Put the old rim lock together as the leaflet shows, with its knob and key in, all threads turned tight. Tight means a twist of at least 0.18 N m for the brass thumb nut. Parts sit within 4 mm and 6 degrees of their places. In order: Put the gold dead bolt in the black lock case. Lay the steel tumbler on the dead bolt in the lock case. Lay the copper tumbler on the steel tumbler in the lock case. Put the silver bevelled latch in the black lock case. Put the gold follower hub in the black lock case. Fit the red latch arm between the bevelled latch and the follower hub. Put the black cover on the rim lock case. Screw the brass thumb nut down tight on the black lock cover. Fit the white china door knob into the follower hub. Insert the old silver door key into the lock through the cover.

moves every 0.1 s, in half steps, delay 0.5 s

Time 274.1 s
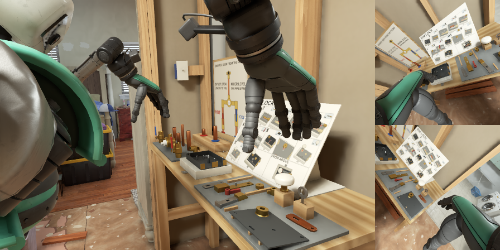C510 R534523343500600500577500563096t515488623i521606624m504606625r487607622l472604602e490484246 L472526437500600500423500437096t515512623i521394624m504394625r487393622l472396602e383508462

hold
B501502499
B504509495
B508519490
B512529486
B516537482
B520545477
B523552473
B526557470
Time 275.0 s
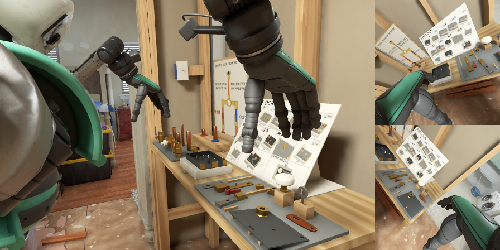C510 R533524345500600500578500562096t515488623i521606624m504606625r487607622l472604602e488484248 L473526440500600501421500438096t515512623i521394624m504394625r487393622l472396602e384508466

B528561468
B530565467
B530567466
B530567466
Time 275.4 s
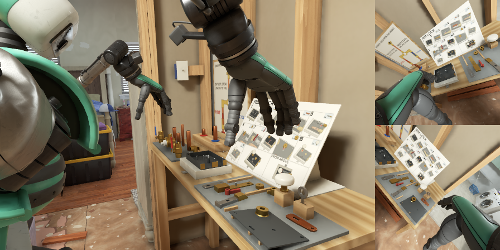C510 R527524357500600500582500557096t515488623i521606624m504606625r487607622l472604602e477484262 L474526456500600500418500443096t515512623i521394624m504394625r487393622l472396602e387508486

B529565466
R501500498 B528562468
B527558470
B524553473
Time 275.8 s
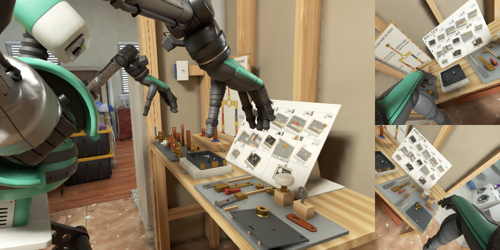C510 R521523374500600500587500549096t515488623i521606624m504606625r487607622l472604602e463484283 L478526478500600500413500452096t515512623i521394624m504394625r487393622l472396602e394508515

B521547476
B517539480
B513531484
B509521489
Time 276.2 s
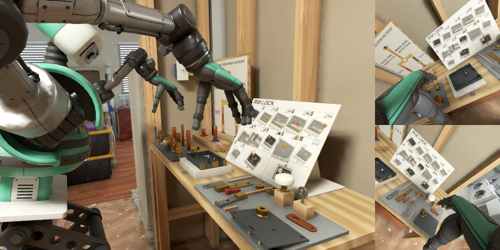C510 R518523389500600500591500541096t515488623i521606624m504606625r487607622l472604602e451484306 L483526496500600500409500459096t515512623i521394624m504394625r487393622l472396602e404508542

B505512494
hold
hold
hold
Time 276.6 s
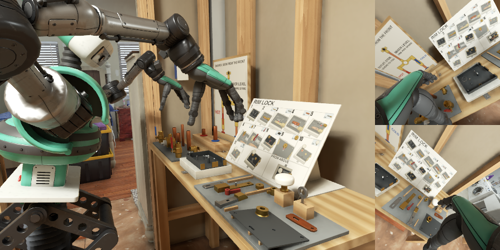C510 R516523401500600499593500536096t515488623i521606624m504606625r487607622l472604602e444484321 L488527510500600500406500465096t515512623i521394624m504394625r487393622l472396602e411508560

hold
hold
hold
E494497
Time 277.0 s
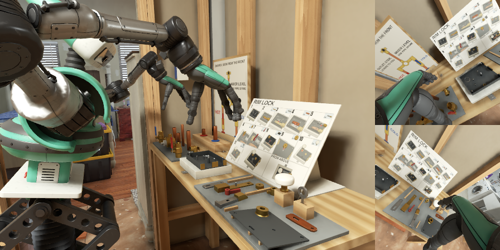C510 R516523401500600500594500535096t515488623i521606624m504606625r487607622l472604602e443484324 L488526511500600500406500465096t515512623i521394624m504394625r487393622l472396602e413508563

E489493
E488493
hold
hold
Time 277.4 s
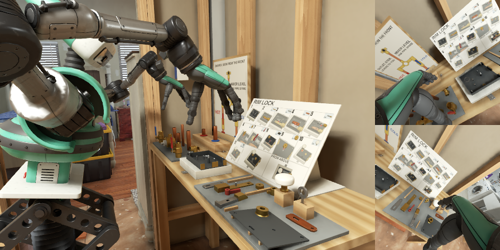C510 R516523402500600500594500535096t515488623i521606624m504606625r487607622l472604602e443484324 L488526511500600500406500465096t515512623i521394624m504394625r487393622l472396602e413508563

hold
hold
hold
hold
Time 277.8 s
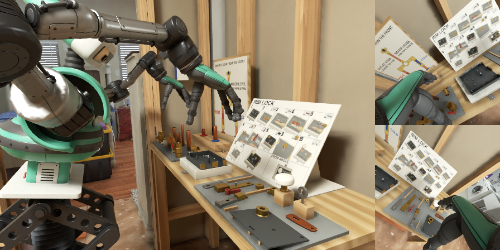C510 R516523401500600500594500535096t515488623i521606624m504606625r487607622l472604602e443484324 L488526511500600500406500465096t515512623i521394624m504394625r487393622l472396602e413508563

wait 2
Ri501500500r500487501l500497502
Ri502500500m501500500r500460494l502476507
Ri502500500m502500500r502439468l506444494
Rm502500500r503449451l507439465
Rr502476453l504462454
Rr501496474l501491465
Rl500500488
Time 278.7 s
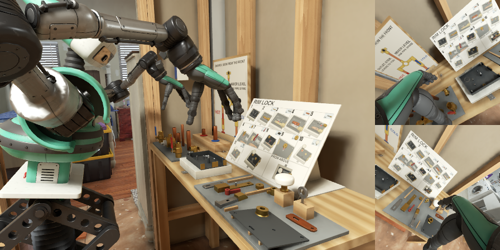C510 R516523401500600500594500535096t515488623i522605624m504606625r487599622l472602603e443484324 L488526511500600500406500465096t515512623i521394624m504394625r487393622l472396602e413508563

Rr500500498l501500498
R500500502r500500499l501500498
R499502506506502503500l500501497
R496502514513506506500l500501497
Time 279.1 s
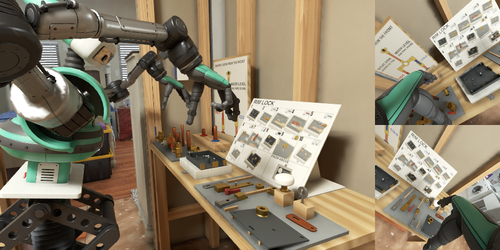C510 R516523401500600500594500535096t515488623i523606624m506606625r490540569l478538565e443484324 L488526511500600500406500465096t515512623i521394624m504394625r487393622l472396602e413508563

R495504524523508511500
R493506535530512514500e508510497
R492506543538516519500e510510497
R491504551545520526500e514514498
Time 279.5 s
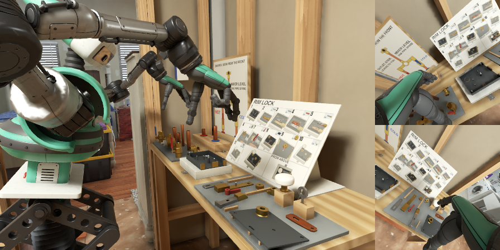C510 R516524402500600501594500535096t515488623i523606624m506606625r490540566l479538561e444484324 L488526511500600500406500465096t515512623i521394624m504394625r487393622l472396602e413508563

R490498559554524533500e517520496
R490494565561528540500
R491486567566532547500
R495478566569536555500
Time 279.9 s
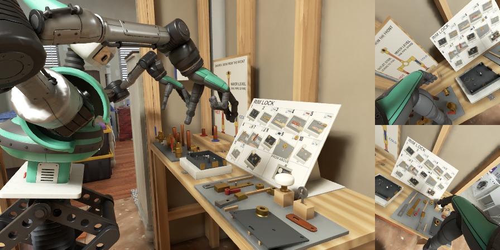C510 R515525408493598517596502528096t515488623i523606624m506606625r490540566l478539560e445486323 L488526511500600500406500465096t515512623i521394624m504394625r487393622l472396602e413508563

R500472564572540564500
R508466562575542572500
R517462555578544583500
R527460544579544593500
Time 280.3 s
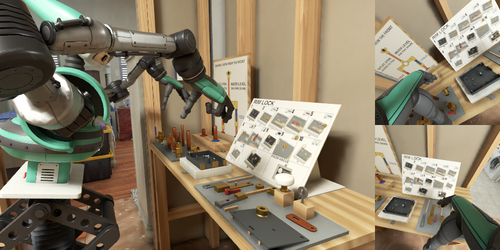C510 R512524422477580556597518515096t515488623i523606624m506606625r490540566l478539560e449491322 L488526511500600500406500465096t515512623i521394624m504394625r487393622l472396602e413508563

R536464533580544601500e526542501
R545470524581544609500e528546504
R554476517582542618500e529546506
R559480510585538624500e531548508
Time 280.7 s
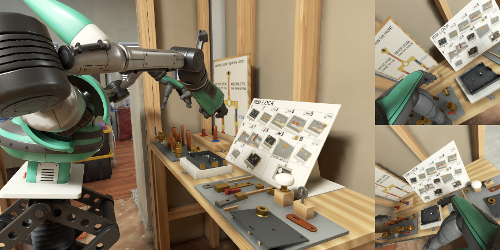C510 R513514438475519595579561509096t515488623i523606624m506606625r490540566l478539560e455498322 L488526511500600500406500465096t515512623i521394624m504394625r487393622l472396602e413508563

R558484504590534629500
R554484501595530635500
R546492500599526640500
R536504505597524642500e534546521
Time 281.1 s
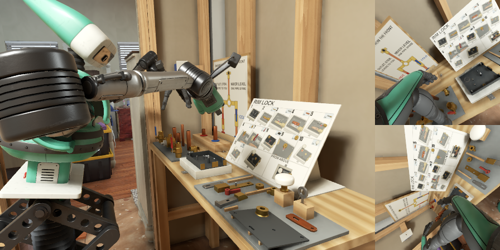C510 R522506443508463593532589532096t515488623i523606624m506606625r490540566l478539560e460506323 L488526511500600500406500465096t515512623i521394624m504394625r487393622l472396602e413508563

R525526509592522643500e535540525
R512546514587522640500e535538527
R504570513577526637500e533540528
R501580506563532623500e532538532
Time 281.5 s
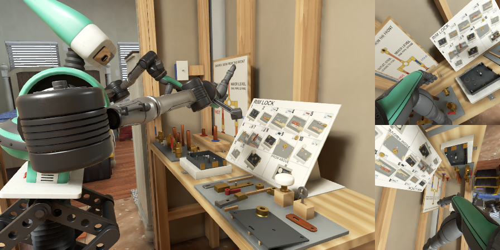C510 R536503442571453552474551582096t515488623i523606624m506606625r490540566l478539560e466517325 L488526511500600500406500465096t515512623i521394624m504394625r487393622l472396602e413508563

R501586496545538607500e528536530
R502588486531542591500e524532529
R496586481518542579500
R488580480511542572500
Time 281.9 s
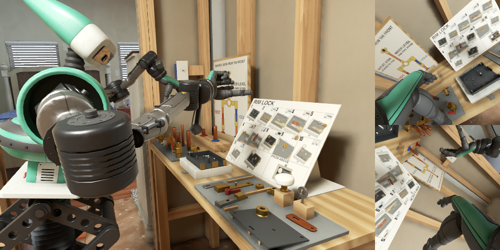C510 R542514443593528525490456589096t515488623i523606624m506606625r490540566l478539560e473525331 L488526511500600500406500465096t515512623i521394624m504394625r487393622l472396602e413508563

R481574479506538563500
R474566481503536557500
R470558482499532550500
R470548484496528544500
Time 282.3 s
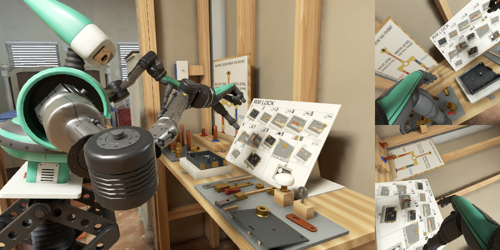C510 R541531442566573517542445572096t515488623i523606624m506606625r490540566l478539560e478531336 L488526511500600500406500465096t515512623i521394624m504394625r487393622l472396602e413508563

R472540484495524536500
R474532486494522529500
R475524489495518526500
R481518491495514520500
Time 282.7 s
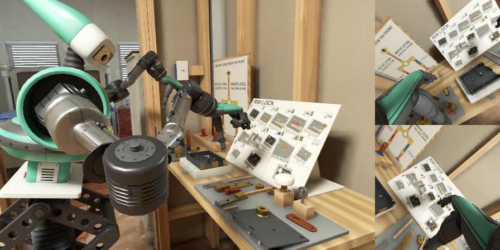C510 R535547437532594509578469554096t515488623i523606624m506606625r490540566l478539560e482536341 L488526511500600500406500465096t515512623i521394624m504394625r487393622l472396602e413508563

R487512492496508514500
R493508495497504508500
R496502498
hold
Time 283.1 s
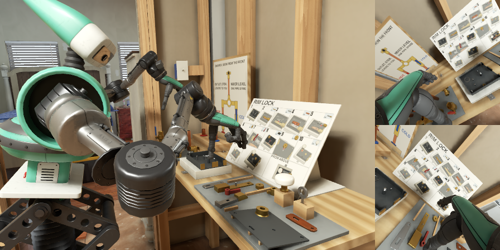C510 R529556434509600503591491540096t515488623i523606624m506606625r490540566l478539560e484539345 L488526511500600500406500465096t515512623i521394624m504394625r487393622l472396602e413508563

hold
R500500500t500502501i500495501m500498500
R500508500500502500500t500507501i500489501m500492500
R500536498t500511501i501486501m500488500
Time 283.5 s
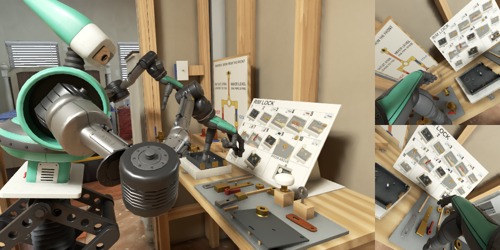C510 R526558433500600500594500535096t515488623i523606624m506606625r490540566l478539560e484539346 L488526511500600500406500465096t515512623i521394624m504394625r487393622l472396602e413508563

R500562500t500513501i501488500m500488500
R498564498t500512500i500489500m500488500
R498548500t500512500i500490500m500488500
R500526500t500510500i500495500m500489500
R500510500t500505500i500497500m500495500
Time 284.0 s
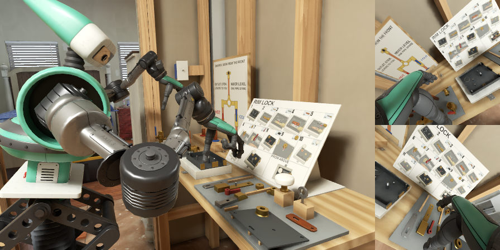C510 R526561433500600500594500534087t515495624i523595626m506599625r490540566l478539560e483540345 L488526511500600500406500465096t515512623i521394624m504394625r487393622l472396602e413508563

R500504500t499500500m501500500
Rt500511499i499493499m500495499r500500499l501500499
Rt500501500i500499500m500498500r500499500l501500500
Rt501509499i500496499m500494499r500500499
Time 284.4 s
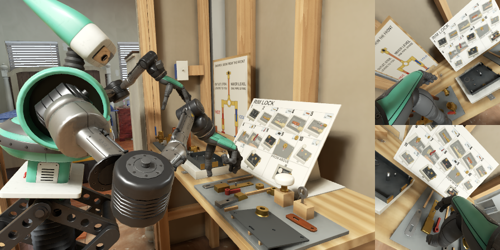C510 R526571433500600500594500534059t515509624i524582626m506584625r490540566l478539560e481542344 L488526511500600500406500465096t515512623i521394624m504394625r487393622l472396602e413508563

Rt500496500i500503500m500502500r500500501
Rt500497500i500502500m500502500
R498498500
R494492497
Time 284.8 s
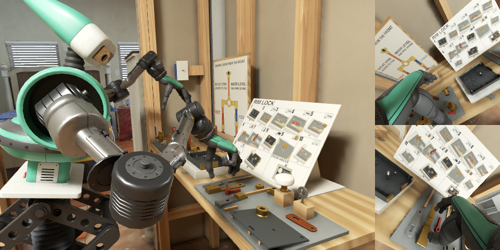C510 R526572433500600500594500534048t515516624i523579625m506579625r490540566l479539559e480542344 L488526511500600500406500465096t515512623i521394624m504394625r487393622l472396602e413508563

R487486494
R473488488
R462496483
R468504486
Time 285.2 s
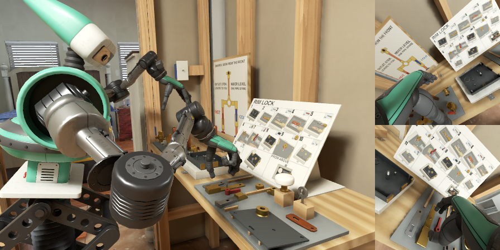C510 R526572433500600500594500534052t515513624i523580625m506581625r490540566l479539559e480542344 L488526511500600500406500465096t515512623i521394624m504394625r487393622l472396602e413508563

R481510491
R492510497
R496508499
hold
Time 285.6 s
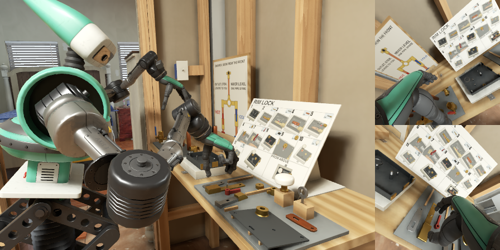C510 R521570431500600500594500534053t515513624i523580625m506581625r490540566l479539560e479540341 L488526511500600500406500465096t515512623i521394624m504394625r487393622l472396602e413508563

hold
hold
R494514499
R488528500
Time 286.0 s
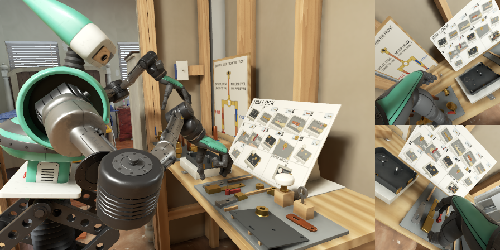C510 R518572430500600500594500534053t515513624i523580625m506581625r490540566l479539560e477540339 L488526511500600500406500465096t515512623i521394624m504394625r487393622l472396602e413508563

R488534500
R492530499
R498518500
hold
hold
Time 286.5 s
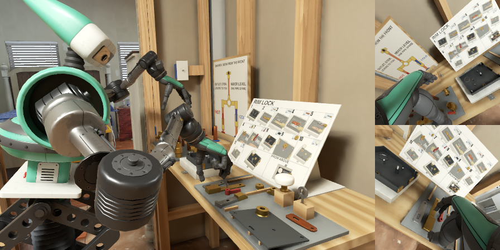C510 R517575430500600500594500534053t515513624i523580625m506581625r490540566l479539560e476540338 L488526511500600500406500465096t515512623i521394624m504394625r487393622l472396602e413508563

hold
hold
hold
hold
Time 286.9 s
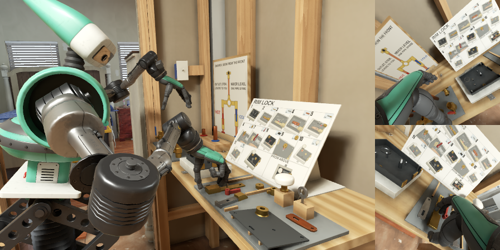C510 R516579430500600500594500534053t515513624i523580625m506581625r490540566l479539560e475541338 L488526511500600500406500465096t515512623i521394624m504394625r487393622l472396602e413508563

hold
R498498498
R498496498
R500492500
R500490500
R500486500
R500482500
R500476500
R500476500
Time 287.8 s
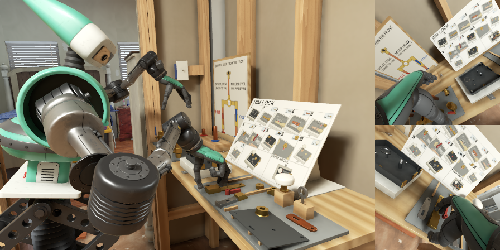C510 R516578430500600500594500534053t515513624i523580625m506581625r490540566l479539560e475541338 L488526511500600500406500465096t515512623i521394624m504394625r487393622l472396602e413508563

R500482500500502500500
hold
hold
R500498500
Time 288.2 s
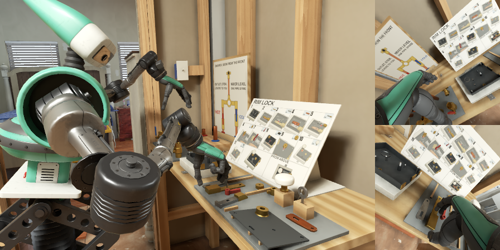C510 R516575430500600500594500534053t515513624i523580625m506581625r490540566l479539560e476540338 L488526511500600500406500465096t515512623i521394624m504394625r487393622l472396602e413508563

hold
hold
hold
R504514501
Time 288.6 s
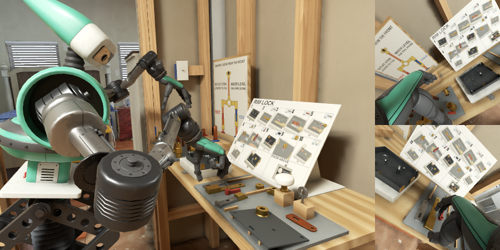C510 R516572430500600500594500533053t515513624i523580625m506581625r490540566l479539560e476540338 L488526511500600500406500465096t515512623i521394624m504394625r487393622l472396602e413508563

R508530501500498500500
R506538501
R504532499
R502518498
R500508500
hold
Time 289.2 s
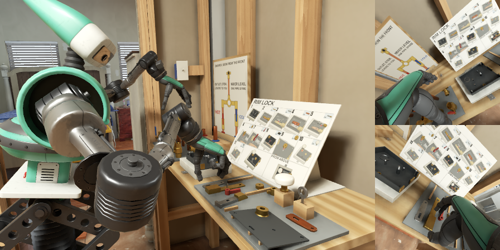C510 R517575430500600500594500534053t515513624i523580625m506581625r490540566l479539560e476541338 L488526511500600500406500465096t515512623i521394624m504394625r487393622l472396602e413508563

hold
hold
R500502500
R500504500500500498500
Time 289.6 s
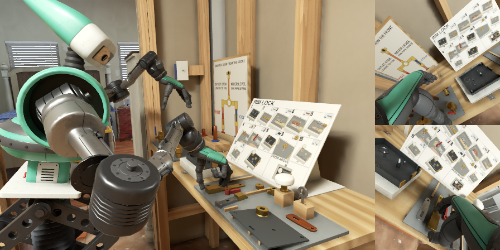C510 R518580430500600500594500534053t515513624i523580625m506581625r490540566l479539560e475542338 L488526511500600500406500465096t515512623i521394624m504394625r487393622l472396602e413508563

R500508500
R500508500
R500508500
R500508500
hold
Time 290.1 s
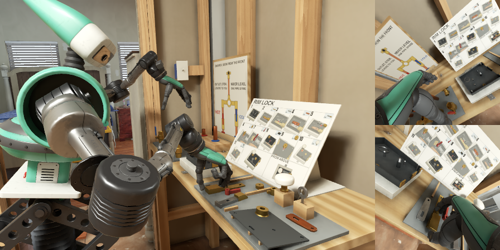C510 R518580430500600500594500534053t515513624i523580625m506581625r490540566l479539560e475542338 L488526511500600500406500465096t515512623i521394624m504394625r487393622l472396602e413508563

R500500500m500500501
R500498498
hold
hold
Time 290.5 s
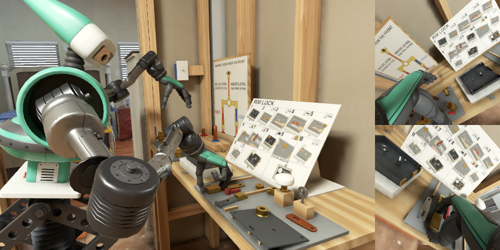C510 R518582430501600500594499534052t515513624i523580625m506581625r490540566l479539560e475542338 L488526511500600500406500465096t515512623i521394624m504394625r487393622l472396602e413508563

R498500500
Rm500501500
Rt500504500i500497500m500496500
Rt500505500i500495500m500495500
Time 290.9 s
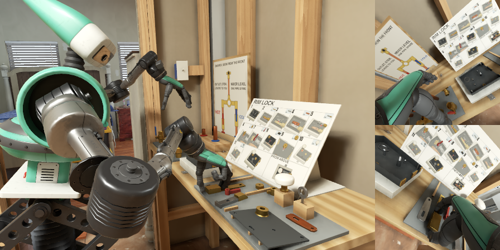C510 R518581430501600500594499534053t515513624i523581625m506580625r490540566l479539560e475542338 L488526511500600500406500465096t515512623i521394624m504394625r487393622l472396602e413508563

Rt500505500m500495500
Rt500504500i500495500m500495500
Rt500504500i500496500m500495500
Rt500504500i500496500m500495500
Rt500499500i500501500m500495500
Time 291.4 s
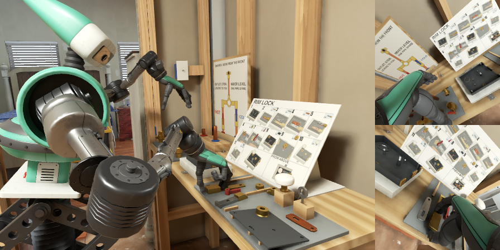C510 R518581430501600500594499534046t515516624i523577625m506577625r490540566l479539560e475542338 L488526511500600500406500465096t515512623i521394624m504394625r487393622l472396602e413508563

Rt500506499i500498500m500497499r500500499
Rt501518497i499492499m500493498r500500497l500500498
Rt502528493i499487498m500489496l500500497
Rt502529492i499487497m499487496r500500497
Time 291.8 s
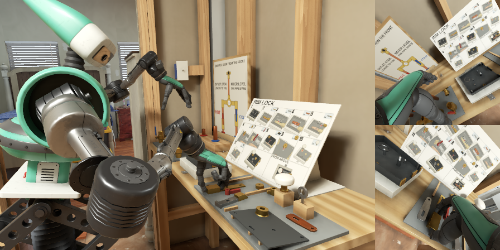C510 R518581430501600500594499534040t515518625i524573625m506573626r490540566l479539560e475542338 L488526511500600500406500465096t515512623i521394624m504394625r487393622l472396602e413508563

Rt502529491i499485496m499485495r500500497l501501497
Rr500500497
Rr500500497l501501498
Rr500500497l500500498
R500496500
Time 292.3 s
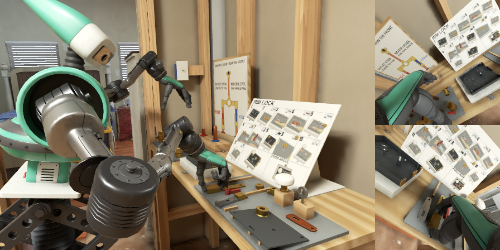C510 R518581430501600500594499534036t515521624i524572625m507572625r490540563l479539557e475542338 L488526511500600500406500465096t515512623i521394624m504394625r487393622l472396602e413508563

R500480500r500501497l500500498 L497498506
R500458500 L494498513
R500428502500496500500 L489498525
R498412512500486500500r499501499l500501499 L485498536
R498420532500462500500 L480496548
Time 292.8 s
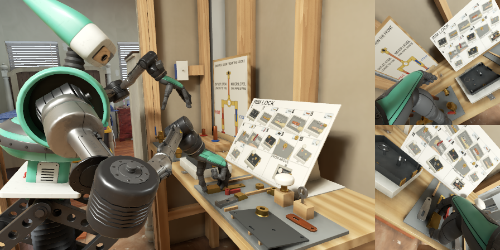C510 R518581430501600500594499534036t515521624i524572625m506572625r490540559l479540553e475542338 L488526511500600500406500465096t515512623i521394624m504394625r487393622l472396602e413508563

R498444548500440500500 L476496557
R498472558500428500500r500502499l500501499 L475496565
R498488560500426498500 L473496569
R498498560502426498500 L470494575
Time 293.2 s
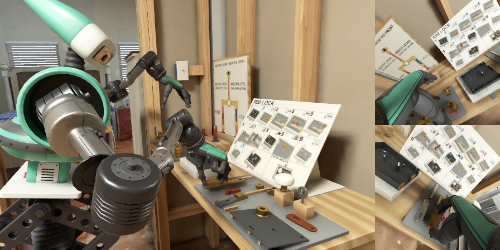C510 R518569430500600500593500538036t515521624i524572625m506572625r490541557l479540552e477540339 L487526515500600500406500465096t515512623i521394624m504394625r487393622l472396602e408509564

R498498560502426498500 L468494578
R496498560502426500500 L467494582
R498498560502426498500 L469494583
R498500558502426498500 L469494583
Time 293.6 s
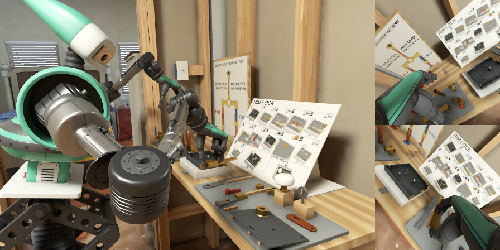C510 R517562440500600499571500570036t515521624i524572625m506572625r490542556l478542551e482541345 L482526526500600500406500465096t515512623i521394624m504394625r487393622l472396602e395510566

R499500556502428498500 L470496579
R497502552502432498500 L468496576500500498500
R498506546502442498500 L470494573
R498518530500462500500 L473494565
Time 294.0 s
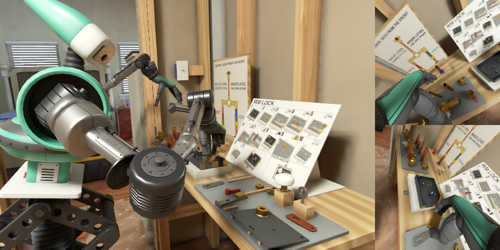C510 R517562452500600500527500596036t515521624i524572625m506572625r490543556l478542551e489544356 L476524542499600500406500465096t515512623i521394624m504394625r487393622l472396602e380510565

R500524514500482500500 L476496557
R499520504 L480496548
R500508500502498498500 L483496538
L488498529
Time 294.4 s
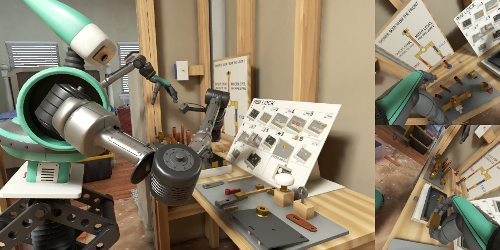C510 R517563463501600501478499597036t515521624i524572625m506572625r490543556l478542551e494546371 L470524558500600500406500465096t515512623i521394624m504394625r487393622l472396602e369509563

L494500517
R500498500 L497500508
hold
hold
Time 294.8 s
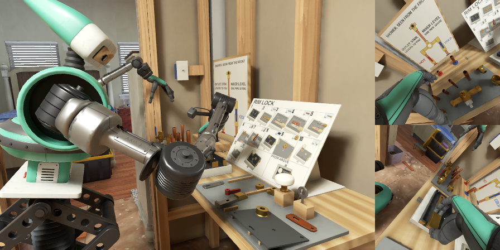C510 R517567467500600501465499594036t515521624i524572625m506572625r490543556l478542551e495547374 L466523569500600500406500465096t515512623i521394624m504394625r487393622l472396602e365509561

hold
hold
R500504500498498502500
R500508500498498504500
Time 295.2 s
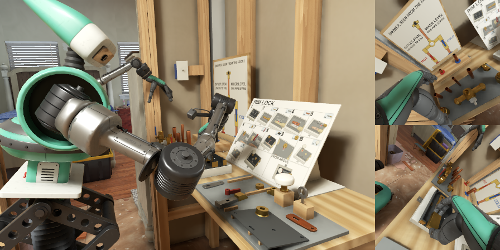C510 R517567467501600501465499594036t515521624i524572625m506572625r490543556l478542551e494547374 L465523573500600500406500465096t515512623i521394624m504394625r487393622l472396602e364509561

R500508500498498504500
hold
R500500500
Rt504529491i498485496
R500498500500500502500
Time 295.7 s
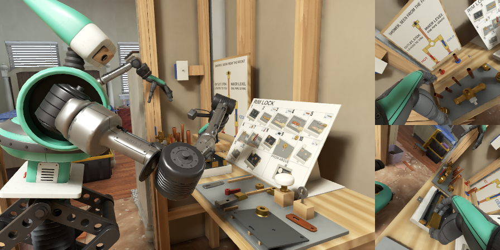C510 R517569467499600500464500593036t515521624i524572625m506572625r490543556l478542551e495547374 L465523573500600500406500465096t515512623i521394624m504394625r487393622l472396602e364509561

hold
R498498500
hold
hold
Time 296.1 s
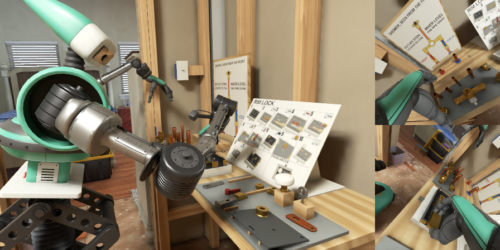C510 R517569467499600500464500593036t515521624i524572625m506572625r490543556l478542551e495547375 L465523573500600500406500465096t515512623i521394624m504394625r487393622l472396602e364509561

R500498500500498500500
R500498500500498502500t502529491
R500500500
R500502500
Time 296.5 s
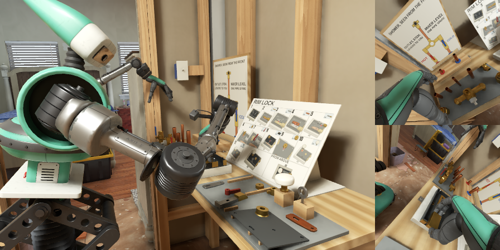C510 R517569467498600499464500593036t516521624i523572625m506571625r490543556l478542551e495547375 L465523573500600500406500465096t515512623i521394624m504394625r487393622l472396602e364509561

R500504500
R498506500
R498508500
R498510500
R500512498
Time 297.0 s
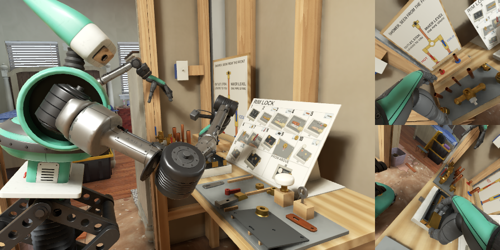C510 R517569467497600499463500593036t516521624i523572625m506571625r490543556l478542551e495547375 L465523573500600500406500465096t515512623i521394624m504394625r487393622l472396602e364509561

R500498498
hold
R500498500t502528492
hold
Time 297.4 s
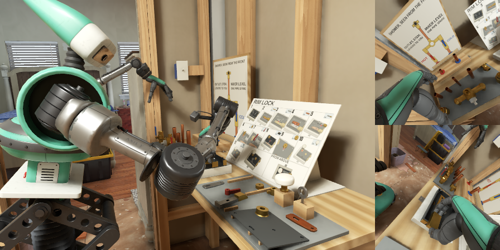C510 R517570467497600500463499593036t515521624i523572625m506572625r490543556l478542551e494548375 L465523573500600500406500465096t515512623i521394624m504394625r487393622l472396602e364509561

hold
hold
R498494500
R498490498
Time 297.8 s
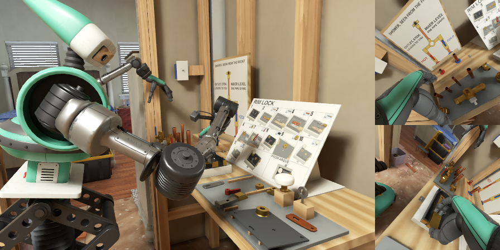C510 R517570467497600499463500593036t515521624i523572625m506572626r490543556l478542551e495548375 L465523573500600500406500465096t515512623i521394624m504394625r487393622l472396602e364509561

R500490498
R500492500
hold
hold
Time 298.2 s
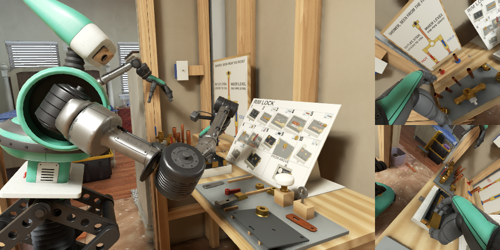C510 R517570467497600499463500593036t515521624i523572625m506572626r490543556l478542551e495548375 L465523573500600500406500465096t515512623i521394624m504394625r487393622l472396602e364509561

R500496500
hold
hold
hold
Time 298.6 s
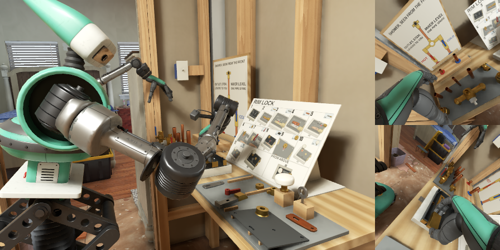C510 R517569467497600499463500593036t515521624i523572625m506572626r490543556l478542551e495547375 L465523573500600500406500465096t515512623i521394624m504394625r487393622l472396602e364509561

R498500500502500496500
R498500500505498493500
R498498498505498493500
hold
R500498500502500498500
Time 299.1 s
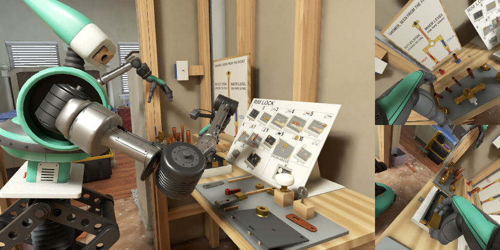C510 R517569467497600499463500593036t515521624i523572625m506572626r490543556l478542551e495547376 L465523573500600500406500465096t515512623i521394624m504394625r487393622l472396602e364509561

hold
hold
hold
hold
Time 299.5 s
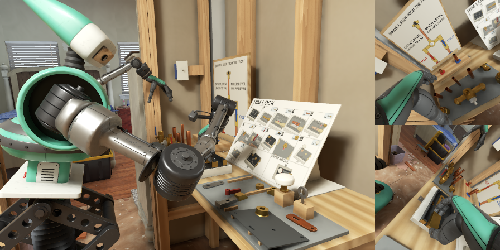C510 R517569467501600502462499593036t515521624i523572625m506572626r490543556l478542551e494548374 L465523573500600500406500465096t515512623i521394624m504394625r487393622l472396602e364509561

R498500500500502500500
hold
R498500498
R500502498
R500506500
R500508500
R500508500
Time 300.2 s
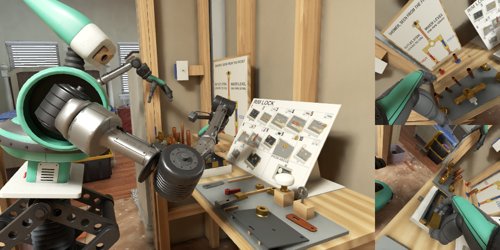C510 R517569467502600502463499593036t515521624i523572625m506572626r490543556l478542551e494548374 L465523573500600500406500465096t515512623i521394624m504394625r487393622l472396602e364509561

R500508500
R500508500
R498508500
R498508500
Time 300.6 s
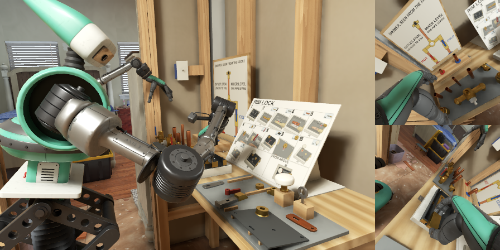C510 R517570467502600502463499593036t515521624i523572625m506572626r490543556l478542551e494548373 L465523573500600500406500465096t515512623i521394624m504394625r487393622l472396602e364509561

R500508500
R500510500
hold
R498502500
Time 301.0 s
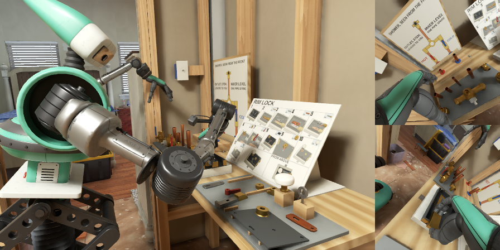C510 R517572467502600502463499593036t515521624i523572625m506572626r490543556l478542551e493549373 L465523573500600500406500465096t515512623i521394624m504394625r487393622l472396602e364509561

hold
hold
Rt501515497i499492499m500492498
Rt500501500i500499500m500499500
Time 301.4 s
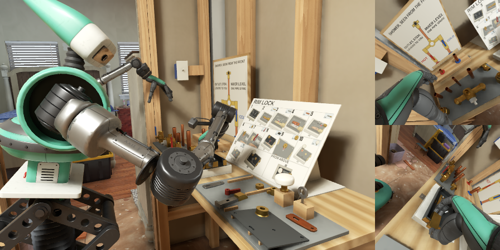C510 R517575467502600502463499593036t515521624i523572625m506572626r490543556l478542551e493550373 L465523573500600500406500465096t515512623i521394624m504394625r487393622l472396602e364509561

R500496498t500499500i500501500m500501500
R500494498t500499500i500502500m500502500
R500490500t500499500i500502500m500502500
R500484500t500498500i500503500m500503500
R500478500t500494500i500506500m500506500r500498504l500499503
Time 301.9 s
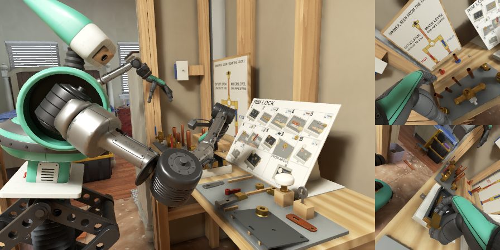C510 R517575467502600502463499593038t515520624i523573625m506572626r490543556l478542551e493550373 L465523573500600500406500465096t515512623i521394624m504394625r487393622l472396602e364509561

R500470498t500496500i500504500r500499503
R500458486m500503499r500498507l501498506
R501450474l500499503
R503464478r500500504l500500503
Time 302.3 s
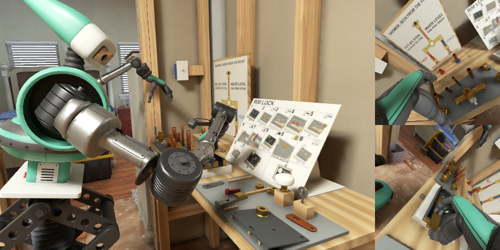C510 R517573467502600502463499593042t515518624i523575625m506574626r490543556l478542551e493549373 L465523573500600500406500465096t515512623i521394624m504394625r487393622l472396602e364509561

Rr500500502l500500502
R500498500r500500502
Rt500501500
Rr500500502l501500501
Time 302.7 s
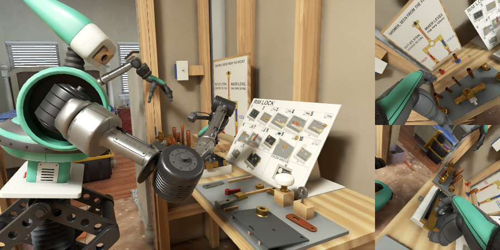C510 R517566465502600502463498593051t515514624i523579625m506580625r490541561l478540555e494547372 L465523573500600500406500465096t515512623i521394624m504394625r487393622l472396602e364509561

hold
Rt500499500i500501500m500499500
Rt500494501i499508501m499490497
Rt500484501i496517501m499471479r500499500
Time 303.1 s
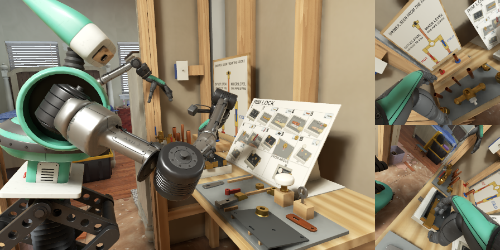C510 R517563463502600502463498593051t515514624i523579625m506580625r490541565l478540558e494546371 L465523573500600500406500465096t515512623i521394624m504394625r487393622l472396602e364509561

Rt500478499i494522499m500466460l500499501
Rt500480497i493518497m500478461
Rm501492474
Rm501499488
Rm501499494
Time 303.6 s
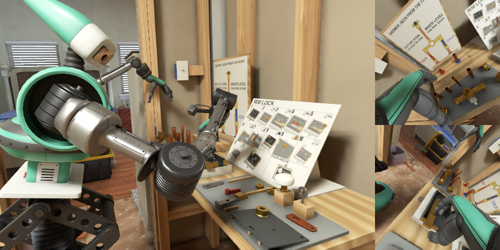C510 R517563463502600502463499593057t515503626i521592627m505558612r490540566l479540559e494546372 L465523573500600500406500465096t515512623i521394624m504394625r487393622l472396602e364509561

Rm500500496
hold
R500496498500504500500t500511502i500496502
R500490498500512500500t500516502i500490502
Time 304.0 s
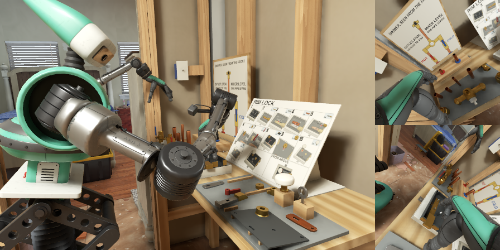C510 R517563463502600502463498593072t515488623i515606624m506544577r490540566l479539560e494546372 L465523573500600500406500465096t515512623i521394624m504394625r487393622l472396602e364509561

R501488494500524500500t500517497i500489501
R499490490498540500500t500513492i500488498
R500496484498556500500t501512485i500488492
R500498482500568502500t501509486i500487484
R502500482500574502500t501510490i501489485
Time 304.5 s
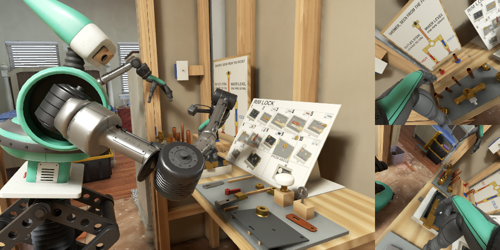C510 R517563463502600502466498594061t515496624i515601625m506544574r490540566l479539560e494546371 L465523573500600500406500465096t515512623i521394624m504394625r487393622l472396602e364509561

R502500482500576500500i501490490
R500500482500576500500t500503498i500497497
R501500480500578500500t500504500i500496500
R503498480500578502500t500501500i500498500
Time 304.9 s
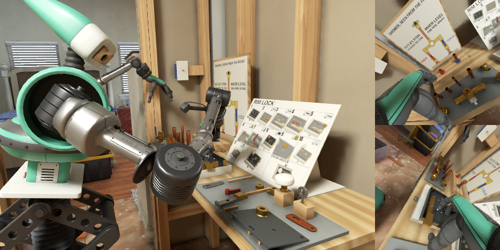C510 R517562461502600501495499600037t516513613i515585620m506544574r490540566l479539560e492546364 L465523573500600500406500465096t515512623i521394624m504394625r487393622l472396602e364509561

R502498482500578502500t501509498i502489496m500500498r500501498l500501498
R502500482500576502500t500501500i500498500m501500500r500501500l501500500
R502500482500578500500t501504498i501494498m500500499r500500499l501500500
R500500482500578500500t500497501i499504502m500500501r500500501l500500501
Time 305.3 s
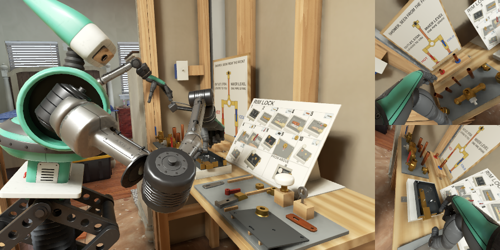C510 R518562457502600500546499589024t516520606i516575608m506544574r490540566l479539560e489546359 L465523573500600500406500465096t515512623i521394624m504394625r487393622l472396602e364509561

R500500482498578502500e516506550
R500500482498574502500e525482544
R500500486498568502500e544426522
R500500488498564502500e556374507
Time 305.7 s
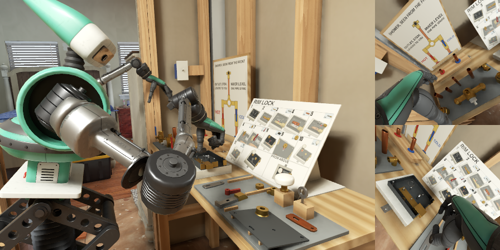C510 R518561453501600500589499546016t516525606i517568607m507544573r490540566l479539559e490548363 L465523573500600500406500465096t515512623i521394624m504394625r487393622l472396602e364509561

R504498482500568502500e549348510
R503500480500574502500e535354523
R503500478500576502500e520374535
R503498478500578500500e509398538
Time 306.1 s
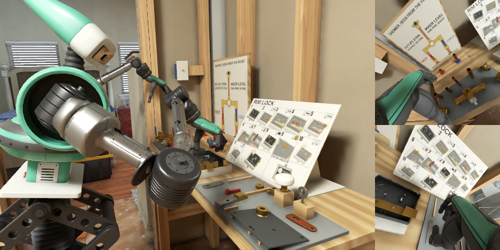C510 R518561449501600500600499501019t516523606i517571608m506544574r490540566l478539560e495543370 L465523573500600500406500465096t515512623i521394624m504394625r487393622l472396602e364509561

R503502480500578500500e504426543
R502514482500576502500e503452541
R502546486500560502500e502470534
R501576492500540500500e500478530
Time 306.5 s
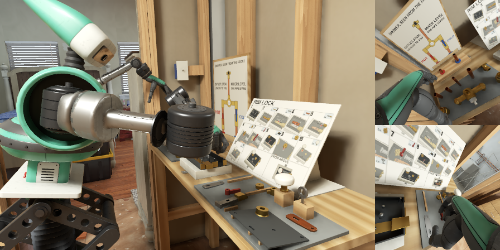C510 R519562446500600500589500454020t516523606i517571608m506544574r490540566l478539560e503515374 L465523573500600500406500465096t515512623i521394624m504394625r487393622l472396602e364509561

R499582494500520500500e501488526
R498562498e501500520
R498534500
R500514500
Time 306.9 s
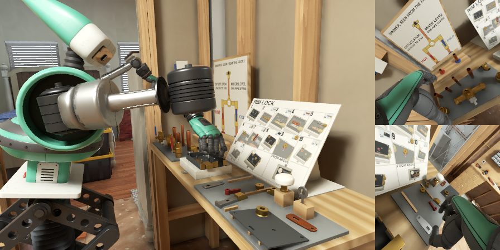C510 R519564442500600500553500415020t516523606i517571608m506544574r490540566l478539560e503503381 L465523573500600500406500465096t515512623i521394624m504394625r487393622l472396602e364509561

R500504500
hold
hold
hold
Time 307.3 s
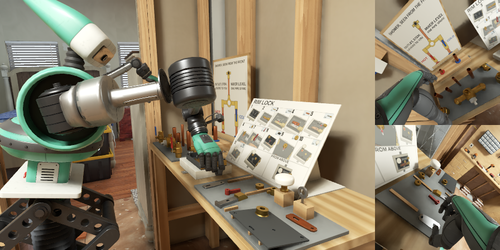C510 R519578441500600500541500409020t516523606i517571608m506544574r490540566l478539560e504503386 L465523573500600500406500465096t515512623i521394624m504394625r487393622l472396602e364509561

R502514500
R506528501500500502500
R506534501
R504528501
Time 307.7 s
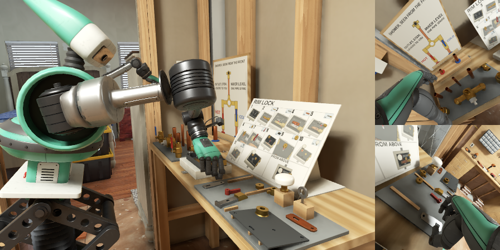C510 R520579441500600500542500409020t516523606i517571608m506544574r490540566l478539560e504503386 L465523573500600500406500465096t515512623i521394624m504394625r487393622l472396602e364509561

R500518500
hold
hold
hold
R500500500
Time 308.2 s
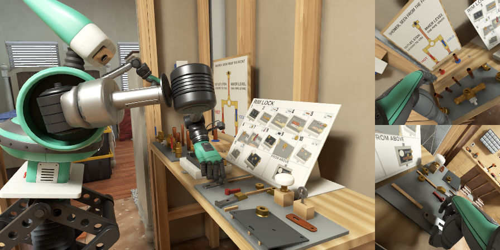C510 R520585441499600500542500409020t516523606i517571608m506544574r490540566l478539560e504506387 L465523573500600500406500465096t515512623i521394624m504394625r487393622l472396602e364509561

R500504500500502498500
R500508500
R500508500
R500498500
Ri500500501
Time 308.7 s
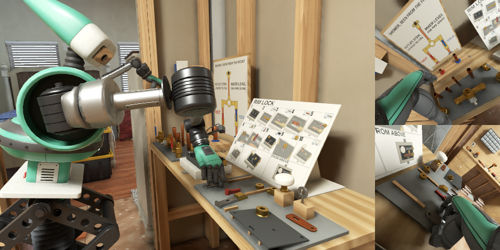C510 R520586441500600500542500409020t516523606i517571608m506544574r490540566l478539560e504507387 L465523573500600500406500465096t515512623i521394624m504394625r487393622l472396602e364509561

hold
hold
hold
hold
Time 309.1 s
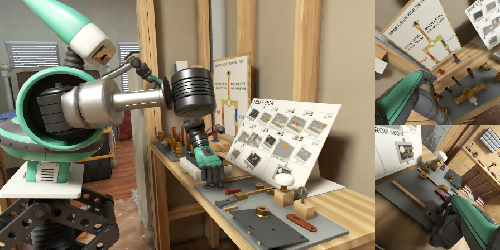C510 R520587441501600500541500409020t516523606i517571607m506544574r490540566l478539560e504507388 L465523573500600500406500465096t515512623i521394624m504394625r487393622l472396602e364509561

Rt501503500i501496500
Rt501505500i501495500
Ri501495500
Ri500495500
Rt500502500i500495500
Ri500495500
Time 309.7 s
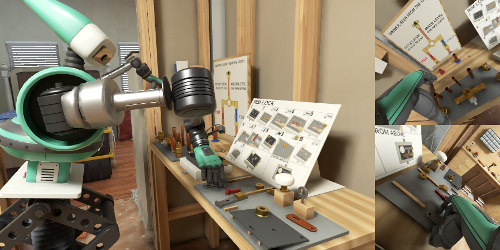C510 R521587441500600500541500409017t517524606i517569608m506544574r490540566l478539560e504507387 L465523573500600500406500465096t515512623i521394624m504394625r487393622l472396602e364509561

Rt500501500i500497500
Rt500501499i500498499r500500499
R500502500t500503498i501496497m500500497r500500497l501500497
Rt500503498
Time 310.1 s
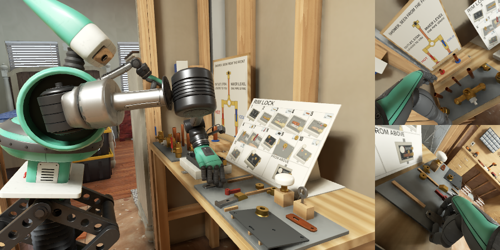C510 R521587441500600500541500409011t517528607i518564608m506544574r490540566l478539560e504507387 L465523573500600500406500465096t515512623i521394624m504394625r487393622l472396602e364509561

Rt500505498i501494497m500500497r500500497
Ri501493498m500500497r500500497l501500498
Rm500500497l501500498
R500502498m500500497r500500497l500500498
Rm500500497r500500497l500500498
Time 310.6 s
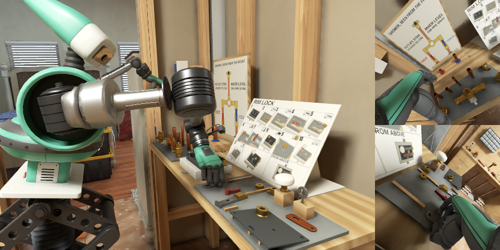C510 R521587441500600500541500409010t518528606i518564608m506544572r490540564l479539557e504507387 L465523573500600500406500465096t515512623i521394624m504394625r487393622l472396602e364509561

hold
R500502500m500500497r500501497l500501498
hold
hold
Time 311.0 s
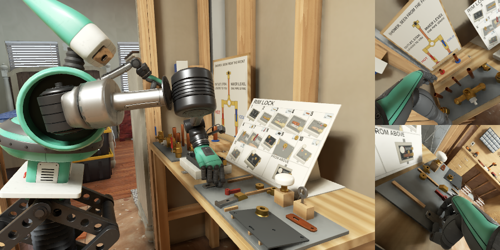C510 R521587441500600500541500409010t518529607i518564608m506544568r490540561l479539555e504507387 L465523573500600500406500465096t515512623i521394624m504394625r487393622l472396602e364509561

Ri501493497m500501498r499501499l500501499
hold
hold
R500494500r500501499l500501499
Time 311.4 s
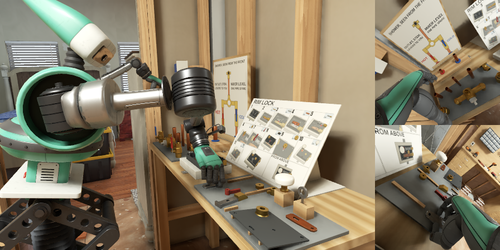C510 R521587441500600500541500409010t518529607i518564608m506544565r490541557l479540552e504507387 L465523573500600500406500465096t515512623i521394624m504394625r487393622l472396602e364509561

R500482500
R500458500
R500436502500496500500e494458497
R496420516500482502500e490436501
R491418535502464502500e487434504
R487442555505444505500
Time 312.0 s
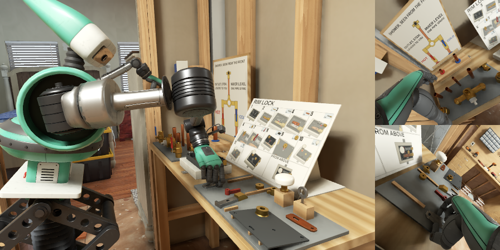C510 R521585441500600500541500409011t518529607i518563608m506545563r490542556l478542551e504507387 L465523573500600500406500465096t515512623i521394624m504394625r487393622l472396602e364509561

R483474566507430505500
R483496570507424507500
R485500573505424507500e498494512
R484500575505424507500e501502510
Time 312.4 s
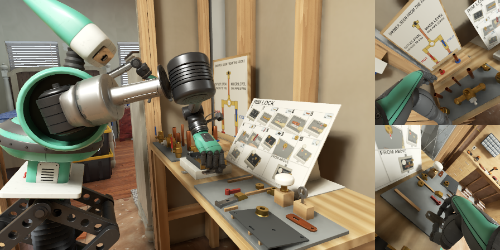C510 R520571445500600501552501414011t518529607i518563608m506545563r490542556l478542551e503496387 L465523573500600500406500465096t515512623i521394624m504394625r487393622l472396602e364509561

R484500575505424509500e503512506
R482500574505424509500e503512506
R485500573503424508500
R485502571503430508500
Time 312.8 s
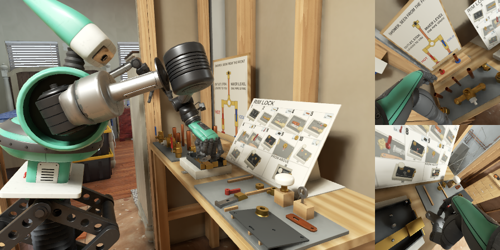C510 R517568459494600503587507451011t518529607i518563608m506545563r490542556l478542551e502494389 L465523573500600500406500465096t515512623i521394624m504394625r487393622l472396602e364509561

R486508561501438508500
R491520541501458504500
R495528522502478502500
R499524508502492502500
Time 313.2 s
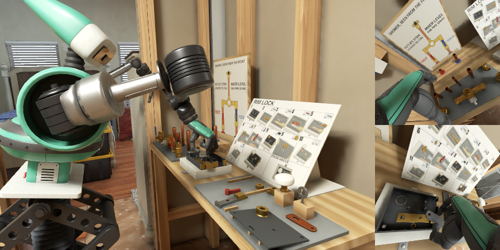C510 R513568476486599498599514508011t518529607i518563608m506545563r490542556l478542551e502495391 L465523573500600500406500465096t515512623i521394624m504394625r487393622l472396602e364509561

R500510502
R500502500
hold
R500500500500500500500
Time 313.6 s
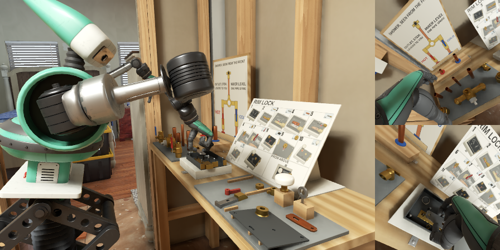C510 R511571483484599494593517533011t518529607i518563608m506545563r490542556l478542551e503499394 L465523573500600500406500465096t515512623i521394624m504394625r487393622l472396602e364509561

hold
R500500500
hold
R500500500
R500502502500500502500
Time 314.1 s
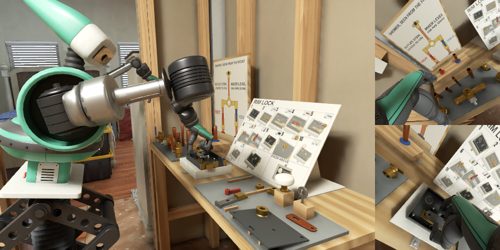C510 R511573483484599495592517534011t518529607i518563608m506545563r490542556l478542551e503500394 L465523573500600500406500465096t515512623i521394624m504394625r487393622l472396602e364509561

R502506502499498504500e499498504
R502506502
R502504500500500502500
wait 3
R500502500
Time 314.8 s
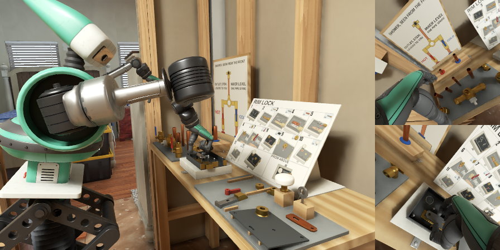C510 R511574484482598494592519535011t518529607i518563608m506545563r490542556l478542551e503500395 L465523573500600500406500465096t515512623i521394624m504394625r487393622l472396602e364509561

R500506500
R500510500
R500512500
R500512500
R500512500
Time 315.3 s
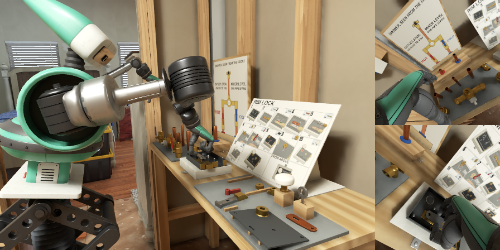C510 R511575484482598494592519534011t518529607i518563608m506545563r490542556l478542551e503500395 L465523573500600500406500465096t515512623i521394624m504394625r487393622l472396602e364509561

R500498500
hold
hold
hold
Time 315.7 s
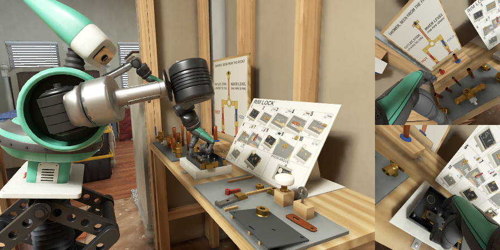C510 R511577484482598494592519534011t517528607i518563608m506545563r490542556l478542551e503501395 L465523573500600500406500465096t515512623i521394624m504394625r487393622l472396602e364509561

hold
hold
Rt500503498i501495498
R500498500t500501499i500499499
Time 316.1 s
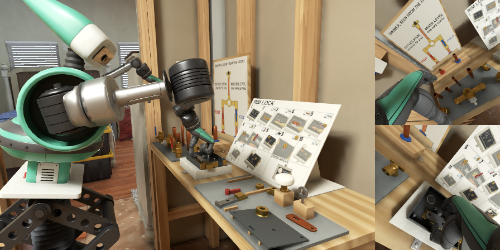C510 R511576484482598494592519534011t517528607i518563608m506545563r490542556l478542551e503502395 L465523573500600500406500465096t515512623i521394624m504394625r487393622l472396602e364509561

R500496498t500499500i500501500
R500494498t500498500i500502500
R500490500t500497500i500502500
R500486500t499495500i499506500m500499505r500498503l500499501
R502478500t499497500m500500506r500498506l501498505
R504470499m500500506r500499505l500498504
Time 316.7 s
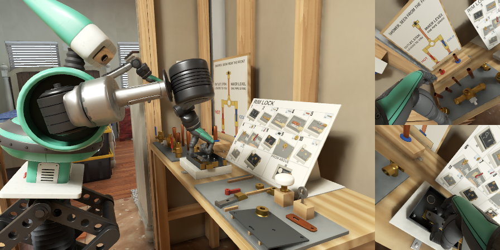C510 R511576484482598494592519534011t518528607i518564608m506545563r490542556l478542551e503502395 L465523573500600500406500465096t515512623i521394624m504394625r487393622l472396602e364509561

R507458489i500501499m500500506r500500503l501498506
R511450479t500501499m500499505r500500502
R508464483r500500502l501499504
Rm500500502r500500502
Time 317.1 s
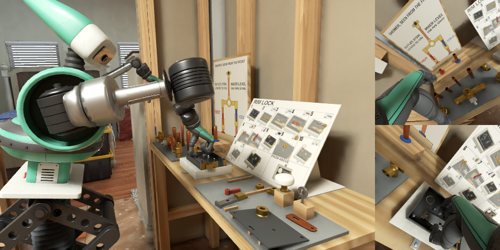C510 R511574484482598494592519534017t517524607i517568608m506544565r490541557l478541551e503500394 L465523573500600500406500465096t515512623i521394624m504394625r487393622l472396602e364509561

R500500498r500500502l500500501
Rr500500502
Rr500500502
Rt501498504i499503506
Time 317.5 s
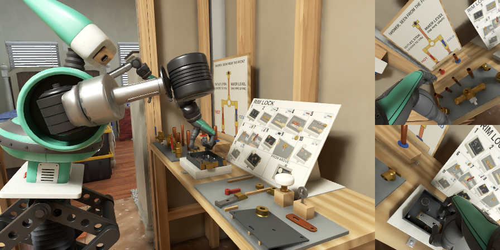C510 R513566481482598494592519534018t517524607i517570608m506543573r490540562l479539558e503497390 L465523573500600500406500465096t515512623i521394624m504394625r487393622l472396602e364509561

R500498500t501488514i498514515
Rt500475517i498527516
Rt499468512i500530509
hold
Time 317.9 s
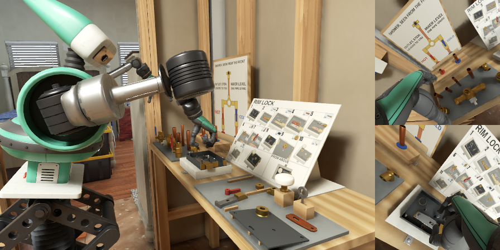C510 R513565481482598494592519534017t517525606i517570608m506544574r490540565l479539559e503497390 L465523573500600500406500465096t515512623i521394624m504394625r487393622l472396602e364509561

Rt499488500i501508499
Rt499496499
Rt499498499
R500496500t499504501i500498501
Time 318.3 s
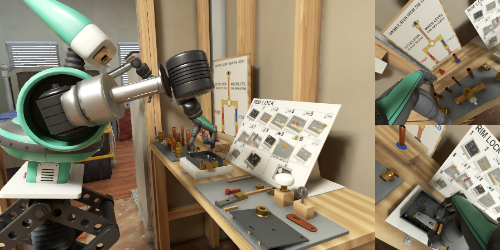C510 R513565481482598494592519534062t517496624i515602625m506544574r490540566l479539559e503497390 L465523573500600500406500465096t515512623i521394624m504394625r487393622l472396602e364509561

R500482500i499496501e496484498
R503464492500502500500t500507501i500496501
R519460464500514498500i500495501
R537466430501530496500t500507501i500492502
R553480400501542494500t500520502i500478503m500500497r500500498l500501498
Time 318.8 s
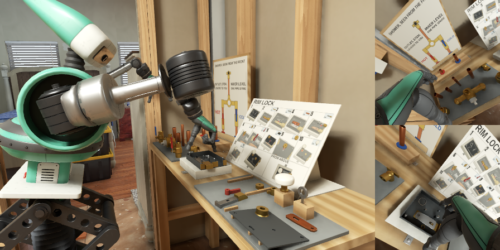C510 R513565481482598494592519534071t516489623i515605624m506544574r490540566l479539559e503497390 L465523573500600500406500465096t515512623i521394624m504394625r487393622l472396602e364509561

R562492383499550494500t500505501i500494501m500500499r500499500l500501500e487494418
R564498377499552494500t500513501i500488501m500500498r500500498l501501498e482498419
R564498377499552494500t500488498i500512498m500500502r500500501l501500501e478500424
R564500379497552494500
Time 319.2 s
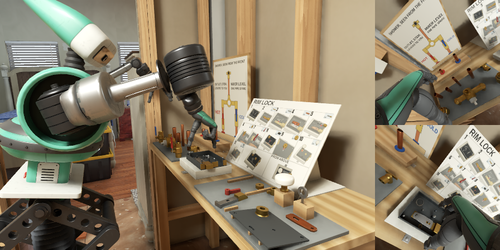C510 R516559476482598496594518528060t515496625i515599625m506544574r490540566l479539559e502494384 L465523573500600500406500465096t515512623i521394624m504394625r487393622l472396602e364509561

R566500378495554493500
R566500378495554493500r500500501
R566500378495554493500t500499500e478512451
R564500379495554493500e479506459
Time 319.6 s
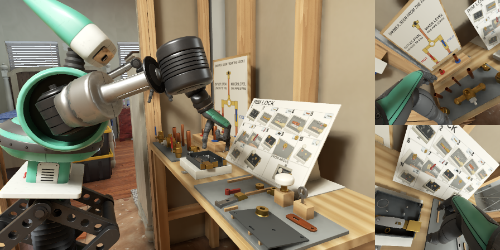C510 R528557453486599502599514495041t515509626i515585628m506544572r490540564l479540558e498494367 L465523573500600500406500465096t515512623i521394624m504394625r487393622l472396602e364509561

R564498379495554493500e482506467
R564498379495552495500e487508476
R566502382493552495500e492510483
R566510382493552495500e499510494
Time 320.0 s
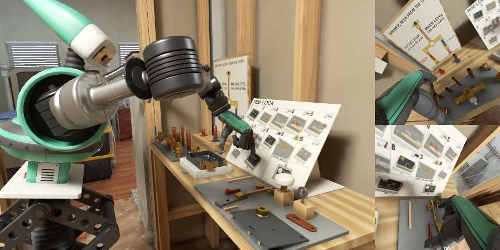C510 R543557425492600504589509455059t515496624i515597626m506544574r490540566l479539559e494497355 L465523573500600500406500465096t515512623i521394624m504394625r487393622l472396602e364509561

R561526389493550495500
R543554419494536497500
R524578455496520498500
R510574483498508498500
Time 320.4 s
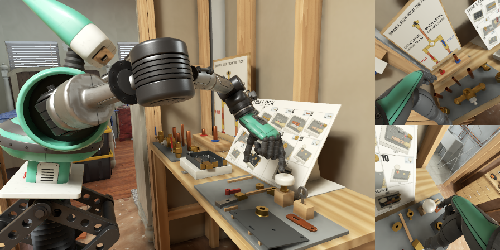C510 R555557403496600504569505428059t515496625i515597626m506544574r490540566l479539559e491498349 L465523573500600500406500465096t515512623i521394624m504394625r487393622l472396602e364509561

R502554496
R500530502
R498514502
hold
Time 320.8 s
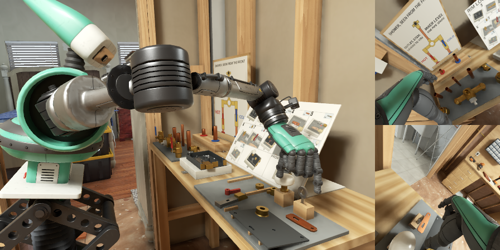C510 R566567383499600500544501410059t515496625i515597626m506544574r490540566l479539559e492502350 L465523573500600500406500465096t515512623i521394624m504394625r487393622l472396602e364509561

R500500500
hold
hold
hold
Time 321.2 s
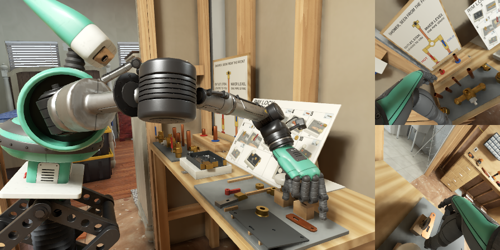C510 R566575382500600500543500410059t515496625i515597626m506544574r490540566l479539559e493505351 L465523573500600500406500465096t515512623i521394624m504394625r487393622l472396602e365509561

R496512499
R494526497500502500500e503502504
R497532496
R498528498
R498518498
hold
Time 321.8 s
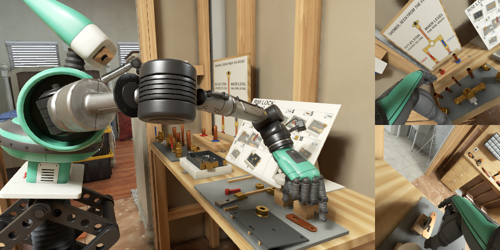C510 R566575382500600500543500410059t515496625i515597626m506544574r490540566l479539559e493506351 L465523573500600500406500465096t515512623i521394624m504394625r487393622l472396602e365509561

hold
hold
R500500500
R500504500
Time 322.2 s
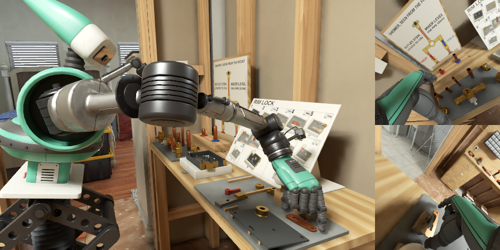C510 R565581382500600500543500410059t515496625i515597626m506544574r490540566l479539559e493507351 L465523573500600500406500465096t515512623i521394624m504394625r487393622l472396602e364509561

R500508500
R500510500
R500508500
R500500500
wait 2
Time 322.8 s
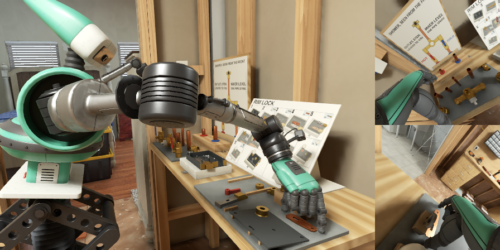C510 R565582382500600500543500410059t515496625i515597626m506544574r490540566l479539559e494507351 L465523573500600500406500465096t515512623i521394624m504394625r487393622l472396602e364509561

hold
hold
Ri500500499
Rt500501500
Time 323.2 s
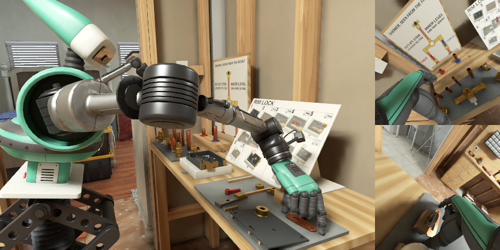C510 R566582382500600500543500410059t515496625i515598626m506544574r490540566l479539559e494507352 L465523573500600500406500465096t515512623i521394624m504394625r487393622l472396602e364509561

Rt500504500i500496500
Ri500493501
Rt500504500
R498500500t500504500i500494500
Rt500504500
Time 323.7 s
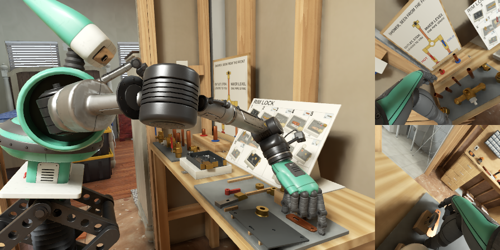C510 R566582382500600500543500409059t515497625i515597625m506544574r490540566l479539559e494507352 L465523573500600500406500465096t515512623i521394624m504394625r487393622l472396602e364509561

Rt500504500i500496500
Rt499504500i500494500
Rt499501500i500497500
Rt500505500i501493500m500500498r500500498l500500499
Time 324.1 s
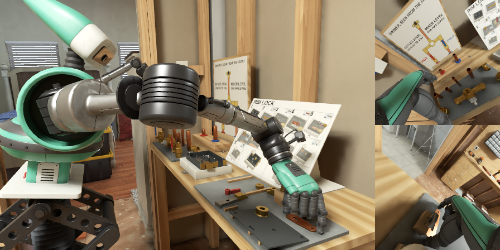C510 R565582382500600500543500409051t515502625i515592625m506544574r490540566l479539559e494507351 L465523573500600500406500465096t515512623i521394624m504394625r487393622l472396602e364509561

Ri501493501m500500497r500500497l500500497
Rt501507500i501492501m500500497
Rm500500497r500500497
Ri500493500m500500497r500500497l500500498
Rm500500497l500500498
hold
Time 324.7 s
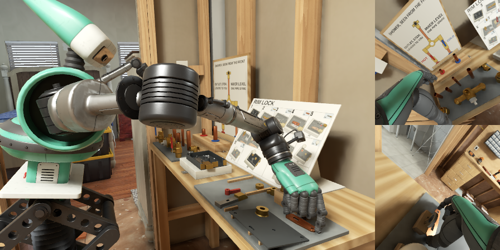C510 R565582382500600500543500409048t515504624i515589625m506544572r490540565l479539558e494507351 L465523573500600500406500465096t515512623i521394624m504394625r487393622l472396602e364509561

Rt500505500m500500498r500501498l500501498
Rt500506500i500493500
R502504498500488500500
R505504495500474500500
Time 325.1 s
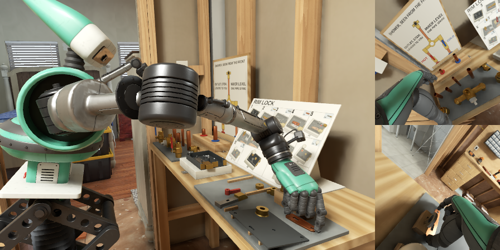C510 R565582382500600500542500409045t515506624i515588625m506544569r490540561l479540555e494507351 L465523573500600500406500465096t515512623i521394624m504394625r487393622l472396602e364509561

R505504493500464500500t500506500i501493500m500500499r499501500
R507504493500460500500
R507504493500460500500
R507504493500460500500
R509504491500460500500
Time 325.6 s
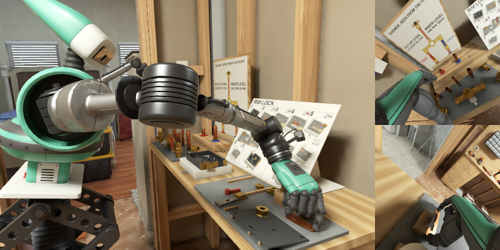C510 R566582382500600500550500413039t515509624i514582625m506544567r490541559l478541553e492507350 L465523573500600500406500465096t515512623i521394624m504394625r487393622l472396602e364509561

R513502490502460500500
R520502486502468500500
R526504485500474500500e493494493
R530504486500480500500e502496502
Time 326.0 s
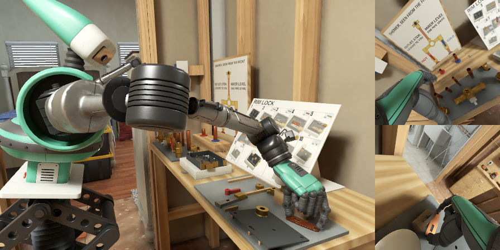C510 R567582380500600499569499427039t515509624i515581625m506544566r490542559l478541553e488508344 L465523573500600500406500465096t515512623i521394624m504394625r487393622l472396602e364509561

R530502488500486500500
R519502490500492498500
hold
hold
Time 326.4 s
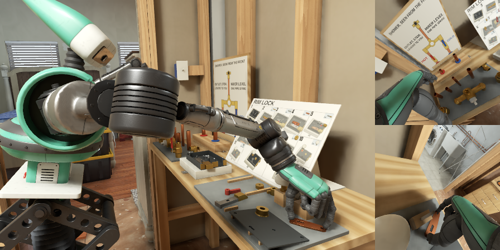C510 R570582378500600500585500448039t515508624i515581625m506544566r490542559l478541553e485508340 L465523573500600500406500465096t515512623i521394624m504394625r487393622l472396602e364509561

R502504498
hold
Rt500507500
R500502500t500505500i500498500m500500502r500500501l501500501
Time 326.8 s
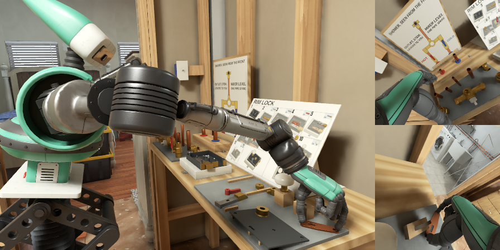C510 R574582376500600500589499454039t515508624i515581625m506544566r490542559l478541553e485508340 L465523573500600500406500465096t515512623i521394624m504394625r487393622l472396602e364509561

Rt501500500i500504500m500500505r500500502l500500502
R500500498t501495500i500508500m500499507l501499506
R500498498t500494500i500509500m500500506r501497504
R500494500t500493500i500508500r500498504
R500488500t500495500i500503500r500499503
R500480500t500498500
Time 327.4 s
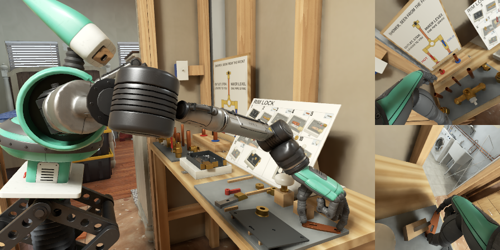C510 R574582376501600500589499454039t515509624i515582625m506544569r490541561l478540555e485508340 L465523573500600500406500465096t515512623i521394624m504394625r487393622l472396602e364509561

R500476500t500501500i500499500r500501501
R498466502r500501501
R496454499500500502500
R496460499
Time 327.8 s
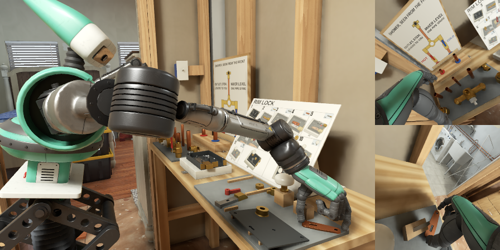C510 R574581376501600500589499454050t515502624i515591625m506544574r490539565l479539559e485508340 L465523573500600500406500465096t515512623i521394624m504394625r487393622l472396602e364509561

R498480500
hold
hold
hold
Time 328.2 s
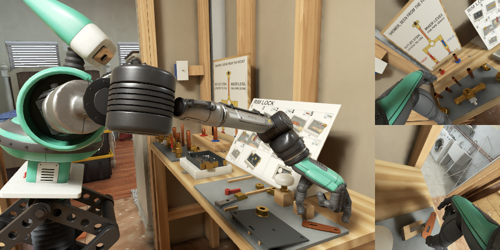C510 R574573376500600500589500454049t515503624i515590625m506544574r490540566l479540559e484507339 L465523573500600500406500465096t515512623i521394624m504394625r487393622l472396602e364509561

hold
hold
Rt500497500i500504500
Rt500492500i500509500
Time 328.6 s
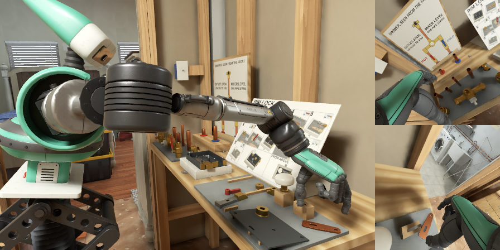C510 R574572376500600500589500454049t515503624i515590625m506544574r490540566l479540559e483507338 L465523573500600500406500465096t515512623i521394624m504394625r487393622l472396602e364509561

Rt500487499i500513499
Rt500488498i500511498
hold
hold
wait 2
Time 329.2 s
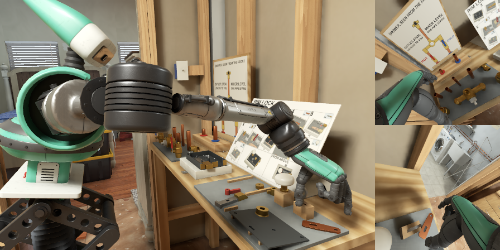C510 R574572376500600500589500454061t515495624i515600625m506544574r490540566l479540559e484507339 L465523573500600500406500465096t515512623i521394624m504394625r487393622l472396602e364509561

hold
R500482500500502500500t500506502i500498501
R500468500500506500500t500514502i500493501
R500466500500524500500t500516500i500488501
R500478500500542500500t500513495i500487497e523480527
R500490502500558500500t500510489i500489492
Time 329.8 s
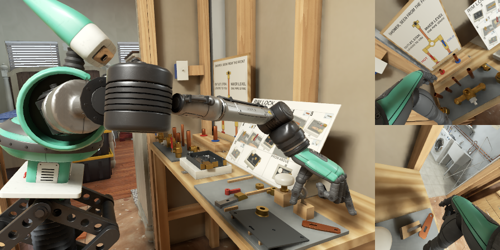C510 R574572376500600499589500454071t515488623i515604624m506544574r490540566l479540559e484507339 L465523573500600500406500465096t515512623i521394624m504394625r487393622l472396602e364509561

R500496500500568500500t501511484i500489484
R500500502500572500500t501510487i501489485
R500500500500572500500t501512492i501490490
R500500500500572502500t500503497i501497497e538496565
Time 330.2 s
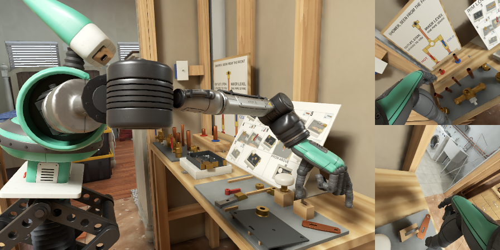C510 R574566376500600500577500437045t515506621i515589624m506544574r490540566l479540559e485504341 L465523573500600500406500465096t515512623i521394624m504394625r487393622l472396602e364509561

R500500500500572502500t501504500i501496500
R500500502498570502500t500502500i500496500
R498502500498570502500
R500502500500572500500t500501499i500497499
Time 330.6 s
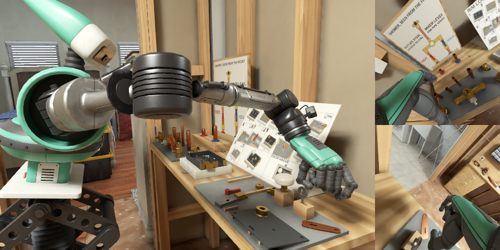C510 R574566376501600501537500407025t516520607i516575607m506544574r490540566l479540559e493503351 L465523573500600500406500465096t515512623i521394624m504394625r487393622l472396602e364509561

R500510500500568500500t501510497i502490496m500500498r500500498l500500498
R500538500500554500500t500501500i500501500m500500501r500500501l500499500
R500562500500536500500t500499501m500500501r500500501
R500564498500520500500i499505502
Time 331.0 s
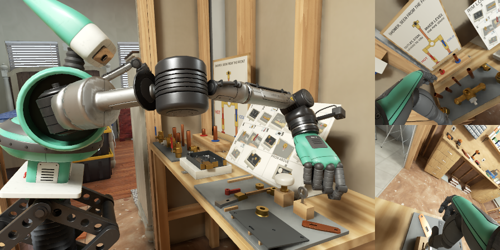C510 R574566376500600500487500401020t516522607i517571608m506544574r490540566l479540559e500505365 L465523573500600500406500465096t515512623i521394624m504394625r487393622l472396602e364509561

R500548498
R500526498
R500512500
hold
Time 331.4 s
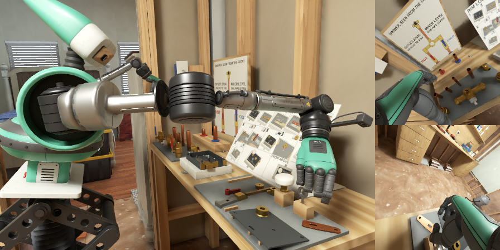C510 R574572377500600500456500410016t517525606i517569607m506544574r490540566l479539559e504512378 L465523573500600500406500465096t515512623i521394624m504394625r487393622l472396602e364509561

hold
hold
R498512500500502500500
R496526499
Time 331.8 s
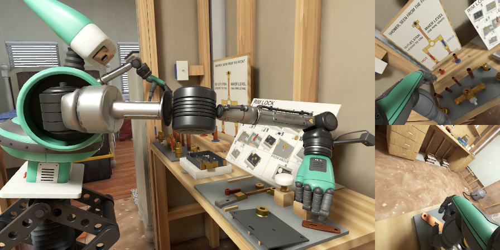C510 R574579376500600500453500412019t517523607i517571607m506544575r490540566l479539559e504517382 L465523573500600500406500465096t515512623i521394624m504394625r487393622l472396602e364509561

R496532499500502500500
R498528500498502500500
R498516500
hold
hold
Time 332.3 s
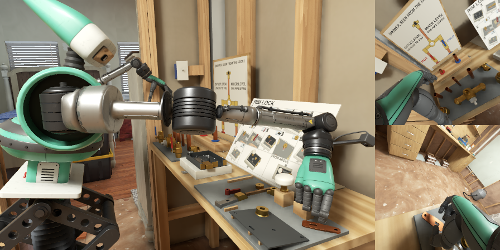C510 R574581377500600500452500412019t517523607i517571607m506544575r490540566l479539559e504518382 L465523573500600500406500465096t515512623i521394624m504394625r487393622l472396602e364509561

hold
R500500500
R500504500502500500500
R500508502
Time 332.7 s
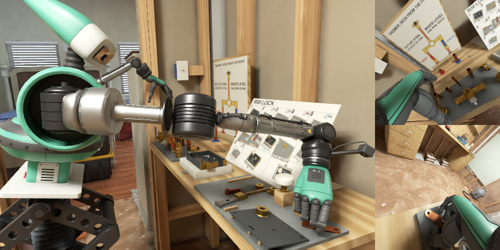C510 R573586377500600499452499413019t517523607i517571607m506544575r490540566l479539559e504520383 L465523573500600500406500465096t515512623i521394624m504394625r487393622l472396602e364509561

R500508500502502500500
R500498500500500500500i500501501
hold
hold
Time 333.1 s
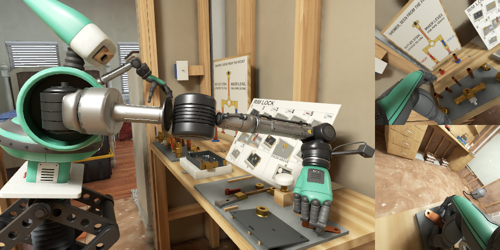C510 R573586377500600500452500412019t517523607i517570607m506544575r490540566l479539559e504521383 L465523573500600500406500465096t515512623i521394624m504394625r487393622l472396602e364509561

R500500500
hold
hold
Rt501502500i500498500
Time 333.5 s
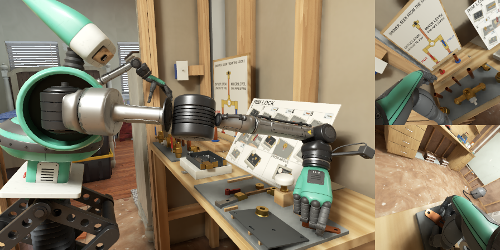C510 R573586377500600500452500413019t516523607i517571608m506544575r490540566l479539559e504521384 L465523573500600500406500465096t515512623i521394624m504394625r487393622l472396602e364509561

Rt501505500i500495500
hold
Ri500495500
Ri501495500
Rt500501500i501495500
Rt500502500i500500501
R500502500t500500499i500499499m500500499r500500499
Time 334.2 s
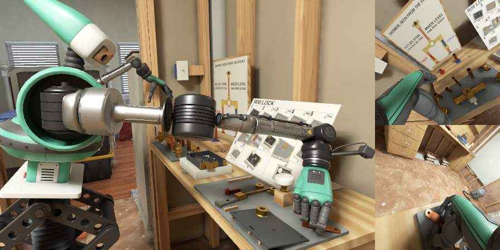C510 R573586377500600500452500413014t517527607i517567608m506544574r490540566l479539559e504521384 L465523573500600500406500465096t515512623i521394624m504394625r487393622l472396602e364509561

Rt500502498i500497498m500500497r500500497l500501498
Rl501500497
Rt500504499i500495499m500500497r500500497l501500497
Ri501495499m500500497r500500497l501501497
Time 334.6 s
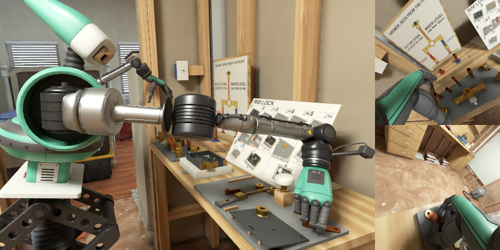C510 R573586377500600500452500413011t517528607i518564608m506544574r490540566l479539559e504521384 L465523573500600500406500465096t515512623i521394624m504394625r487393622l472396602e364509561

Rm500500497r500500497l500500498
Rt500504498m500500497r500500497l500500498
Rm500500497r500500497l500500498
hold
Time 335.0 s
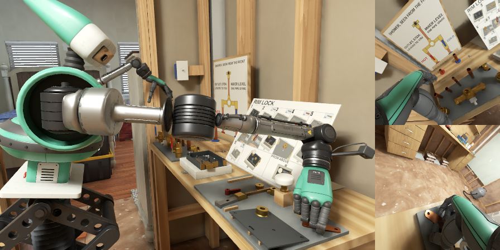C510 R573586377500600500452500413011t518528606i518564607m506544572r490540564l479539557e504521384 L465523573500600500406500465096t515512623i521394624m504394625r487393622l472396602e364509561

Rm500500497r500501498l500501498
hold
Ri501494498m500500497r500501498
hold
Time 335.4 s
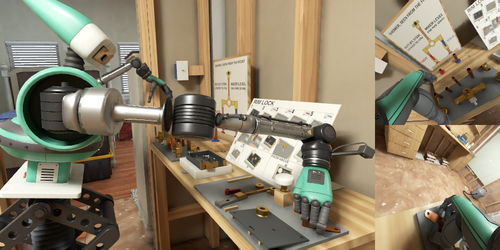C510 R573586377500600500452500413011t518528607i518564608m506544567r490540559l479539554e504521384 L465523573500600500406500465096t515512623i521394624m504394625r487393622l472396602e364509561

Rm500501498r499501499l500501499
hold
hold
R500494500r500502499
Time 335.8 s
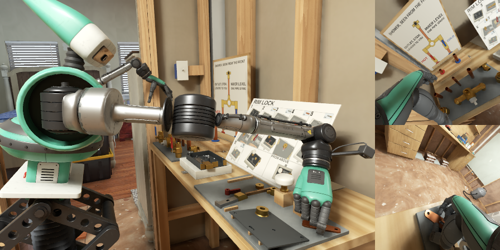C510 R573586377500600500452500413011t518528607i518564608m507544564r490541557l479540552e504521384 L465523573500600500406500465096t515512623i521394624m504394625r487393622l472396602e364509561

R500482500
R500458500
R500434500
R495404509502494500500
R485392524502484500500
R469414548502466500500e486440440
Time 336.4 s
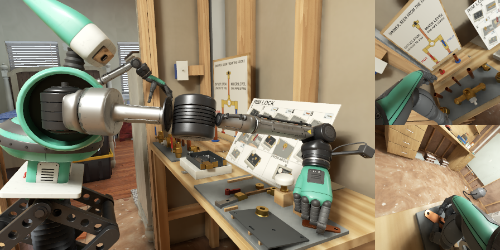C510 R573585377500600500452500413011t518528607i518564608m506545562r490543556l478541551e504520383 L465523573500600500406500465096t515512623i521394624m504394625r487393622l472396602e364509561

R456448571502452498500
R444474590504440499500
R438488605506432501500
R433498612508424501500e489486474
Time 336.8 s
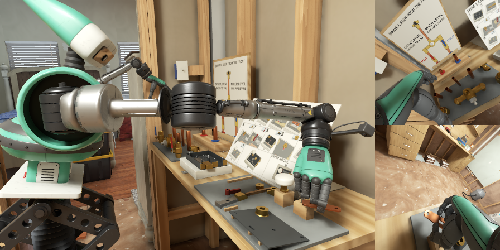C510 R572568379500600501456501410011t518528607i518564608m506545562r490543556l478541551e503511376 L465523573500600500406500465096t515512623i521394624m504394625r487393622l472396602e364509561

R432498616508422501500e493482489
R430498616508422503500e498488500
R430498618506422503500e502488512
R432500618505422505500e505488521
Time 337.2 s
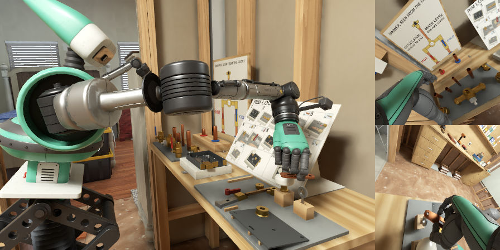C510 R560561399500600504501504400011t518528607i518564608m506545562r490543556l478541551e500504365 L465523573500600500406500465096t515512623i521394624m504394625r487393622l472396602e364509561

R432500618505422505500
R432500616505422505500
R432498616505424505500
R432498616505424505500e510494546
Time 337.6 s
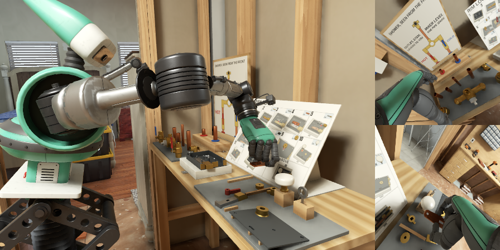C510 R548561420497600507547507412011t518528607i518564608m506545562r490543556l478541551e499501365 L465523573500600500406500465096t515512623i521394624m504394625r487393622l472396602e364509561

R432498618505422507500e510494550
R432500618503422506500e509496556
R434500618503424506500e508500562
R437510611503428506500e506504561
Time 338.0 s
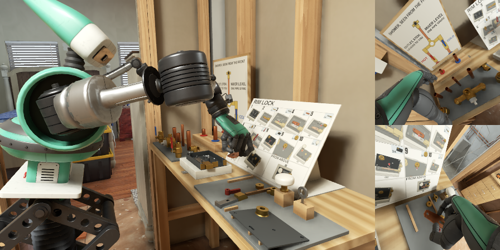C510 R534561444490599505586511449011t518528607i518564608m506545562r490543556l478541551e501500371 L465523573500600500406500465096t515512623i521394624m504394625r487393622l472396602e364509561

R445528598501438506500
R460544571501454504500
R481550536
R497542510502494500500
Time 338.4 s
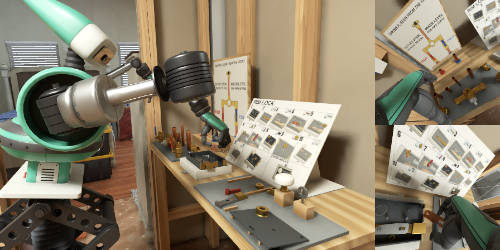C510 R519561471484599499598516508011t518528607i518564608m506545562r490543556l478541551e503499383 L465523573500600500406500465096t515512623i521394624m504394625r487393622l472396602e364509561

R502524498
hold
hold
R500500500
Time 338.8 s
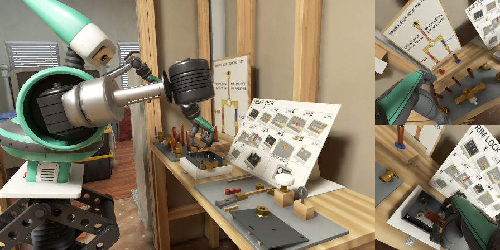C510 R512569483483598494592518534011t518528607i518564608m506545562r490543556l478541551e504503393 L465523573500600500406500465096t515512623i521394624m504394625r487393622l472396602e364509561

hold
hold
hold
R500510498506502499500
R499518496510502499500
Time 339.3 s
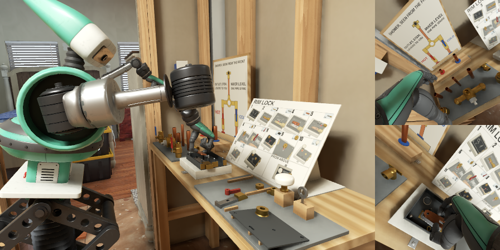C510 R512571483483598494592518534011t518528607i518564608m506545562r490543556l478541551e504504393 L465523573500600500406500465096t515512623i521394624m504394625r487393622l472396602e364509561

R497518494508502499500
R498508498
hold
R500500500
hold
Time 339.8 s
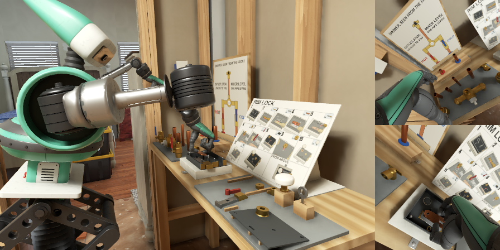C510 R512573483483599497593517534011t518528607i518564608m506545562r490543556l478541551e504506391 L465523573500600500406500465096t515512623i521394624m504394625r487393622l472396602e364509561

hold
hold
R498500500502502500500
hold
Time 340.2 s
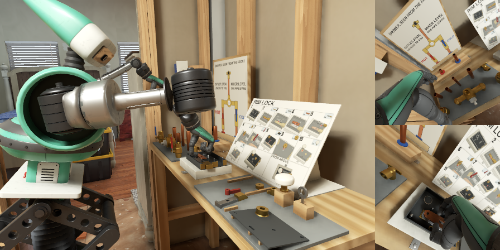C510 R512574483483599500593516533011t518528607i518564608m506545562r490543556l478541551e504507390 L465523573500600500406500465096t515512623i521394624m504394625r487393622l472396602e364509561

R498502500
hold
R498504498
R500506498
R500508500t501503499i501494497
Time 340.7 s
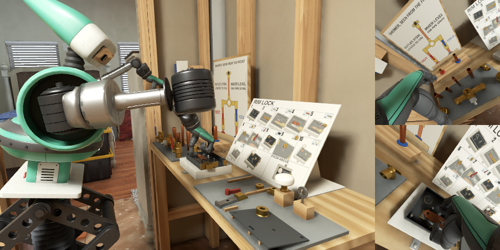C510 R511575483483599501593516533011t518528607i518564608m506545562r490543556l478541551e504507390 L465523573500600500406500465096t515512623i521394624m504394625r487393622l472396602e364509561

R500508500
R500508500e499496504
R500510500
R500494500
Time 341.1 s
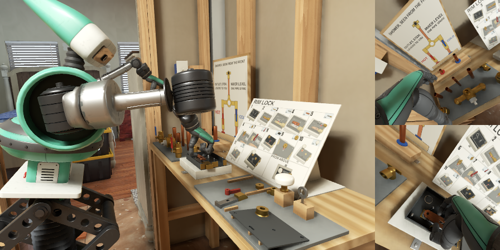C510 R511576482483599500593516533011t518528607i518564608m506545562r490543556l478541551e504507390 L465523573500600500406500465096t515512623i521394624m504394625r487393622l472396602e364509561

hold
hold
hold
hold
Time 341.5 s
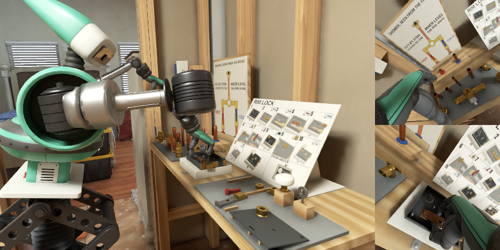C510 R512577482483599501593516533011t518528607i518563608m506545562r490543556l478541551e504507390 L465523573500600500406500465096t515512623i521394624m504394625r487393622l472396602e364509561

hold
Rt499502499i500497499e500508500
R498498500t500501500i500499500
R500496500t500499500i500501500
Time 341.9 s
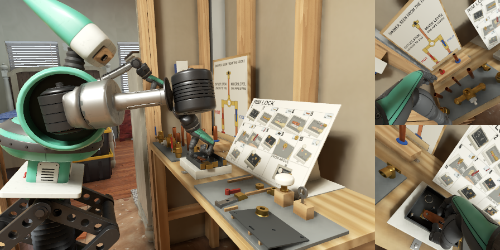C510 R512576482483599500593516533011t519528607i518563608m506545562r490543556l478541551e504507390 L465523573500600500406500465096t515512623i521394624m504394625r487393622l472396602e364509561

R500494500t500498500i500502500
R500490500t500497500i500503500
R500486500t499496500i499505500m500499504r500498503l500500502
R502478498t499498499m500499506r500499503l500499503
R502472496m500500507r500498507l501498506
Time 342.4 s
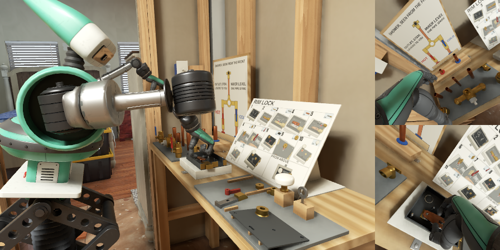C510 R511576482483599501593516533011t518528608i518563608m506545562r490543556l478541551e504508390 L465523573500600500406500465096t515512623i521394624m504394625r487393622l472396602e364509561

R504466486500492498500m500500506r500499504
R508464473500478498500m500500506l500500503
R513476445501460496500r500500502l500500502
R520488422501444494500e484498391
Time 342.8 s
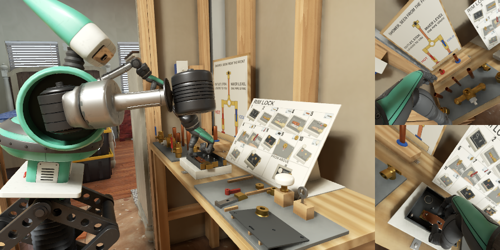C510 R512574482483599500593516533017t518524608i518568608m506544565r490542557l478541552e504507390 L465523573500600500406500465096t515512623i521394624m504394625r487393622l472396602e364509561

R525498404503432494500r500500502e472508377
R525498400503428494500r500500502l501500501e460512374
R525498398503426494500e451516383
R523498398505426495500
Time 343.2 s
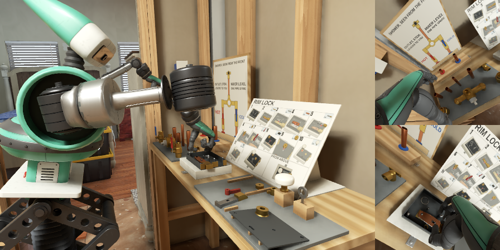C510 R513567479485599499590514542017t518524607i517569608m506544573r490541562l478540557e503505381 L465523573500600500406500465096t515512623i521394624m504394625r487393622l472396602e364509561

R525500398505426495500r500499501
R525500398504426497500
R527500399504426497500
R527500399506424497500
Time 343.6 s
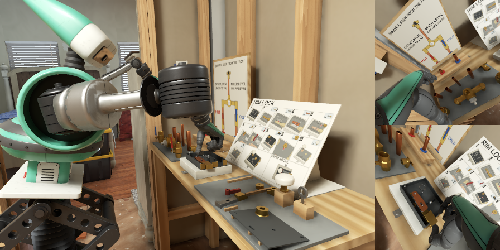C510 R518567459491599494562510578017t518524607i517569608m506544574r490541565l479539559e496507356 L465523573500600500406500465096t515512623i521394624m504394625r487393622l472396602e364509561

R526500396506424499500
R525504400506426501500
R521522416506438501500
R516544438504452501500e507504507
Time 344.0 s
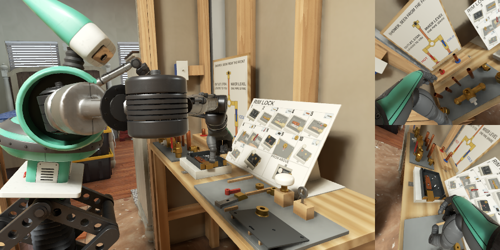C510 R523567439497600495516506599017t518524607i517569608m506544574r490540566l479539559e486511341 L465523573500600500406500465096t515512623i521394624m504394625r487393622l472396602e364509561

R509552465500472502500e509506509
R504544486
R500528498
R500512500
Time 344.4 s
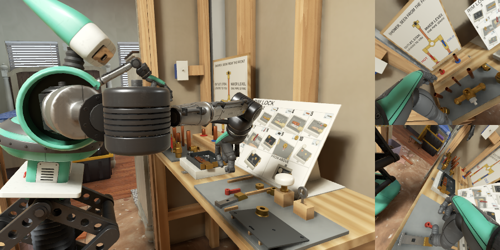C510 R528567418501600499466501594017t518524607i517569608m506544574r490540566l479539559e483514337 L465523573500600500406500465096t515512623i521394624m504394625r487393622l472396602e364509561

R500504502
hold
R500500500
hold
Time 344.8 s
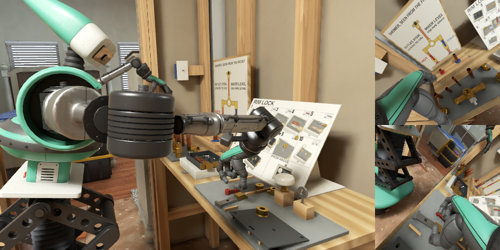C510 R530577412500600500451500587017t518524607i517569608m506544574r490540566l479539559e484515339 L465523573500600500406500465096t515512623i521394624m504394625r487393622l472396602e364509561

hold
R502516500t499502499i500498499
R506532499502498498500t500507498i501494498m500500498r500500498l500500499
R504542499t500502499i500498499m499500500r500501500l500500501
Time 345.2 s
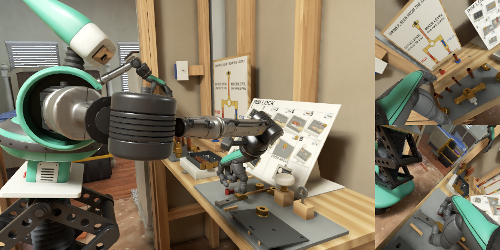C510 R530578412500600500451500587017t518524607i517569608m506544574r490540566l479539559e484516339 L465523573500600500406500465096t515512623i521394624m504394625r487393622l472396602e364509561

R502534500t501507498i501494498m500500498r500501498l500500499
R500522500t500498501i500502501m500500501r500500501l500500501
hold
Ri499504502
Rm500500501
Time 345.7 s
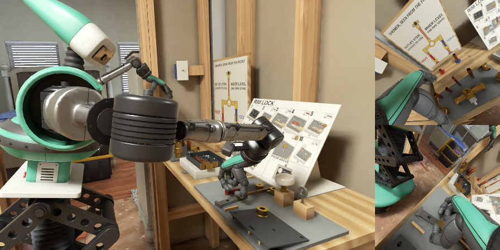C510 R531584412500600501450500587011t517528605i518565606m506544573r490540565l479539559e485517340 L465523573500600500406500465096t515512623i521394624m504394625r487393622l472396602e364509561

Rt500502500i500497500
Rt500505500i500495500
hold
Ri500495500
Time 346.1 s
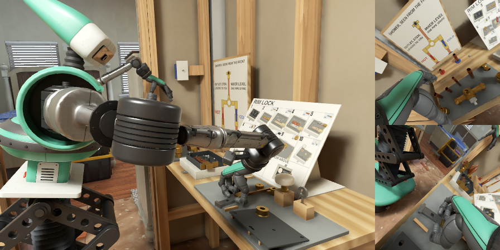C510 R531586412501600501450500587013t517527606i518567607m506544574r490540566l479539560e485518340 L465523573500600500406500465096t515512623i521394624m504394625r487393622l472396602e364509561

Ri501495500
Rt500501500i500499500
Rt500498500i500499499
Rt501502499i501496498m500500499r500500499l500500499
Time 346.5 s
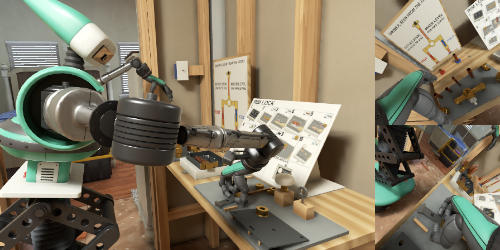C510 R531586412501600501450500587008t517530606i518563608m506544574r490540566l479539560e485518340 L465523573500600500406500465096t515512623i521394624m504394625r487393622l472396602e364509561

Rm500500497r500500497l500500498
Ri501495499l500500497
Rt500504498i501495498m500500497r500500497
Rt500505498i501494497m500500497r500500497l501501498
Ri501493497m500500497l501501498
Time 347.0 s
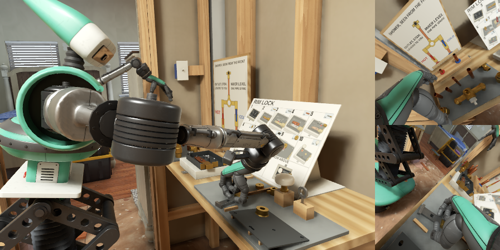C510 R531586412501600501450500587006t518531606i518560608m506544574r490540565l479539559e485518340 L465523573500600500406500465096t515512623i521394624m504394625r487393622l472396602e364509561

Rt500506497i501492496m500500497r500501498l501501498
hold
R500500500t500508496i501491495m500500497r500501498l500500498
R500494500
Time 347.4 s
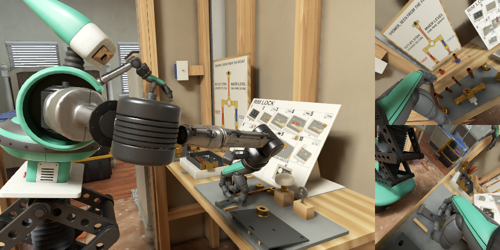C510 R531586412501600501450500587005t518532607i519560608m506544570r490540562l479540556e485518340 L465523573500600500406500465096t515512623i521394624m504394625r487393622l472396602e364509561

R500482500t500509496i502490495m500501498r499501498l500500498
R500458500
R499434504500504500500t500510495i502489495m500501498r499501498l500501498
R497416520500516500500
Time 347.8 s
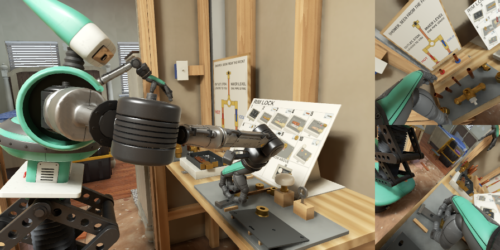C510 R531586412501600501450500587005t518532607i518560608m506544567r491541560l479541554e485518340 L465523573500600500406500465096t515512623i521394624m504394625r487393622l472396602e364509561

R497410540500530500500e495472493
R495434566502550500500
R493466586502568500500i502490494m500500499r500501499
R492492596504576502500
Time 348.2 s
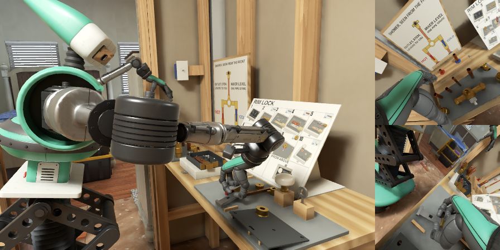C510 R531579412501600501451500587006t518532607i519560608m506545565r490542558l479541552e484516339 L465523573500600500406500465096t515512623i521394624m504394625r487393622l472396602e364509561

R493498598504576501500
R492500596504574499500
R490498593504572497500e530480536
R490498591504570497500e538482549
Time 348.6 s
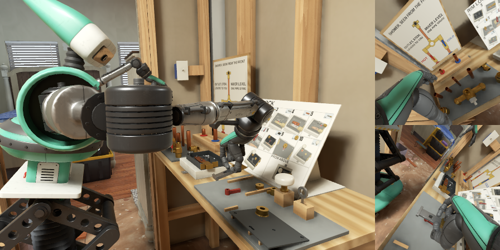C510 R530566424501600501481499598006t517532607i518560609m506545563r490542557l478541551e483512338 L465523573500600500406500465096t515512623i521394624m504394625r487393622l472396602e364509561

R492498592502570496500e548496565
R492500594502572496500
R493502598502574496500
R496500596503572494500
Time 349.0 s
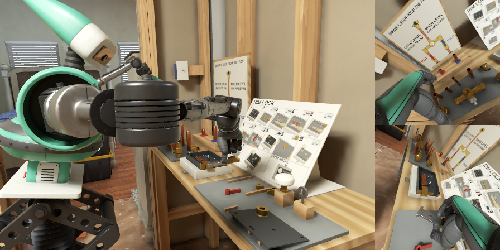C510 R529565446502600503538497592006t517532607i518560609m506545563r490543556l478541551e487510343 L465523573500600500406500465096t515512623i521394624m504394625r487393622l472396602e364509561

R495504588503568494500
R493514566502552496500
R495524540500530498500
R498526516500514498500
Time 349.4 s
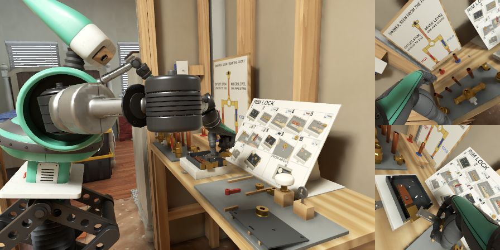C510 R528565462505600503574495568006t517532607i518560609m506545563r490543556l478541551e498510359 L465523573500600500406500465096t515512623i521394624m504394625r487393622l472396602e364509561

R499514506
hold
hold
R498500500
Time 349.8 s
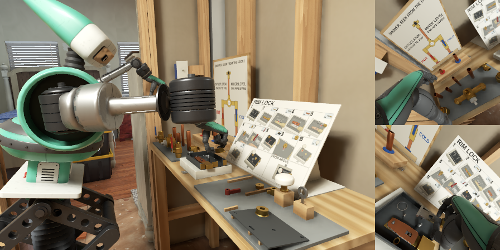C510 R527568476508600502593492537006t517532607i518560609m506545563r490543556l478541551e504511380 L465523573500600500406500465096t515512623i521394624m504394625r487393622l472396602e364509561

hold
hold
R500498500
hold
R500500500504500502500e499494496
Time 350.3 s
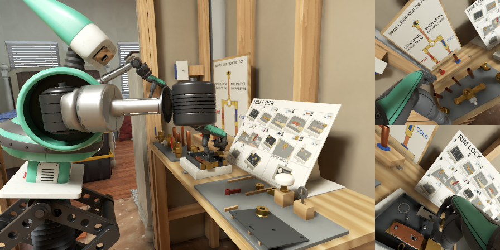C510 R527570477508600502593491535006t517532607i518560609m506545563r490543556l478541551e504513382 L465523573500600500406500465096t515512623i521394624m504394625r487393622l472396602e364509561

R500502498509500507500
R502502496515500510500
R503506494519500512500
R502504496519500511500
R502504496517500510500
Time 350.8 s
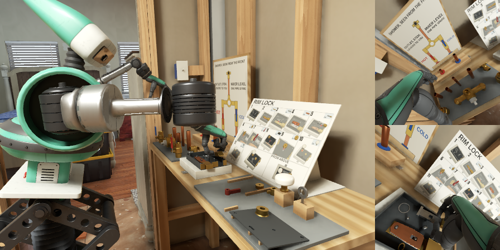C510 R527571477508600503593492535006t517532607i518560609m506545563r490543556l478541551e504512382 L465523573500600500406500465096t515512623i521394624m504394625r487393622l472396602e364509561

R501502496513500508500
R500500498
hold
hold
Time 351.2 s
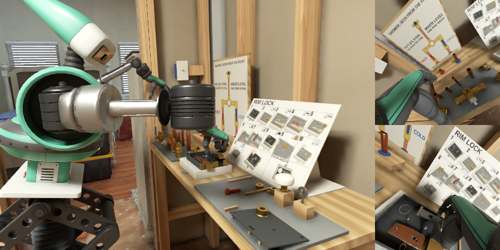C510 R527572477500599514594495534006t517532607i518560609m506545563r490543556l478541551e503515376 L465523573500600500406500465096t515512623i521394624m504394625r487393622l472396602e364509561

hold
R500500500
R500502500502502500500
R500506498504502501500
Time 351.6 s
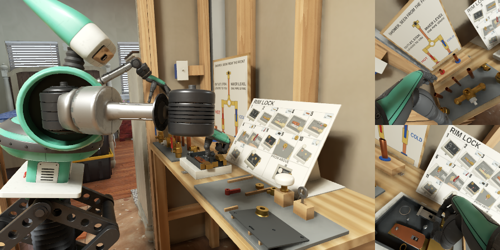C510 R527572476497598520594496534006t517532607i518560609m506545563r490543556l478541551e503516373 L465523573500600500406500465096t515512623i521394624m504394625r487393622l472396602e364509561

R498508498
R496508498
R498506500
R500508500
R502508500
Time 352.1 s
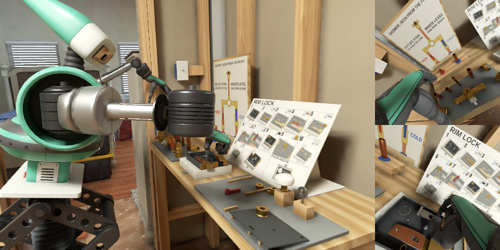C510 R527573476497598521594496533006t517532607i518560609m506545563r490543556l478541551e502517373 L465523573500600500406500465096t515512623i521394624m504394625r487393622l472396602e364509561

R500508500
hold
hold
hold
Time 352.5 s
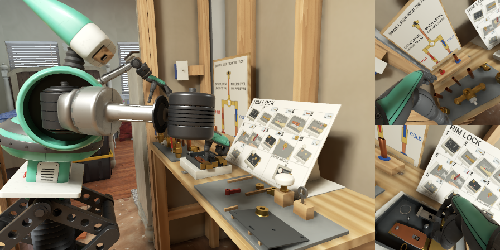C510 R527575476497598521594496533006t517532607i518560609m506545563r490543556l478541551e502518373 L465523573500600500406500465096t515512623i521394624m504394625r487393622l472396602e364509561

Rt501507496i501493496
R500500500t500502499i500498499
R500498498t500499500i500501500
R500496498t500498500i500502500
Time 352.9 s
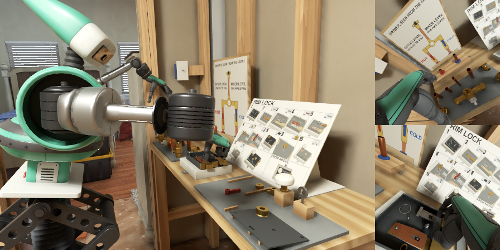C510 R527576476497598522594496533006t517531608i518560609m506545563r490543556l478541551e502518373 L465523573500600500406500465096t515512623i521394624m504394625r487393622l472396602e364509561

R500492498t500497500i500503500
R500486500t500494500i499507500m500499504r500498503l500500502
R500476498t500497499m500499506r500497504l500499503
R501468494t500499499m500500506r500498506l501498506e501480496
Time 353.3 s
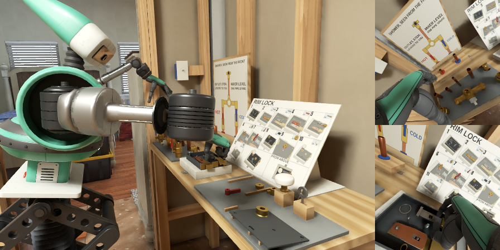C510 R527576476497598521594496533006t517531607i518560608m506545563r490543556l478541551e502518373 L465523573500600500406500465096t515512623i521394624m504394625r487393622l472396602e364509561

R508458485i500501499m500500506r500500504
R513452479m500500505r500500503l500500503
R510462483m500499504r500500502l500500502
Rm500500503r500500502l500500502
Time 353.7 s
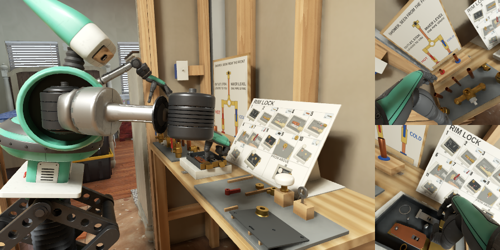C510 R527573476497598521594496533014t517526607i517566608m506544566r490541559l478541553e502517372 L465523573500600500406500465096t515512623i521394624m504394625r487393622l472396602e364509561

Rr500500502
Rr500500502
hold
hold
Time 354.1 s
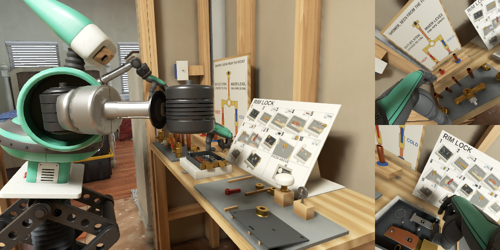C510 R529565473497598522594496533013t517527607i517567607m506543573r490540564l478540558e502513369 L465523573500600500406500465096t515512623i521394624m504394625r487393622l472396602e364509561

Rt500500501i499501502
Rt501494509i498508511
Rt501480517i497523517
Rt501469515i499531513
Rt498469507i500525505
Ri501516499
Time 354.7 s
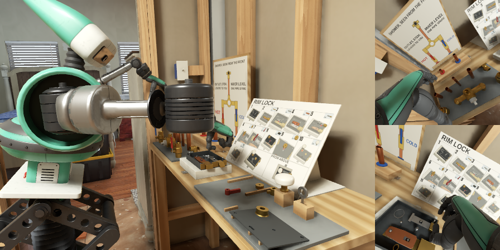C510 R529565473497598521594496533014t517527607i517567608m506544574r490540566l478540559e502513369 L465523573500600500406500465096t515512623i521394624m504394625r487393622l472396602e364509561

Rt497490499
hold
hold
hold
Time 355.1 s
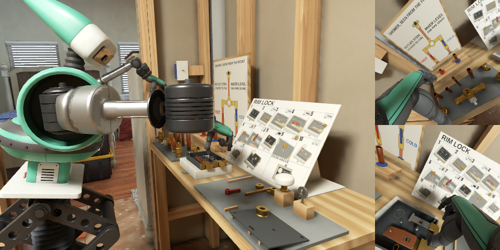C510 R529565473497598521594496533064t517494624i515601625m506544574r490540566l478540559e502513369 L465523573500600500406500465096t515512623i521394624m504394625r487393622l472396602e364509561

R507492489498496500500t500505502i500494502
R517486474496492499500t500511502i500489502
R533486450494486499500t500512501i500489501
R546494427492480499500t500512500i500488500e475490440
R561498405490474497500i500489500e467492427
R568498394489470494500i500488500e463494429
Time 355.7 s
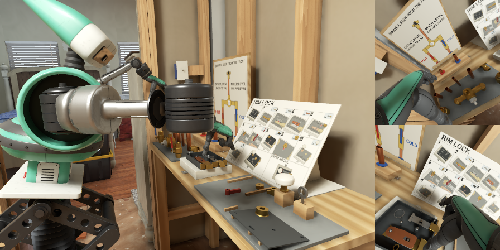C510 R529565472496598521594496534071t515488623i515605624m506544574r490540566l478540559e501513368 L465523573500600500406500465096t515512623i521394624m504394625r487393622l472396602e364509561

R573500388489470494500t500502498i500488500e462500435
R573498388489468494500t500508500i500488500
R571500388487468494500t500512500i500489500
R569502392487468492500t500512500i500495500
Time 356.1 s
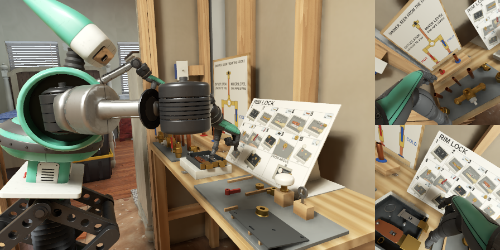C510 R536563461495599516590497544050t515503627i515591625m506544574r490540566l478540559e497511357 L465523573500600500406500465096t515512623i521394624m504394625r487393622l472396602e364509561

R558520409491474493500t500510500i500497500
R544538429493480495500t500501500
R525548461494488497500t501510498i501485497m500500499r500500499l501500499
R510542487t500501500i499499500m500499500r500500501l501500500
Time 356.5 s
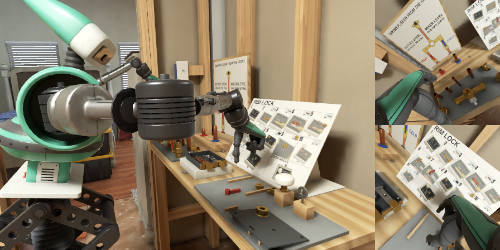C510 R551563438496600507578498562036t515509625i515575626m506544574r490540566l478540559e490512345 L465523573500600500406500465096t515512623i521394624m504394625r487393622l472396602e364509561

R500528500t500503500i500498500r500500501
R498512500500500498500t500500501i500507501r500500501
Ri500504500
hold
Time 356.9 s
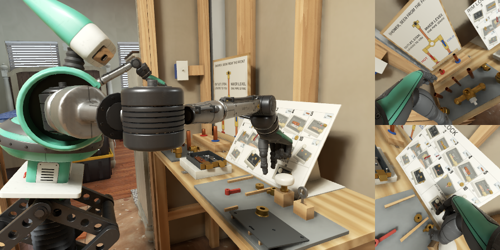C510 R562568420499600500567500574024t515518625i515571625m506544574r490540566l478540559e488514343 L465523573500600500406500465096t515512623i521394624m504394625r487393622l472396602e364509561

R500500502
hold
Rm500501500
hold
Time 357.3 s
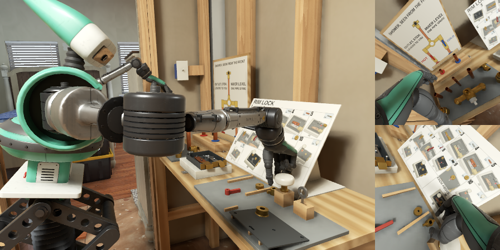C510 R562573420500600500566500575018t515522624i516568625m507543574r490540566l479540559e487516343 L465523573500600500406500465096t515512623i521394624m504394625r487393622l472396602e364509561

R500502500e500492500
R500514500
R502528502
R500538502500498502500
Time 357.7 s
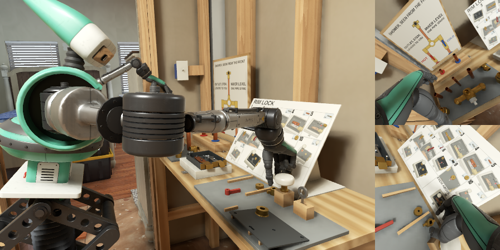C510 R562573420500600500566500575019t515523625i515571625m507543574r490540566l479540559e488516343 L465523573500600500406500465096t515512623i521394624m504394625r487393622l472396602e364509561

R502534500
R500518500
hold
hold
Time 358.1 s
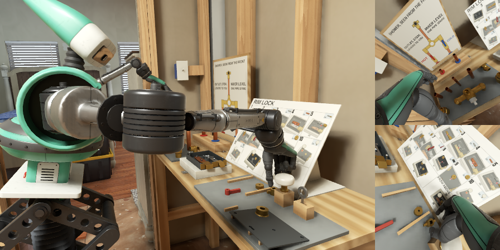C510 R563577420500600500566500575019t515523625i515571625m507544574r490540566l479540559e488515343 L465523573500600500406500465096t515512623i521394624m504394625r487393622l472396602e364509561

hold
R500500500t500504500i500498500
Rt500506500i500496500
hold
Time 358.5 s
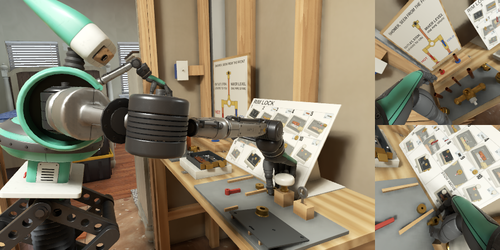C510 R563580420500600500565500576019t515523625i515571625m507544574r490540566l479540559e489517344 L465523573500600500406500465096t515512623i521394624m504394625r487393622l472396602e364509561

Rt500505500i500496500
Rt500505500i500496500
Rt500505500i500496500
Rt500505500i500496500
Rt500504498i500496499r500500499
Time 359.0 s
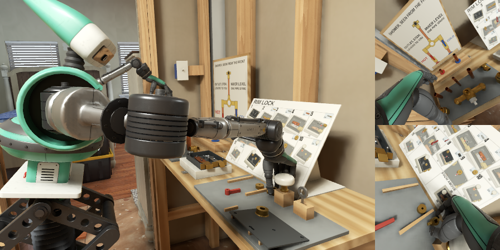C510 R563581420500600500565500576013t515528625i515568625m507544574r490540566l479540559e489517344 L465523573500600500406500465096t515512623i521394624m504394625r487393622l472396602e364509561

Rt500510496i501490497m500500497r500500497l500500498
Rt501516494i502484494
Rt502517495i503484495m500500497r500500497l500500497
Rm500500497r500500497
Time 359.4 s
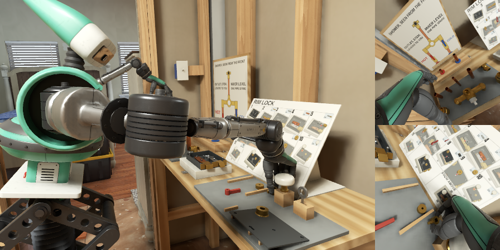C510 R563580420500600500565500576008t515531625i515565626m507544574r490540566l479540559e489517344 L465523573500600500406500465096t515512623i521394624m504394625r487393622l472396602e364509561

Rm500500497r500500497l501500498
Rm500500497r500500497l501501498
Rm500500497r500500497l500501498
R500496500
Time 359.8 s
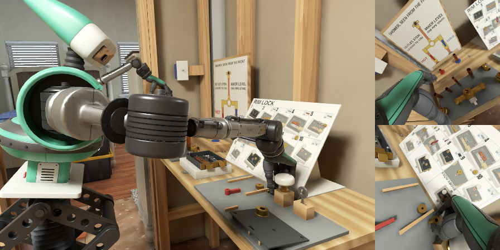C510 R563581420500600500565500576006t515532624i516564625m507544571r490540563l479540557e489517344 L465523573500600500406500465096t515512623i521394624m504394625r487393622l472396602e364509561

R500478500m500500497r500501497l500500498
R498456502
R493428511m500500497l500501498
R483414526500498500500
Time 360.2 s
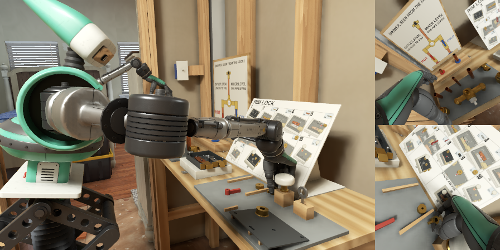C510 R563581420500600500565500576006t515533624i516564625m507544568r490540560l479540554e489517344 L465523573500600500406500465096t515512623i521394624m504394625r487393622l472396602e364509561

R463426564500492500500m500501498r500501499e510476513
R441458599500488500500e522480529
R428484620500488500500e529488540
R427496624500488500500r499501499e534494551
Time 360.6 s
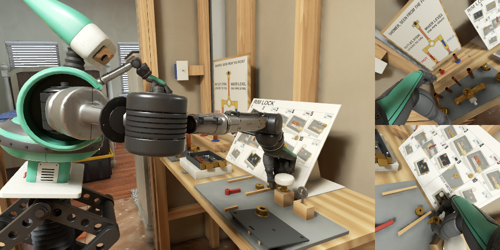C510 R562573421500600500565500576006t515533624i516564625m507544565r490541557l479541552e488515343 L465523573500600500406500465096t515512623i521394624m504394625r487393622l472396602e364509561

R427498624500486500500e536492563
R425498623500486500500e537492571
R425498623500486500500e536494581
R425502623500488500500e533496587
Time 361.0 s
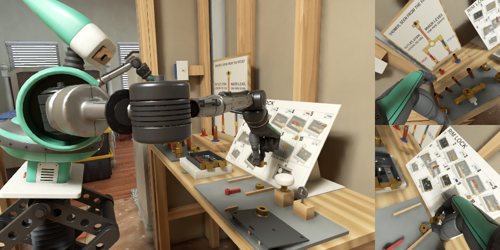C510 R552563439500600500560500580007t515533624i516564625m507545563r490542557l478542551e492511348 L465523573500600500406500465096t515512623i521394624m504394625r487393622l472396602e364509561

R427498624500488500500e528494594
R428502620500488500500e522496598
R433506612502488500500e514500595
R443514597502488498500
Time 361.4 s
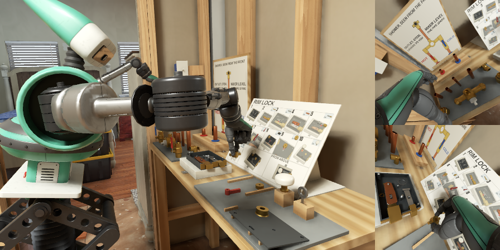C510 R535562467500600499551500586007t515533624i516564625m507545563r490542556l478542551e499510363 L465523573500600500406500465096t515512623i521394624m504394625r487393622l472396602e364509561

R462528562
R483536526
R498528504
R502512500
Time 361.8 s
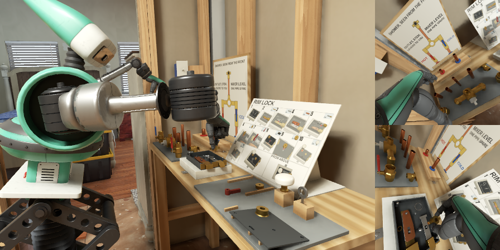C510 R523563489500600499545501589007t515533624i516564625m507545563r490542556l478542551e504509383 L465523573500600500406500465096t515512623i521394624m504394625r487393622l472396602e364509561

R500502500
hold
hold
hold
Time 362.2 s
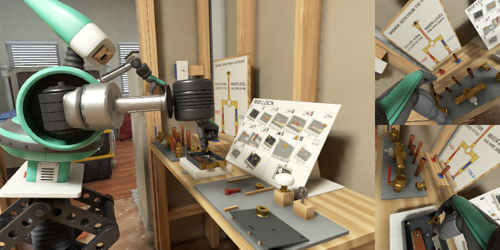C510 R518569497501600500542500591007t515533624i516564625m507545563r490542556l478542551e504512390 L465523573500600500406500465096t515512623i521394624m504394625r487393622l472396602e364509561

R501508496501500496500
R501516496501502492500
R501516496501502492500
hold
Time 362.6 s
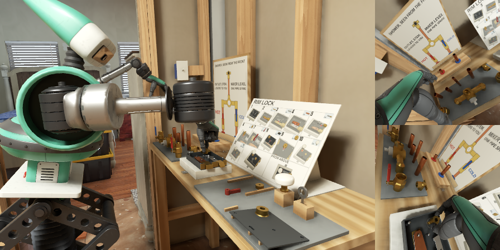C510 R518570497501600500542500591007t515533624i516564625m507545563r490542556l478542551e504512390 L465523573500600500406500465096t515512623i521394624m504394625r487393622l472396602e364509561

R500502500
hold
Rt503516495r500501500
hold
hold
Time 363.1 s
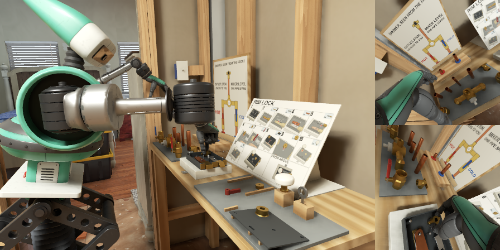C510 R518572497505600500543497590007t515533624i516564625m507545563r490542556l478542551e504513390 L465523573500600500406500465096t515512623i521394624m504394625r487393622l472396602e364509561

R498498500500500498500
R498500500502502498500
R498502500502502498500
hold
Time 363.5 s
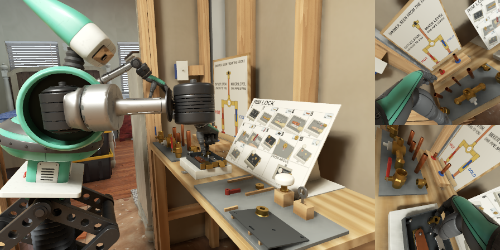C510 R518572497505600500543497590007t516533624i516564625m507545563r490543556l478542551e504513390 L465523573500600500406500465096t515512623i521394624m504394625r487393622l472396602e364509561

R500502500
R500504500
R500506500
R498506500
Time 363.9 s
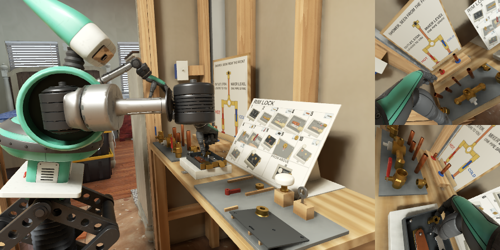C510 R518573497506600501544496590007t517533624i516564625m507545563r490543556l478542551e504514390 L465523573500600500406500465096t515512623i521394624m504394625r487393622l472396602e364509561

R500506500
R500504500
hold
R500500500
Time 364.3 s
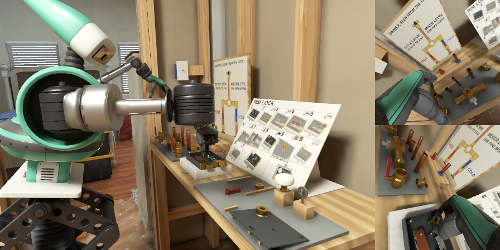C510 R518573497506600501544496590007t517533624i516564625m507545563r490543556l478542551e504514390 L465523573500600500406500465096t515512623i521394624m504394625r487393622l472396602e364509561

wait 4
R500500500
Rt501511497i501488497
R500498500t500503499i500497499
Rt500499500i500501500
R500496500t500499500
R500494500t500498500i500502500
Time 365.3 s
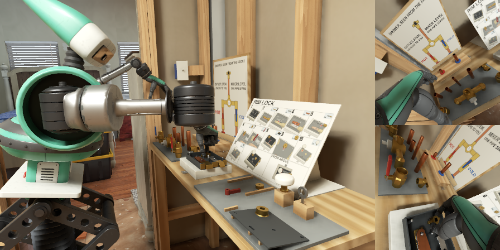C510 R518574497506600501544496590007t517533624i516564625m507545563r490543556l478542551e504514390 L465523573500600500406500465096t515512623i521394624m504394625r487393622l472396602e364509561

R500490500t500498500i500502500
R498484500t500497500i500503500
R498476498t500497500i500501500m500500501r500499501l500500501
R499470496t500496500m500499505r500498503
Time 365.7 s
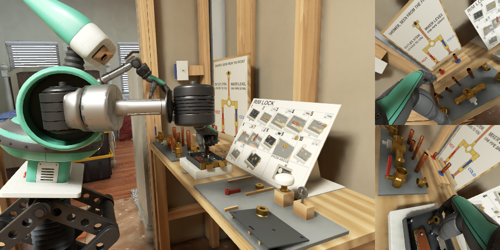C510 R518574497506600501544496590010t517531624i516566625m507545563r490543556l478542551e504514390 L465523573500600500406500465096t515512623i521394624m504394625r487393622l472396602e364509561

R502460488500496500500t499497500m500498507r500499503l501498505
R504454472500488500500m500498508r500499506l500499503
R510466437500474502500i499500500m499500506r500499505
R517484401500460502500m500500502r500500504l501498503e487500399
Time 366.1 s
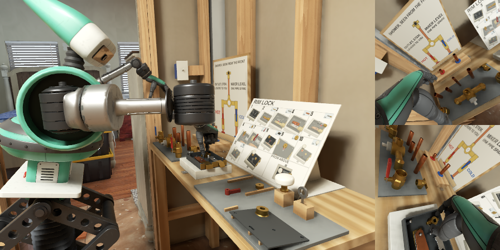C510 R518571497506600501544496590014t516528625i516568625m507545563r490543556l478542551e504513389 L465523573500600500406500465096t515512623i521394624m504394625r487393622l472396602e364509561

R520496378499452504500m500500502r500500502l501499504e477508384
R521500370499448504500m500500502r500500502l501499503e468514389
R521500370498448504500l500500502
R521500370498446504500
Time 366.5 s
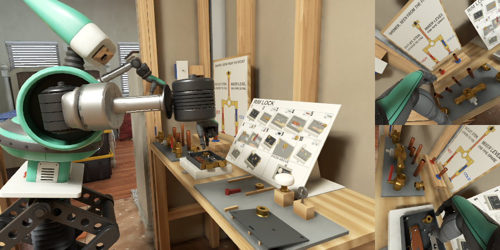C510 R519563488506600502532496595015t516525624i515568625m506543572r490541563l478540555e504510382 L465523573500600500406500465096t515512623i521394624m504394625r487393622l472396602e364509561

R521502370498446504500r500500501
R521502370498446504500
R521502370496446501500e470504454
R520508376496450501500e478500467
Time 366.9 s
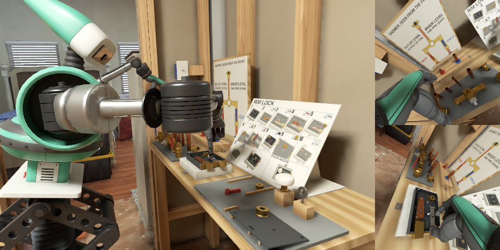C510 R523562465504600503502497600016t516525625i515568625m506543574r490541565l479539559e498513360 L465523573500600500406500465096t515512623i521394624m504394625r487393622l472396602e364508561

R515528399498460504500e485506478
R511552431498472504500e493514491
R507556465498484502500
R502544488
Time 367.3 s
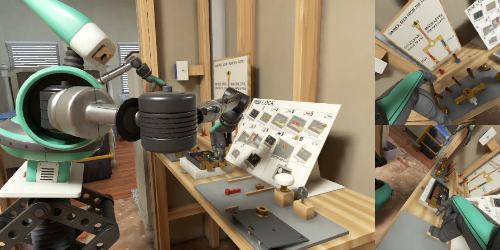C510 R527563436502600502462499592016t516525625i515568625m506543574r490541566l478539559e491516348 L465523573500600500406500465096t515512623i521394624m504394625r487393622l472396602e364508561

R498526498
R500510500
R500504500
hold
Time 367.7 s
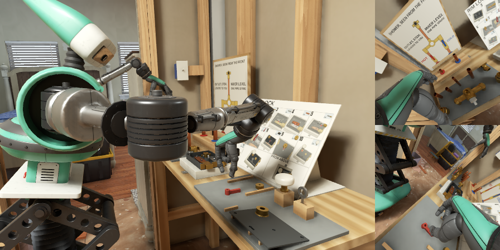C510 R529571424500600501447499585016t516525625i515568625m506543574r490541566l478539559e489518344 L465523573500600500406500465096t515512623i521394624m504394625r487393622l472396602e364509561

hold
hold
R500514500498504500500
R500528498498506500500
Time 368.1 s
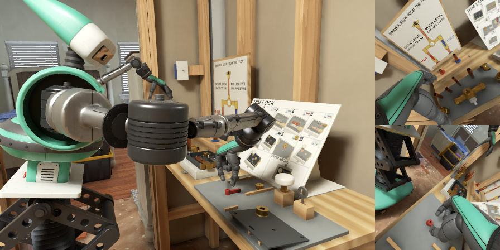C510 R529574424500600501446499584016t516525625i515568625m506543574r490541566l478539559e489519345 L465523573500600500406500465096t515512623i521394624m504394625r487393622l472396602e364509561

R498536498
R500532498500502500500
R500520500
hold
hold
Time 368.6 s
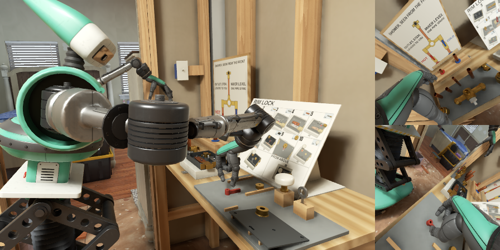C510 R529576424500600500448500585016t516525625i515568625m506543574r490541566l478539559e489520345 L465523573500600500406500465096t515512623i521394624m504394625r487393622l472396602e364509561

hold
Rt499505500i500495500
hold
Rt500505500i501494500
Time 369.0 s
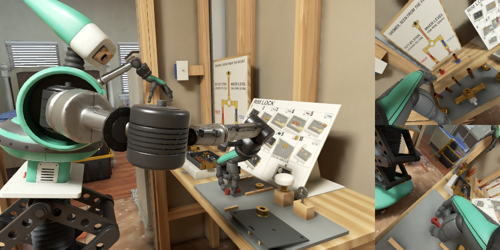C510 R529582423500600500449500586016t516525625i515568625m506543574r490541566l478539559e489521345 L465523573500600500406500465096t515512623i521394624m504394625r487393622l472396602e364509561

Rt500505500i501494500
Rt500505500i500494500
Rt500505500i500494500
Rt500501499i500498499
Rt501507497i502492497m500500499r500500499l501500499
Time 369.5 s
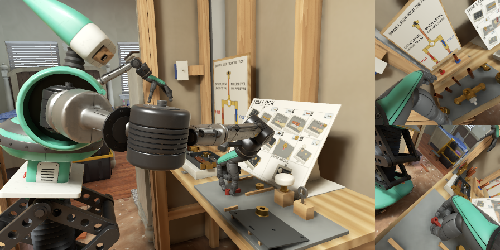C510 R529582423500600500449500586008t515530625i516563626m506543574r490541566l478539559e489521345 L465523573500600500406500465096t515512623i521394624m504394625r487393622l472396602e364509561

Rt501514495i502487495m500500497r500500497l501500497
Rt502518494i503484494
Rm500500497r500500497l501500497
Rm500500497r500500497l501501497
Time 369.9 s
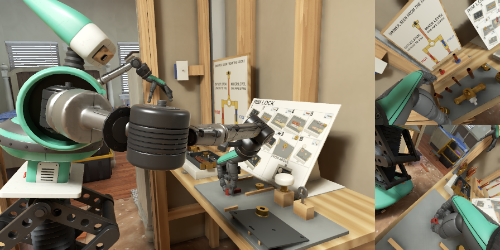C510 R529581423500600500449500586004t515532625i516559626m506543574r490541566l478539559e489521345 L465523573500600500406500465096t515512623i521394624m504394625r487393622l472396602e364509561

Rt502516495i502484494m500500497
Rm500500497r500500497l500500498
Rm500500497l500500498
R500490500m500500497r500501497l500500498
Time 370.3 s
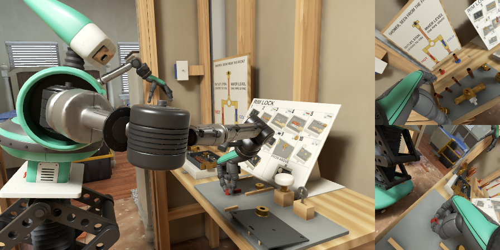C510 R529582423500600500449500586002t515534624i517558625m506543571r490541563l479539557e489521345 L465523573500600500406500465096t515512623i521394624m504394625r487393622l472396602e364509561

R500472500
R500446502m500500497r500501498l500501499
R497420508
R491414535e514472516
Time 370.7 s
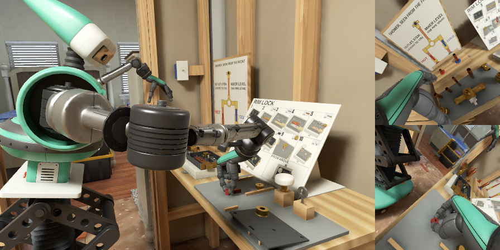C510 R529582423500600500449500586002t515535624i516558625m506544567r490540560l479539554e489521345 L465523573500600500406500465096t515512623i521394624m504394625r487393622l472396602e364509561

R482430576498496500500m500501499r500501499l500501499
R477456612
R473482628498496500500
R473494632500496500500e545496589
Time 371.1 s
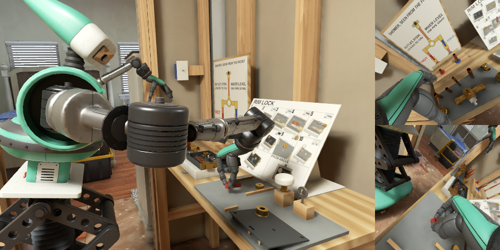C510 R529572424500600500449500586002t515535624i516558625m507544564r490542557l479540552e489519344 L465523573500600500406500465096t515512623i521394624m504394625r487393622l472396602e364509561

R471498633e540494596
R473498634502496498500e533496601
R473500634502496498500e526500608
R474504626500496498500e518500609
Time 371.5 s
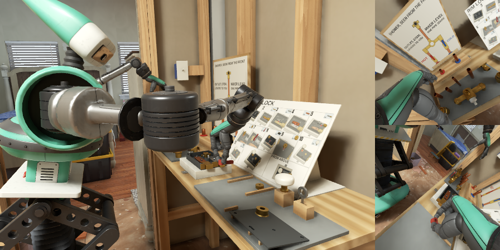C510 R525562444500600499447501585002t515535624i516558625m507545563r490542556l478541551e496516356 L465523573500600500406500465096t515512623i521394624m504394625r487393622l472396602e364509561

R475508614e509500602
R483514586502498498500
R489524551
R495526520
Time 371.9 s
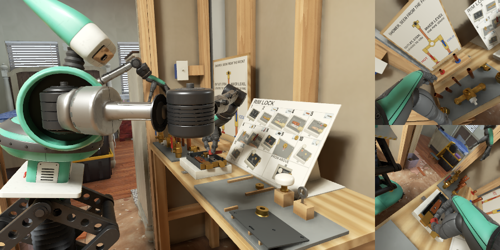C510 R519562471500600499444501583002t515535624i516558625m507545563r490542556l478541551e503515377 L465523573500600500406500465096t515512623i521394624m504394625r487393622l472396602e364509561

R499516506
hold
hold
R500500500
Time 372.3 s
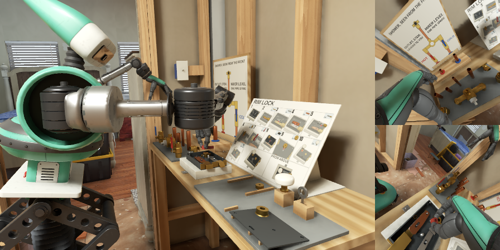C510 R515565489501600499443502582002t515535624i516558625m507545563r490542556l478541551e504516393 L465523573500600500406500465096t515512623i521394624m504394625r487393622l472396602e364509561

hold
hold
hold
R500504498504498499500
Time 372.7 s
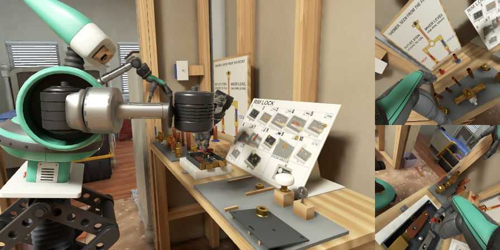C510 R515567490501600499443501582002t515535624i516558625m507545563r490542556l478541551e504517394 L465523573500600500406500465096t515512623i521394624m504394625r487393622l472396602e364509561

R501508496509498495500
R499510496511498495500
R499508496511498495500
hold
R500502498504498499500
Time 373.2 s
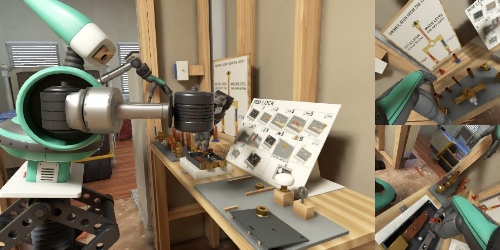C510 R515567490501600500443501582002t515535624i516558625m507545563r490542556l478541551e504518394 L465523573500600500406500465096t515512623i521394624m504394625r487393622l472396602e364509561

hold
hold
hold
R500500500
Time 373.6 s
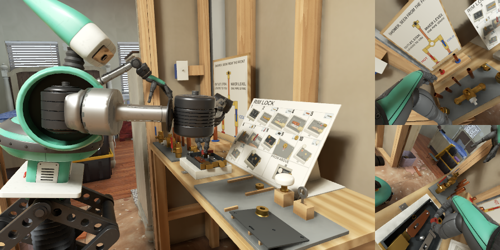C510 R515569490504600507441497581002t515535624i516558625m507545563r490542556l478541551e504520390 L465523573500600500406500465096t515512623i521394624m504394625r487393622l472396602e364509561

R500502500502502498500
hold
R500502500
R498504500
R498508500
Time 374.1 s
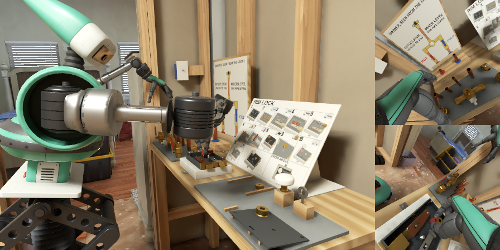C510 R515569490505600508441496581002t515535624i516558625m507545563r490542556l478541551e504520390 L465523573500600500406500465096t515512623i521394624m504394625r487393622l472396602e364509561

R500510500
R500510500
R500510500
R500512500
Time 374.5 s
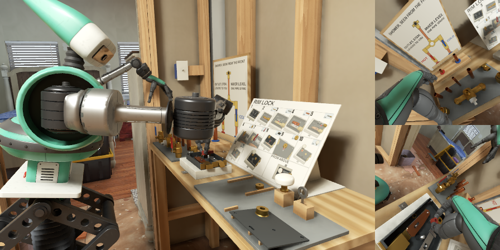C510 R516570490505599509442496581002t515535624i516558625m507545563r490542556l478541551e504521389 L465523573500600500406500465096t515512623i521394624m504394625r487393622l472396602e364509561

R500510500
R500510500
R500508500
hold
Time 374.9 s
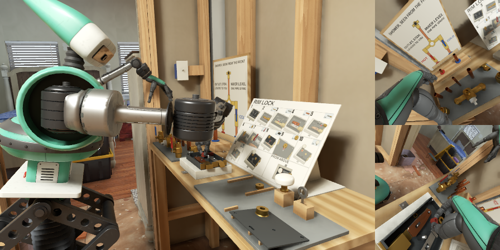C510 R516572490505599509441496581002t515535624i516559625m507545563r490542556l478541551e504522389 L465523573500600500406500465096t515512623i521394624m504394625r487393622l472396602e364509561

hold
hold
Rt501508498i501491497
R500496498t500501500i500499500
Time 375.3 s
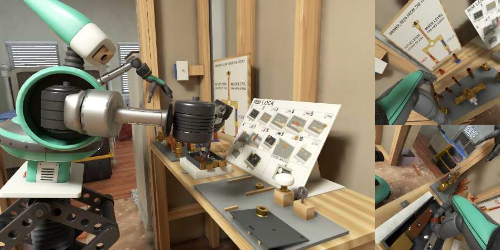C510 R516574490505599509441496581002t515535624i516559625m507545563r490542556l478541551e504523389 L465523573500600500406500465096t515512623i521394624m504394625r487393622l472396602e364509561

Rt500499500i500501500
R500494500t500499500i500502500
R500490500t500498500i500502500e501488496
R498484500t500497500i500502500
R498478498t500495500i500505500m500500502r500499502l500500502
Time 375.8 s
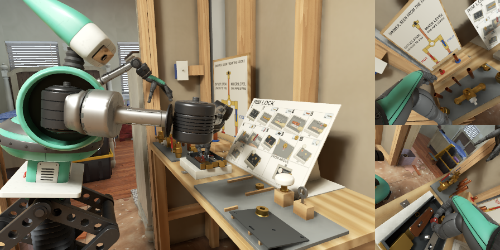C510 R515575490505599509441496581003t516534624i516559625m507545563r490542556l478541551e504523389 L465523573500600500406500465096t515512623i521394624m504394625r487393622l472396602e364509561

R498472498i499505500m500499507r500498506l500499503
R500472498m500500505l500498506
R500478500m500500503
R500488500t500499500m500499504r500500502l500500503
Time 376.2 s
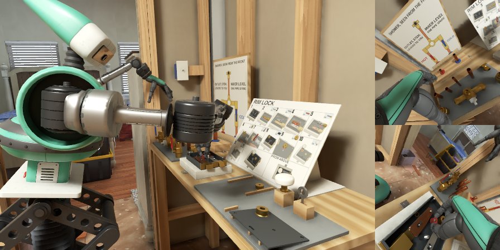C510 R516573490506599509442496581007t515532624i516562626m507545563r490542556l478541551e504521389 L465523573500600500406500465096t515512623i521394624m504394625r487393622l472396602e364509561

Rr500500502l501500502
Rm500499504
Rr500500502l500500502
R498496498t500498500i500502500m499501502r500500502l500500502
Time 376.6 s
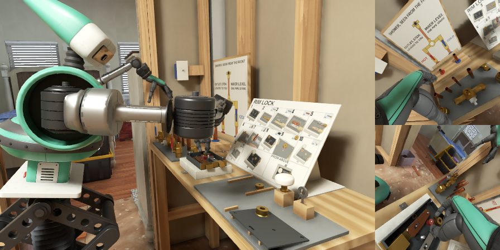C510 R515568489505599509442496581013t515528624i515567626m507544568r490540562l478540555e504519389 L465523573500600500406500465096t515512623i521394624m504394625r487393622l472396602e364509561

R501486492500502500500t500492500i500507500
R507474481500504500500i500507500
R516478452498512502500
R526486421496518503500e493486427
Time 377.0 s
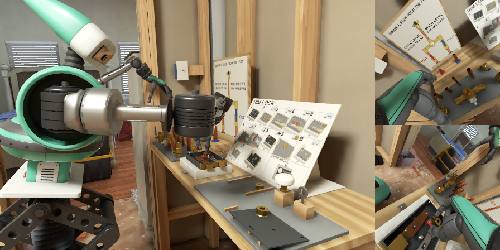C510 R515567489505599509441496581013t515527624i515567626m507543573r490540564l479539558e504519389 L465523573500600500406500465096t515512623i521394624m504394625r487393622l472396602e364509561

R536494392493524505500t500499500e486486405
R540496378493526505500e477490398
R541500372491528507500e469494399
R543500372491528507500e464494407
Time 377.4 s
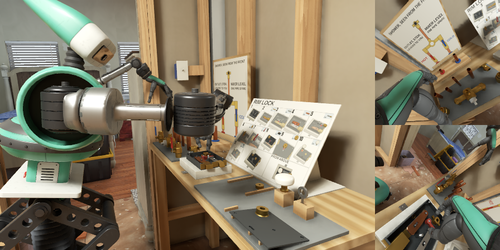C510 R517564485505600508444496583024t515520624i515574626m506544574r490540566l479539560e504518384 L465523573500600500406500465096t515512623i521394624m504394625r487393622l472396602e364509561

R543500372493528507500e459494412
R543500372493528507500e456496420
R543498372493528507500e453496427
R543498372493528507500e456496438
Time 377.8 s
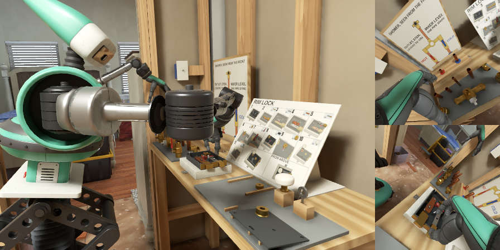C510 R524563461503600503461498592025t515519624i515575626m506544574r490540566l479539560e500516364 L465523573500600500406500465096t515512623i521394624m504394625r487393622l472396602e364509561

R543500372495528507500e455496444
R543500372495526507500e458498452
R543498372495526507500e459496458
R540502376495526507500e470498470
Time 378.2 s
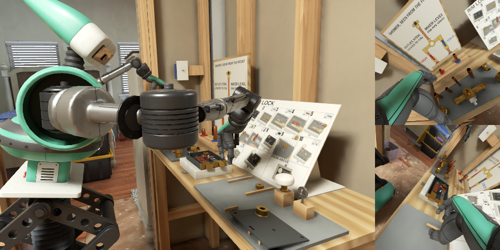C510 R534563432498600498482501598025t515519624i515575626m506544574r490540566l479539560e491515347 L465523573500600500406500465096t515512623i521394624m504394625r487393622l472396602e364508561

R536520396495524507500e477502479
R526540421495518505500
R514550457
R506544485
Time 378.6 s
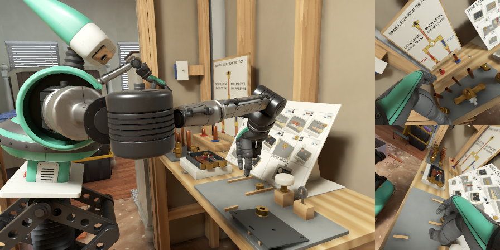C510 R541563409492600497499503600025t515519624i515575626m506544574r490540566l479539560e482514337 L465523573500600500406500465096t515512623i521394624m504394625r487393622l472396602e364509561

R502528500500500500500
R500512502
hold
R498500500
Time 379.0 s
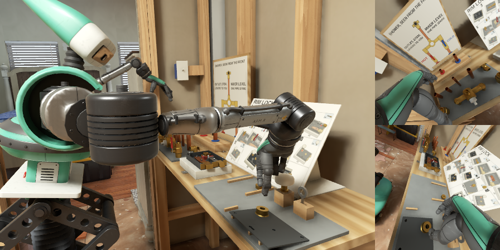C510 R546569391488599495512506599025t515519624i515575626m506544574r490540566l479539560e478515333 L465523573500600500406500465096t515512623i521394624m504394625r487393622l472396602e364509561

hold
R500500500
hold
hold
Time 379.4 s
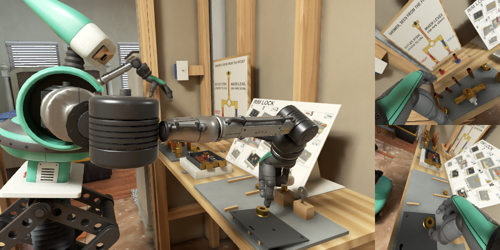C510 R547573392488599495512506599025t515519624i515575626m506544574r490540566l479539560e479516334 L465523573500600500406500465096t515512623i521394624m504394625r487393622l472396602e364509561

R496512499500502498500
R494524497
R492530497
R494526497
R498516500
hold
R500500500
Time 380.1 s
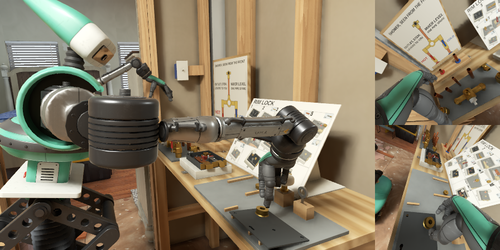C510 R546576391489599495512506599025t515519624i515575626m506544574r490540566l479539560e478516333 L465523573500600500406500465096t515512623i521394624m504394625r487393622l472396602e364509561

hold
R498500500498502500500
R498502500
R498504500
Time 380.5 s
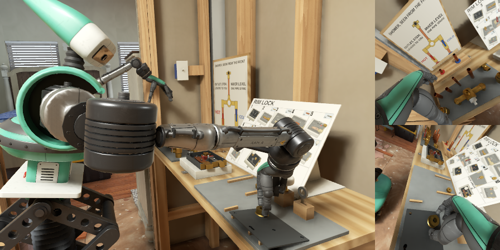C510 R545579391489599496512506599025t515519624i515575626m506544574r490540566l479539560e478517333 L465523573500600500406500465096t515512623i521394624m504394625r487393622l472396602e364509561

R498506500
R498506500
R498508498
R498508498
R500500500
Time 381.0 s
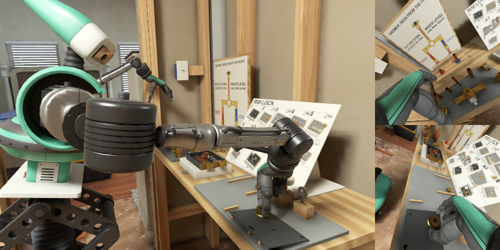C510 R545580391489599495513507599025t515519624i515575626m506544574r490540566l479539560e477517333 L465523573500600500406500465096t515512623i521394624m504394625r487393622l472396602e364509561

hold
hold
hold
Ri500501499
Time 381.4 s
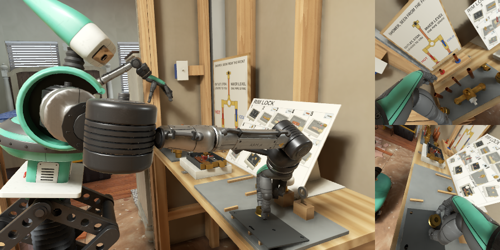C510 R545581391489599495513506599025t515519624i515574626m506544574r490540566l479539560e477517333 L465523573500600500406500465096t515512623i521394624m504394625r487393622l472396602e364509561

hold
Rt500502500i500498500
Rt500505500i500496500
hold
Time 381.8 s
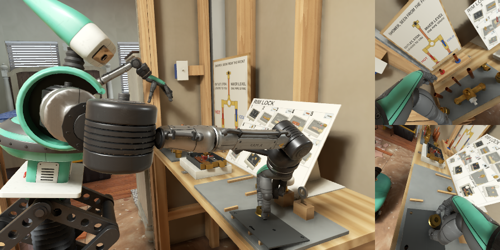C510 R545581391489599495513507599025t515519624i515575625m506544574r490540566l479539560e477517333 L465523573500600500406500465096t515512623i521394624m504394625r487393622l472396602e364509561

R498504498t500505500i500495500
Rt500504500
Rt500504500i500496500
R498508498t500504500i500495500
R498512498t500504500i500495500
R498514498t500499500i500495500
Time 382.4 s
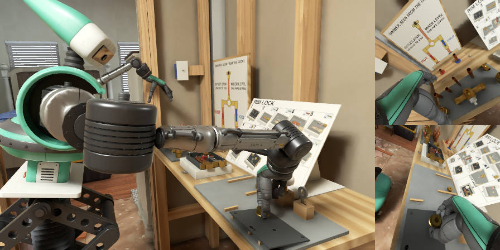C510 R545581391489599495513507599019t515524624i515572625m506544574r490540566l479539560e477517333 L465523573500600500406500465096t515512623i521394624m504394625r487393622l472396602e364509561

Ri500494500
R498516498i500493500
R499516496t500501500i500493500
Ri501492499
Ri501491499
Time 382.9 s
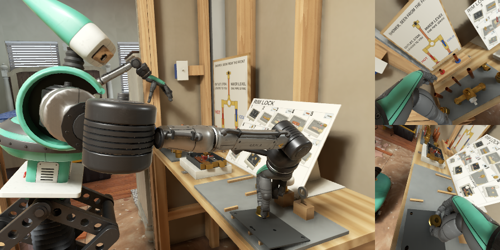C510 R545581391489599495513506599016t515526625i515570626m506543574r490540566l479539560e477517333 L465523573500600500406500465096t515512623i521394624m504394625r487393622l472396602e364509561

Ri501490499
Rt500508499i501491498
Rt503529491i505472488m500500498r500500498l500500498
Rt505546478i509457474m501500497r500500497l501500497
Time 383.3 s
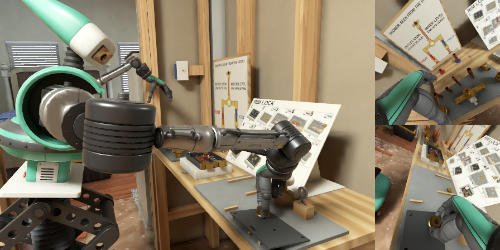C510 R545581392489599496513505599016t515523625i515565627m506543574r490540566l479539560e477517333 L464523573500600500406500465096t515512623i521394624m504394625r487393622l472396602e364509561

Rt508552471i512451466
Rm500500497r500500497l501501497
Rm500500497r500500497
Rt507547473m500500497l500500498
Rt507546474m500500497r500500497l500500498
hold
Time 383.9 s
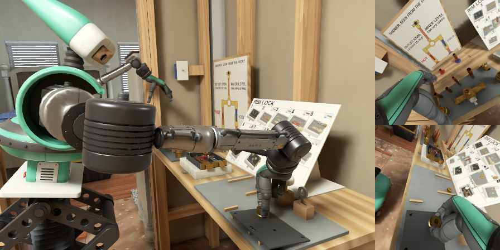C510 R545581391489599496513506599011t515528624i515565625m507544571r490540563l479539557e477517333 L465523573500600500406500465096t515512623i521394624m504394625r487393622l472396602e364509561

Rm500500497r499501497l500501498
hold
R500502500m500500497l500501498
R500482500
R499450504t507545475i512446466m500501498r500501499l500501498
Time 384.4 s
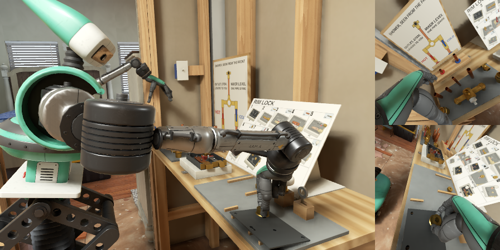C510 R545581391489599496513505599011t514530623i515567625m507544567r491540559l479540554e477517332 L465523573500600500406500465096t515512623i521394624m504394625r487393622l472396602e364509561

R498416512
R486414545498500498500t507542476i513444464r500501499
R477430586498498498500
R469460615498498498500
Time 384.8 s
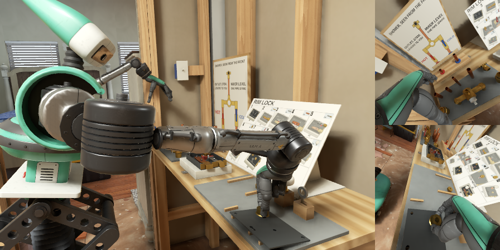C510 R545581391489599496513506599010t514531623i515568625m507544564r490541557l478541552e477517332 L465523573500600500406500465096t515512623i521394624m504394625r487393622l472396602e364509561

R467484627501498496500e534496531
R465498629501500496500e539496537
R465498629501500496500e544498546
R465500629501500496500e547502555
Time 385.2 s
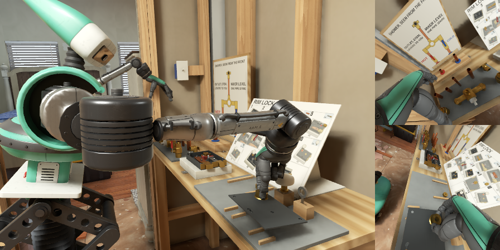C510 R543565399490599495513506599010t515532623i514569625m507545563r490542556l478542551e478515333 L465523573500600500406500465096t515512623i521394624m504394625r487393622l472396602e364509561

R465500629e547500559
R465500627501498496500e548498567
R465500627501498496500e547498575
R467498629e545496587
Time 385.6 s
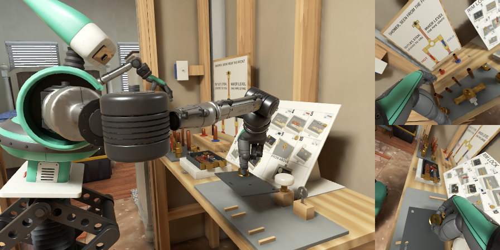C510 R537564422492600495512506599010t515532623i514569625m507545563r490542556l478542551e486515340 L465523573500600500406500465096t515512623i521394624m504394625r487393622l472396602e364509561

R465500629501500496500e540496592
R465500629501500494500e535496599
R465498627e529496605
R469498617501500496500e521494602
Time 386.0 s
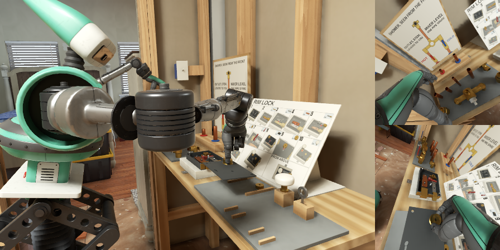C510 R530564448495600496511505599010t515532623i514569625m507545563r490542556l478542551e495515354 L465523573500600500406500465096t515512623i521394624m504394625r487393622l472396602e364509561

R472500603501500496500e512496592
R480502578e505498571
R487504553502500498500e502500549
R494504528t505541476i513443464r500501500
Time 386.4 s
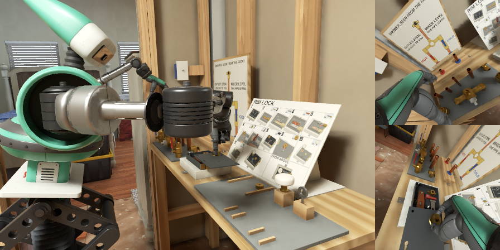C510 R524565475497600496511504599010t515532623i514569625m507545563r490542556l478542551e503514374 L465523573500600500406500465096t515512623i521394624m504394625r487393622l472396602e364509561

hold
R500496502
hold
hold
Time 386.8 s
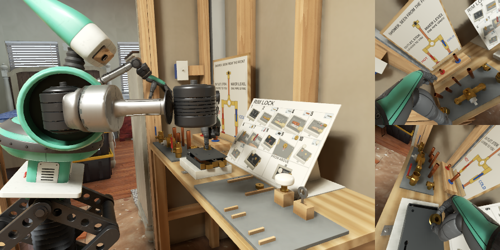C510 R518565495499600497511503599010t516532623i514569625m507545563r490542556l478542551e504514390 L465523573500600500406500465096t515512623i521394624m504394625r487393622l472396602e364509561

R500498500498500500500
hold
hold
R498490498500500498500
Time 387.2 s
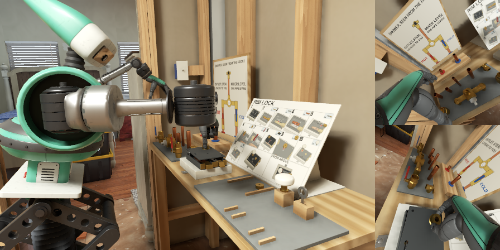C510 R518566497499600497511503599010t516532623i514569625m507545563r490543556l478542551e505514391 L465523573500600500406500465096t515512623i521394624m504394625r487393622l472396602e364509561

R499484496
R501484496
R500490498500500500500t504541477
hold
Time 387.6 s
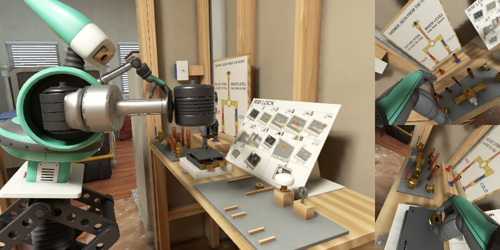C510 R518566497499600497511503599010t516532623i514569625m507545563r490543556l478542551e505514391 L465523573500600500406500465096t515512623i521394624m504394625r487393622l472396602e364509561

hold
hold
R498502498498498500500
R498508498496496501500
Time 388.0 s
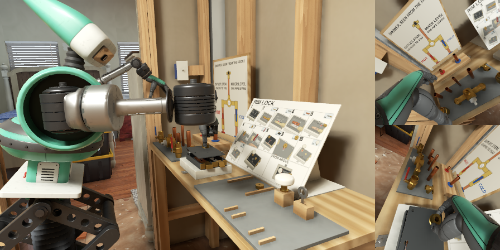C510 R518564496500600498511502599010t515532623i514569625m507545563r490543556l478542551e505513390 L465523573500600500406500465096t515512623i521394624m504394625r487393622l472396602e364509561

R498508498494496501500
hold
R498498500
hold
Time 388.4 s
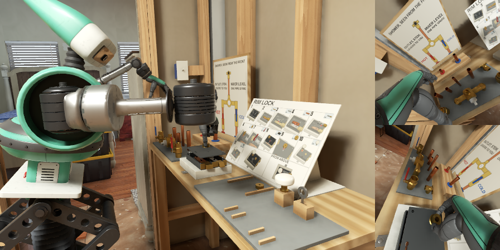C510 R518564496500600498511502599010t515533623i514569625m507545563r490543556l478542551e505513390 L465523573500600500406500465096t515512623i521394624m504394625r487393622l472396602e364509561

hold
R500498500
hold
R498498500498500500500
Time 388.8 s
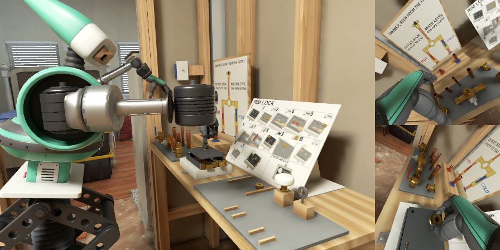C510 R518566496500600495509505599010t515533623i514569625m507545563r490543556l478542551e505514391 L465523573500600500406500465096t515512623i521394624m504394625r487393622l472396602e364509561

R496498499498502500500
R498500500
hold
R500502500
R498502500
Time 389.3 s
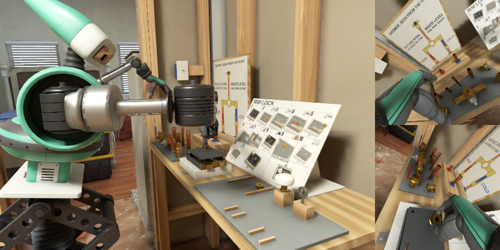C510 R518566496500600495509505599010t514533623i514569625m507545563r490543556l478542551e505514391 L465523573500600500406500465096t515512623i521394624m504394625r487393622l472396602e364509561

R498502500
R500500500
R500500500
R498500500
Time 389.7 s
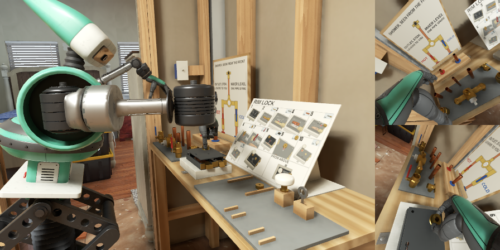C510 R518567496500600495510505599010t514533623i514569625m507545563r490543556l478542551e505514391 L465523573500600500406500465096t515512623i521394624m504394625r487393622l472396602e364509561

R498500500
R500500500
R500504498
R498508498
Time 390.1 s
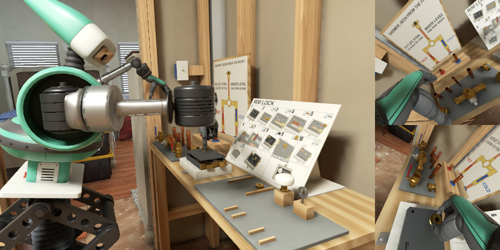C510 R518567496500600495510505599010t514533623i514569625m507545563r490543556l478542551e505514392 L465523573500600500406500465096t515512623i521394624m504394625r487393622l472396602e364509561

R498508498
R500506500
R500504500
hold
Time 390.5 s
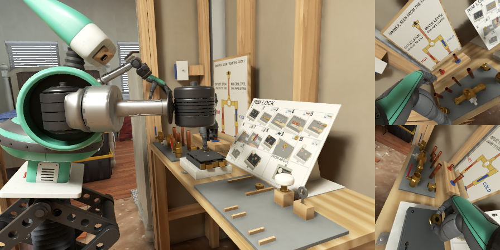C510 R518568496500600495510505599009t514533623i514569625m507545563r490543556l478542551e505515392 L465523573500600500406500465096t515512623i521394624m504394625r487393622l472396602e364509561

R500496500
hold
hold
hold
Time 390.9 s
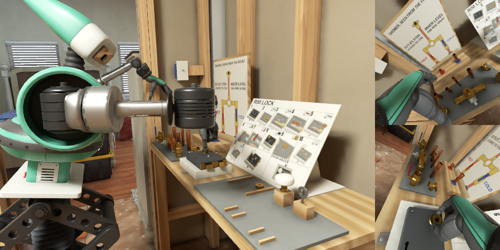C510 R518570496500600495510505599010t514533623i514569625m507545563r490543556l478542551e504515391 L465523573500600500406500465096t515512623i521394624m504394625r487393622l472396602e364509561

hold
hold
R498498500t502528488i508458482
Rt500507498i501489498
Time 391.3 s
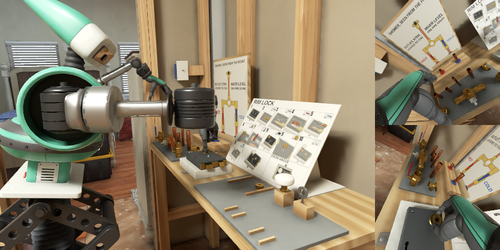C510 R518569496500600495510505599010t514533623i514569625m507545563r490543556l478542551e505516391 L465523573500600500406500465096t515512623i521394624m504394625r487393622l472396602e364509561

R500496500t500499500i500501500
R500494498i500503499
R500488498t500500499i500503499
R498484500t500499499i500503500
R500478500t500492500i500506500m500499503r500499502l500499501
R500472498500502500500t500491501i500504501m500499506r500498504l501497503
R511472481500510500500i501501500r500499503l500499504
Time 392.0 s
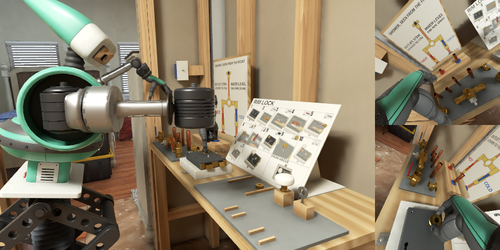C510 R518569496500600495510505599013t514530624i514571625m507545563r490543556l478542551e505515392 L465523573500600500406500465096t515512623i521394624m504394625r487393622l472396602e364509561

R521478460500520500500i501497500m500500506r500499506l500499503
R539488430502536500500m500500506r500499505l501499506
R550496408502548500500i500498500r500499505e491484414
R558500393502554498500r500500502e484484403
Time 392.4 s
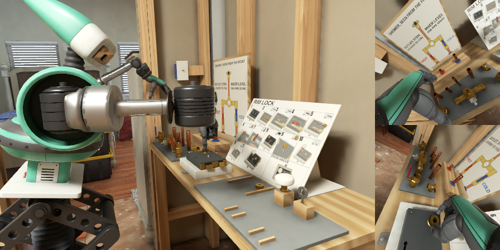C510 R518565496500600495510505599021t514524623i514576625m507544566r490542558l478541552e505514391 L465523573500600500406500465096t515512623i521394624m504394625r487393622l472396602e364509561

R561498389502558498500r500500502e480488409
R563500385500560500500e475496414
R565498385500560500500e472498422
R563498385500560498500e471498432
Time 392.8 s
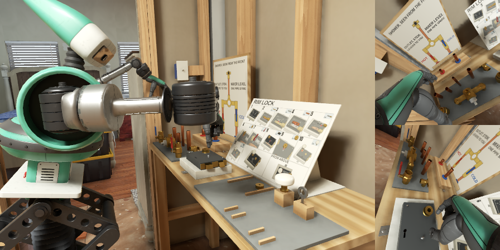C510 R525562484499600496532504594023t514521624i515574625m507544573r490540564l479539558e504511379 L465523573500600500406500465096t515512623i521394624m504394625r487393622l472396602e364509561

R563500385500560498500e470500438
R563500385500560498500e470500448
R561510391500556498500e473504456
R547532415500544498500
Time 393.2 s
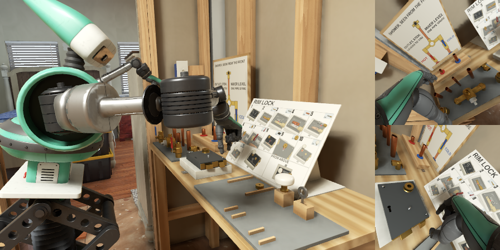C510 R538562461498600498568502573023t514521624i515573625m507544574r490540566l479539559e499510361 L465523573500600500406500465096t515512623i521394624m504394625r487393622l472396602e364509561

R532556444498530498500
R516558472498514500500
R505548491
R500526500
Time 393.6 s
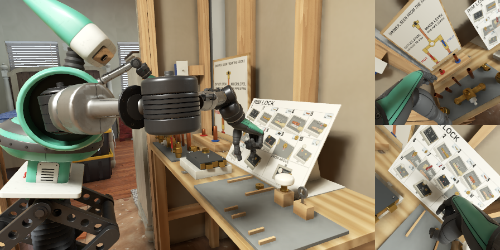C510 R550562437499600500592501540023t514521624i515573625m507544574r490540566l479539559e493510350 L465523573500600500406500465096t515512623i521394624m504394625r487393622l472396602e364509561

R498510502500500498500
R500502502
hold
R500500500
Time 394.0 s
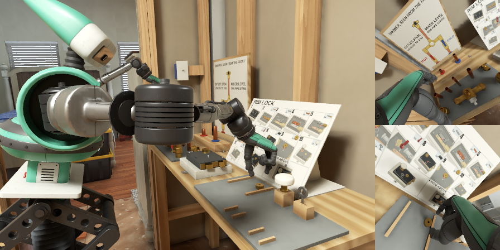C510 R555573429499600500596501527023t514521624i515573625m507544574r490540566l479539559e491514348 L465523573500600500406500465096t515512623i521394624m504394625r487393622l472396602e364509561

hold
hold
R502514502t501502500i500497500
R503528504500498500500t501512498i501488498m500500498r500500498l500501499
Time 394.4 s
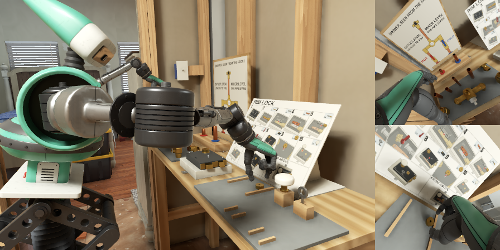C510 R555575430500600500596500527023t514521624i515573625m507544574r490540566l479539559e491514348 L465523573500600500406500465096t515512623i521394624m504394625r487393622l472396602e364509561

R502536502t501504500i501496500m499500500r500500499l500501500
R502530502t500498501i500503501r500500501l500500501
R500520500i499506501r500500501
Rm500500501
Rt500498500
hold
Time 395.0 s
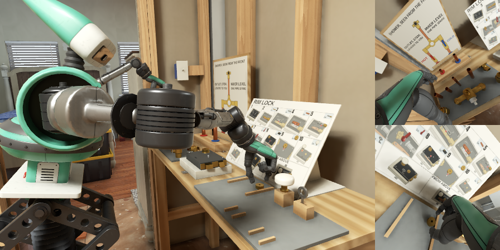C510 R555579430500600500596500528012t515528623i516566624m506544573r490540565l479539559e492516349 L465523573500600500406500465096t515512623i521394624m504394625r487393622l472396602e364509561

Rt500505500i500497500
Rt500506500i500495500
Ri500495500
Rt500505500i500495500
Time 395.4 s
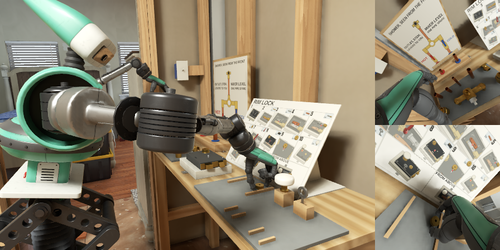C510 R555582430500600500596500528021t515522624i515572625m506544574r490540566l479539560e492517349 L465523573500600500406500465096t515512623i521394624m504394625r487393622l472396602e364509561

Rt500505500i500495500
Ri500495500
Rt500502499i500497499
Rt501508497i501492497m500500498r500500498l500500498
Rt501513496i502487496m500500497r500500497
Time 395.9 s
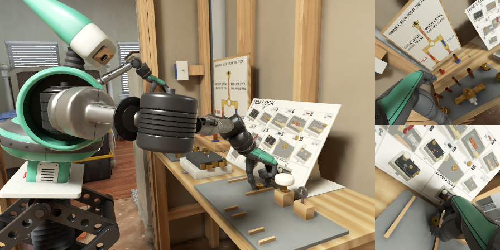C510 R555582430500600500596500528013t515527625i515567625m506544574r490540566l479539560e492517349 L465523573500600500406500465096t515512623i521394624m504394625r487393622l472396602e364509561

Rt501514496i502487496m500500497r500500497l501500497
Rt501514496i502487496m500500497r500500497l501501497
Rm500500497r500500497
Rm500500497r500500497l500500498
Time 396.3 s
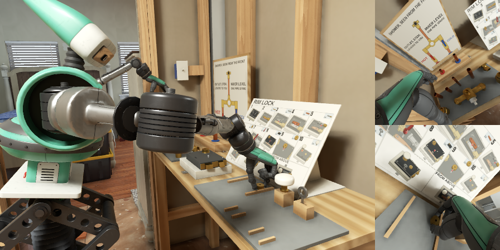C510 R555582430500600500596500528010t515529625i515565626m506544574r490540566l479539560e492517349 L465523573500600500406500465096t515512623i521394624m504394625r487393622l472396602e364509561

Rm500500497r500500497l500500498
hold
R500496500m500500497r500501497l500501498
R500480500
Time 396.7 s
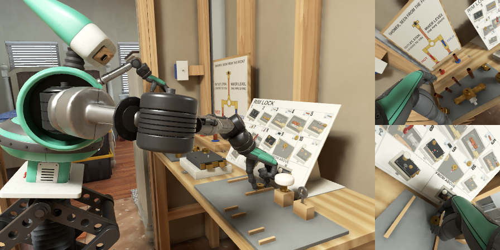C510 R555582430500600500596500528009t515530624i516564625m506544570r490540562l479540556e492517349 L465523573500600500406500465096t515512623i521394624m504394625r487393622l472396602e364509561

R498460500m500500497l500501498
R496430503500496500500e497472494
R491414511500488500500m500501498r499501499
R478422531500464500500
R461446551500440502500
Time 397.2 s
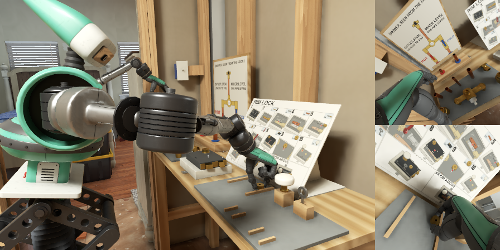C510 R555581430500600500596500528009t515530624i516564625m506544566r490541558l479540553e492516349 L465523573500600500406500465096t515512623i521394624m504394625r487393622l472396602e364509561

R451474564500428502500r500501499l500501499
R451490566500426500500
R451500566502424500500e513500522
R451500564502424500500e518500531
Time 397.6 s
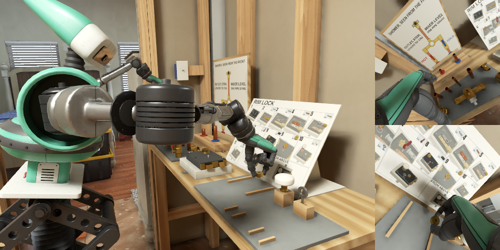C510 R554567432500600500594500533009t515530624i516564625m506544563r490541557l478541552e491511347 L465523573500600500406500465096t515512623i521394624m504394625r487393622l472396602e364509561

R451500564502426500500e521504537
R449502566502426500500e525512544
R451498566502426500500
R451500564500424500500
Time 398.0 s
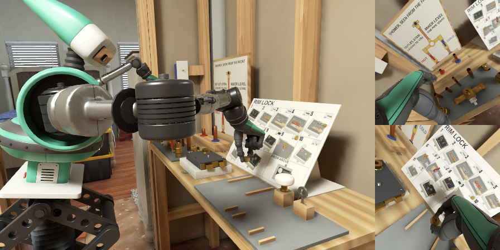C510 R544562445500600499567501574009t515530624i516564625m506545563r490542556l478542551e493511350 L465523573500600500406500465096t515512623i521394624m504394625r487393622l472396602e364509561

R451498564500424500500
R452500562502426500500
R456500559502432500500e518512577
R461502551502440500500e515506574
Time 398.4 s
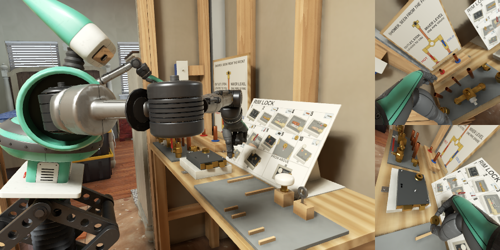C510 R534563458500600500521500598009t515530624i516564625m506545563r490542556l478542551e498513359 L465523573500600500406500465096t515512623i521394624m504394625r487393622l472396602e364509561

R471502539502456498500
R481506524500472500500
R493502511500486500500
R498500504500494500500
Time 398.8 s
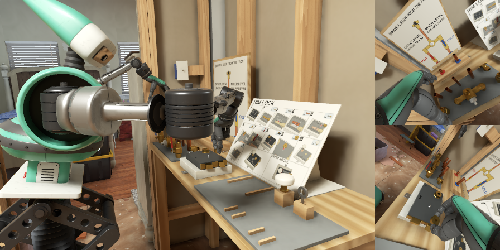C510 R524563472500600500464500593009t515530624i516564625m506545563r490542556l478542551e503516374 L465523573500600500406500465096t515512623i521394624m504394625r487393622l472396602e364509561

R500500500
R498500500
R498500500500500500500
hold
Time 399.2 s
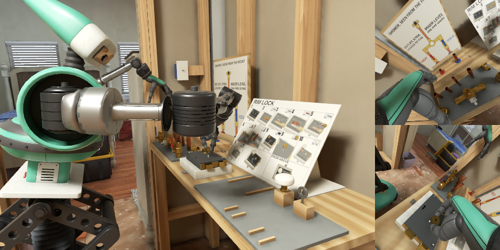C510 R520564478500600500444500583009t515530624i516564625m506545563r490542556l478542551e504517384 L465523573500600500406500465096t515512623i521394624m504394625r487393622l472396602e364509561

hold
R500506500500496500500
R500514500502492500500
R500514500
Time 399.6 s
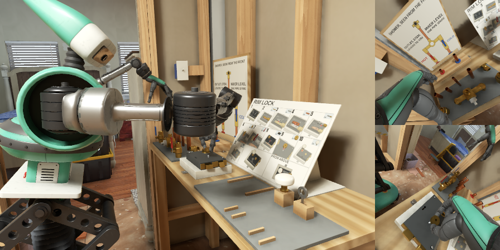C510 R519564479500600500443500582009t515530624i516564625m506545563r490542556l478542551e504517384 L465523573500600500406500465096t515512623i521394624m504394625r487393622l472396602e364509561

R500508500
hold
hold
hold
R500502498500498500500
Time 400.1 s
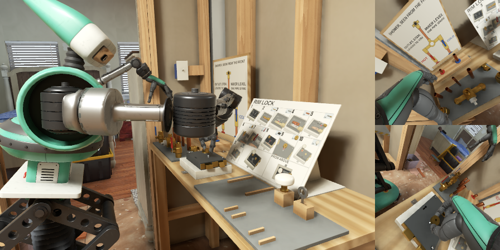C510 R519566479500600501440499580009t515530624i516564625m506545563r490542556l478542551e504519384 L465523573500600500406500465096t515512623i521394624m504394625r487393622l472396602e364509561

R500506498
R500508500
R500508500
R500508500
R500508498
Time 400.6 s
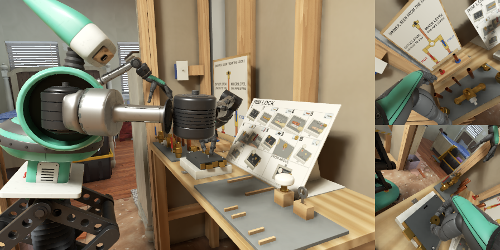C510 R519566479500600501440499580009t515530624i516564625m506545563r490542556l478542551e504519385 L465523573500600500406500465096t515512623i521394624m504394625r487393622l472396602e364509561

R500508498500498500500
hold
hold
hold
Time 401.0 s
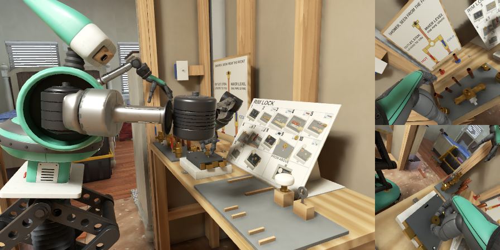C510 R519568479500600501439499579009t515530624i516564625m506545563r490542556l478542551e504520385 L465523573500600500406500465096t515512623i521394624m504394625r487393622l472396602e364509561

R498504500500520500500
R498504498500542500500
R498504498500566500500e495482447
R500504498500582500500
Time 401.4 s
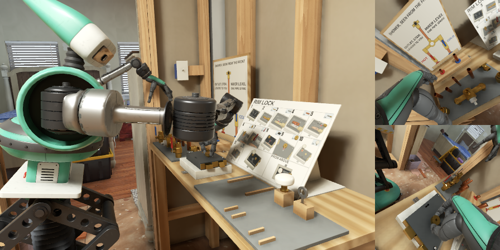C510 R519569479500600501438499579009t515531624i515564625m506545563r490542556l478542551e504521385 L465523573500600500406500465096t515512623i521394624m504394625r487393622l472396602e364509561

R500504498500590500500
R500504498500590500500
R500504498500590500500
R500504498500586500500e499470496
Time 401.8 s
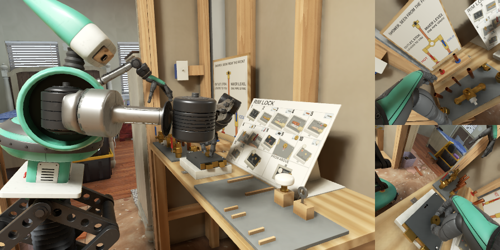C510 R519569479500600501454499589009t514531624i516564625m506545563r490542556l478542551e504519379 L465523573500600500406500465096t515512623i521394624m504394625r487393622l472396602e364509561

R500504498500570500500
R500504498500550500500
R500504498500528500500
R500504498500514500500t503512497i502486496r500501500
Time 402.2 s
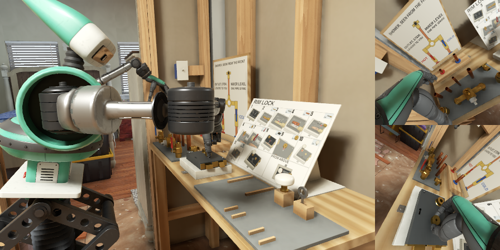C510 R519569479501600501513499599009t514531624i516565625m506545563r490542556l478542551e502512371 L465523573500600500406500465096t515512623i521394624m504394625r487393622l472396602e364509561

hold
hold
hold
R502506500498500502500t501506498i501493498
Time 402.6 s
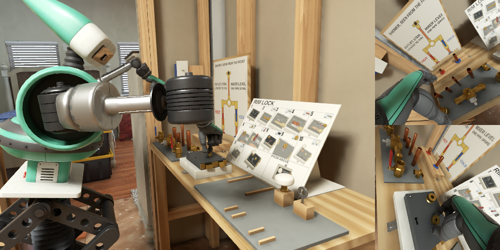C510 R519569479502600501554498584009t514531624i516565625m506545563r490542556l478542551e502510373 L465523573500600500406500465096t515512623i521394624m504394625r487393622l472396602e364509561

R500506502496500503500t499500500i500499500
R485506510t500499500i500501500
R468504514t500499500i500502500
R460502501t501498500i500502500e500494502
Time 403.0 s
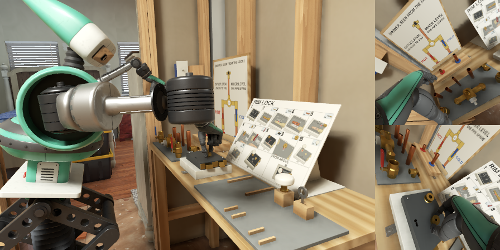C510 R519569479502600501556498583009t516531624i516564625m506545563r490543556l478542551e503510373 L465523573500600500406500465096t515512623i521394624m504394625r487393622l472396602e364509561

R471498478t500497500i500503500m500500501
R516498454t500496500i500503500m500499504r500499502l500499501
R563498450m500499505
R588500491t500498500m500499505r500497503l501497503
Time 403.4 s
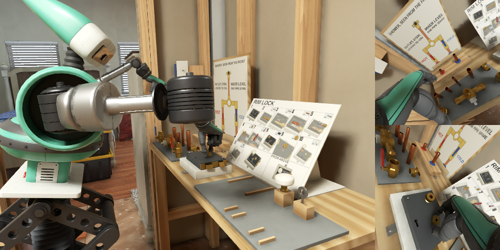C510 R517570480500600499556501583011t515529624i516566625m506545563r490543556l478542551e503510375 L465523573500600500406500465096t515512623i521394624m504394625r487393622l472396602e364509561

R591502532i494497499r500498503
R509504566t500499500i497494499m500500503r500498503l501498503e515496571
R445500563500502500500i499499500m500500503l500501504e510492560
R416498511r500500502l500501504e501492506
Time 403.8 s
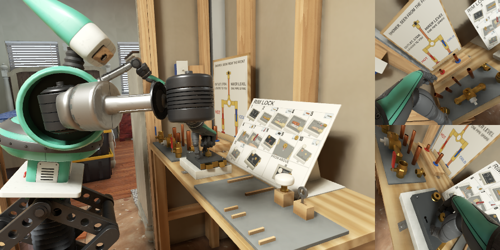C510 R514569476500600500555500584017t515526624i519570626m506544566r490542557l478541551e502510370 L464523573500600500406500465096t515512623i521394624m504394625r487393622l472396602e364509561

R424498460t512505501m500500502r500500502e492496455
R495500429t509507500r500500502e485498430
R557500437t502502500r500500502
R584502487m500500501
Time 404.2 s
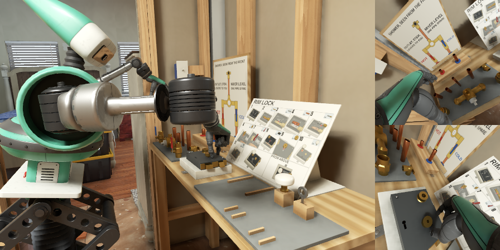C510 R524570482500600499557501582019t509522624i515569625m506543570r490540561l479539555e504509379 L466523572500600500406500466096t515512623i521394624m504394625r487393622l472396602e365509561

R572504538t499499500i499488499r500500502
R503500573i500496499r500501501
R443500565i500499500e510494560
R418500510e500490502
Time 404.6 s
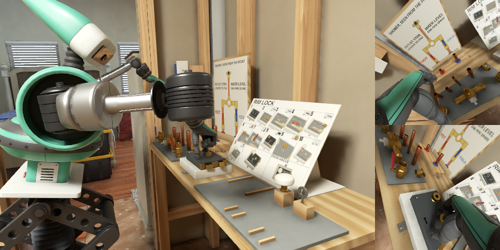C510 R515569476500600500555500583021t516524624i517577626m506543572r490540563l478540558e502509370 L464523573500600500406500465096t515512623i521394624m504394625r487393622l472396602e364509561

R425498458t514506501l500499501
R493500429t508508500
R555500436t501502500i499501500r500500501
R586502487m500500501
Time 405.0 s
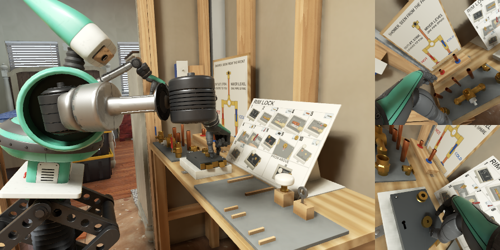C510 R524570482500600499557501582020t508521624i515569625m506543573r490540565l478540558e504509379 L465523572500600500406500465096t515512623i521394624m504394625r487393622l472396602e365509561

R584504533i497492499e512498548
R507502570i499495499e515494571
R443500563i500499500e510494560
R416500509i499501500e500496502
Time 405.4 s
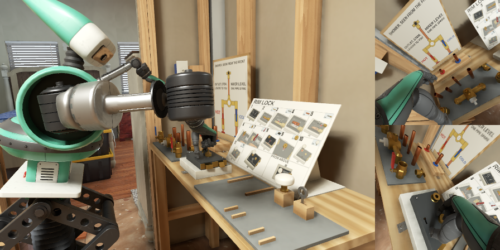C510 R514569476500600500555500583019t516524624i518571626m506543573r490541565l478539559e502509370 L464523573500600500406500465096t515512623i521394624m504394625r487393622l472396602e364509561

R425500458t514505501e492498453
R493500429t510508500i500501500e485500428
R555502435t502502500e486502440
R584500487t499500500
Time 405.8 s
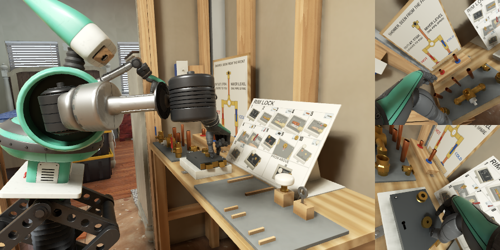C510 R523570483500600499557501582022t503519623i515569625m506543574r490541566l478539559e504508379 L466523572500600500406500465096t515512623i521394624m504394625r487393622l472396602e365509561

R572504536i498488499
R503500571i500495500
R441500565
R416500509e499492504
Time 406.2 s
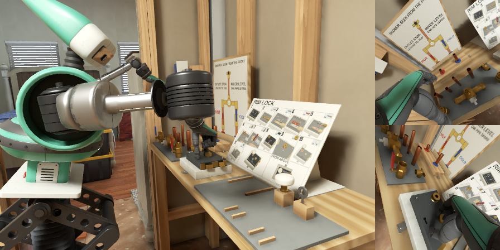C510 R515569476500600500555500583021t517524624i517576626m506543574r490541566l478539559e502509370 L464523573500600500406500465096t515512623i521394624m504394625r487393622l472396602e364509561

R425500458t514506501
R495500429t509508500
R555502436t502502500i500501500
R586502487t499500500
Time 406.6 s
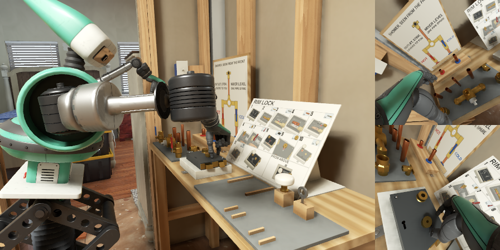C510 R523570483500600499557501582023t503518624i515568625m506543574r490541566l478539559e504509379 L465523572500600500406500465096t515512623i521394624m504394625r487393622l472396602e365509561

R582504533i497492499e510498544
R505502569i499495499e515492571
R443502563
R416500509i499501500
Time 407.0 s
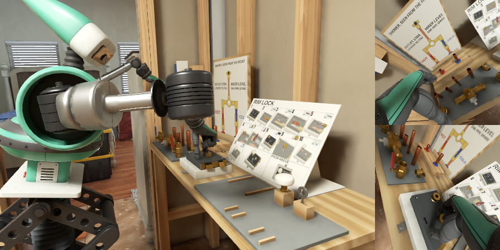C510 R514569476500600500555500583019t516524625i518571626m506543574r490541566l478539559e502509370 L464523573500600500406500465096t515512623i521394624m504394625r487393622l472396602e364509561

R425500458t514505501
R493500429t511508500
R551500430t502502500
R561502451i499498499e489496462
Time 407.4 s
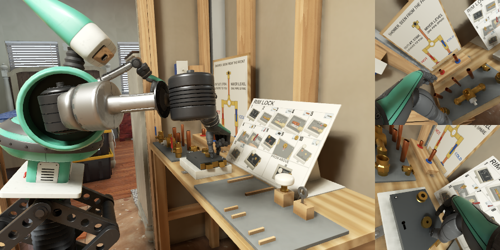C510 R524570482500600499557501582019t508521624i515568625m506543574r490541566l478539559e504508379 L466523572500600500406500465096t515512623i521394624m504394625r487393622l472396602e365509561

R536504469i498488499
Rt499500500i500493499
hold
R501500506
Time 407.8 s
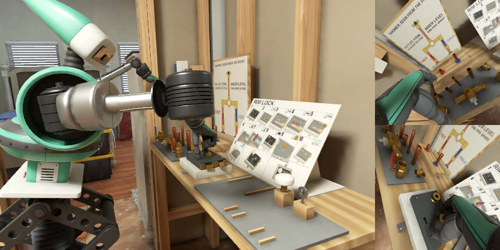C510 R517569475500600500555500583024t517524625i517581627m506543574r490541566l478539559e502509370 L464523573500600500406500465096t515512623i521394624m504394625r487393622l472396602e364509561

R524500535i500501500
R538500565
R498502578i500502501
R443500565t500500499
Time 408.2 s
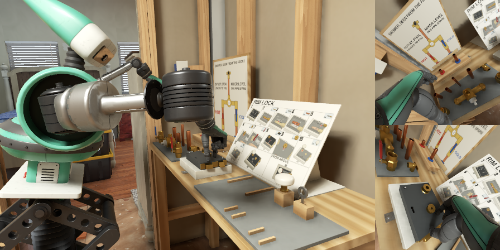C510 R522570470500600499557500582017t515523625i515568625m506543574r490541566l478539559e501508367 L465523572500600500406500465096t515512623i521394624m504394625r487393622l472396602e364509561

R416500507i500502501e499492504
R423500458t515505500i500502500e492492455
R491502428t511508500e485496429
R555502437t502502501
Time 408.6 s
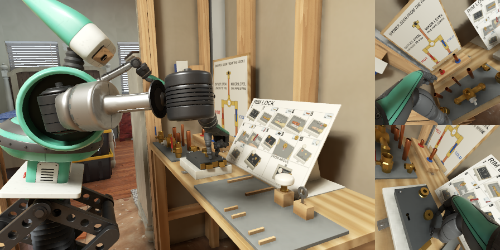C510 R526570479500600499557501582017t515523625i515569625m506543574r490541566l478539559e503508377 L465523573500600500406500465096t515512623i521394624m504394625r487393622l472396602e364509561

R582502487t499500501
R570504537i499489499
R503502571i500496500
R443502565i500499500e509492556
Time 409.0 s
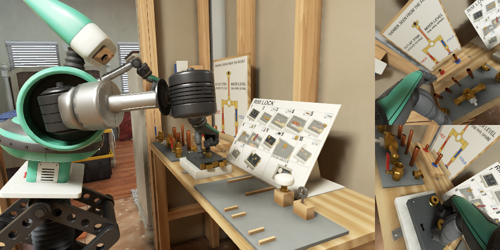C510 R513570478500600499556500583020t515522624i515571626m506543574r490541566l478539559e502507372 L465523573500600500406500465096t515512623i521394624m504394625r487393622l472396602e364509561

R416502509i499500500
R425500458t514506500
R493500429t510508499i500501500
R555502436
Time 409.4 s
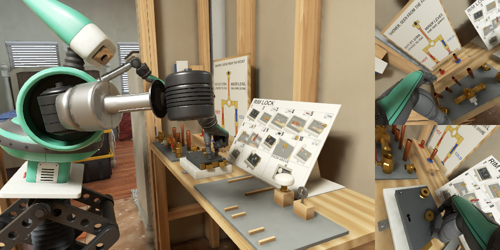C510 R526570479500600499557501582018t515523625i515569625m506543574r490541566l478539559e503508377 L465523572500600500406500465096t515512623i521394624m504394625r487393622l472396602e364509561

R584502487t500501500i499498500e499498494
R570504536t498499500i499488499
R503502569i499495500
R441502563
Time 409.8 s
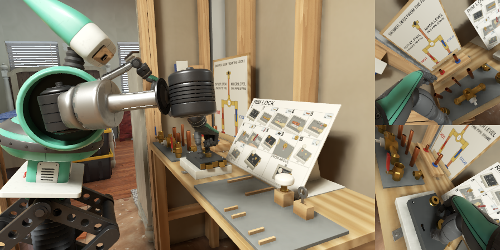C510 R514570477500600500556500583019t516523624i516572626m506543574r490541566l478539559e502508372 L464523573500600500406500465096t515512623i521394624m504394625r487393622l472396602e364509561

R418502510
R425502458t514505501i500502500e492494455
R493502429t510508500i500502500e485494431
R553502436t502502500e485498442
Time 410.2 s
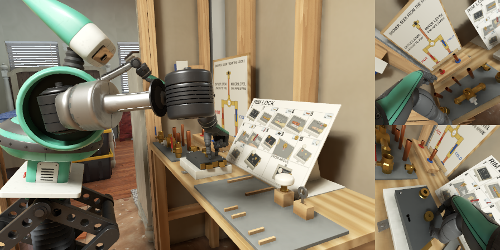C510 R526570479500600499557501582016t516524624i516567625m506543574r490541566l478539559e503508377 L465523572500600500406500465096t515512623i521394624m504394625r487393622l472396602e364509561

R582502487t499501500e499502494
R568506535t498500500i498489498e512504548
R503502571i500496499e515500573
R443502563e509494556
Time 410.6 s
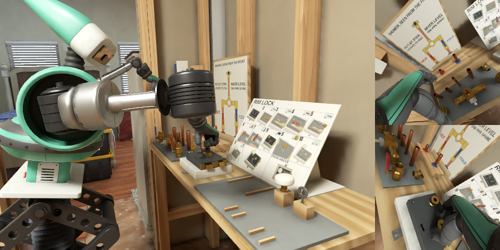C510 R514570478501600500556500583019t515522624i515569625m507543574r490541566l478539559e502507372 L465523573500600500406500465096t515512623i521394624m504394625r487393622l472396602e364509561

R418500510i500501501
R423500458t513509500i501497500
R491502428t509520497i502488497m500500498r500500498l501501498
R555502436t502501500i500502500m500500501r500500501l501500500
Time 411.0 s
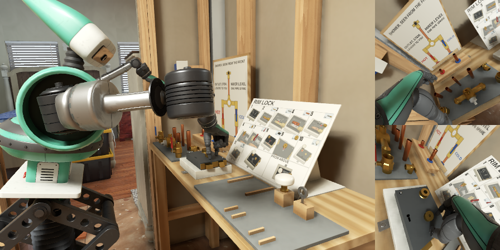C510 R525570481500600499557501582017t514523624i515568624m506543574r490541566l478539559e503507377 L465523572500600500406500465096t515512623i521394624m504394625r487393622l472396602e364509561

R586502487i498505501r500500501
R589502530e510496546
R514504562l500500501e513492566
R448502560i498501500
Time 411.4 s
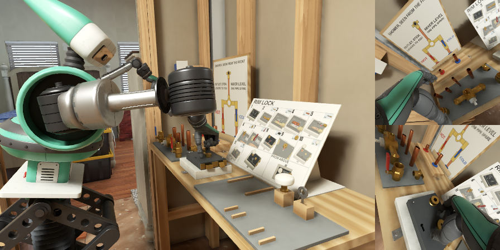C510 R513570478500600499556500583015t514525624i515567625m506543574r490541566l478539559e502507372 L465523573500600500406500465096t515512623i521394624m504394625r487393622l472396602e364509561

R416502509
R420502460t513503501i499502500
R489502430t512507500
R555502436t503502500e485498442
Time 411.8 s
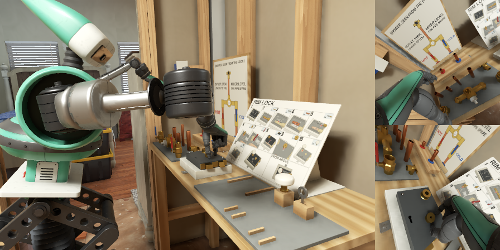C510 R526570481500600499556501583018t514523624i515569625m507543575r490540566l479539559e503507377 L466523572500600500406500465096t515512623i521394624m504394625r487393622l472396602e364509561

R584504487t499500500i499497500e499494496
R570504537i499489499
R503504571i500495500
R447502566
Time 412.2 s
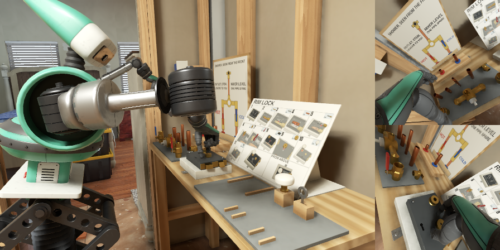C510 R514570477500600500556500583020t516523624i515574626m507543575r490541566l479539560e502507372 L464523573500600500406500465096t515512623i521394624m504394625r487393622l472396602e364509561

R438502524i500501501
R455502486t515504501
R486504470t520511501i500501500
R512504471
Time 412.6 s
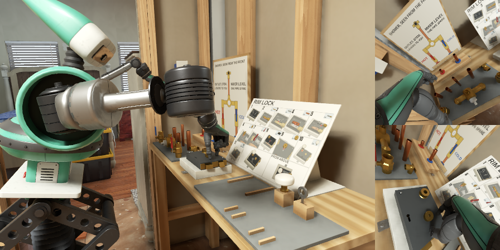C510 R526570479500600500556500583017t515523624i515568625m507543575r490541566l479539560e503506377 L465523572500600500406500465096t515512623i521394624m504394625r487393622l472396602e364509561

R514504482t500501500
Rt497499500
Ri500501500
Rt498499500
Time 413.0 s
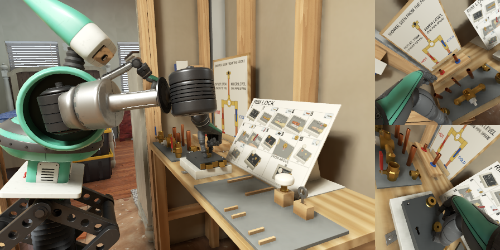C510 R518570482500600500556500583020t514521624i515570626m507543575r490541566l479539560e503507377 L465523573500600500406500465096t515512623i521394624m504394625r487393622l472396602e364509561

hold
R501502496500490500500e499494496
R502502496500480500500
R502500496500474502500
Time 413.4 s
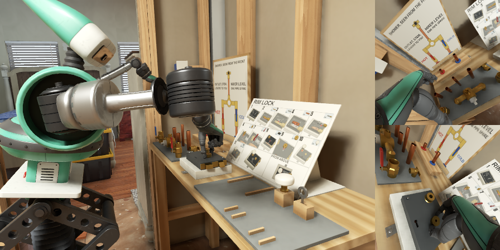C510 R520570479500600500556500583017t516524624i515569625m507543575r490541566l479539560e503507375 L465523573500600500406500465096t515512623i521394624m504394625r487393622l472396602e364509561

R502500496500476502500
R501500496500484500500
R500500498
hold
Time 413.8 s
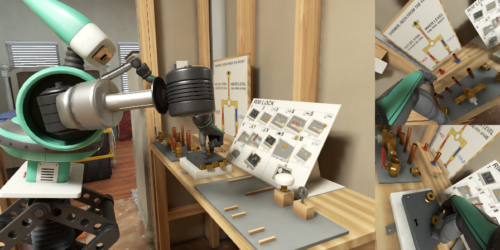C510 R520570479500600500551500586018t515523624i515570625m507543575r490541566l479539560e502506374 L465523573500600500406500465096t515512623i521394624m504394625r487393622l472396602e364509561

hold
hold
hold
R498502500
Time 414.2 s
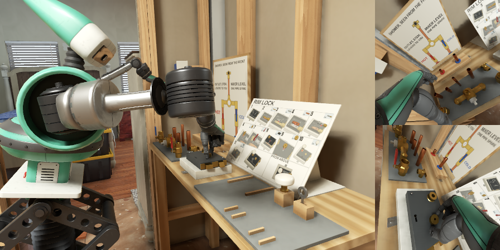C510 R520570478500600500541500591019t515523624i515571625m507543575r490541566l479539560e502507373 L465523573500600500406500465096t515512623i521394624m504394625r487393622l472396602e364509561

hold
hold
R500504500
R500506500i501500501
R498508500
R500500500
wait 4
Ri499501499
R498502500t500502500i499495499
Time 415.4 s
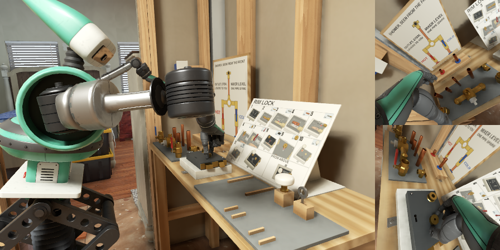C510 R520570478500600500541500591018t515523624i516570626m507543575r490541566l479539560e502507373 L465523573500600500406500465096t515512623i521394624m504394625r487393622l472396602e364509561

Rt500504500i500494499
Rt500504500i500495500
Rt500504500i500496500
Rt500504500i500496500
Ri501495500
Rt500506499i501492498m500500499
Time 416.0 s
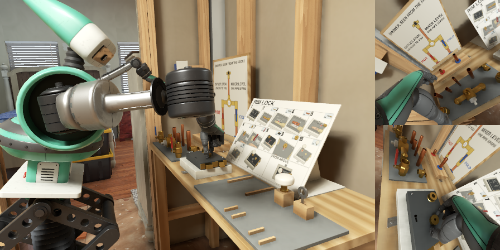C510 R520570478500600500541500591015t515525624i515567625m507543575r490541566l479539560e502507373 L465523573500600500406500465096t515512623i521394624m504394625r487393622l472396602e364509561

Rt502523492i504476491m500500497r500500497l500500498
Rt504537483i507463481
Rt505540479i508461477m500500497l501500497
Rt505541479i509460477m500500497r500500497l501501497
Rm500500497
Rt512534483i508460477m500500497r500500497l500500498
Rt514533483m500500497r500500497l500500498
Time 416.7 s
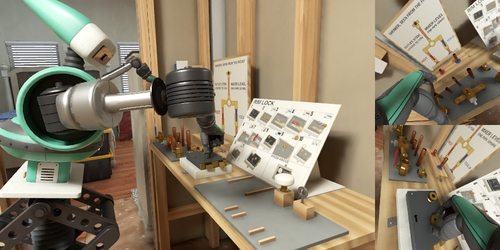C510 R520570478500600500541500591008t515530624i515563625m507543572r490541564l479539558e502507373 L465523573500600500406500465096t515512623i521394624m504394625r487393622l472396602e364509561

hold
Rt514534482m500500497r499500497l500501498
hold
R492498501500502502500t515534482m500500497r500501498l500501498
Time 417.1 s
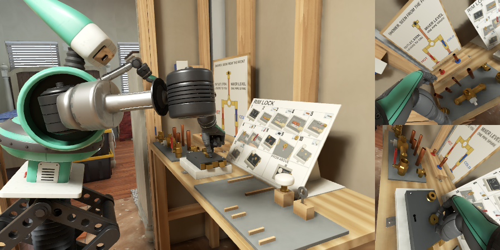C510 R521570478500600500541500591001t508536622i516561625m507543568r491540561l479539555e502507373 L465523573500600500406500465096t515512623i521394624m504394625r487393622l472396602e364509561

R492498501500510502500
R492500501500522500500
R492500501500528500500t516534482m500501499r499501499l500501499
R483498506500528502500t509531483
R479496505498528500500t505520488i507467479r499501499
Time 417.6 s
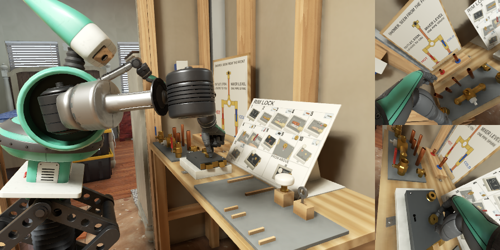C510 R521570478500600500542500591001t509536622i516562625m507543565r490541557l478541552e502507373 L465523573500600500406500465096t515512623i521394624m504394625r487393622l472396602e364509561

R479498503500528500500m500501500r500501499
R481498504500528500500t502486508i499507502m499499511r500498510l501497509
R483498504500528502500t503489508
R485498504500528502500t504490507e503492523
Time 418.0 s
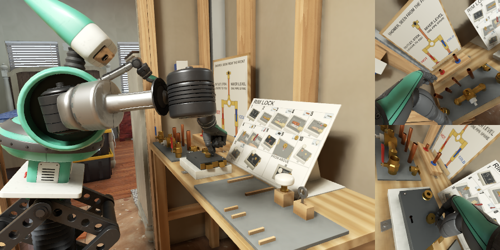C510 R523570478500600500557500582000t514551617i517554623m507544563r490542556l478542551e503507374 L466523573500600500406500465096t515512623i521394624m504394625r487393622l472396602e364509561

R488502502500528500500t506493504i500498499
R488504502500528500500t508508497i503480493m500500499r500501499l500501499
R487504504500528500500t510522487i507466483m500500497r500500497l501500497
R489502505500518502500t511527482i508462477l501500497
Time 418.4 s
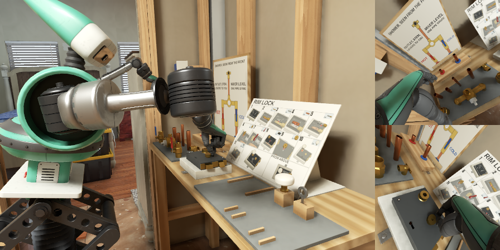C510 R522570478500600499571500570000t510551618i516558625m506543568r490540561l479539555e503506377 L465523573500600500406500465096t515512623i521394624m504394625r487393622l472396602e364509561

Rm500500497r500500497l501500497
Rm500500497r500500497
Rt510521486i507469479m500500497l500500498
R494496499500500500500m500500497r500500497l500500498
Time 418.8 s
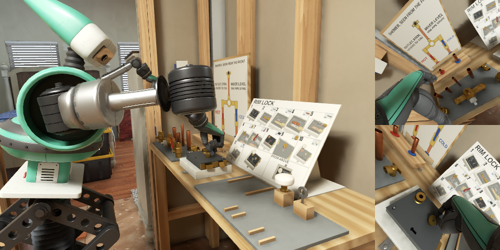C510 R522569478500600500584500554000t510553619i516557624m506544573r490540565l479539559e504506380 L465523573500600500406500465096t515512623i521394624m504394625r487393622l472396602e364509561

Rm500500497l500501498
R492496499m500500497r500501497l501501498
Ri506472481l500501498
Rr500501498l500501498
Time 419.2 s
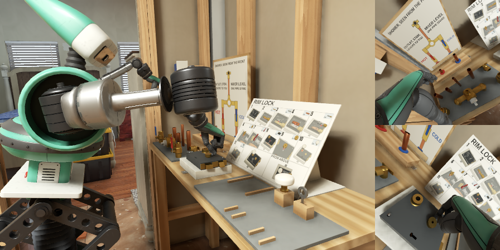C510 R523570478500600500587500549000t510558616i517552623m506547570r490540561l479539556e504506381 L466523573500600500406500465096t515512623i521394624m504394625r487393622l472396602e364509561

R496498497500500500500t510519487i507473483m500499498r500501498
Rt508512492i505480489m500500497r500501497l500501498
R496496499t507505496i503487495l500501498
Rt506499500i503495500r500501498
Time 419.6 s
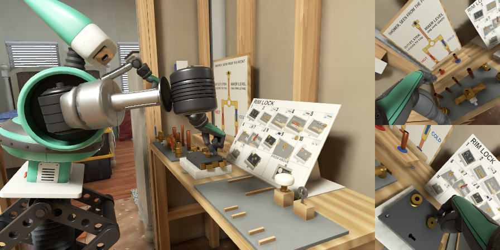C510 R523570478500600499587500548000t509558616i518550622m506549569r490541558l479540553e504506381 L465523573500600500406500465096t515512623i521394624m504394625r487393622l472396602e364509561

Rt505492503i502503503m500500497r500501498l500501498
Rt505488504i502508504m500499498r500502499l500501499
Rm501497500r499501502l500500502
Rt503492502i500504502m501495501r500500504l501499504
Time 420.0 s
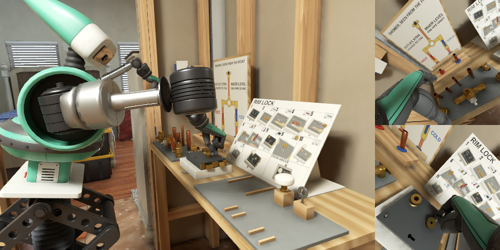C510 R524570478500600499588500548000t508557616i517549622m506549567r490542556l478541551e504506381 L465523573500600500406500465096t515512623i521394624m504394625r487393622l472396602e364509561

Rt502497501i500502501m500496502r500499505l501498504
Rm500498502l501498503
Rr500499502
Rm500500502l500500501
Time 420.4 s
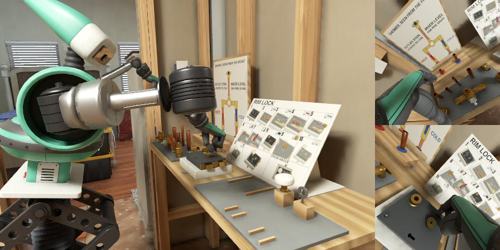C510 R523570478500600499588500548000t510547619i519554626m506548564r490543554l478543549e504506381 L465523573500600500406500465096t515512623i521394624m504394625r487393622l472396602e364509561

Rt502499501i500501500
R496500501t502496502i500503501m500500502r500500501l500500501
R492498503500498500500t502486503i499510501m500500504r500500502l501499502
R492498503t502478503i499516501m500500505r500500504l501499504
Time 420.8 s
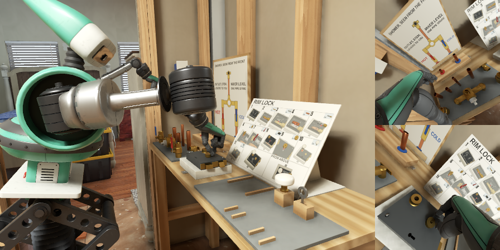C510 R523569478500600499588500548000t511546619i519554626m506544567r490542559l479540554e504506381 L465523573500600500406500465096t515512623i521394624m504394625r487393622l472396602e364509561

Rt503476503i498517500m500500505l500499504
Rt505474504i499514498l500500504
Rt508474504i497508497r500500502l500500502
Rt509482503i499502499
Rt503497502i499499500r500499501
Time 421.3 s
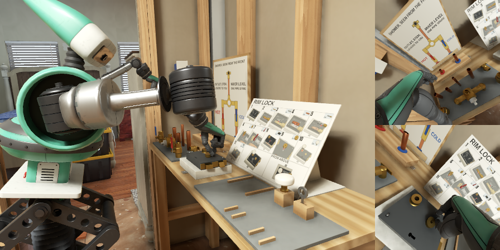C510 R523569478500600499587500549000t510542619i519561628m506544571r490541562l479539556e504506381 L465523573500600500406500465096t515512623i521394624m504394625r487393622l472396602e364509561

R500496500t498506501r500499501
R500492500t498509500i499498499
R500490500
R500490500
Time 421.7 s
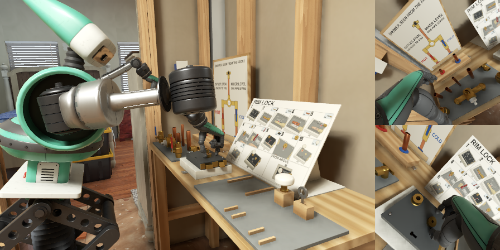C510 R522569478500600499587500549030t516514623i516574625m506544574r490541565l479539560e504506382 L465523573500600500406500465096t515512623i521394624m504394625r487393622l472396602e364509561

R500492500500496500500
R498496500500490500500
R494498499502480500500
R492498501502472500500
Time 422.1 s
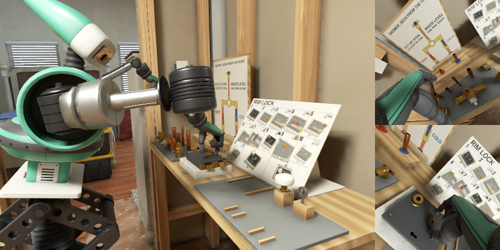C510 R522568478500600499587500549023t515520624i516572625m506544574r490540566l479539560e504505381 L465523573500600500406500465096t515512623i521394624m504394625r487393622l472396602e364509561

R492496501502466500500
R490496501500464500500
R490498501500464500500e496496481
R490498503500466500500
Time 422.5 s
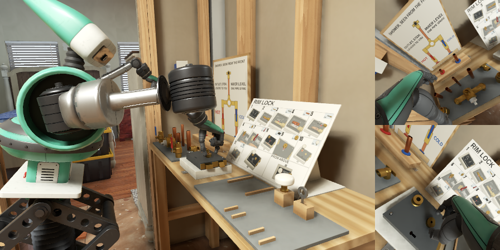C510 R521567478500600500582500557022t516521624i515572625m506544574r490540566l479539560e503505380 L465523573500600500406500465096t515512623i521394624m504394625r487393622l472396602e364509561

R494502501502474500500
R496510501502484500500
R498512500500492500500
R498506500500496500500
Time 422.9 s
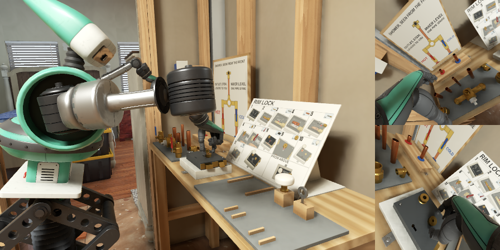C510 R520567478500600500567500574022t516521624i515572625m506544574r490540566l479539560e503506376 L465523573500600500406500465096t515512623i521394624m504394625r487393622l472396602e364509561

R498502500
hold
hold
R504500501
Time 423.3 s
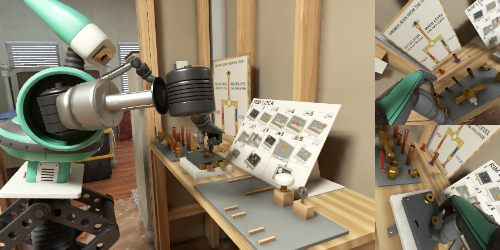C510 R519568479500600500557500582022t516521624i515572625m506544574r490540566l479539560e503507374 L465523573500600500406500465096t515512623i521394624m504394625r487393622l472396602e364509561

R506500501500502500500
R504500501500504500500
hold
hold
R500500500
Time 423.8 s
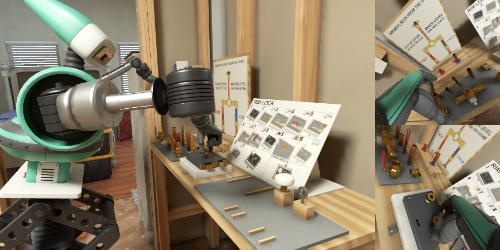C510 R518569479500600500556500583022t516521624i515572625m506544574r490540566l479539560e503507374 L465523573500600500406500465096t515512623i521394624m504394625r487393622l472396602e364509561

R500502500
R500504500
R500506500
R500506500
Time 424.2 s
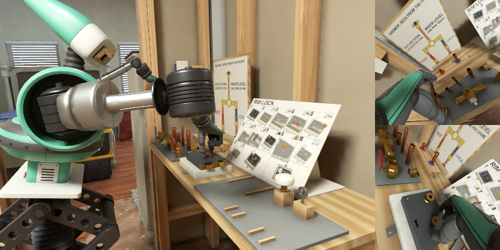C510 R519569479500600500558500582022t516521624i515572625m506544574r490540566l479539560e503507374 L465523573500600500406500465096t515512623i521394624m504394625r487393622l472396602e364509561

hold
R500500500t500509499i501492499m500500499r500500499l500500499
Rt501521495i502480495m500500497r500500497l500500497
Rt503532489i504469489l501500497
Rt503527490i504474490m500500497r500500497
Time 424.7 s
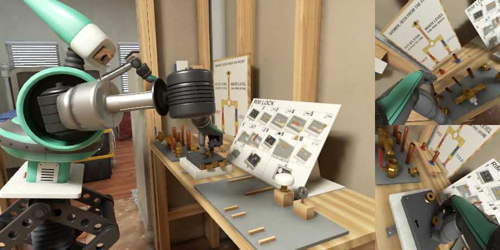C510 R519570479500600500558499582022t516521624i515572625m506544574r490540566l479539560e503507374 L465523573500600500406500465096t515512623i521394624m504394625r487393622l472396602e364509561

Rt502527490m500500497r500500497l501501498
Rt502527490i505475490m500500497l501501498
R498498498t502525491i504477491m500500497r500500497l500500498
Rt504535483i507467483m500500497r500500497l500500498
Rt504536482i507465481m500500497l500500498
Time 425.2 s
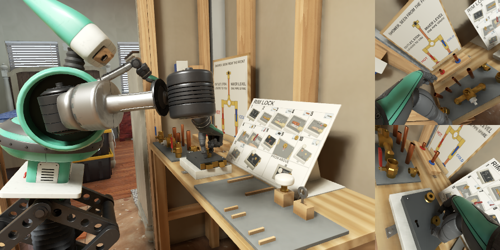C510 R519570479500600500558500582009t516530623i515563623m506544571r490540563l479539557e503508375 L465523573500600500406500465096t515512623i521394624m504394625r487393622l472396602e364509561

Rt504539481i508462479m500500497r500501498l500501498
Rm500500497l500501498
Ri508461479m500501498r499501498
hold
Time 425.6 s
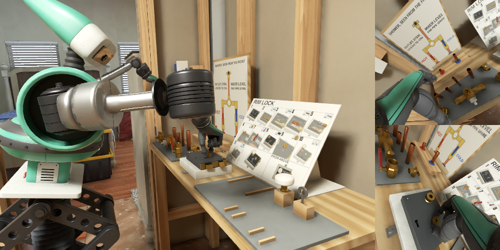C510 R519570479500600500558500582008t516530623i515563624m507544567r491540559l479540554e503507374 L465523573500600500406500465096t515512623i521394624m504394625r487393622l472396602e364509561

hold
R500500500500510500500m500500499r500502499l500501499
R500500500500522500500
R500500500498530500500
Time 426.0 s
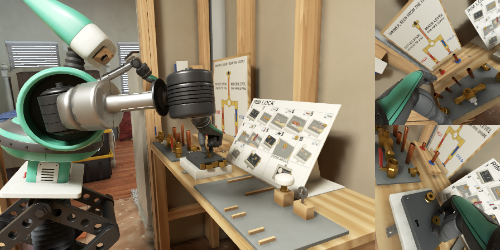C510 R519570479500600500558500582008t516531623i515563624m507545563r490541557l479541552e503507374 L465523573500600500406500465096t515512623i521394624m504394625r487393622l472396602e364509561

R502500500498530500500
R502500498500530500500
R502500498500530500500
R502500498500530500500
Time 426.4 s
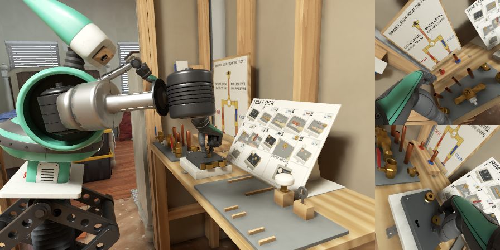C510 R519570479500600501563499577008t515531623i515564624m507545563r490543556l478542551e503508375 L465523573500600500406500465096t515512623i521394624m504394625r487393622l472396602e364509561

R502500498498530500500
R502500498498530500500e503492525
R503500496498532500500t510538481
R503500496498532500500
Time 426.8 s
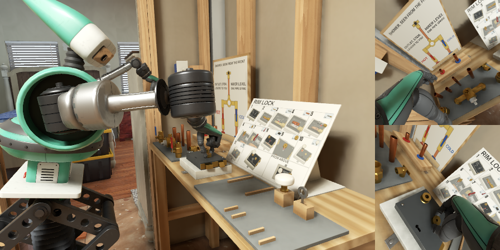C510 R519570479500600501580500561007t511532623i516563624m507545562r490543556l478542551e504508378 L465523573500600500406500465096t515512623i521394624m504394625r487393622l472396602e364509561

R503500496498530500500t512538481
R503500496500530500500
R503500496500530500500
R501500496498524500500
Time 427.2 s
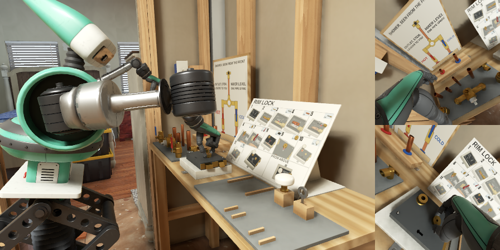C510 R519570479500600500591500542007t510532623i516563624m507545562r490543556l478542551e504507383 L465523573500600500406500465096t515512623i521394624m504394625r487393622l472396602e364509561

R501500496498516500500t513538481
R501500496498512500500
R501500494500510502500t514538480
R501500494500510502500
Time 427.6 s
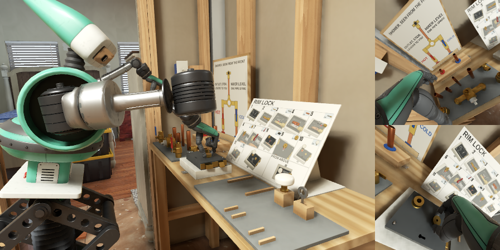C510 R519570479501600501597499524007t510532623i516563624m507545562r490543556l478542551e504508388 L465523573500600500406500465096t515512623i521394624m504394625r487393622l472396602e364509561

R501500496498512500500
R501500496498512500500e498492512
R501500496500510500500
R501500496500510502500t514539480i507462479
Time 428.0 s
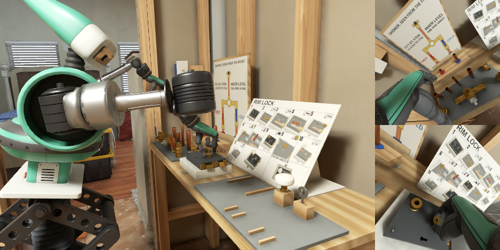C510 R519570479501600500599499517007t510532623i517563624m507545562r490543556l478542551e504508391 L465523573500600500406500465096t515512623i521394624m504394625r487393622l472396602e365509561

R501500496500512502500
R500500498498512502500
R498500498498512500500
R498500498500510500500
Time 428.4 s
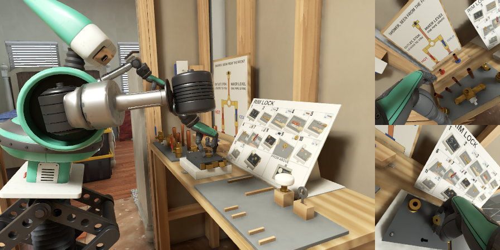C510 R519570479501600500599499510007t511531623i517563624m507545562r490543556l478542551e504507392 L465523573500600500406500465096t515512623i521394624m504394625r487393622l472396602e364509561

R498500498500510500500
R500498498500500500500t515539479
hold
hold
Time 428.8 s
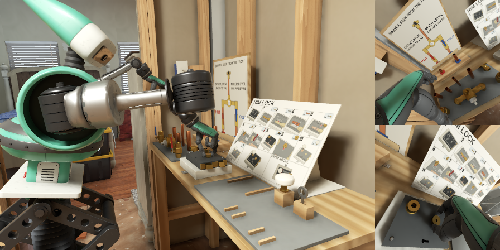C510 R519570479500600500600500503007t512531623i517563624m507545562r490543556l478542551e504507394 L465523573500600500406500465096t515512623i521394624m504394625r487393622l472396602e364509561

hold
hold
Rt515538481i507463481
Rt508520493i502481493
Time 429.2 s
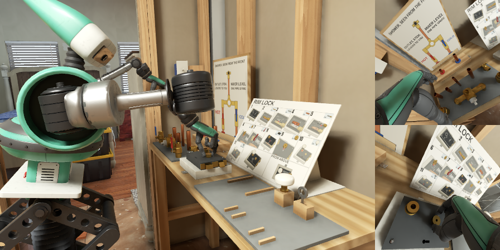C510 R519570479501600500600499502008t512531623i517563624m507545562r490543556l478542551e504508394 L465523573500600500406500465096t515512623i521394624m504394625r487393622l472396602e364509561

R500496500t499500500i501500500
R498496500t500499500i501501500
R498494500t500499500i500502500
R498490500t501499500i500502500
R500484500t501497500i500502500
R500478500t501489500i499510500m500499505r500499502l500499501
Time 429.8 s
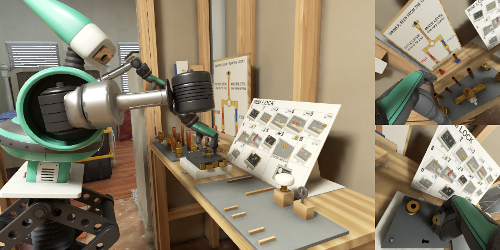C510 R519570479501600500600499502009t513530623i516563625m507545562r490543556l478542551e504507394 L465523573500600500406500465096t515512623i521394624m504394625r487393622l472396602e364509561

R500470498t502485500i499516500m500498507r500498506l501498505
R505460491t502483500i499518500m500499509r500499505l500498504
R513454477i499511500r500499503l501498504
R533466446500498500500i500504500m499501504r500498504l500499505e498482439
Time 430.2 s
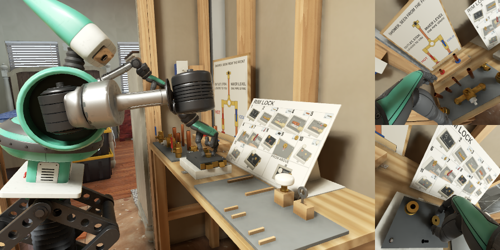C510 R519568479501600500600499501012t512528624i517567625m507545562r490543556l478542551e504507394 L465523573500600500406500465096t515512623i521394624m504394625r487393622l472396602e364509561

R554486414m499500503e494490406
R569498392500496500500i500499500m500500502r500499503e486500387
R571500386500496500500t500500501r500500502e479508384
R572500384500496500500e470510389
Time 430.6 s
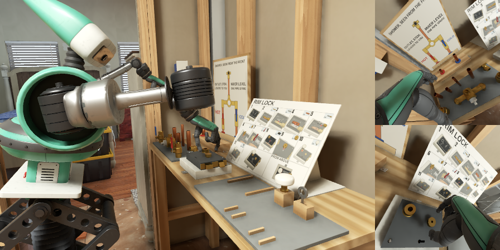C510 R520562478501600500600499501037t514512624i516584625m507543571r490541561l478540555e504504392 L465523573500600500406500465096t515512623i521394624m504394625r487393622l472396602e364509561

R572500384r500501501l501500500e463514394
R572498384500496500500e458510406
R572500384e456512418
R571498386500496500500e457512430
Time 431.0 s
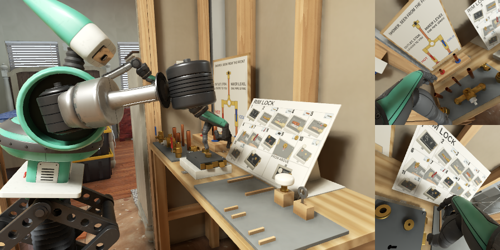C510 R531559460501600500600499503041t515508624i515585625m506543574r490539564l478539559e501503371 L465523573500600500406500465096t515512623i521394624m504394625r487393622l472396602e364509561

R571498388e456512436
R566500396500498500500e462508451
R558500409500498500500e470508464
R541502433
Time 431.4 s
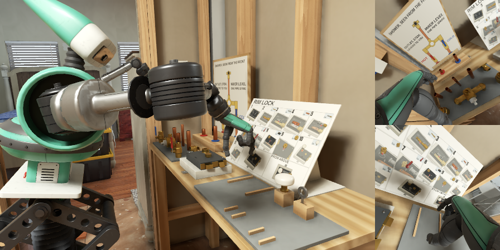C510 R545559437500600500600500506041t515508625i515585625m506543574r490540566l479539559e493506351 L465523573500600500406500465096t515512623i521394624m504394625r487393622l472396602e364509561

R526508455498498500500
R515502478
R505502491
hold
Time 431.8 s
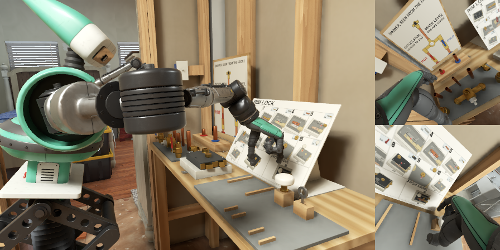C510 R559559415500600501600500508041t515508625i515585625m506543574r490540566l479539559e486508341 L465523573500600500406500465096t515512623i521394624m504394625r487393622l472396602e364509561

R500500500
hold
hold
R500516502
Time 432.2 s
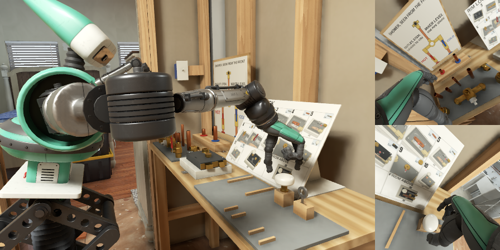C510 R564560406500600500600500509041t515508625i515585625m506543574r490540566l479539559e484509339 L465523573500600500406500465096t515512623i521394624m504394625r487393622l472396602e364509561

R500530502
R500538502
R500532502
R500520500
hold
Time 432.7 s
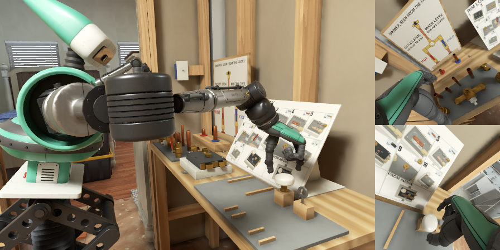C510 R564560406500600500600500509041t515508625i515585625m506543574r490540566l479539559e484509339 L465523573500600500406500465096t515512623i521394624m504394625r487393622l472396602e364509561

hold
hold
hold
Rt500501500i500497501
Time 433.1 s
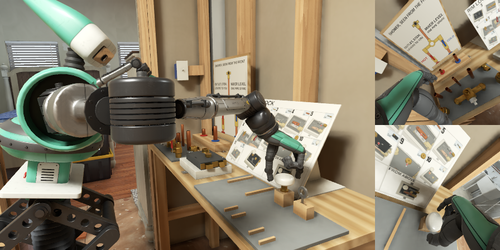C510 R564567406500600500600500509041t515508625i515585625m506543574r490540566l479539559e485511339 L465523573500600500406500465096t515512623i521394624m504394625r487393622l472396602e364509561

Rt500503500i500494501
Ri500495500
Rt500503500i499496500
Rt500503500i499495500
Rt500503500i500495500
Rt500504500i500494500
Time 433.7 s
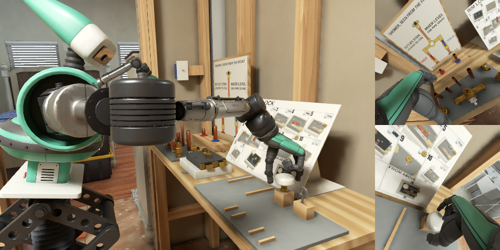C510 R564567406500600500600500509040t515508625i515584626m506543574r490540566l479539559e485511339 L465523573500600500406500465096t515512623i521394624m504394625r487393622l472396602e364509561

Rt500504500i500499500
Rt501500500i500497500
Rt501509499i502487498m500500499r500500499l500500499
Rt502519497i503478495m500500497r500500497l500500497
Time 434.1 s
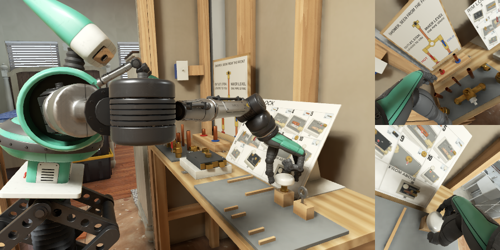C510 R565567406500600500600500509033t515512625i514577626m506543574r490540566l479539559e485511339 L465523573500600500406500465096t515512623i521394624m504394625r487393622l472396602e364509561

Rt502526495i504472492
Rt502526494i503474492m500500497r500500497
Rt502527494i503472492m500500497r500500497l501501498
Rm500500497l501501498
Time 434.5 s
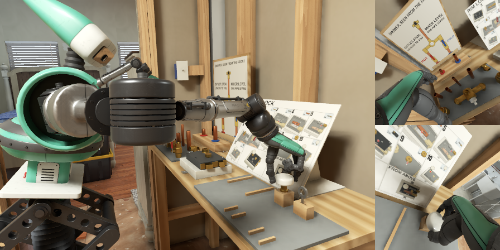C510 R565567406500600500600500509030t515514625i515575626m507543574r490540566l479539559e485511339 L465523573500600500406500465096t515512623i521394624m504394625r487393622l472396602e364509561

Rm500500497r500500497l501501498
Rm500500497r500500497l500500498
hold
Rt501527494m500500497r500501498l500500498
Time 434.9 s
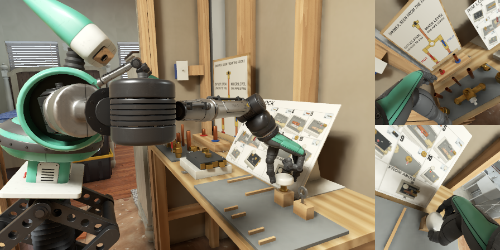C510 R565567406500600500600500509028t515515624i515574626m507543571r490540562l479539556e485511339 L465523573500600500406500465096t515512623i521394624m504394625r487393622l472396602e364509561

R500498500
R498490500
R498478500m500501498r499501499l500501499
R500466500
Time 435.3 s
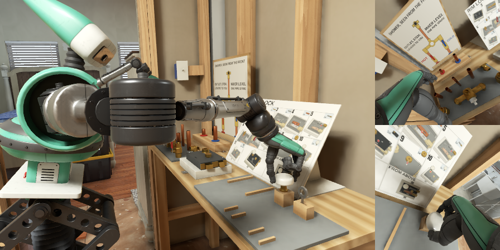C510 R565567406500600500600500509028t515515624i515574626m507543566r491540558l479540553e485511339 L465523573500600500406500465096t515512623i521394624m504394625r487393622l472396602e364509561

R500458500
R500454500r500501499l500501499
R498452500
R498446504
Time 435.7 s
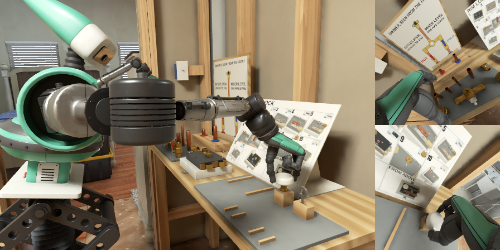C510 R564566406500600500600500509028t515516624i515574626m507544564r490541557l479540552e484510339 L465523573500600500406500465096t515512623i521394624m504394625r487393622l472396602e364509561

R492440515e503476506
R473452551
R454470589
R439492615
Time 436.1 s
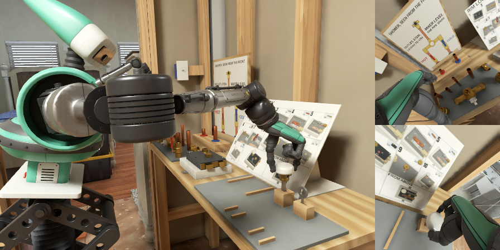C510 R564556406500600500600500509029t515515624i515574626m507544563r490542556l478542551e484509339 L465523573500600500406500465096t515512623i521394624m504394625r487393622l472396602e364509561

R437496625e543484560
R435498627e543478570
R435498625e543476584
R433498624e540480592
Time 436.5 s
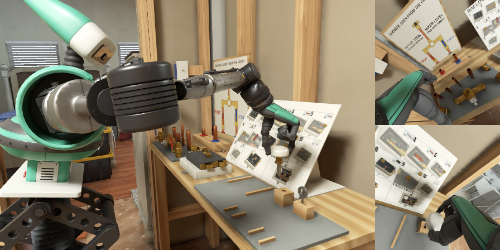C510 R558548419500600500600500509029t515515624i515574626m507544563r490542556l478542551e487505343 L465523573500600500406500465096t515512623i521394624m504394625r487393622l472396602e364508561

R433498624e537484604
R435498627e530484611
R435498625500500500500e521486614
R435498625e513488621
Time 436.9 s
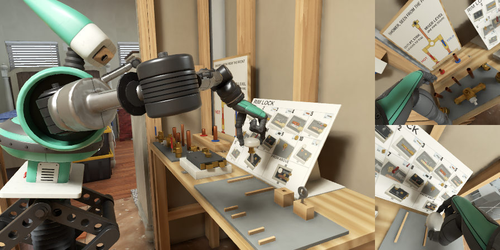C510 R547548441500600500600500509029t515515624i515574626m507544563r490542556l478542551e496501357 L465523573500600500406500465096t515512623i521394624m504394625r487393622l472396602e364509561

R436500623e502490621
R441498615
R446498602
R460502573
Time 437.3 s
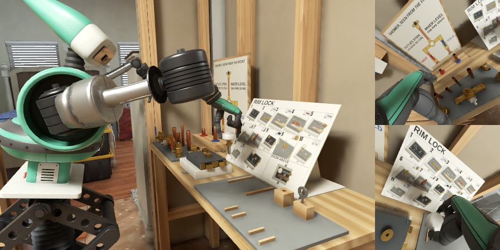C510 R532548470500600499600500509029t515515624i515574626m507544563r490542556l478542551e502498379 L465523573500600500406500465096t515512623i521394624m504394625r487393622l472396602e364509561

R474506547
R487504523
R495500509
hold
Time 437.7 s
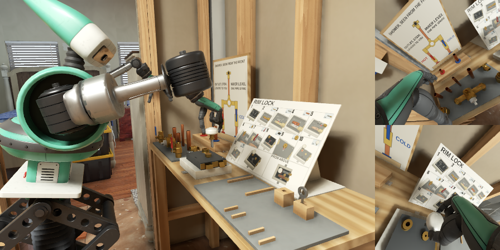C510 R522548491500600499600500509029t515515624i515574626m507544563r490542556l478542551e501497403 L465523573500600500406500465096t515512623i521394624m504394625r487393622l472396602e364509561

R500498500
hold
hold
R502508500
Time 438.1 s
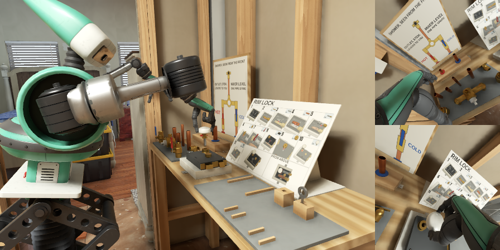C510 R518548498500600500600500509029t515515624i515574626m507544563r490542556l478542551e500498410 L465523573500600500406500465096t515512623i521394624m504394625r487393622l472396602e364509561

R506514501498498502500
R504514501
R502506500
R500502500500498500500
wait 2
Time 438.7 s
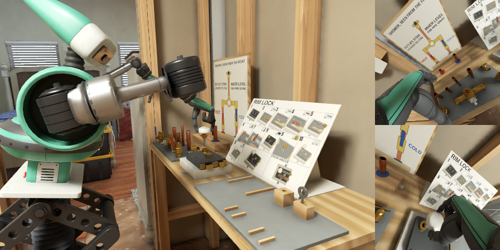C510 R518550498500600500600500509029t515515624i515574626m507544563r490542556l478542551e500499410 L465523573500600500406500465096t515512623i521394624m504394625r487393622l472396602e364509561

hold
hold
R498500498502498500500
hold
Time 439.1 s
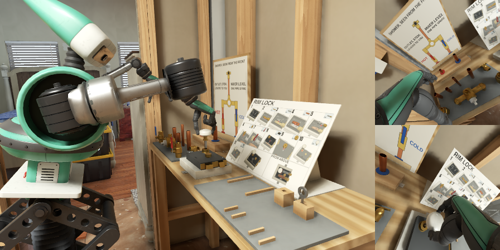C510 R519551498499600498599501511029t515515624i515574626m507544563r490542556l478542551e500499410 L465523573500600500406500465096t515512623i521394624m504394625r487393622l472396602e364509561

R498502498
R500504500
R500508500
R500510500
R498510500
R500510500
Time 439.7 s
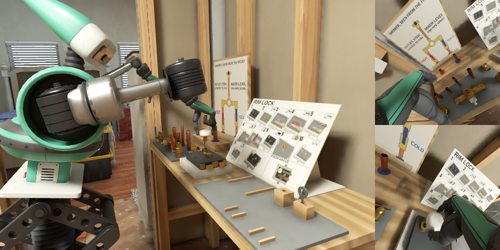C510 R519552498499600499599501512029t515515624i515574626m507544563r490542556l478542551e500499409 L465523573500600500406500465096t515512623i521394624m504394625r487393622l472396602e364509561

R500510500e500500500
R500510498e500498500
R498508500
R500508498
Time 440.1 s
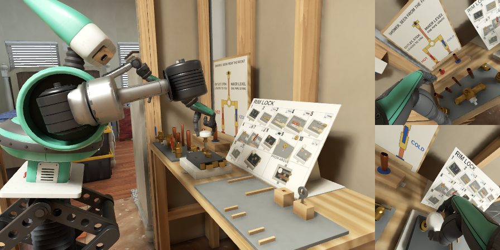C510 R519554498499600499599501512029t515515624i515574626m507544563r490542556l478542551e501500409 L465523573500600500406500465096t515512623i521394624m504394625r487393622l472396602e364509561

R500510500
R500510498
R500510500
R500510498
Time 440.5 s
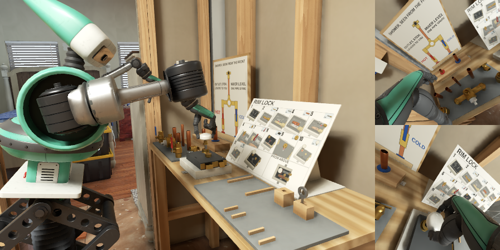C510 R519556498499600499599501512029t515515624i515574626m507544563r490542556l478542551e501501409 L465523573500600500406500465096t515512623i521394624m504394625r487393622l472396602e364509561

R500510500
R500510500
R498508500
hold
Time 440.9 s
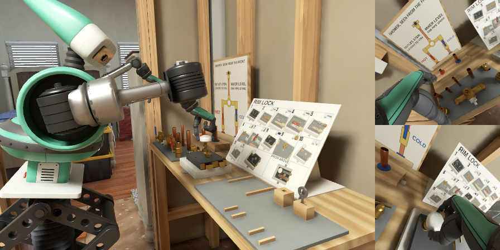C510 R519558497499600499599501512029t515515624i515573626m507544563r490542556l478542551e501502410 L465523573500600500406500465096t515512623i521394624m504394625r487393622l472396602e364509561

R500504500
R500504500
R500498500
hold
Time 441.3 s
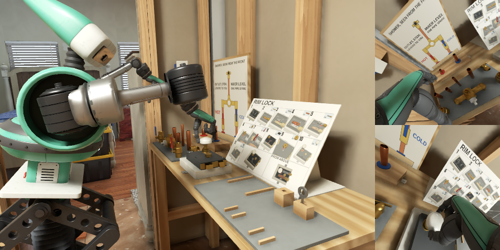C510 R519560497499600499599501512029t515515624i515573626m507544563r490542556l478542551e501503410 L465523573500600500406500465096t515512623i521394624m504394625r487393622l472396602e364509561

hold
hold
hold
hold
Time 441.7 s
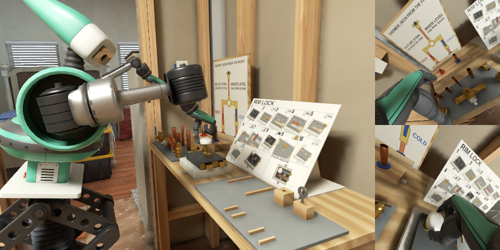C510 R519560497499600499599501512029t515515624i515573626m507544563r490542556l478542551e501503410 L465523573500600500406500465096t515512623i521394624m504394625r487393622l472396602e364509561

Rt502526494i504474492m500501500r500501500
Rt501512498i502487497
R498498500t500499500i499500500m500499500r500499500
R498496500i499501500m500499500r500499500
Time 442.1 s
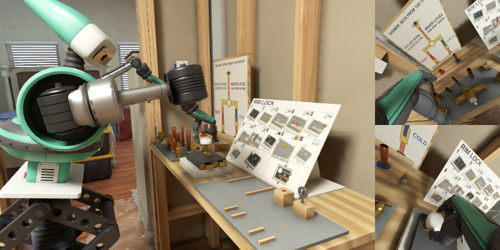C510 R519560497499600499599501512029t515515624i515573626m507544563r490542556l478542551e501503410 L465523573500600500406500465096t515512623i521394624m504394625r487393622l472396602e364509561

R498494500t500499500i500502500
R500490500t500499500i500502500
R500486498t500497500i500503500
R500478498t500495500i500507500m500499505r500499502l500499501
R500472500t500497500i500506500m500499506r500499506l500498505
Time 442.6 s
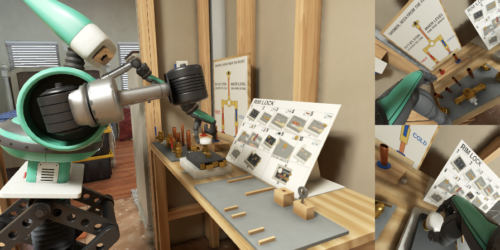C510 R519560497499600499599501512032t514513624i514575626m507544563r490542556l478542551e501503410 L465523573500600500406500465096t515512623i521394624m504394625r487393622l472396602e364509561

R500472500t501500500m500501507r500500505l500498504
R500478500i500501500m500500506r500499503l501499506
R500488500t500502500m500500505r500500502
R500494500r500500502l501500504
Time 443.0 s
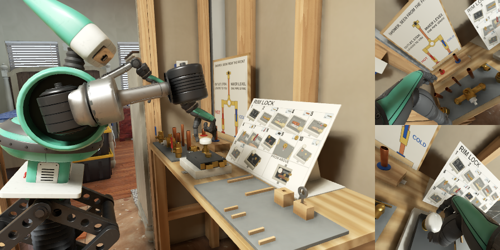C510 R519557497499600499599501512038t514509624i515581626m507543565r490541557l478541551e501502409 L465523573500600500406500465096t515512623i521394624m504394625r487393622l472396602e364509561

Rt500501500r500500502l500500502
Rm500500501r500500502
R500500498t500502500i500498500r500499503
R506492487t500508500i500492500
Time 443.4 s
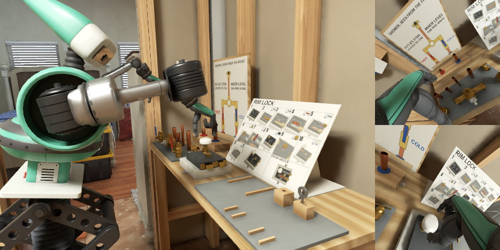C510 R519553497499600499599501512038t515510624i515583626m507543572r490541562l479539557e501500409 L465523573500600500406500465096t515512623i521394624m504394625r487393622l472396602e364509561

R514486472500498500500t500511500i500489500
R527488445t500511500i500488500
R539494420500498500500t500510500i500487500e513494419
R550498398500498500500t500510500i500493500e510496394
R555498384500496500500t500503500i500495500e503502383
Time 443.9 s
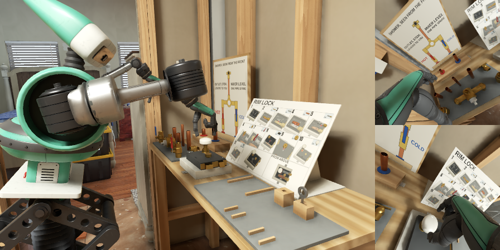C510 R519553497499600499599501512036t515512624i515582626m507543574r490540565l478539559e501500408 L465523573500600500406500465096t515512623i521394624m504394625r487393622l472396602e364509561

R558498378500496500500t500504500e494506378
R560500379500496500500t500506498i501491498m500500499r500500499e485510383
R560498379t500502500i500499500m499500500r499500500e475510384
R560500379500498500500i500501500e468516391
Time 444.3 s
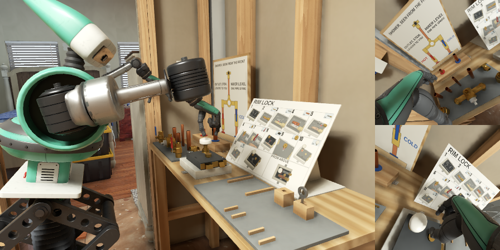C510 R525551485500600499599500513015t515525625i515567626m507543574r490540566l478539559e503499393 L465523573500600500406500465096t515512623i521394624m504394625r487393622l472396602e364509561

R558498378500496500500m500500501e461516398
R558500378e457516410
R558500378500496500500e456516422
R560496381e453514427
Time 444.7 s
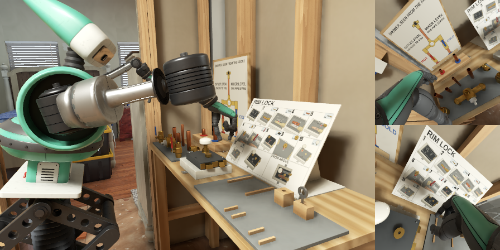C510 R537551460500600500599500516005t515531624i516560625m507543574r490540566l478539559e500501368 L465523573500600500406500465096t515512623i521394624m504394625r487393622l472396602e364509561

R560500379500496500500e454514438
R560498379
R560498379500496498500
R556504382
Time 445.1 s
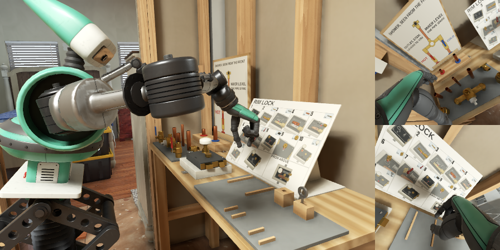C510 R549551435499600500598501518008t515530625i515563626m506543575r490540566l478539559e492504349 L465523573500600500406500465096t515512623i521394624m504394625r487393622l472396602e364509561

R549520402
R536540426500498500500
R519550460
R508544485
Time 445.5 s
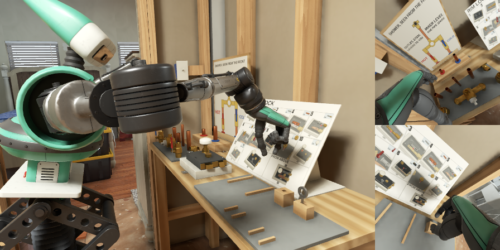C510 R561551411499600500598501520008t515530625i515563626m506543575r490540566l478539559e483507338 L465523573500600500406500465096t515512623i521394624m504394625r487393622l472396602e364508561

R500526500
R498512502
hold
hold
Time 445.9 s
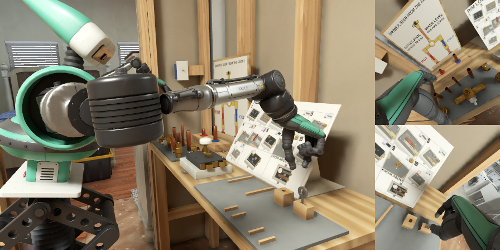C510 R570556392499600500598501522008t515530625i515563626m506543575r490540566l478539559e479510334 L465523573500600500406500465096t515512623i521394624m504394625r487393622l472396602e364508561

hold
R498516502
R496532501500502500500
R496540499
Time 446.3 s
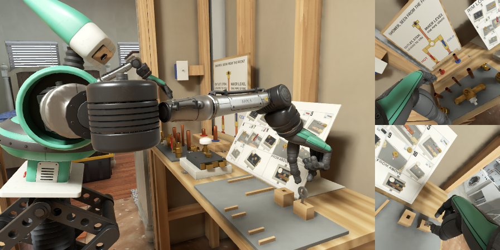C510 R570561391500600500598500522008t515530625i515563626m506543575r490540566l478539559e479511334 L465523573500600500406500465096t515512623i521394624m504394625r487393622l472396602e364508561

R500534498
R500522500
hold
hold
hold
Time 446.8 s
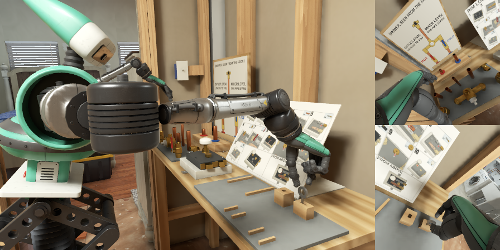C510 R570566391500600500598500521008t515530625i515563626m506543575r490540566l478539559e479512334 L465523573500600500406500465096t515512623i521394624m504394625r487393622l472396602e364508561

hold
hold
R500498500
hold
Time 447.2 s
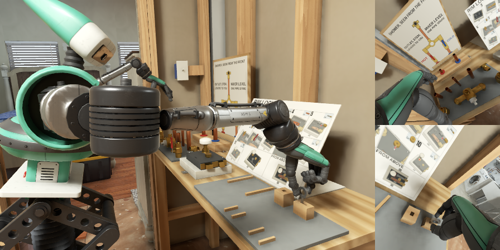C510 R570569391500600500598500521008t515530625i515563626m506543575r490540566l478539559e479513334 L465523573500600500406500465096t515512623i521394624m504394625r487393622l472396602e364508561

hold
R500498500t500506500i500494500
hold
Rt500506500i501494500
Rt500506500i501494500
Rt500505500i501494500
Rt500505500i501494500
Rt500503499i500495499
Rt501508497i501492497m500500498r501501498l501500499
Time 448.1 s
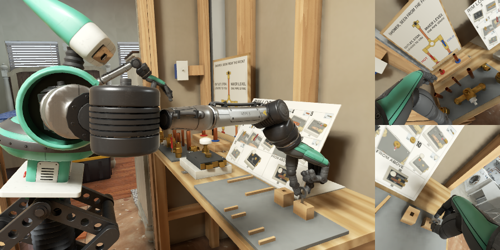C510 R570569392500600500598500521001t515535625i516558626m506543575r490540566l478539559e479513334 L465523573500600500406500465096t515512623i521394624m504394625r487393622l472396602e364508561

Rt501509497i501491497m500500497r501500497l501500497
Rt501509497m500500497
Rm500500497r500500497
R500494500m500500497r500500497l500500498
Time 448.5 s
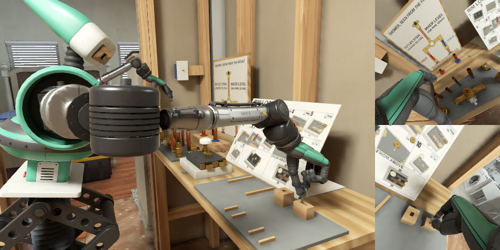C510 R570569392500600500598500521000t515539625i517553626m506543575r490540566l478539559e479513334 L465523573500600500406500465096t515512623i521394624m504394625r487393622l472396602e364508561

R500482500m500500497l500500498
R500470500t501509497i502491497m500500497r500500497l500501498
R500462500m500500497l501501498
R498456500m500500497r500500497l500501498
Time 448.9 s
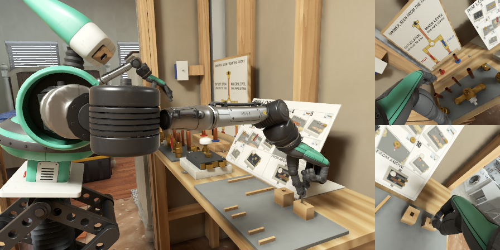C510 R570569392500600500598500521000t515541624i517551626m506543571r491540563l479539557e479513334 L465523573500600500406500465096t515512623i521394624m504394625r487393622l472396602e364508561

R498454500
R496454503498500500500m500500497r499501498l500501498
R490452513e504484502
R475462537
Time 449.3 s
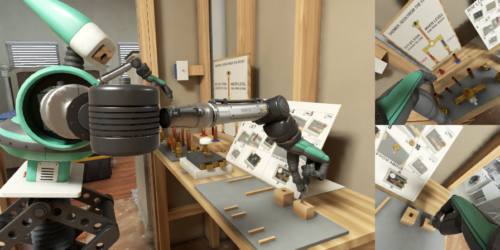C510 R570565392500600500598500521000t515541624i517551626m506544568r491540560l479540554e479512334 L465523573500600500406500465096t515512623i521394624m504394625r487393622l472396602e364508561

R453478566m500501499r500502499
R436494590
R426500601
R424500605e527490526
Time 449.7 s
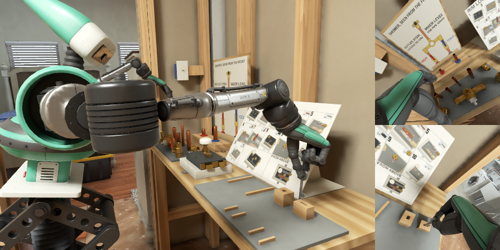C510 R569556392500600500598500521000t515541624i518551626m507544564r490540557l479541552e479510334 L465523573500600500406500465096t515512623i521394624m504394625r487393622l472396602e364509561

R424500607498498500500e534482537
R424500607e540480548
R423496609
R422502607
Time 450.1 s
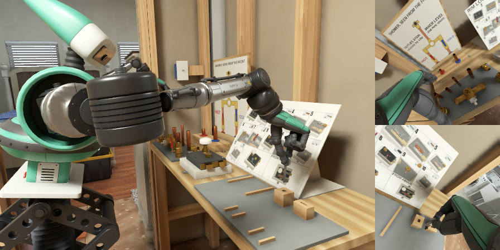C510 R560552406500600499598500521000t515541624i518551626m506544563r490542556l479542551e481509336 L465523573500600500406500465096t515512623i521394624m504394625r487393622l472396602e364509561

R424500607
R426500605e545482587
R424500605t502509497l500500499e542480598
R424498607e537480606
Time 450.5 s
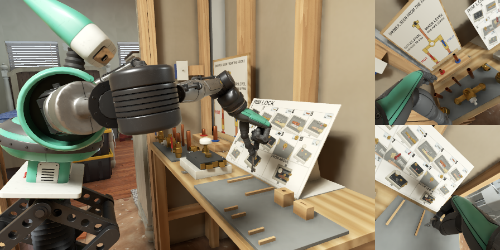C510 R544552428501600499598500522000t515541624i518551626m506544563r490542556l479542551e489505345 L465523573500600500406500465096t515512623i521394624m504394625r487393622l472396602e364509561

R424498607500498500500e530482613
R428498602e522488612
R436500590e511488604
R448502572500500500500e505496583
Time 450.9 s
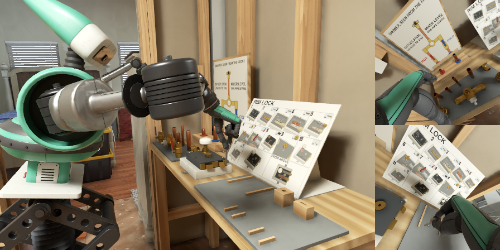C510 R529552450501600498598500522000t515541624i518551626m506544563r490542556l479542551e498502362 L465523573500600500406500465096t515512623i521394624m504394625r487393622l472396602e364509561

R464502548e500498559
R479508525e500502534
R492502513e500502514
Re499500506
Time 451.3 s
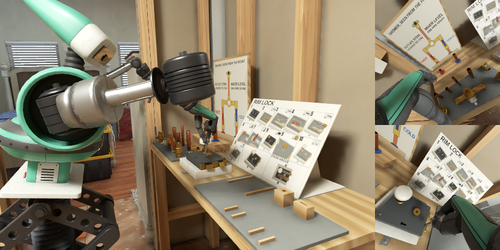C510 R514552471501600498597500523000t515541624i518551626m506544563r490542556l478541551e503499384 L465523573500600500406500465096t515512623i521394624m504394625r487393622l472396602e365509561

R498502500
hold
Rt503509497
hold
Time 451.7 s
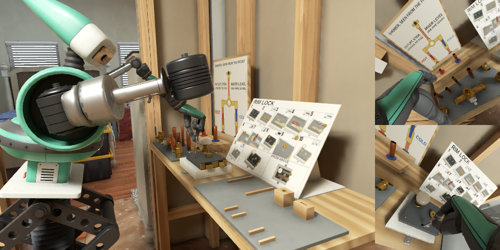C510 R507553481501600498597499522000t515541624i518551626m506544563r490542556l478541551e503498393 L465523573500600500406500465096t515512623i521394624m504394625r487393622l472396602e364509561

hold
R498504500499502494500
R496506499498506486500
R494508501498506484500
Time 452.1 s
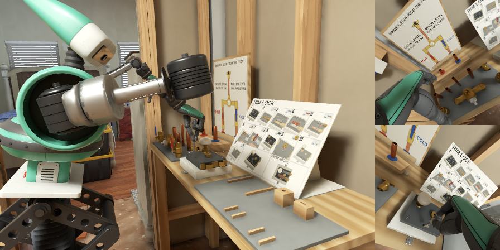C510 R507553481501600498597499523000t515541624i518551626m506544563r490542556l478541551e503499393 L465523573500600500406500465096t515512623i521394624m504394625r487393622l472396602e364509561

R496506501500506484500
R496506499499504490500
hold
hold
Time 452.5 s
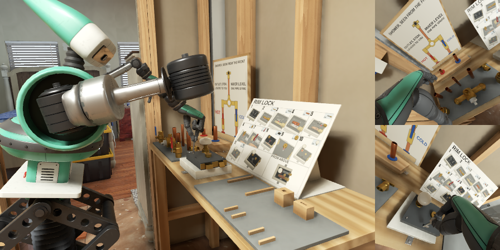C510 R507554481504600498598497522000t516541624i518551626m506545563r490542556l478541551e503498395 L465523573500600500406500465096t515512623i521394624m504394625r487393622l472396602e364509561

R500500500
hold
hold
R498500500500498498500
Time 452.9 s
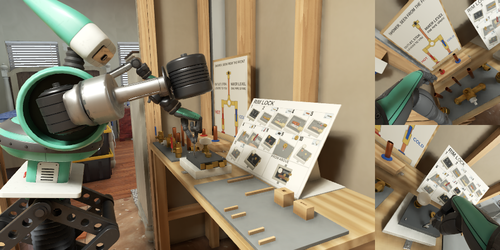C510 R506555481513599497598488518000t516541624i518551626m506544563r490542556l478541551e503498397 L465523573500600500406500465096t515512623i521394624m504394625r487393622l472396602e364509561

R498500498501492496500
R498502498501490496500
R500502498
R500504498
R500506500
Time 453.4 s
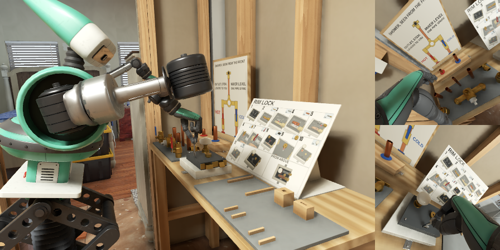C510 R506556481514599497597487519000t516541624i518551626m506545563r490542556l478541551e503498397 L465523573500600500406500465096t515512623i521394624m504394625r487393622l472396602e364509561

R500508500
R500510500
R500510500
R500510500
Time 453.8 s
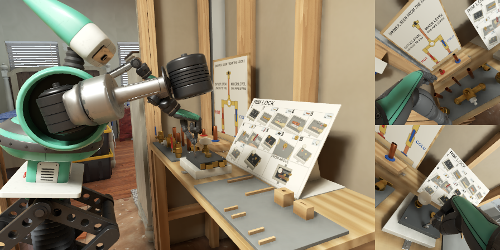C510 R506556481515599497596486523000t516541624i518551626m506545563r490542556l478541551e503498396 L465523573500600500406500465096t515512623i521394624m504394625r487393622l472396602e364509561

R500508500
R500510498t500509497
R500494500
hold
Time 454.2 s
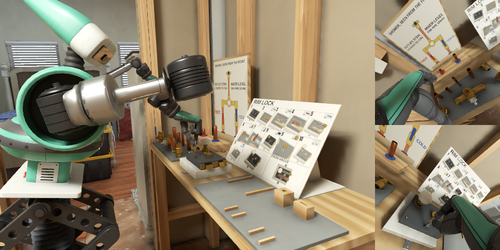C510 R506558481515599497596486523000t516541624i518551626m506545563r490542556l478541551e503499396 L465523573500600500406500465096t515512623i521394624m504394625r487393622l472396602e364509561

hold
hold
hold
hold
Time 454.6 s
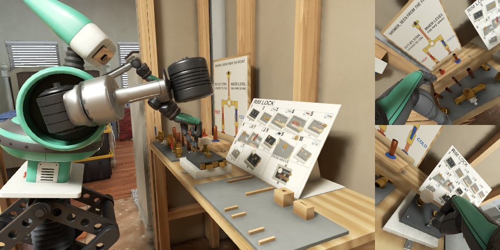C510 R507559481515599497596486523000t515541624i518551626m506545563r490542556l478541551e503500397 L465523573500600500406500465096t515512623i521394624m504394625r487393622l472396602e364509561

R500494500
R500488500
R500484498
R500486498
hold
R500496500
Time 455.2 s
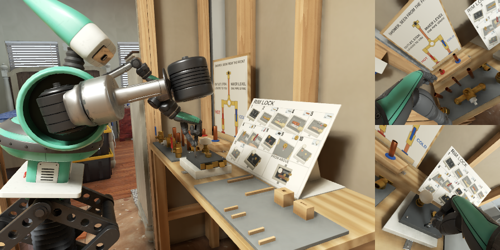C510 R507558481515599497596486523000t515541624i518551626m506545563r490542556l478541551e503500396 L465523573500600500406500465096t515512623i521394624m504394625r487393622l472396602e364509561

R498496500
hold
hold
R500500500
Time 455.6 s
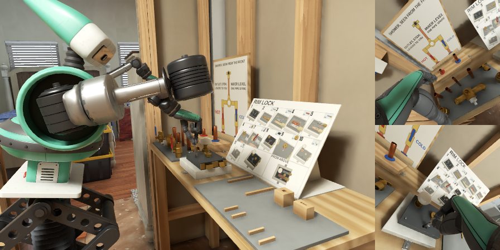C510 R507556481515599497596486523000t515541624i518551626m506545563r490542556l478541551e503499396 L465523573500600500406500465096t515512623i521394624m504394625r487393622l472396602e364509561

hold
hold
R500502502499506504500
R499504504497510506500
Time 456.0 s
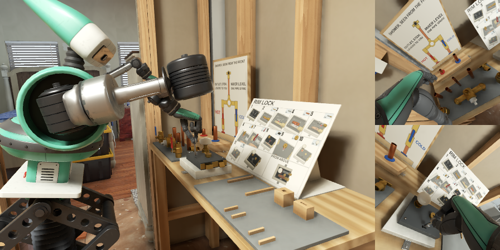C510 R507555481515599497596486523000t515541624i518551626m506545563r490542556l478541551e503499396 L465523573500600500406500465096t515512623i521394624m504394625r487393622l472396602e364509561

R499502504497508506500
R502500502
R500500500500502502500
hold
R500498500
hold
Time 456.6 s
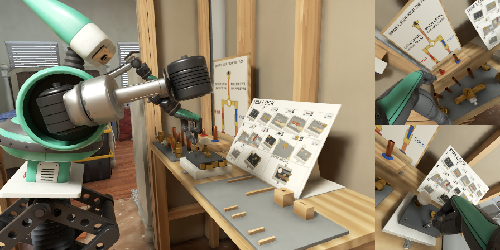C510 R506556481511599495598490518000t515541624i518551626m506545563r490542556l478541551e503499398 L465523573500600500406500465096t515512623i521394624m504394625r487393622l472396602e364509561

hold
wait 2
R500500500500500498500
hold
R500502500
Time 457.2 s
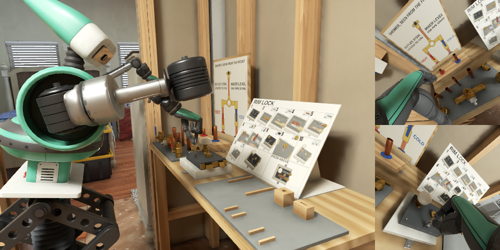C510 R507556481511599495598490518000t515541624i518551626m506545563r490542556l478541551e503499398 L465523573500600500406500465096t515512623i521394624m504394625r487393622l472396602e364509561

R500504500
R500508500
R498510500502502500500
R498510498
R500510498500500500500
R500510500
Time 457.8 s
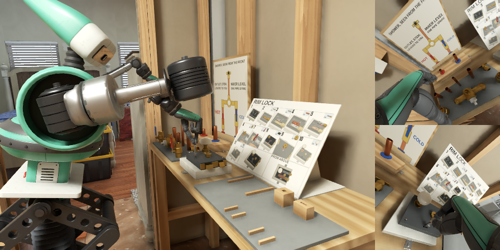C510 R507557481512599495598489518000t515541624i518551626m506545563r490542556l478541551e503500398 L465523573500600500406500465096t515512623i521394624m504394625r487393622l472396602e364509561

R500510500
R500508500
R500508498
R500508498
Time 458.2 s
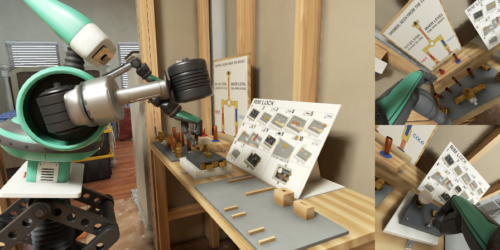C510 R507559481512599496598489517000t515541624i518551626m506545563r490542556l478541551e503501398 L465523573500600500406500465096t515512623i521394624m504394625r487393622l472396602e364509561

R501508496
R501508494
R501506494
hold
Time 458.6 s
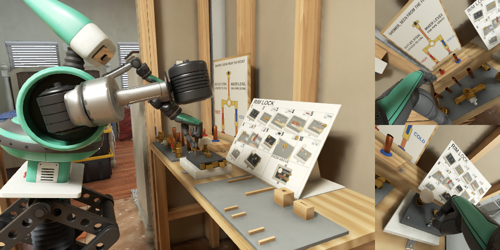C510 R507561481512599496598489517000t515541624i518551626m506545563r490542556l478541551e503502399 L465523573500600500406500465096t515512623i521394624m504394625r487393622l472396602e364509561

hold
hold
R500500500t500504499i500495499
Rt501500500i500499500
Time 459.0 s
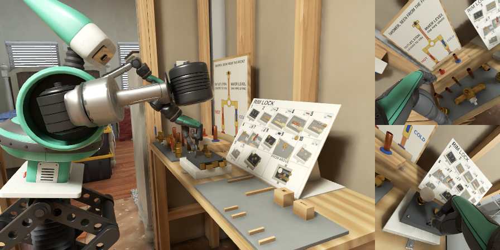C510 R507563480512599496598489517000t515541624i518551626m506545563r490542556l478541551e503503398 L465523573500600500406500465096t515512623i521394624m504394625r487393622l472396602e364509561

Rt500499500i500501500
Rt500499499i500502500
Rt500495500i499507500m500499504r500500503l501498502
Rt500489500i498512500m500500506r500499504l500498505
Rt500488501i498512500m500500507r500497504l500499504
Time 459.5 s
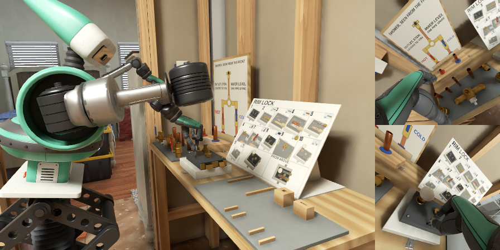C510 R507563480512599496598489517000t515540625i517551626m506545563r490542556l478541551e503503398 L465523573500600500406500465096t515512623i521394624m504394625r487393622l472396602e364509561

Rt500492500m500500506r500498505l500499506
Rt500497500m500499505r500499505
Rl501500504
Rr500500502
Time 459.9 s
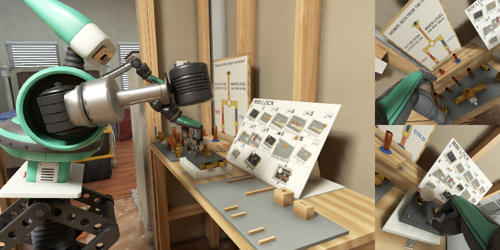C510 R507563480512599496598489517001t515535624i517558626m507544566r490542559l479540553e503503398 L465523573500600500406500465096t515512623i521394624m504394625r487393622l472396602e364509561

Rm500500501r500500502
R500498500
R500496500
R500492500e498488502
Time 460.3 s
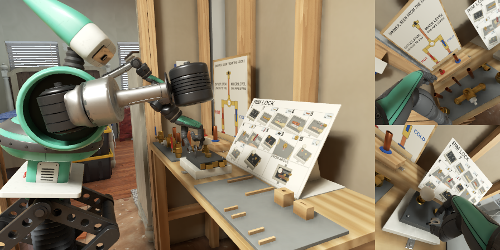C510 R507563480512599496598489517012t515527624i515566626m507543573r490540564l478539558e503503398 L465523573500600500406500465096t515512623i521394624m504394625r487393622l472396602e364509561

R500486500
R500478500
R498472498
R500460498
R500446500
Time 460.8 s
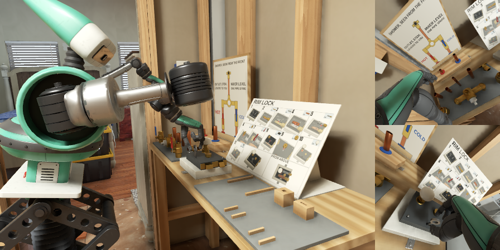C510 R507562480512599496598489517012t515527625i515566626m507543574r490540566l479539560e503502398 L465523573500600500406500465096t515512623i521394624m504394625r487393622l472396602e364509561

R502436486500500502500
R503434462501500504500
R506444436503500506500e495478427
R511462417505500509500e493488402
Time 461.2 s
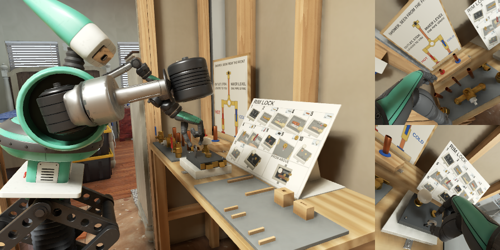C510 R507556480512599496598489517012t515527625i515566626m507543574r490540566l479539560e503499397 L465523573500600500406500465096t515512623i521394624m504394625r487393622l472396602e364509561

R510478410505500511500
R509486412502500512500
R508488426501500510500
R505490442501500506500
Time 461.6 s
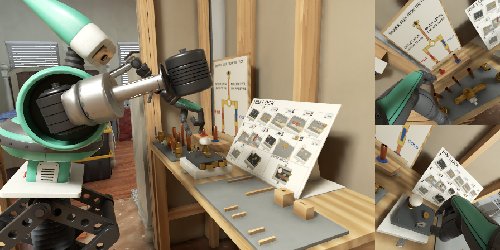C510 R507544474509600497598492517012t515527625i515566626m507543574r490540566l479539560e502495388 L465523573500600500406500465096t515512623i521394624m504394625r487393622l472396602e364509561

R503494464501500504500
R502498484
hold
hold
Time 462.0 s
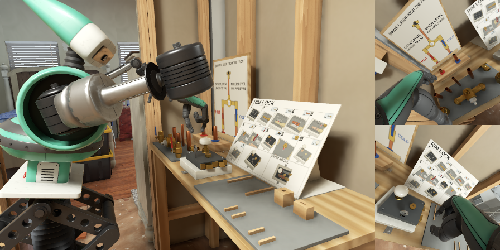C510 R509540455501600500599499517012t515527625i515566626m507543574r490540566l479539560e499496368 L465523573500600500406500465096t515512623i521394624m504394625r487393622l472396602e364509561

hold
hold
hold
hold
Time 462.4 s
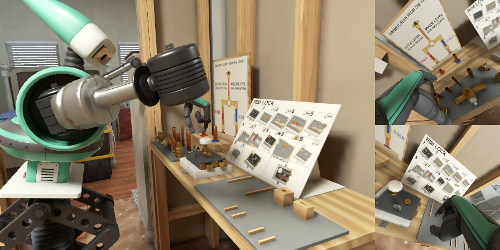C510 R509540452500600501599500517012t515527625i515566626m507543574r490540566l479539560e498497362 L465523573500600500406500465096t515512623i521394624m504394625r487393622l472396602e364509561

hold
hold
hold
hold
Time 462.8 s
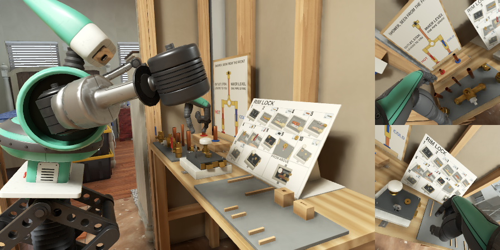C510 R510540452500600500599500517012t515527625i515566626m507543574r490540566l479539560e498497363 L465523573500600500406500465096t515512623i521394624m504394625r487393622l472396602e364509561

hold
hold
hold
hold
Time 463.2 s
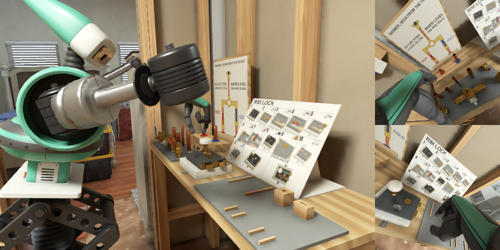C510 R510540452500600500599500517012t515527625i515566626m507543574r490540566l479539560e498497363 L465523573500600500406500465096t515512623i521394624m504394625r487393622l472396602e364509561

done
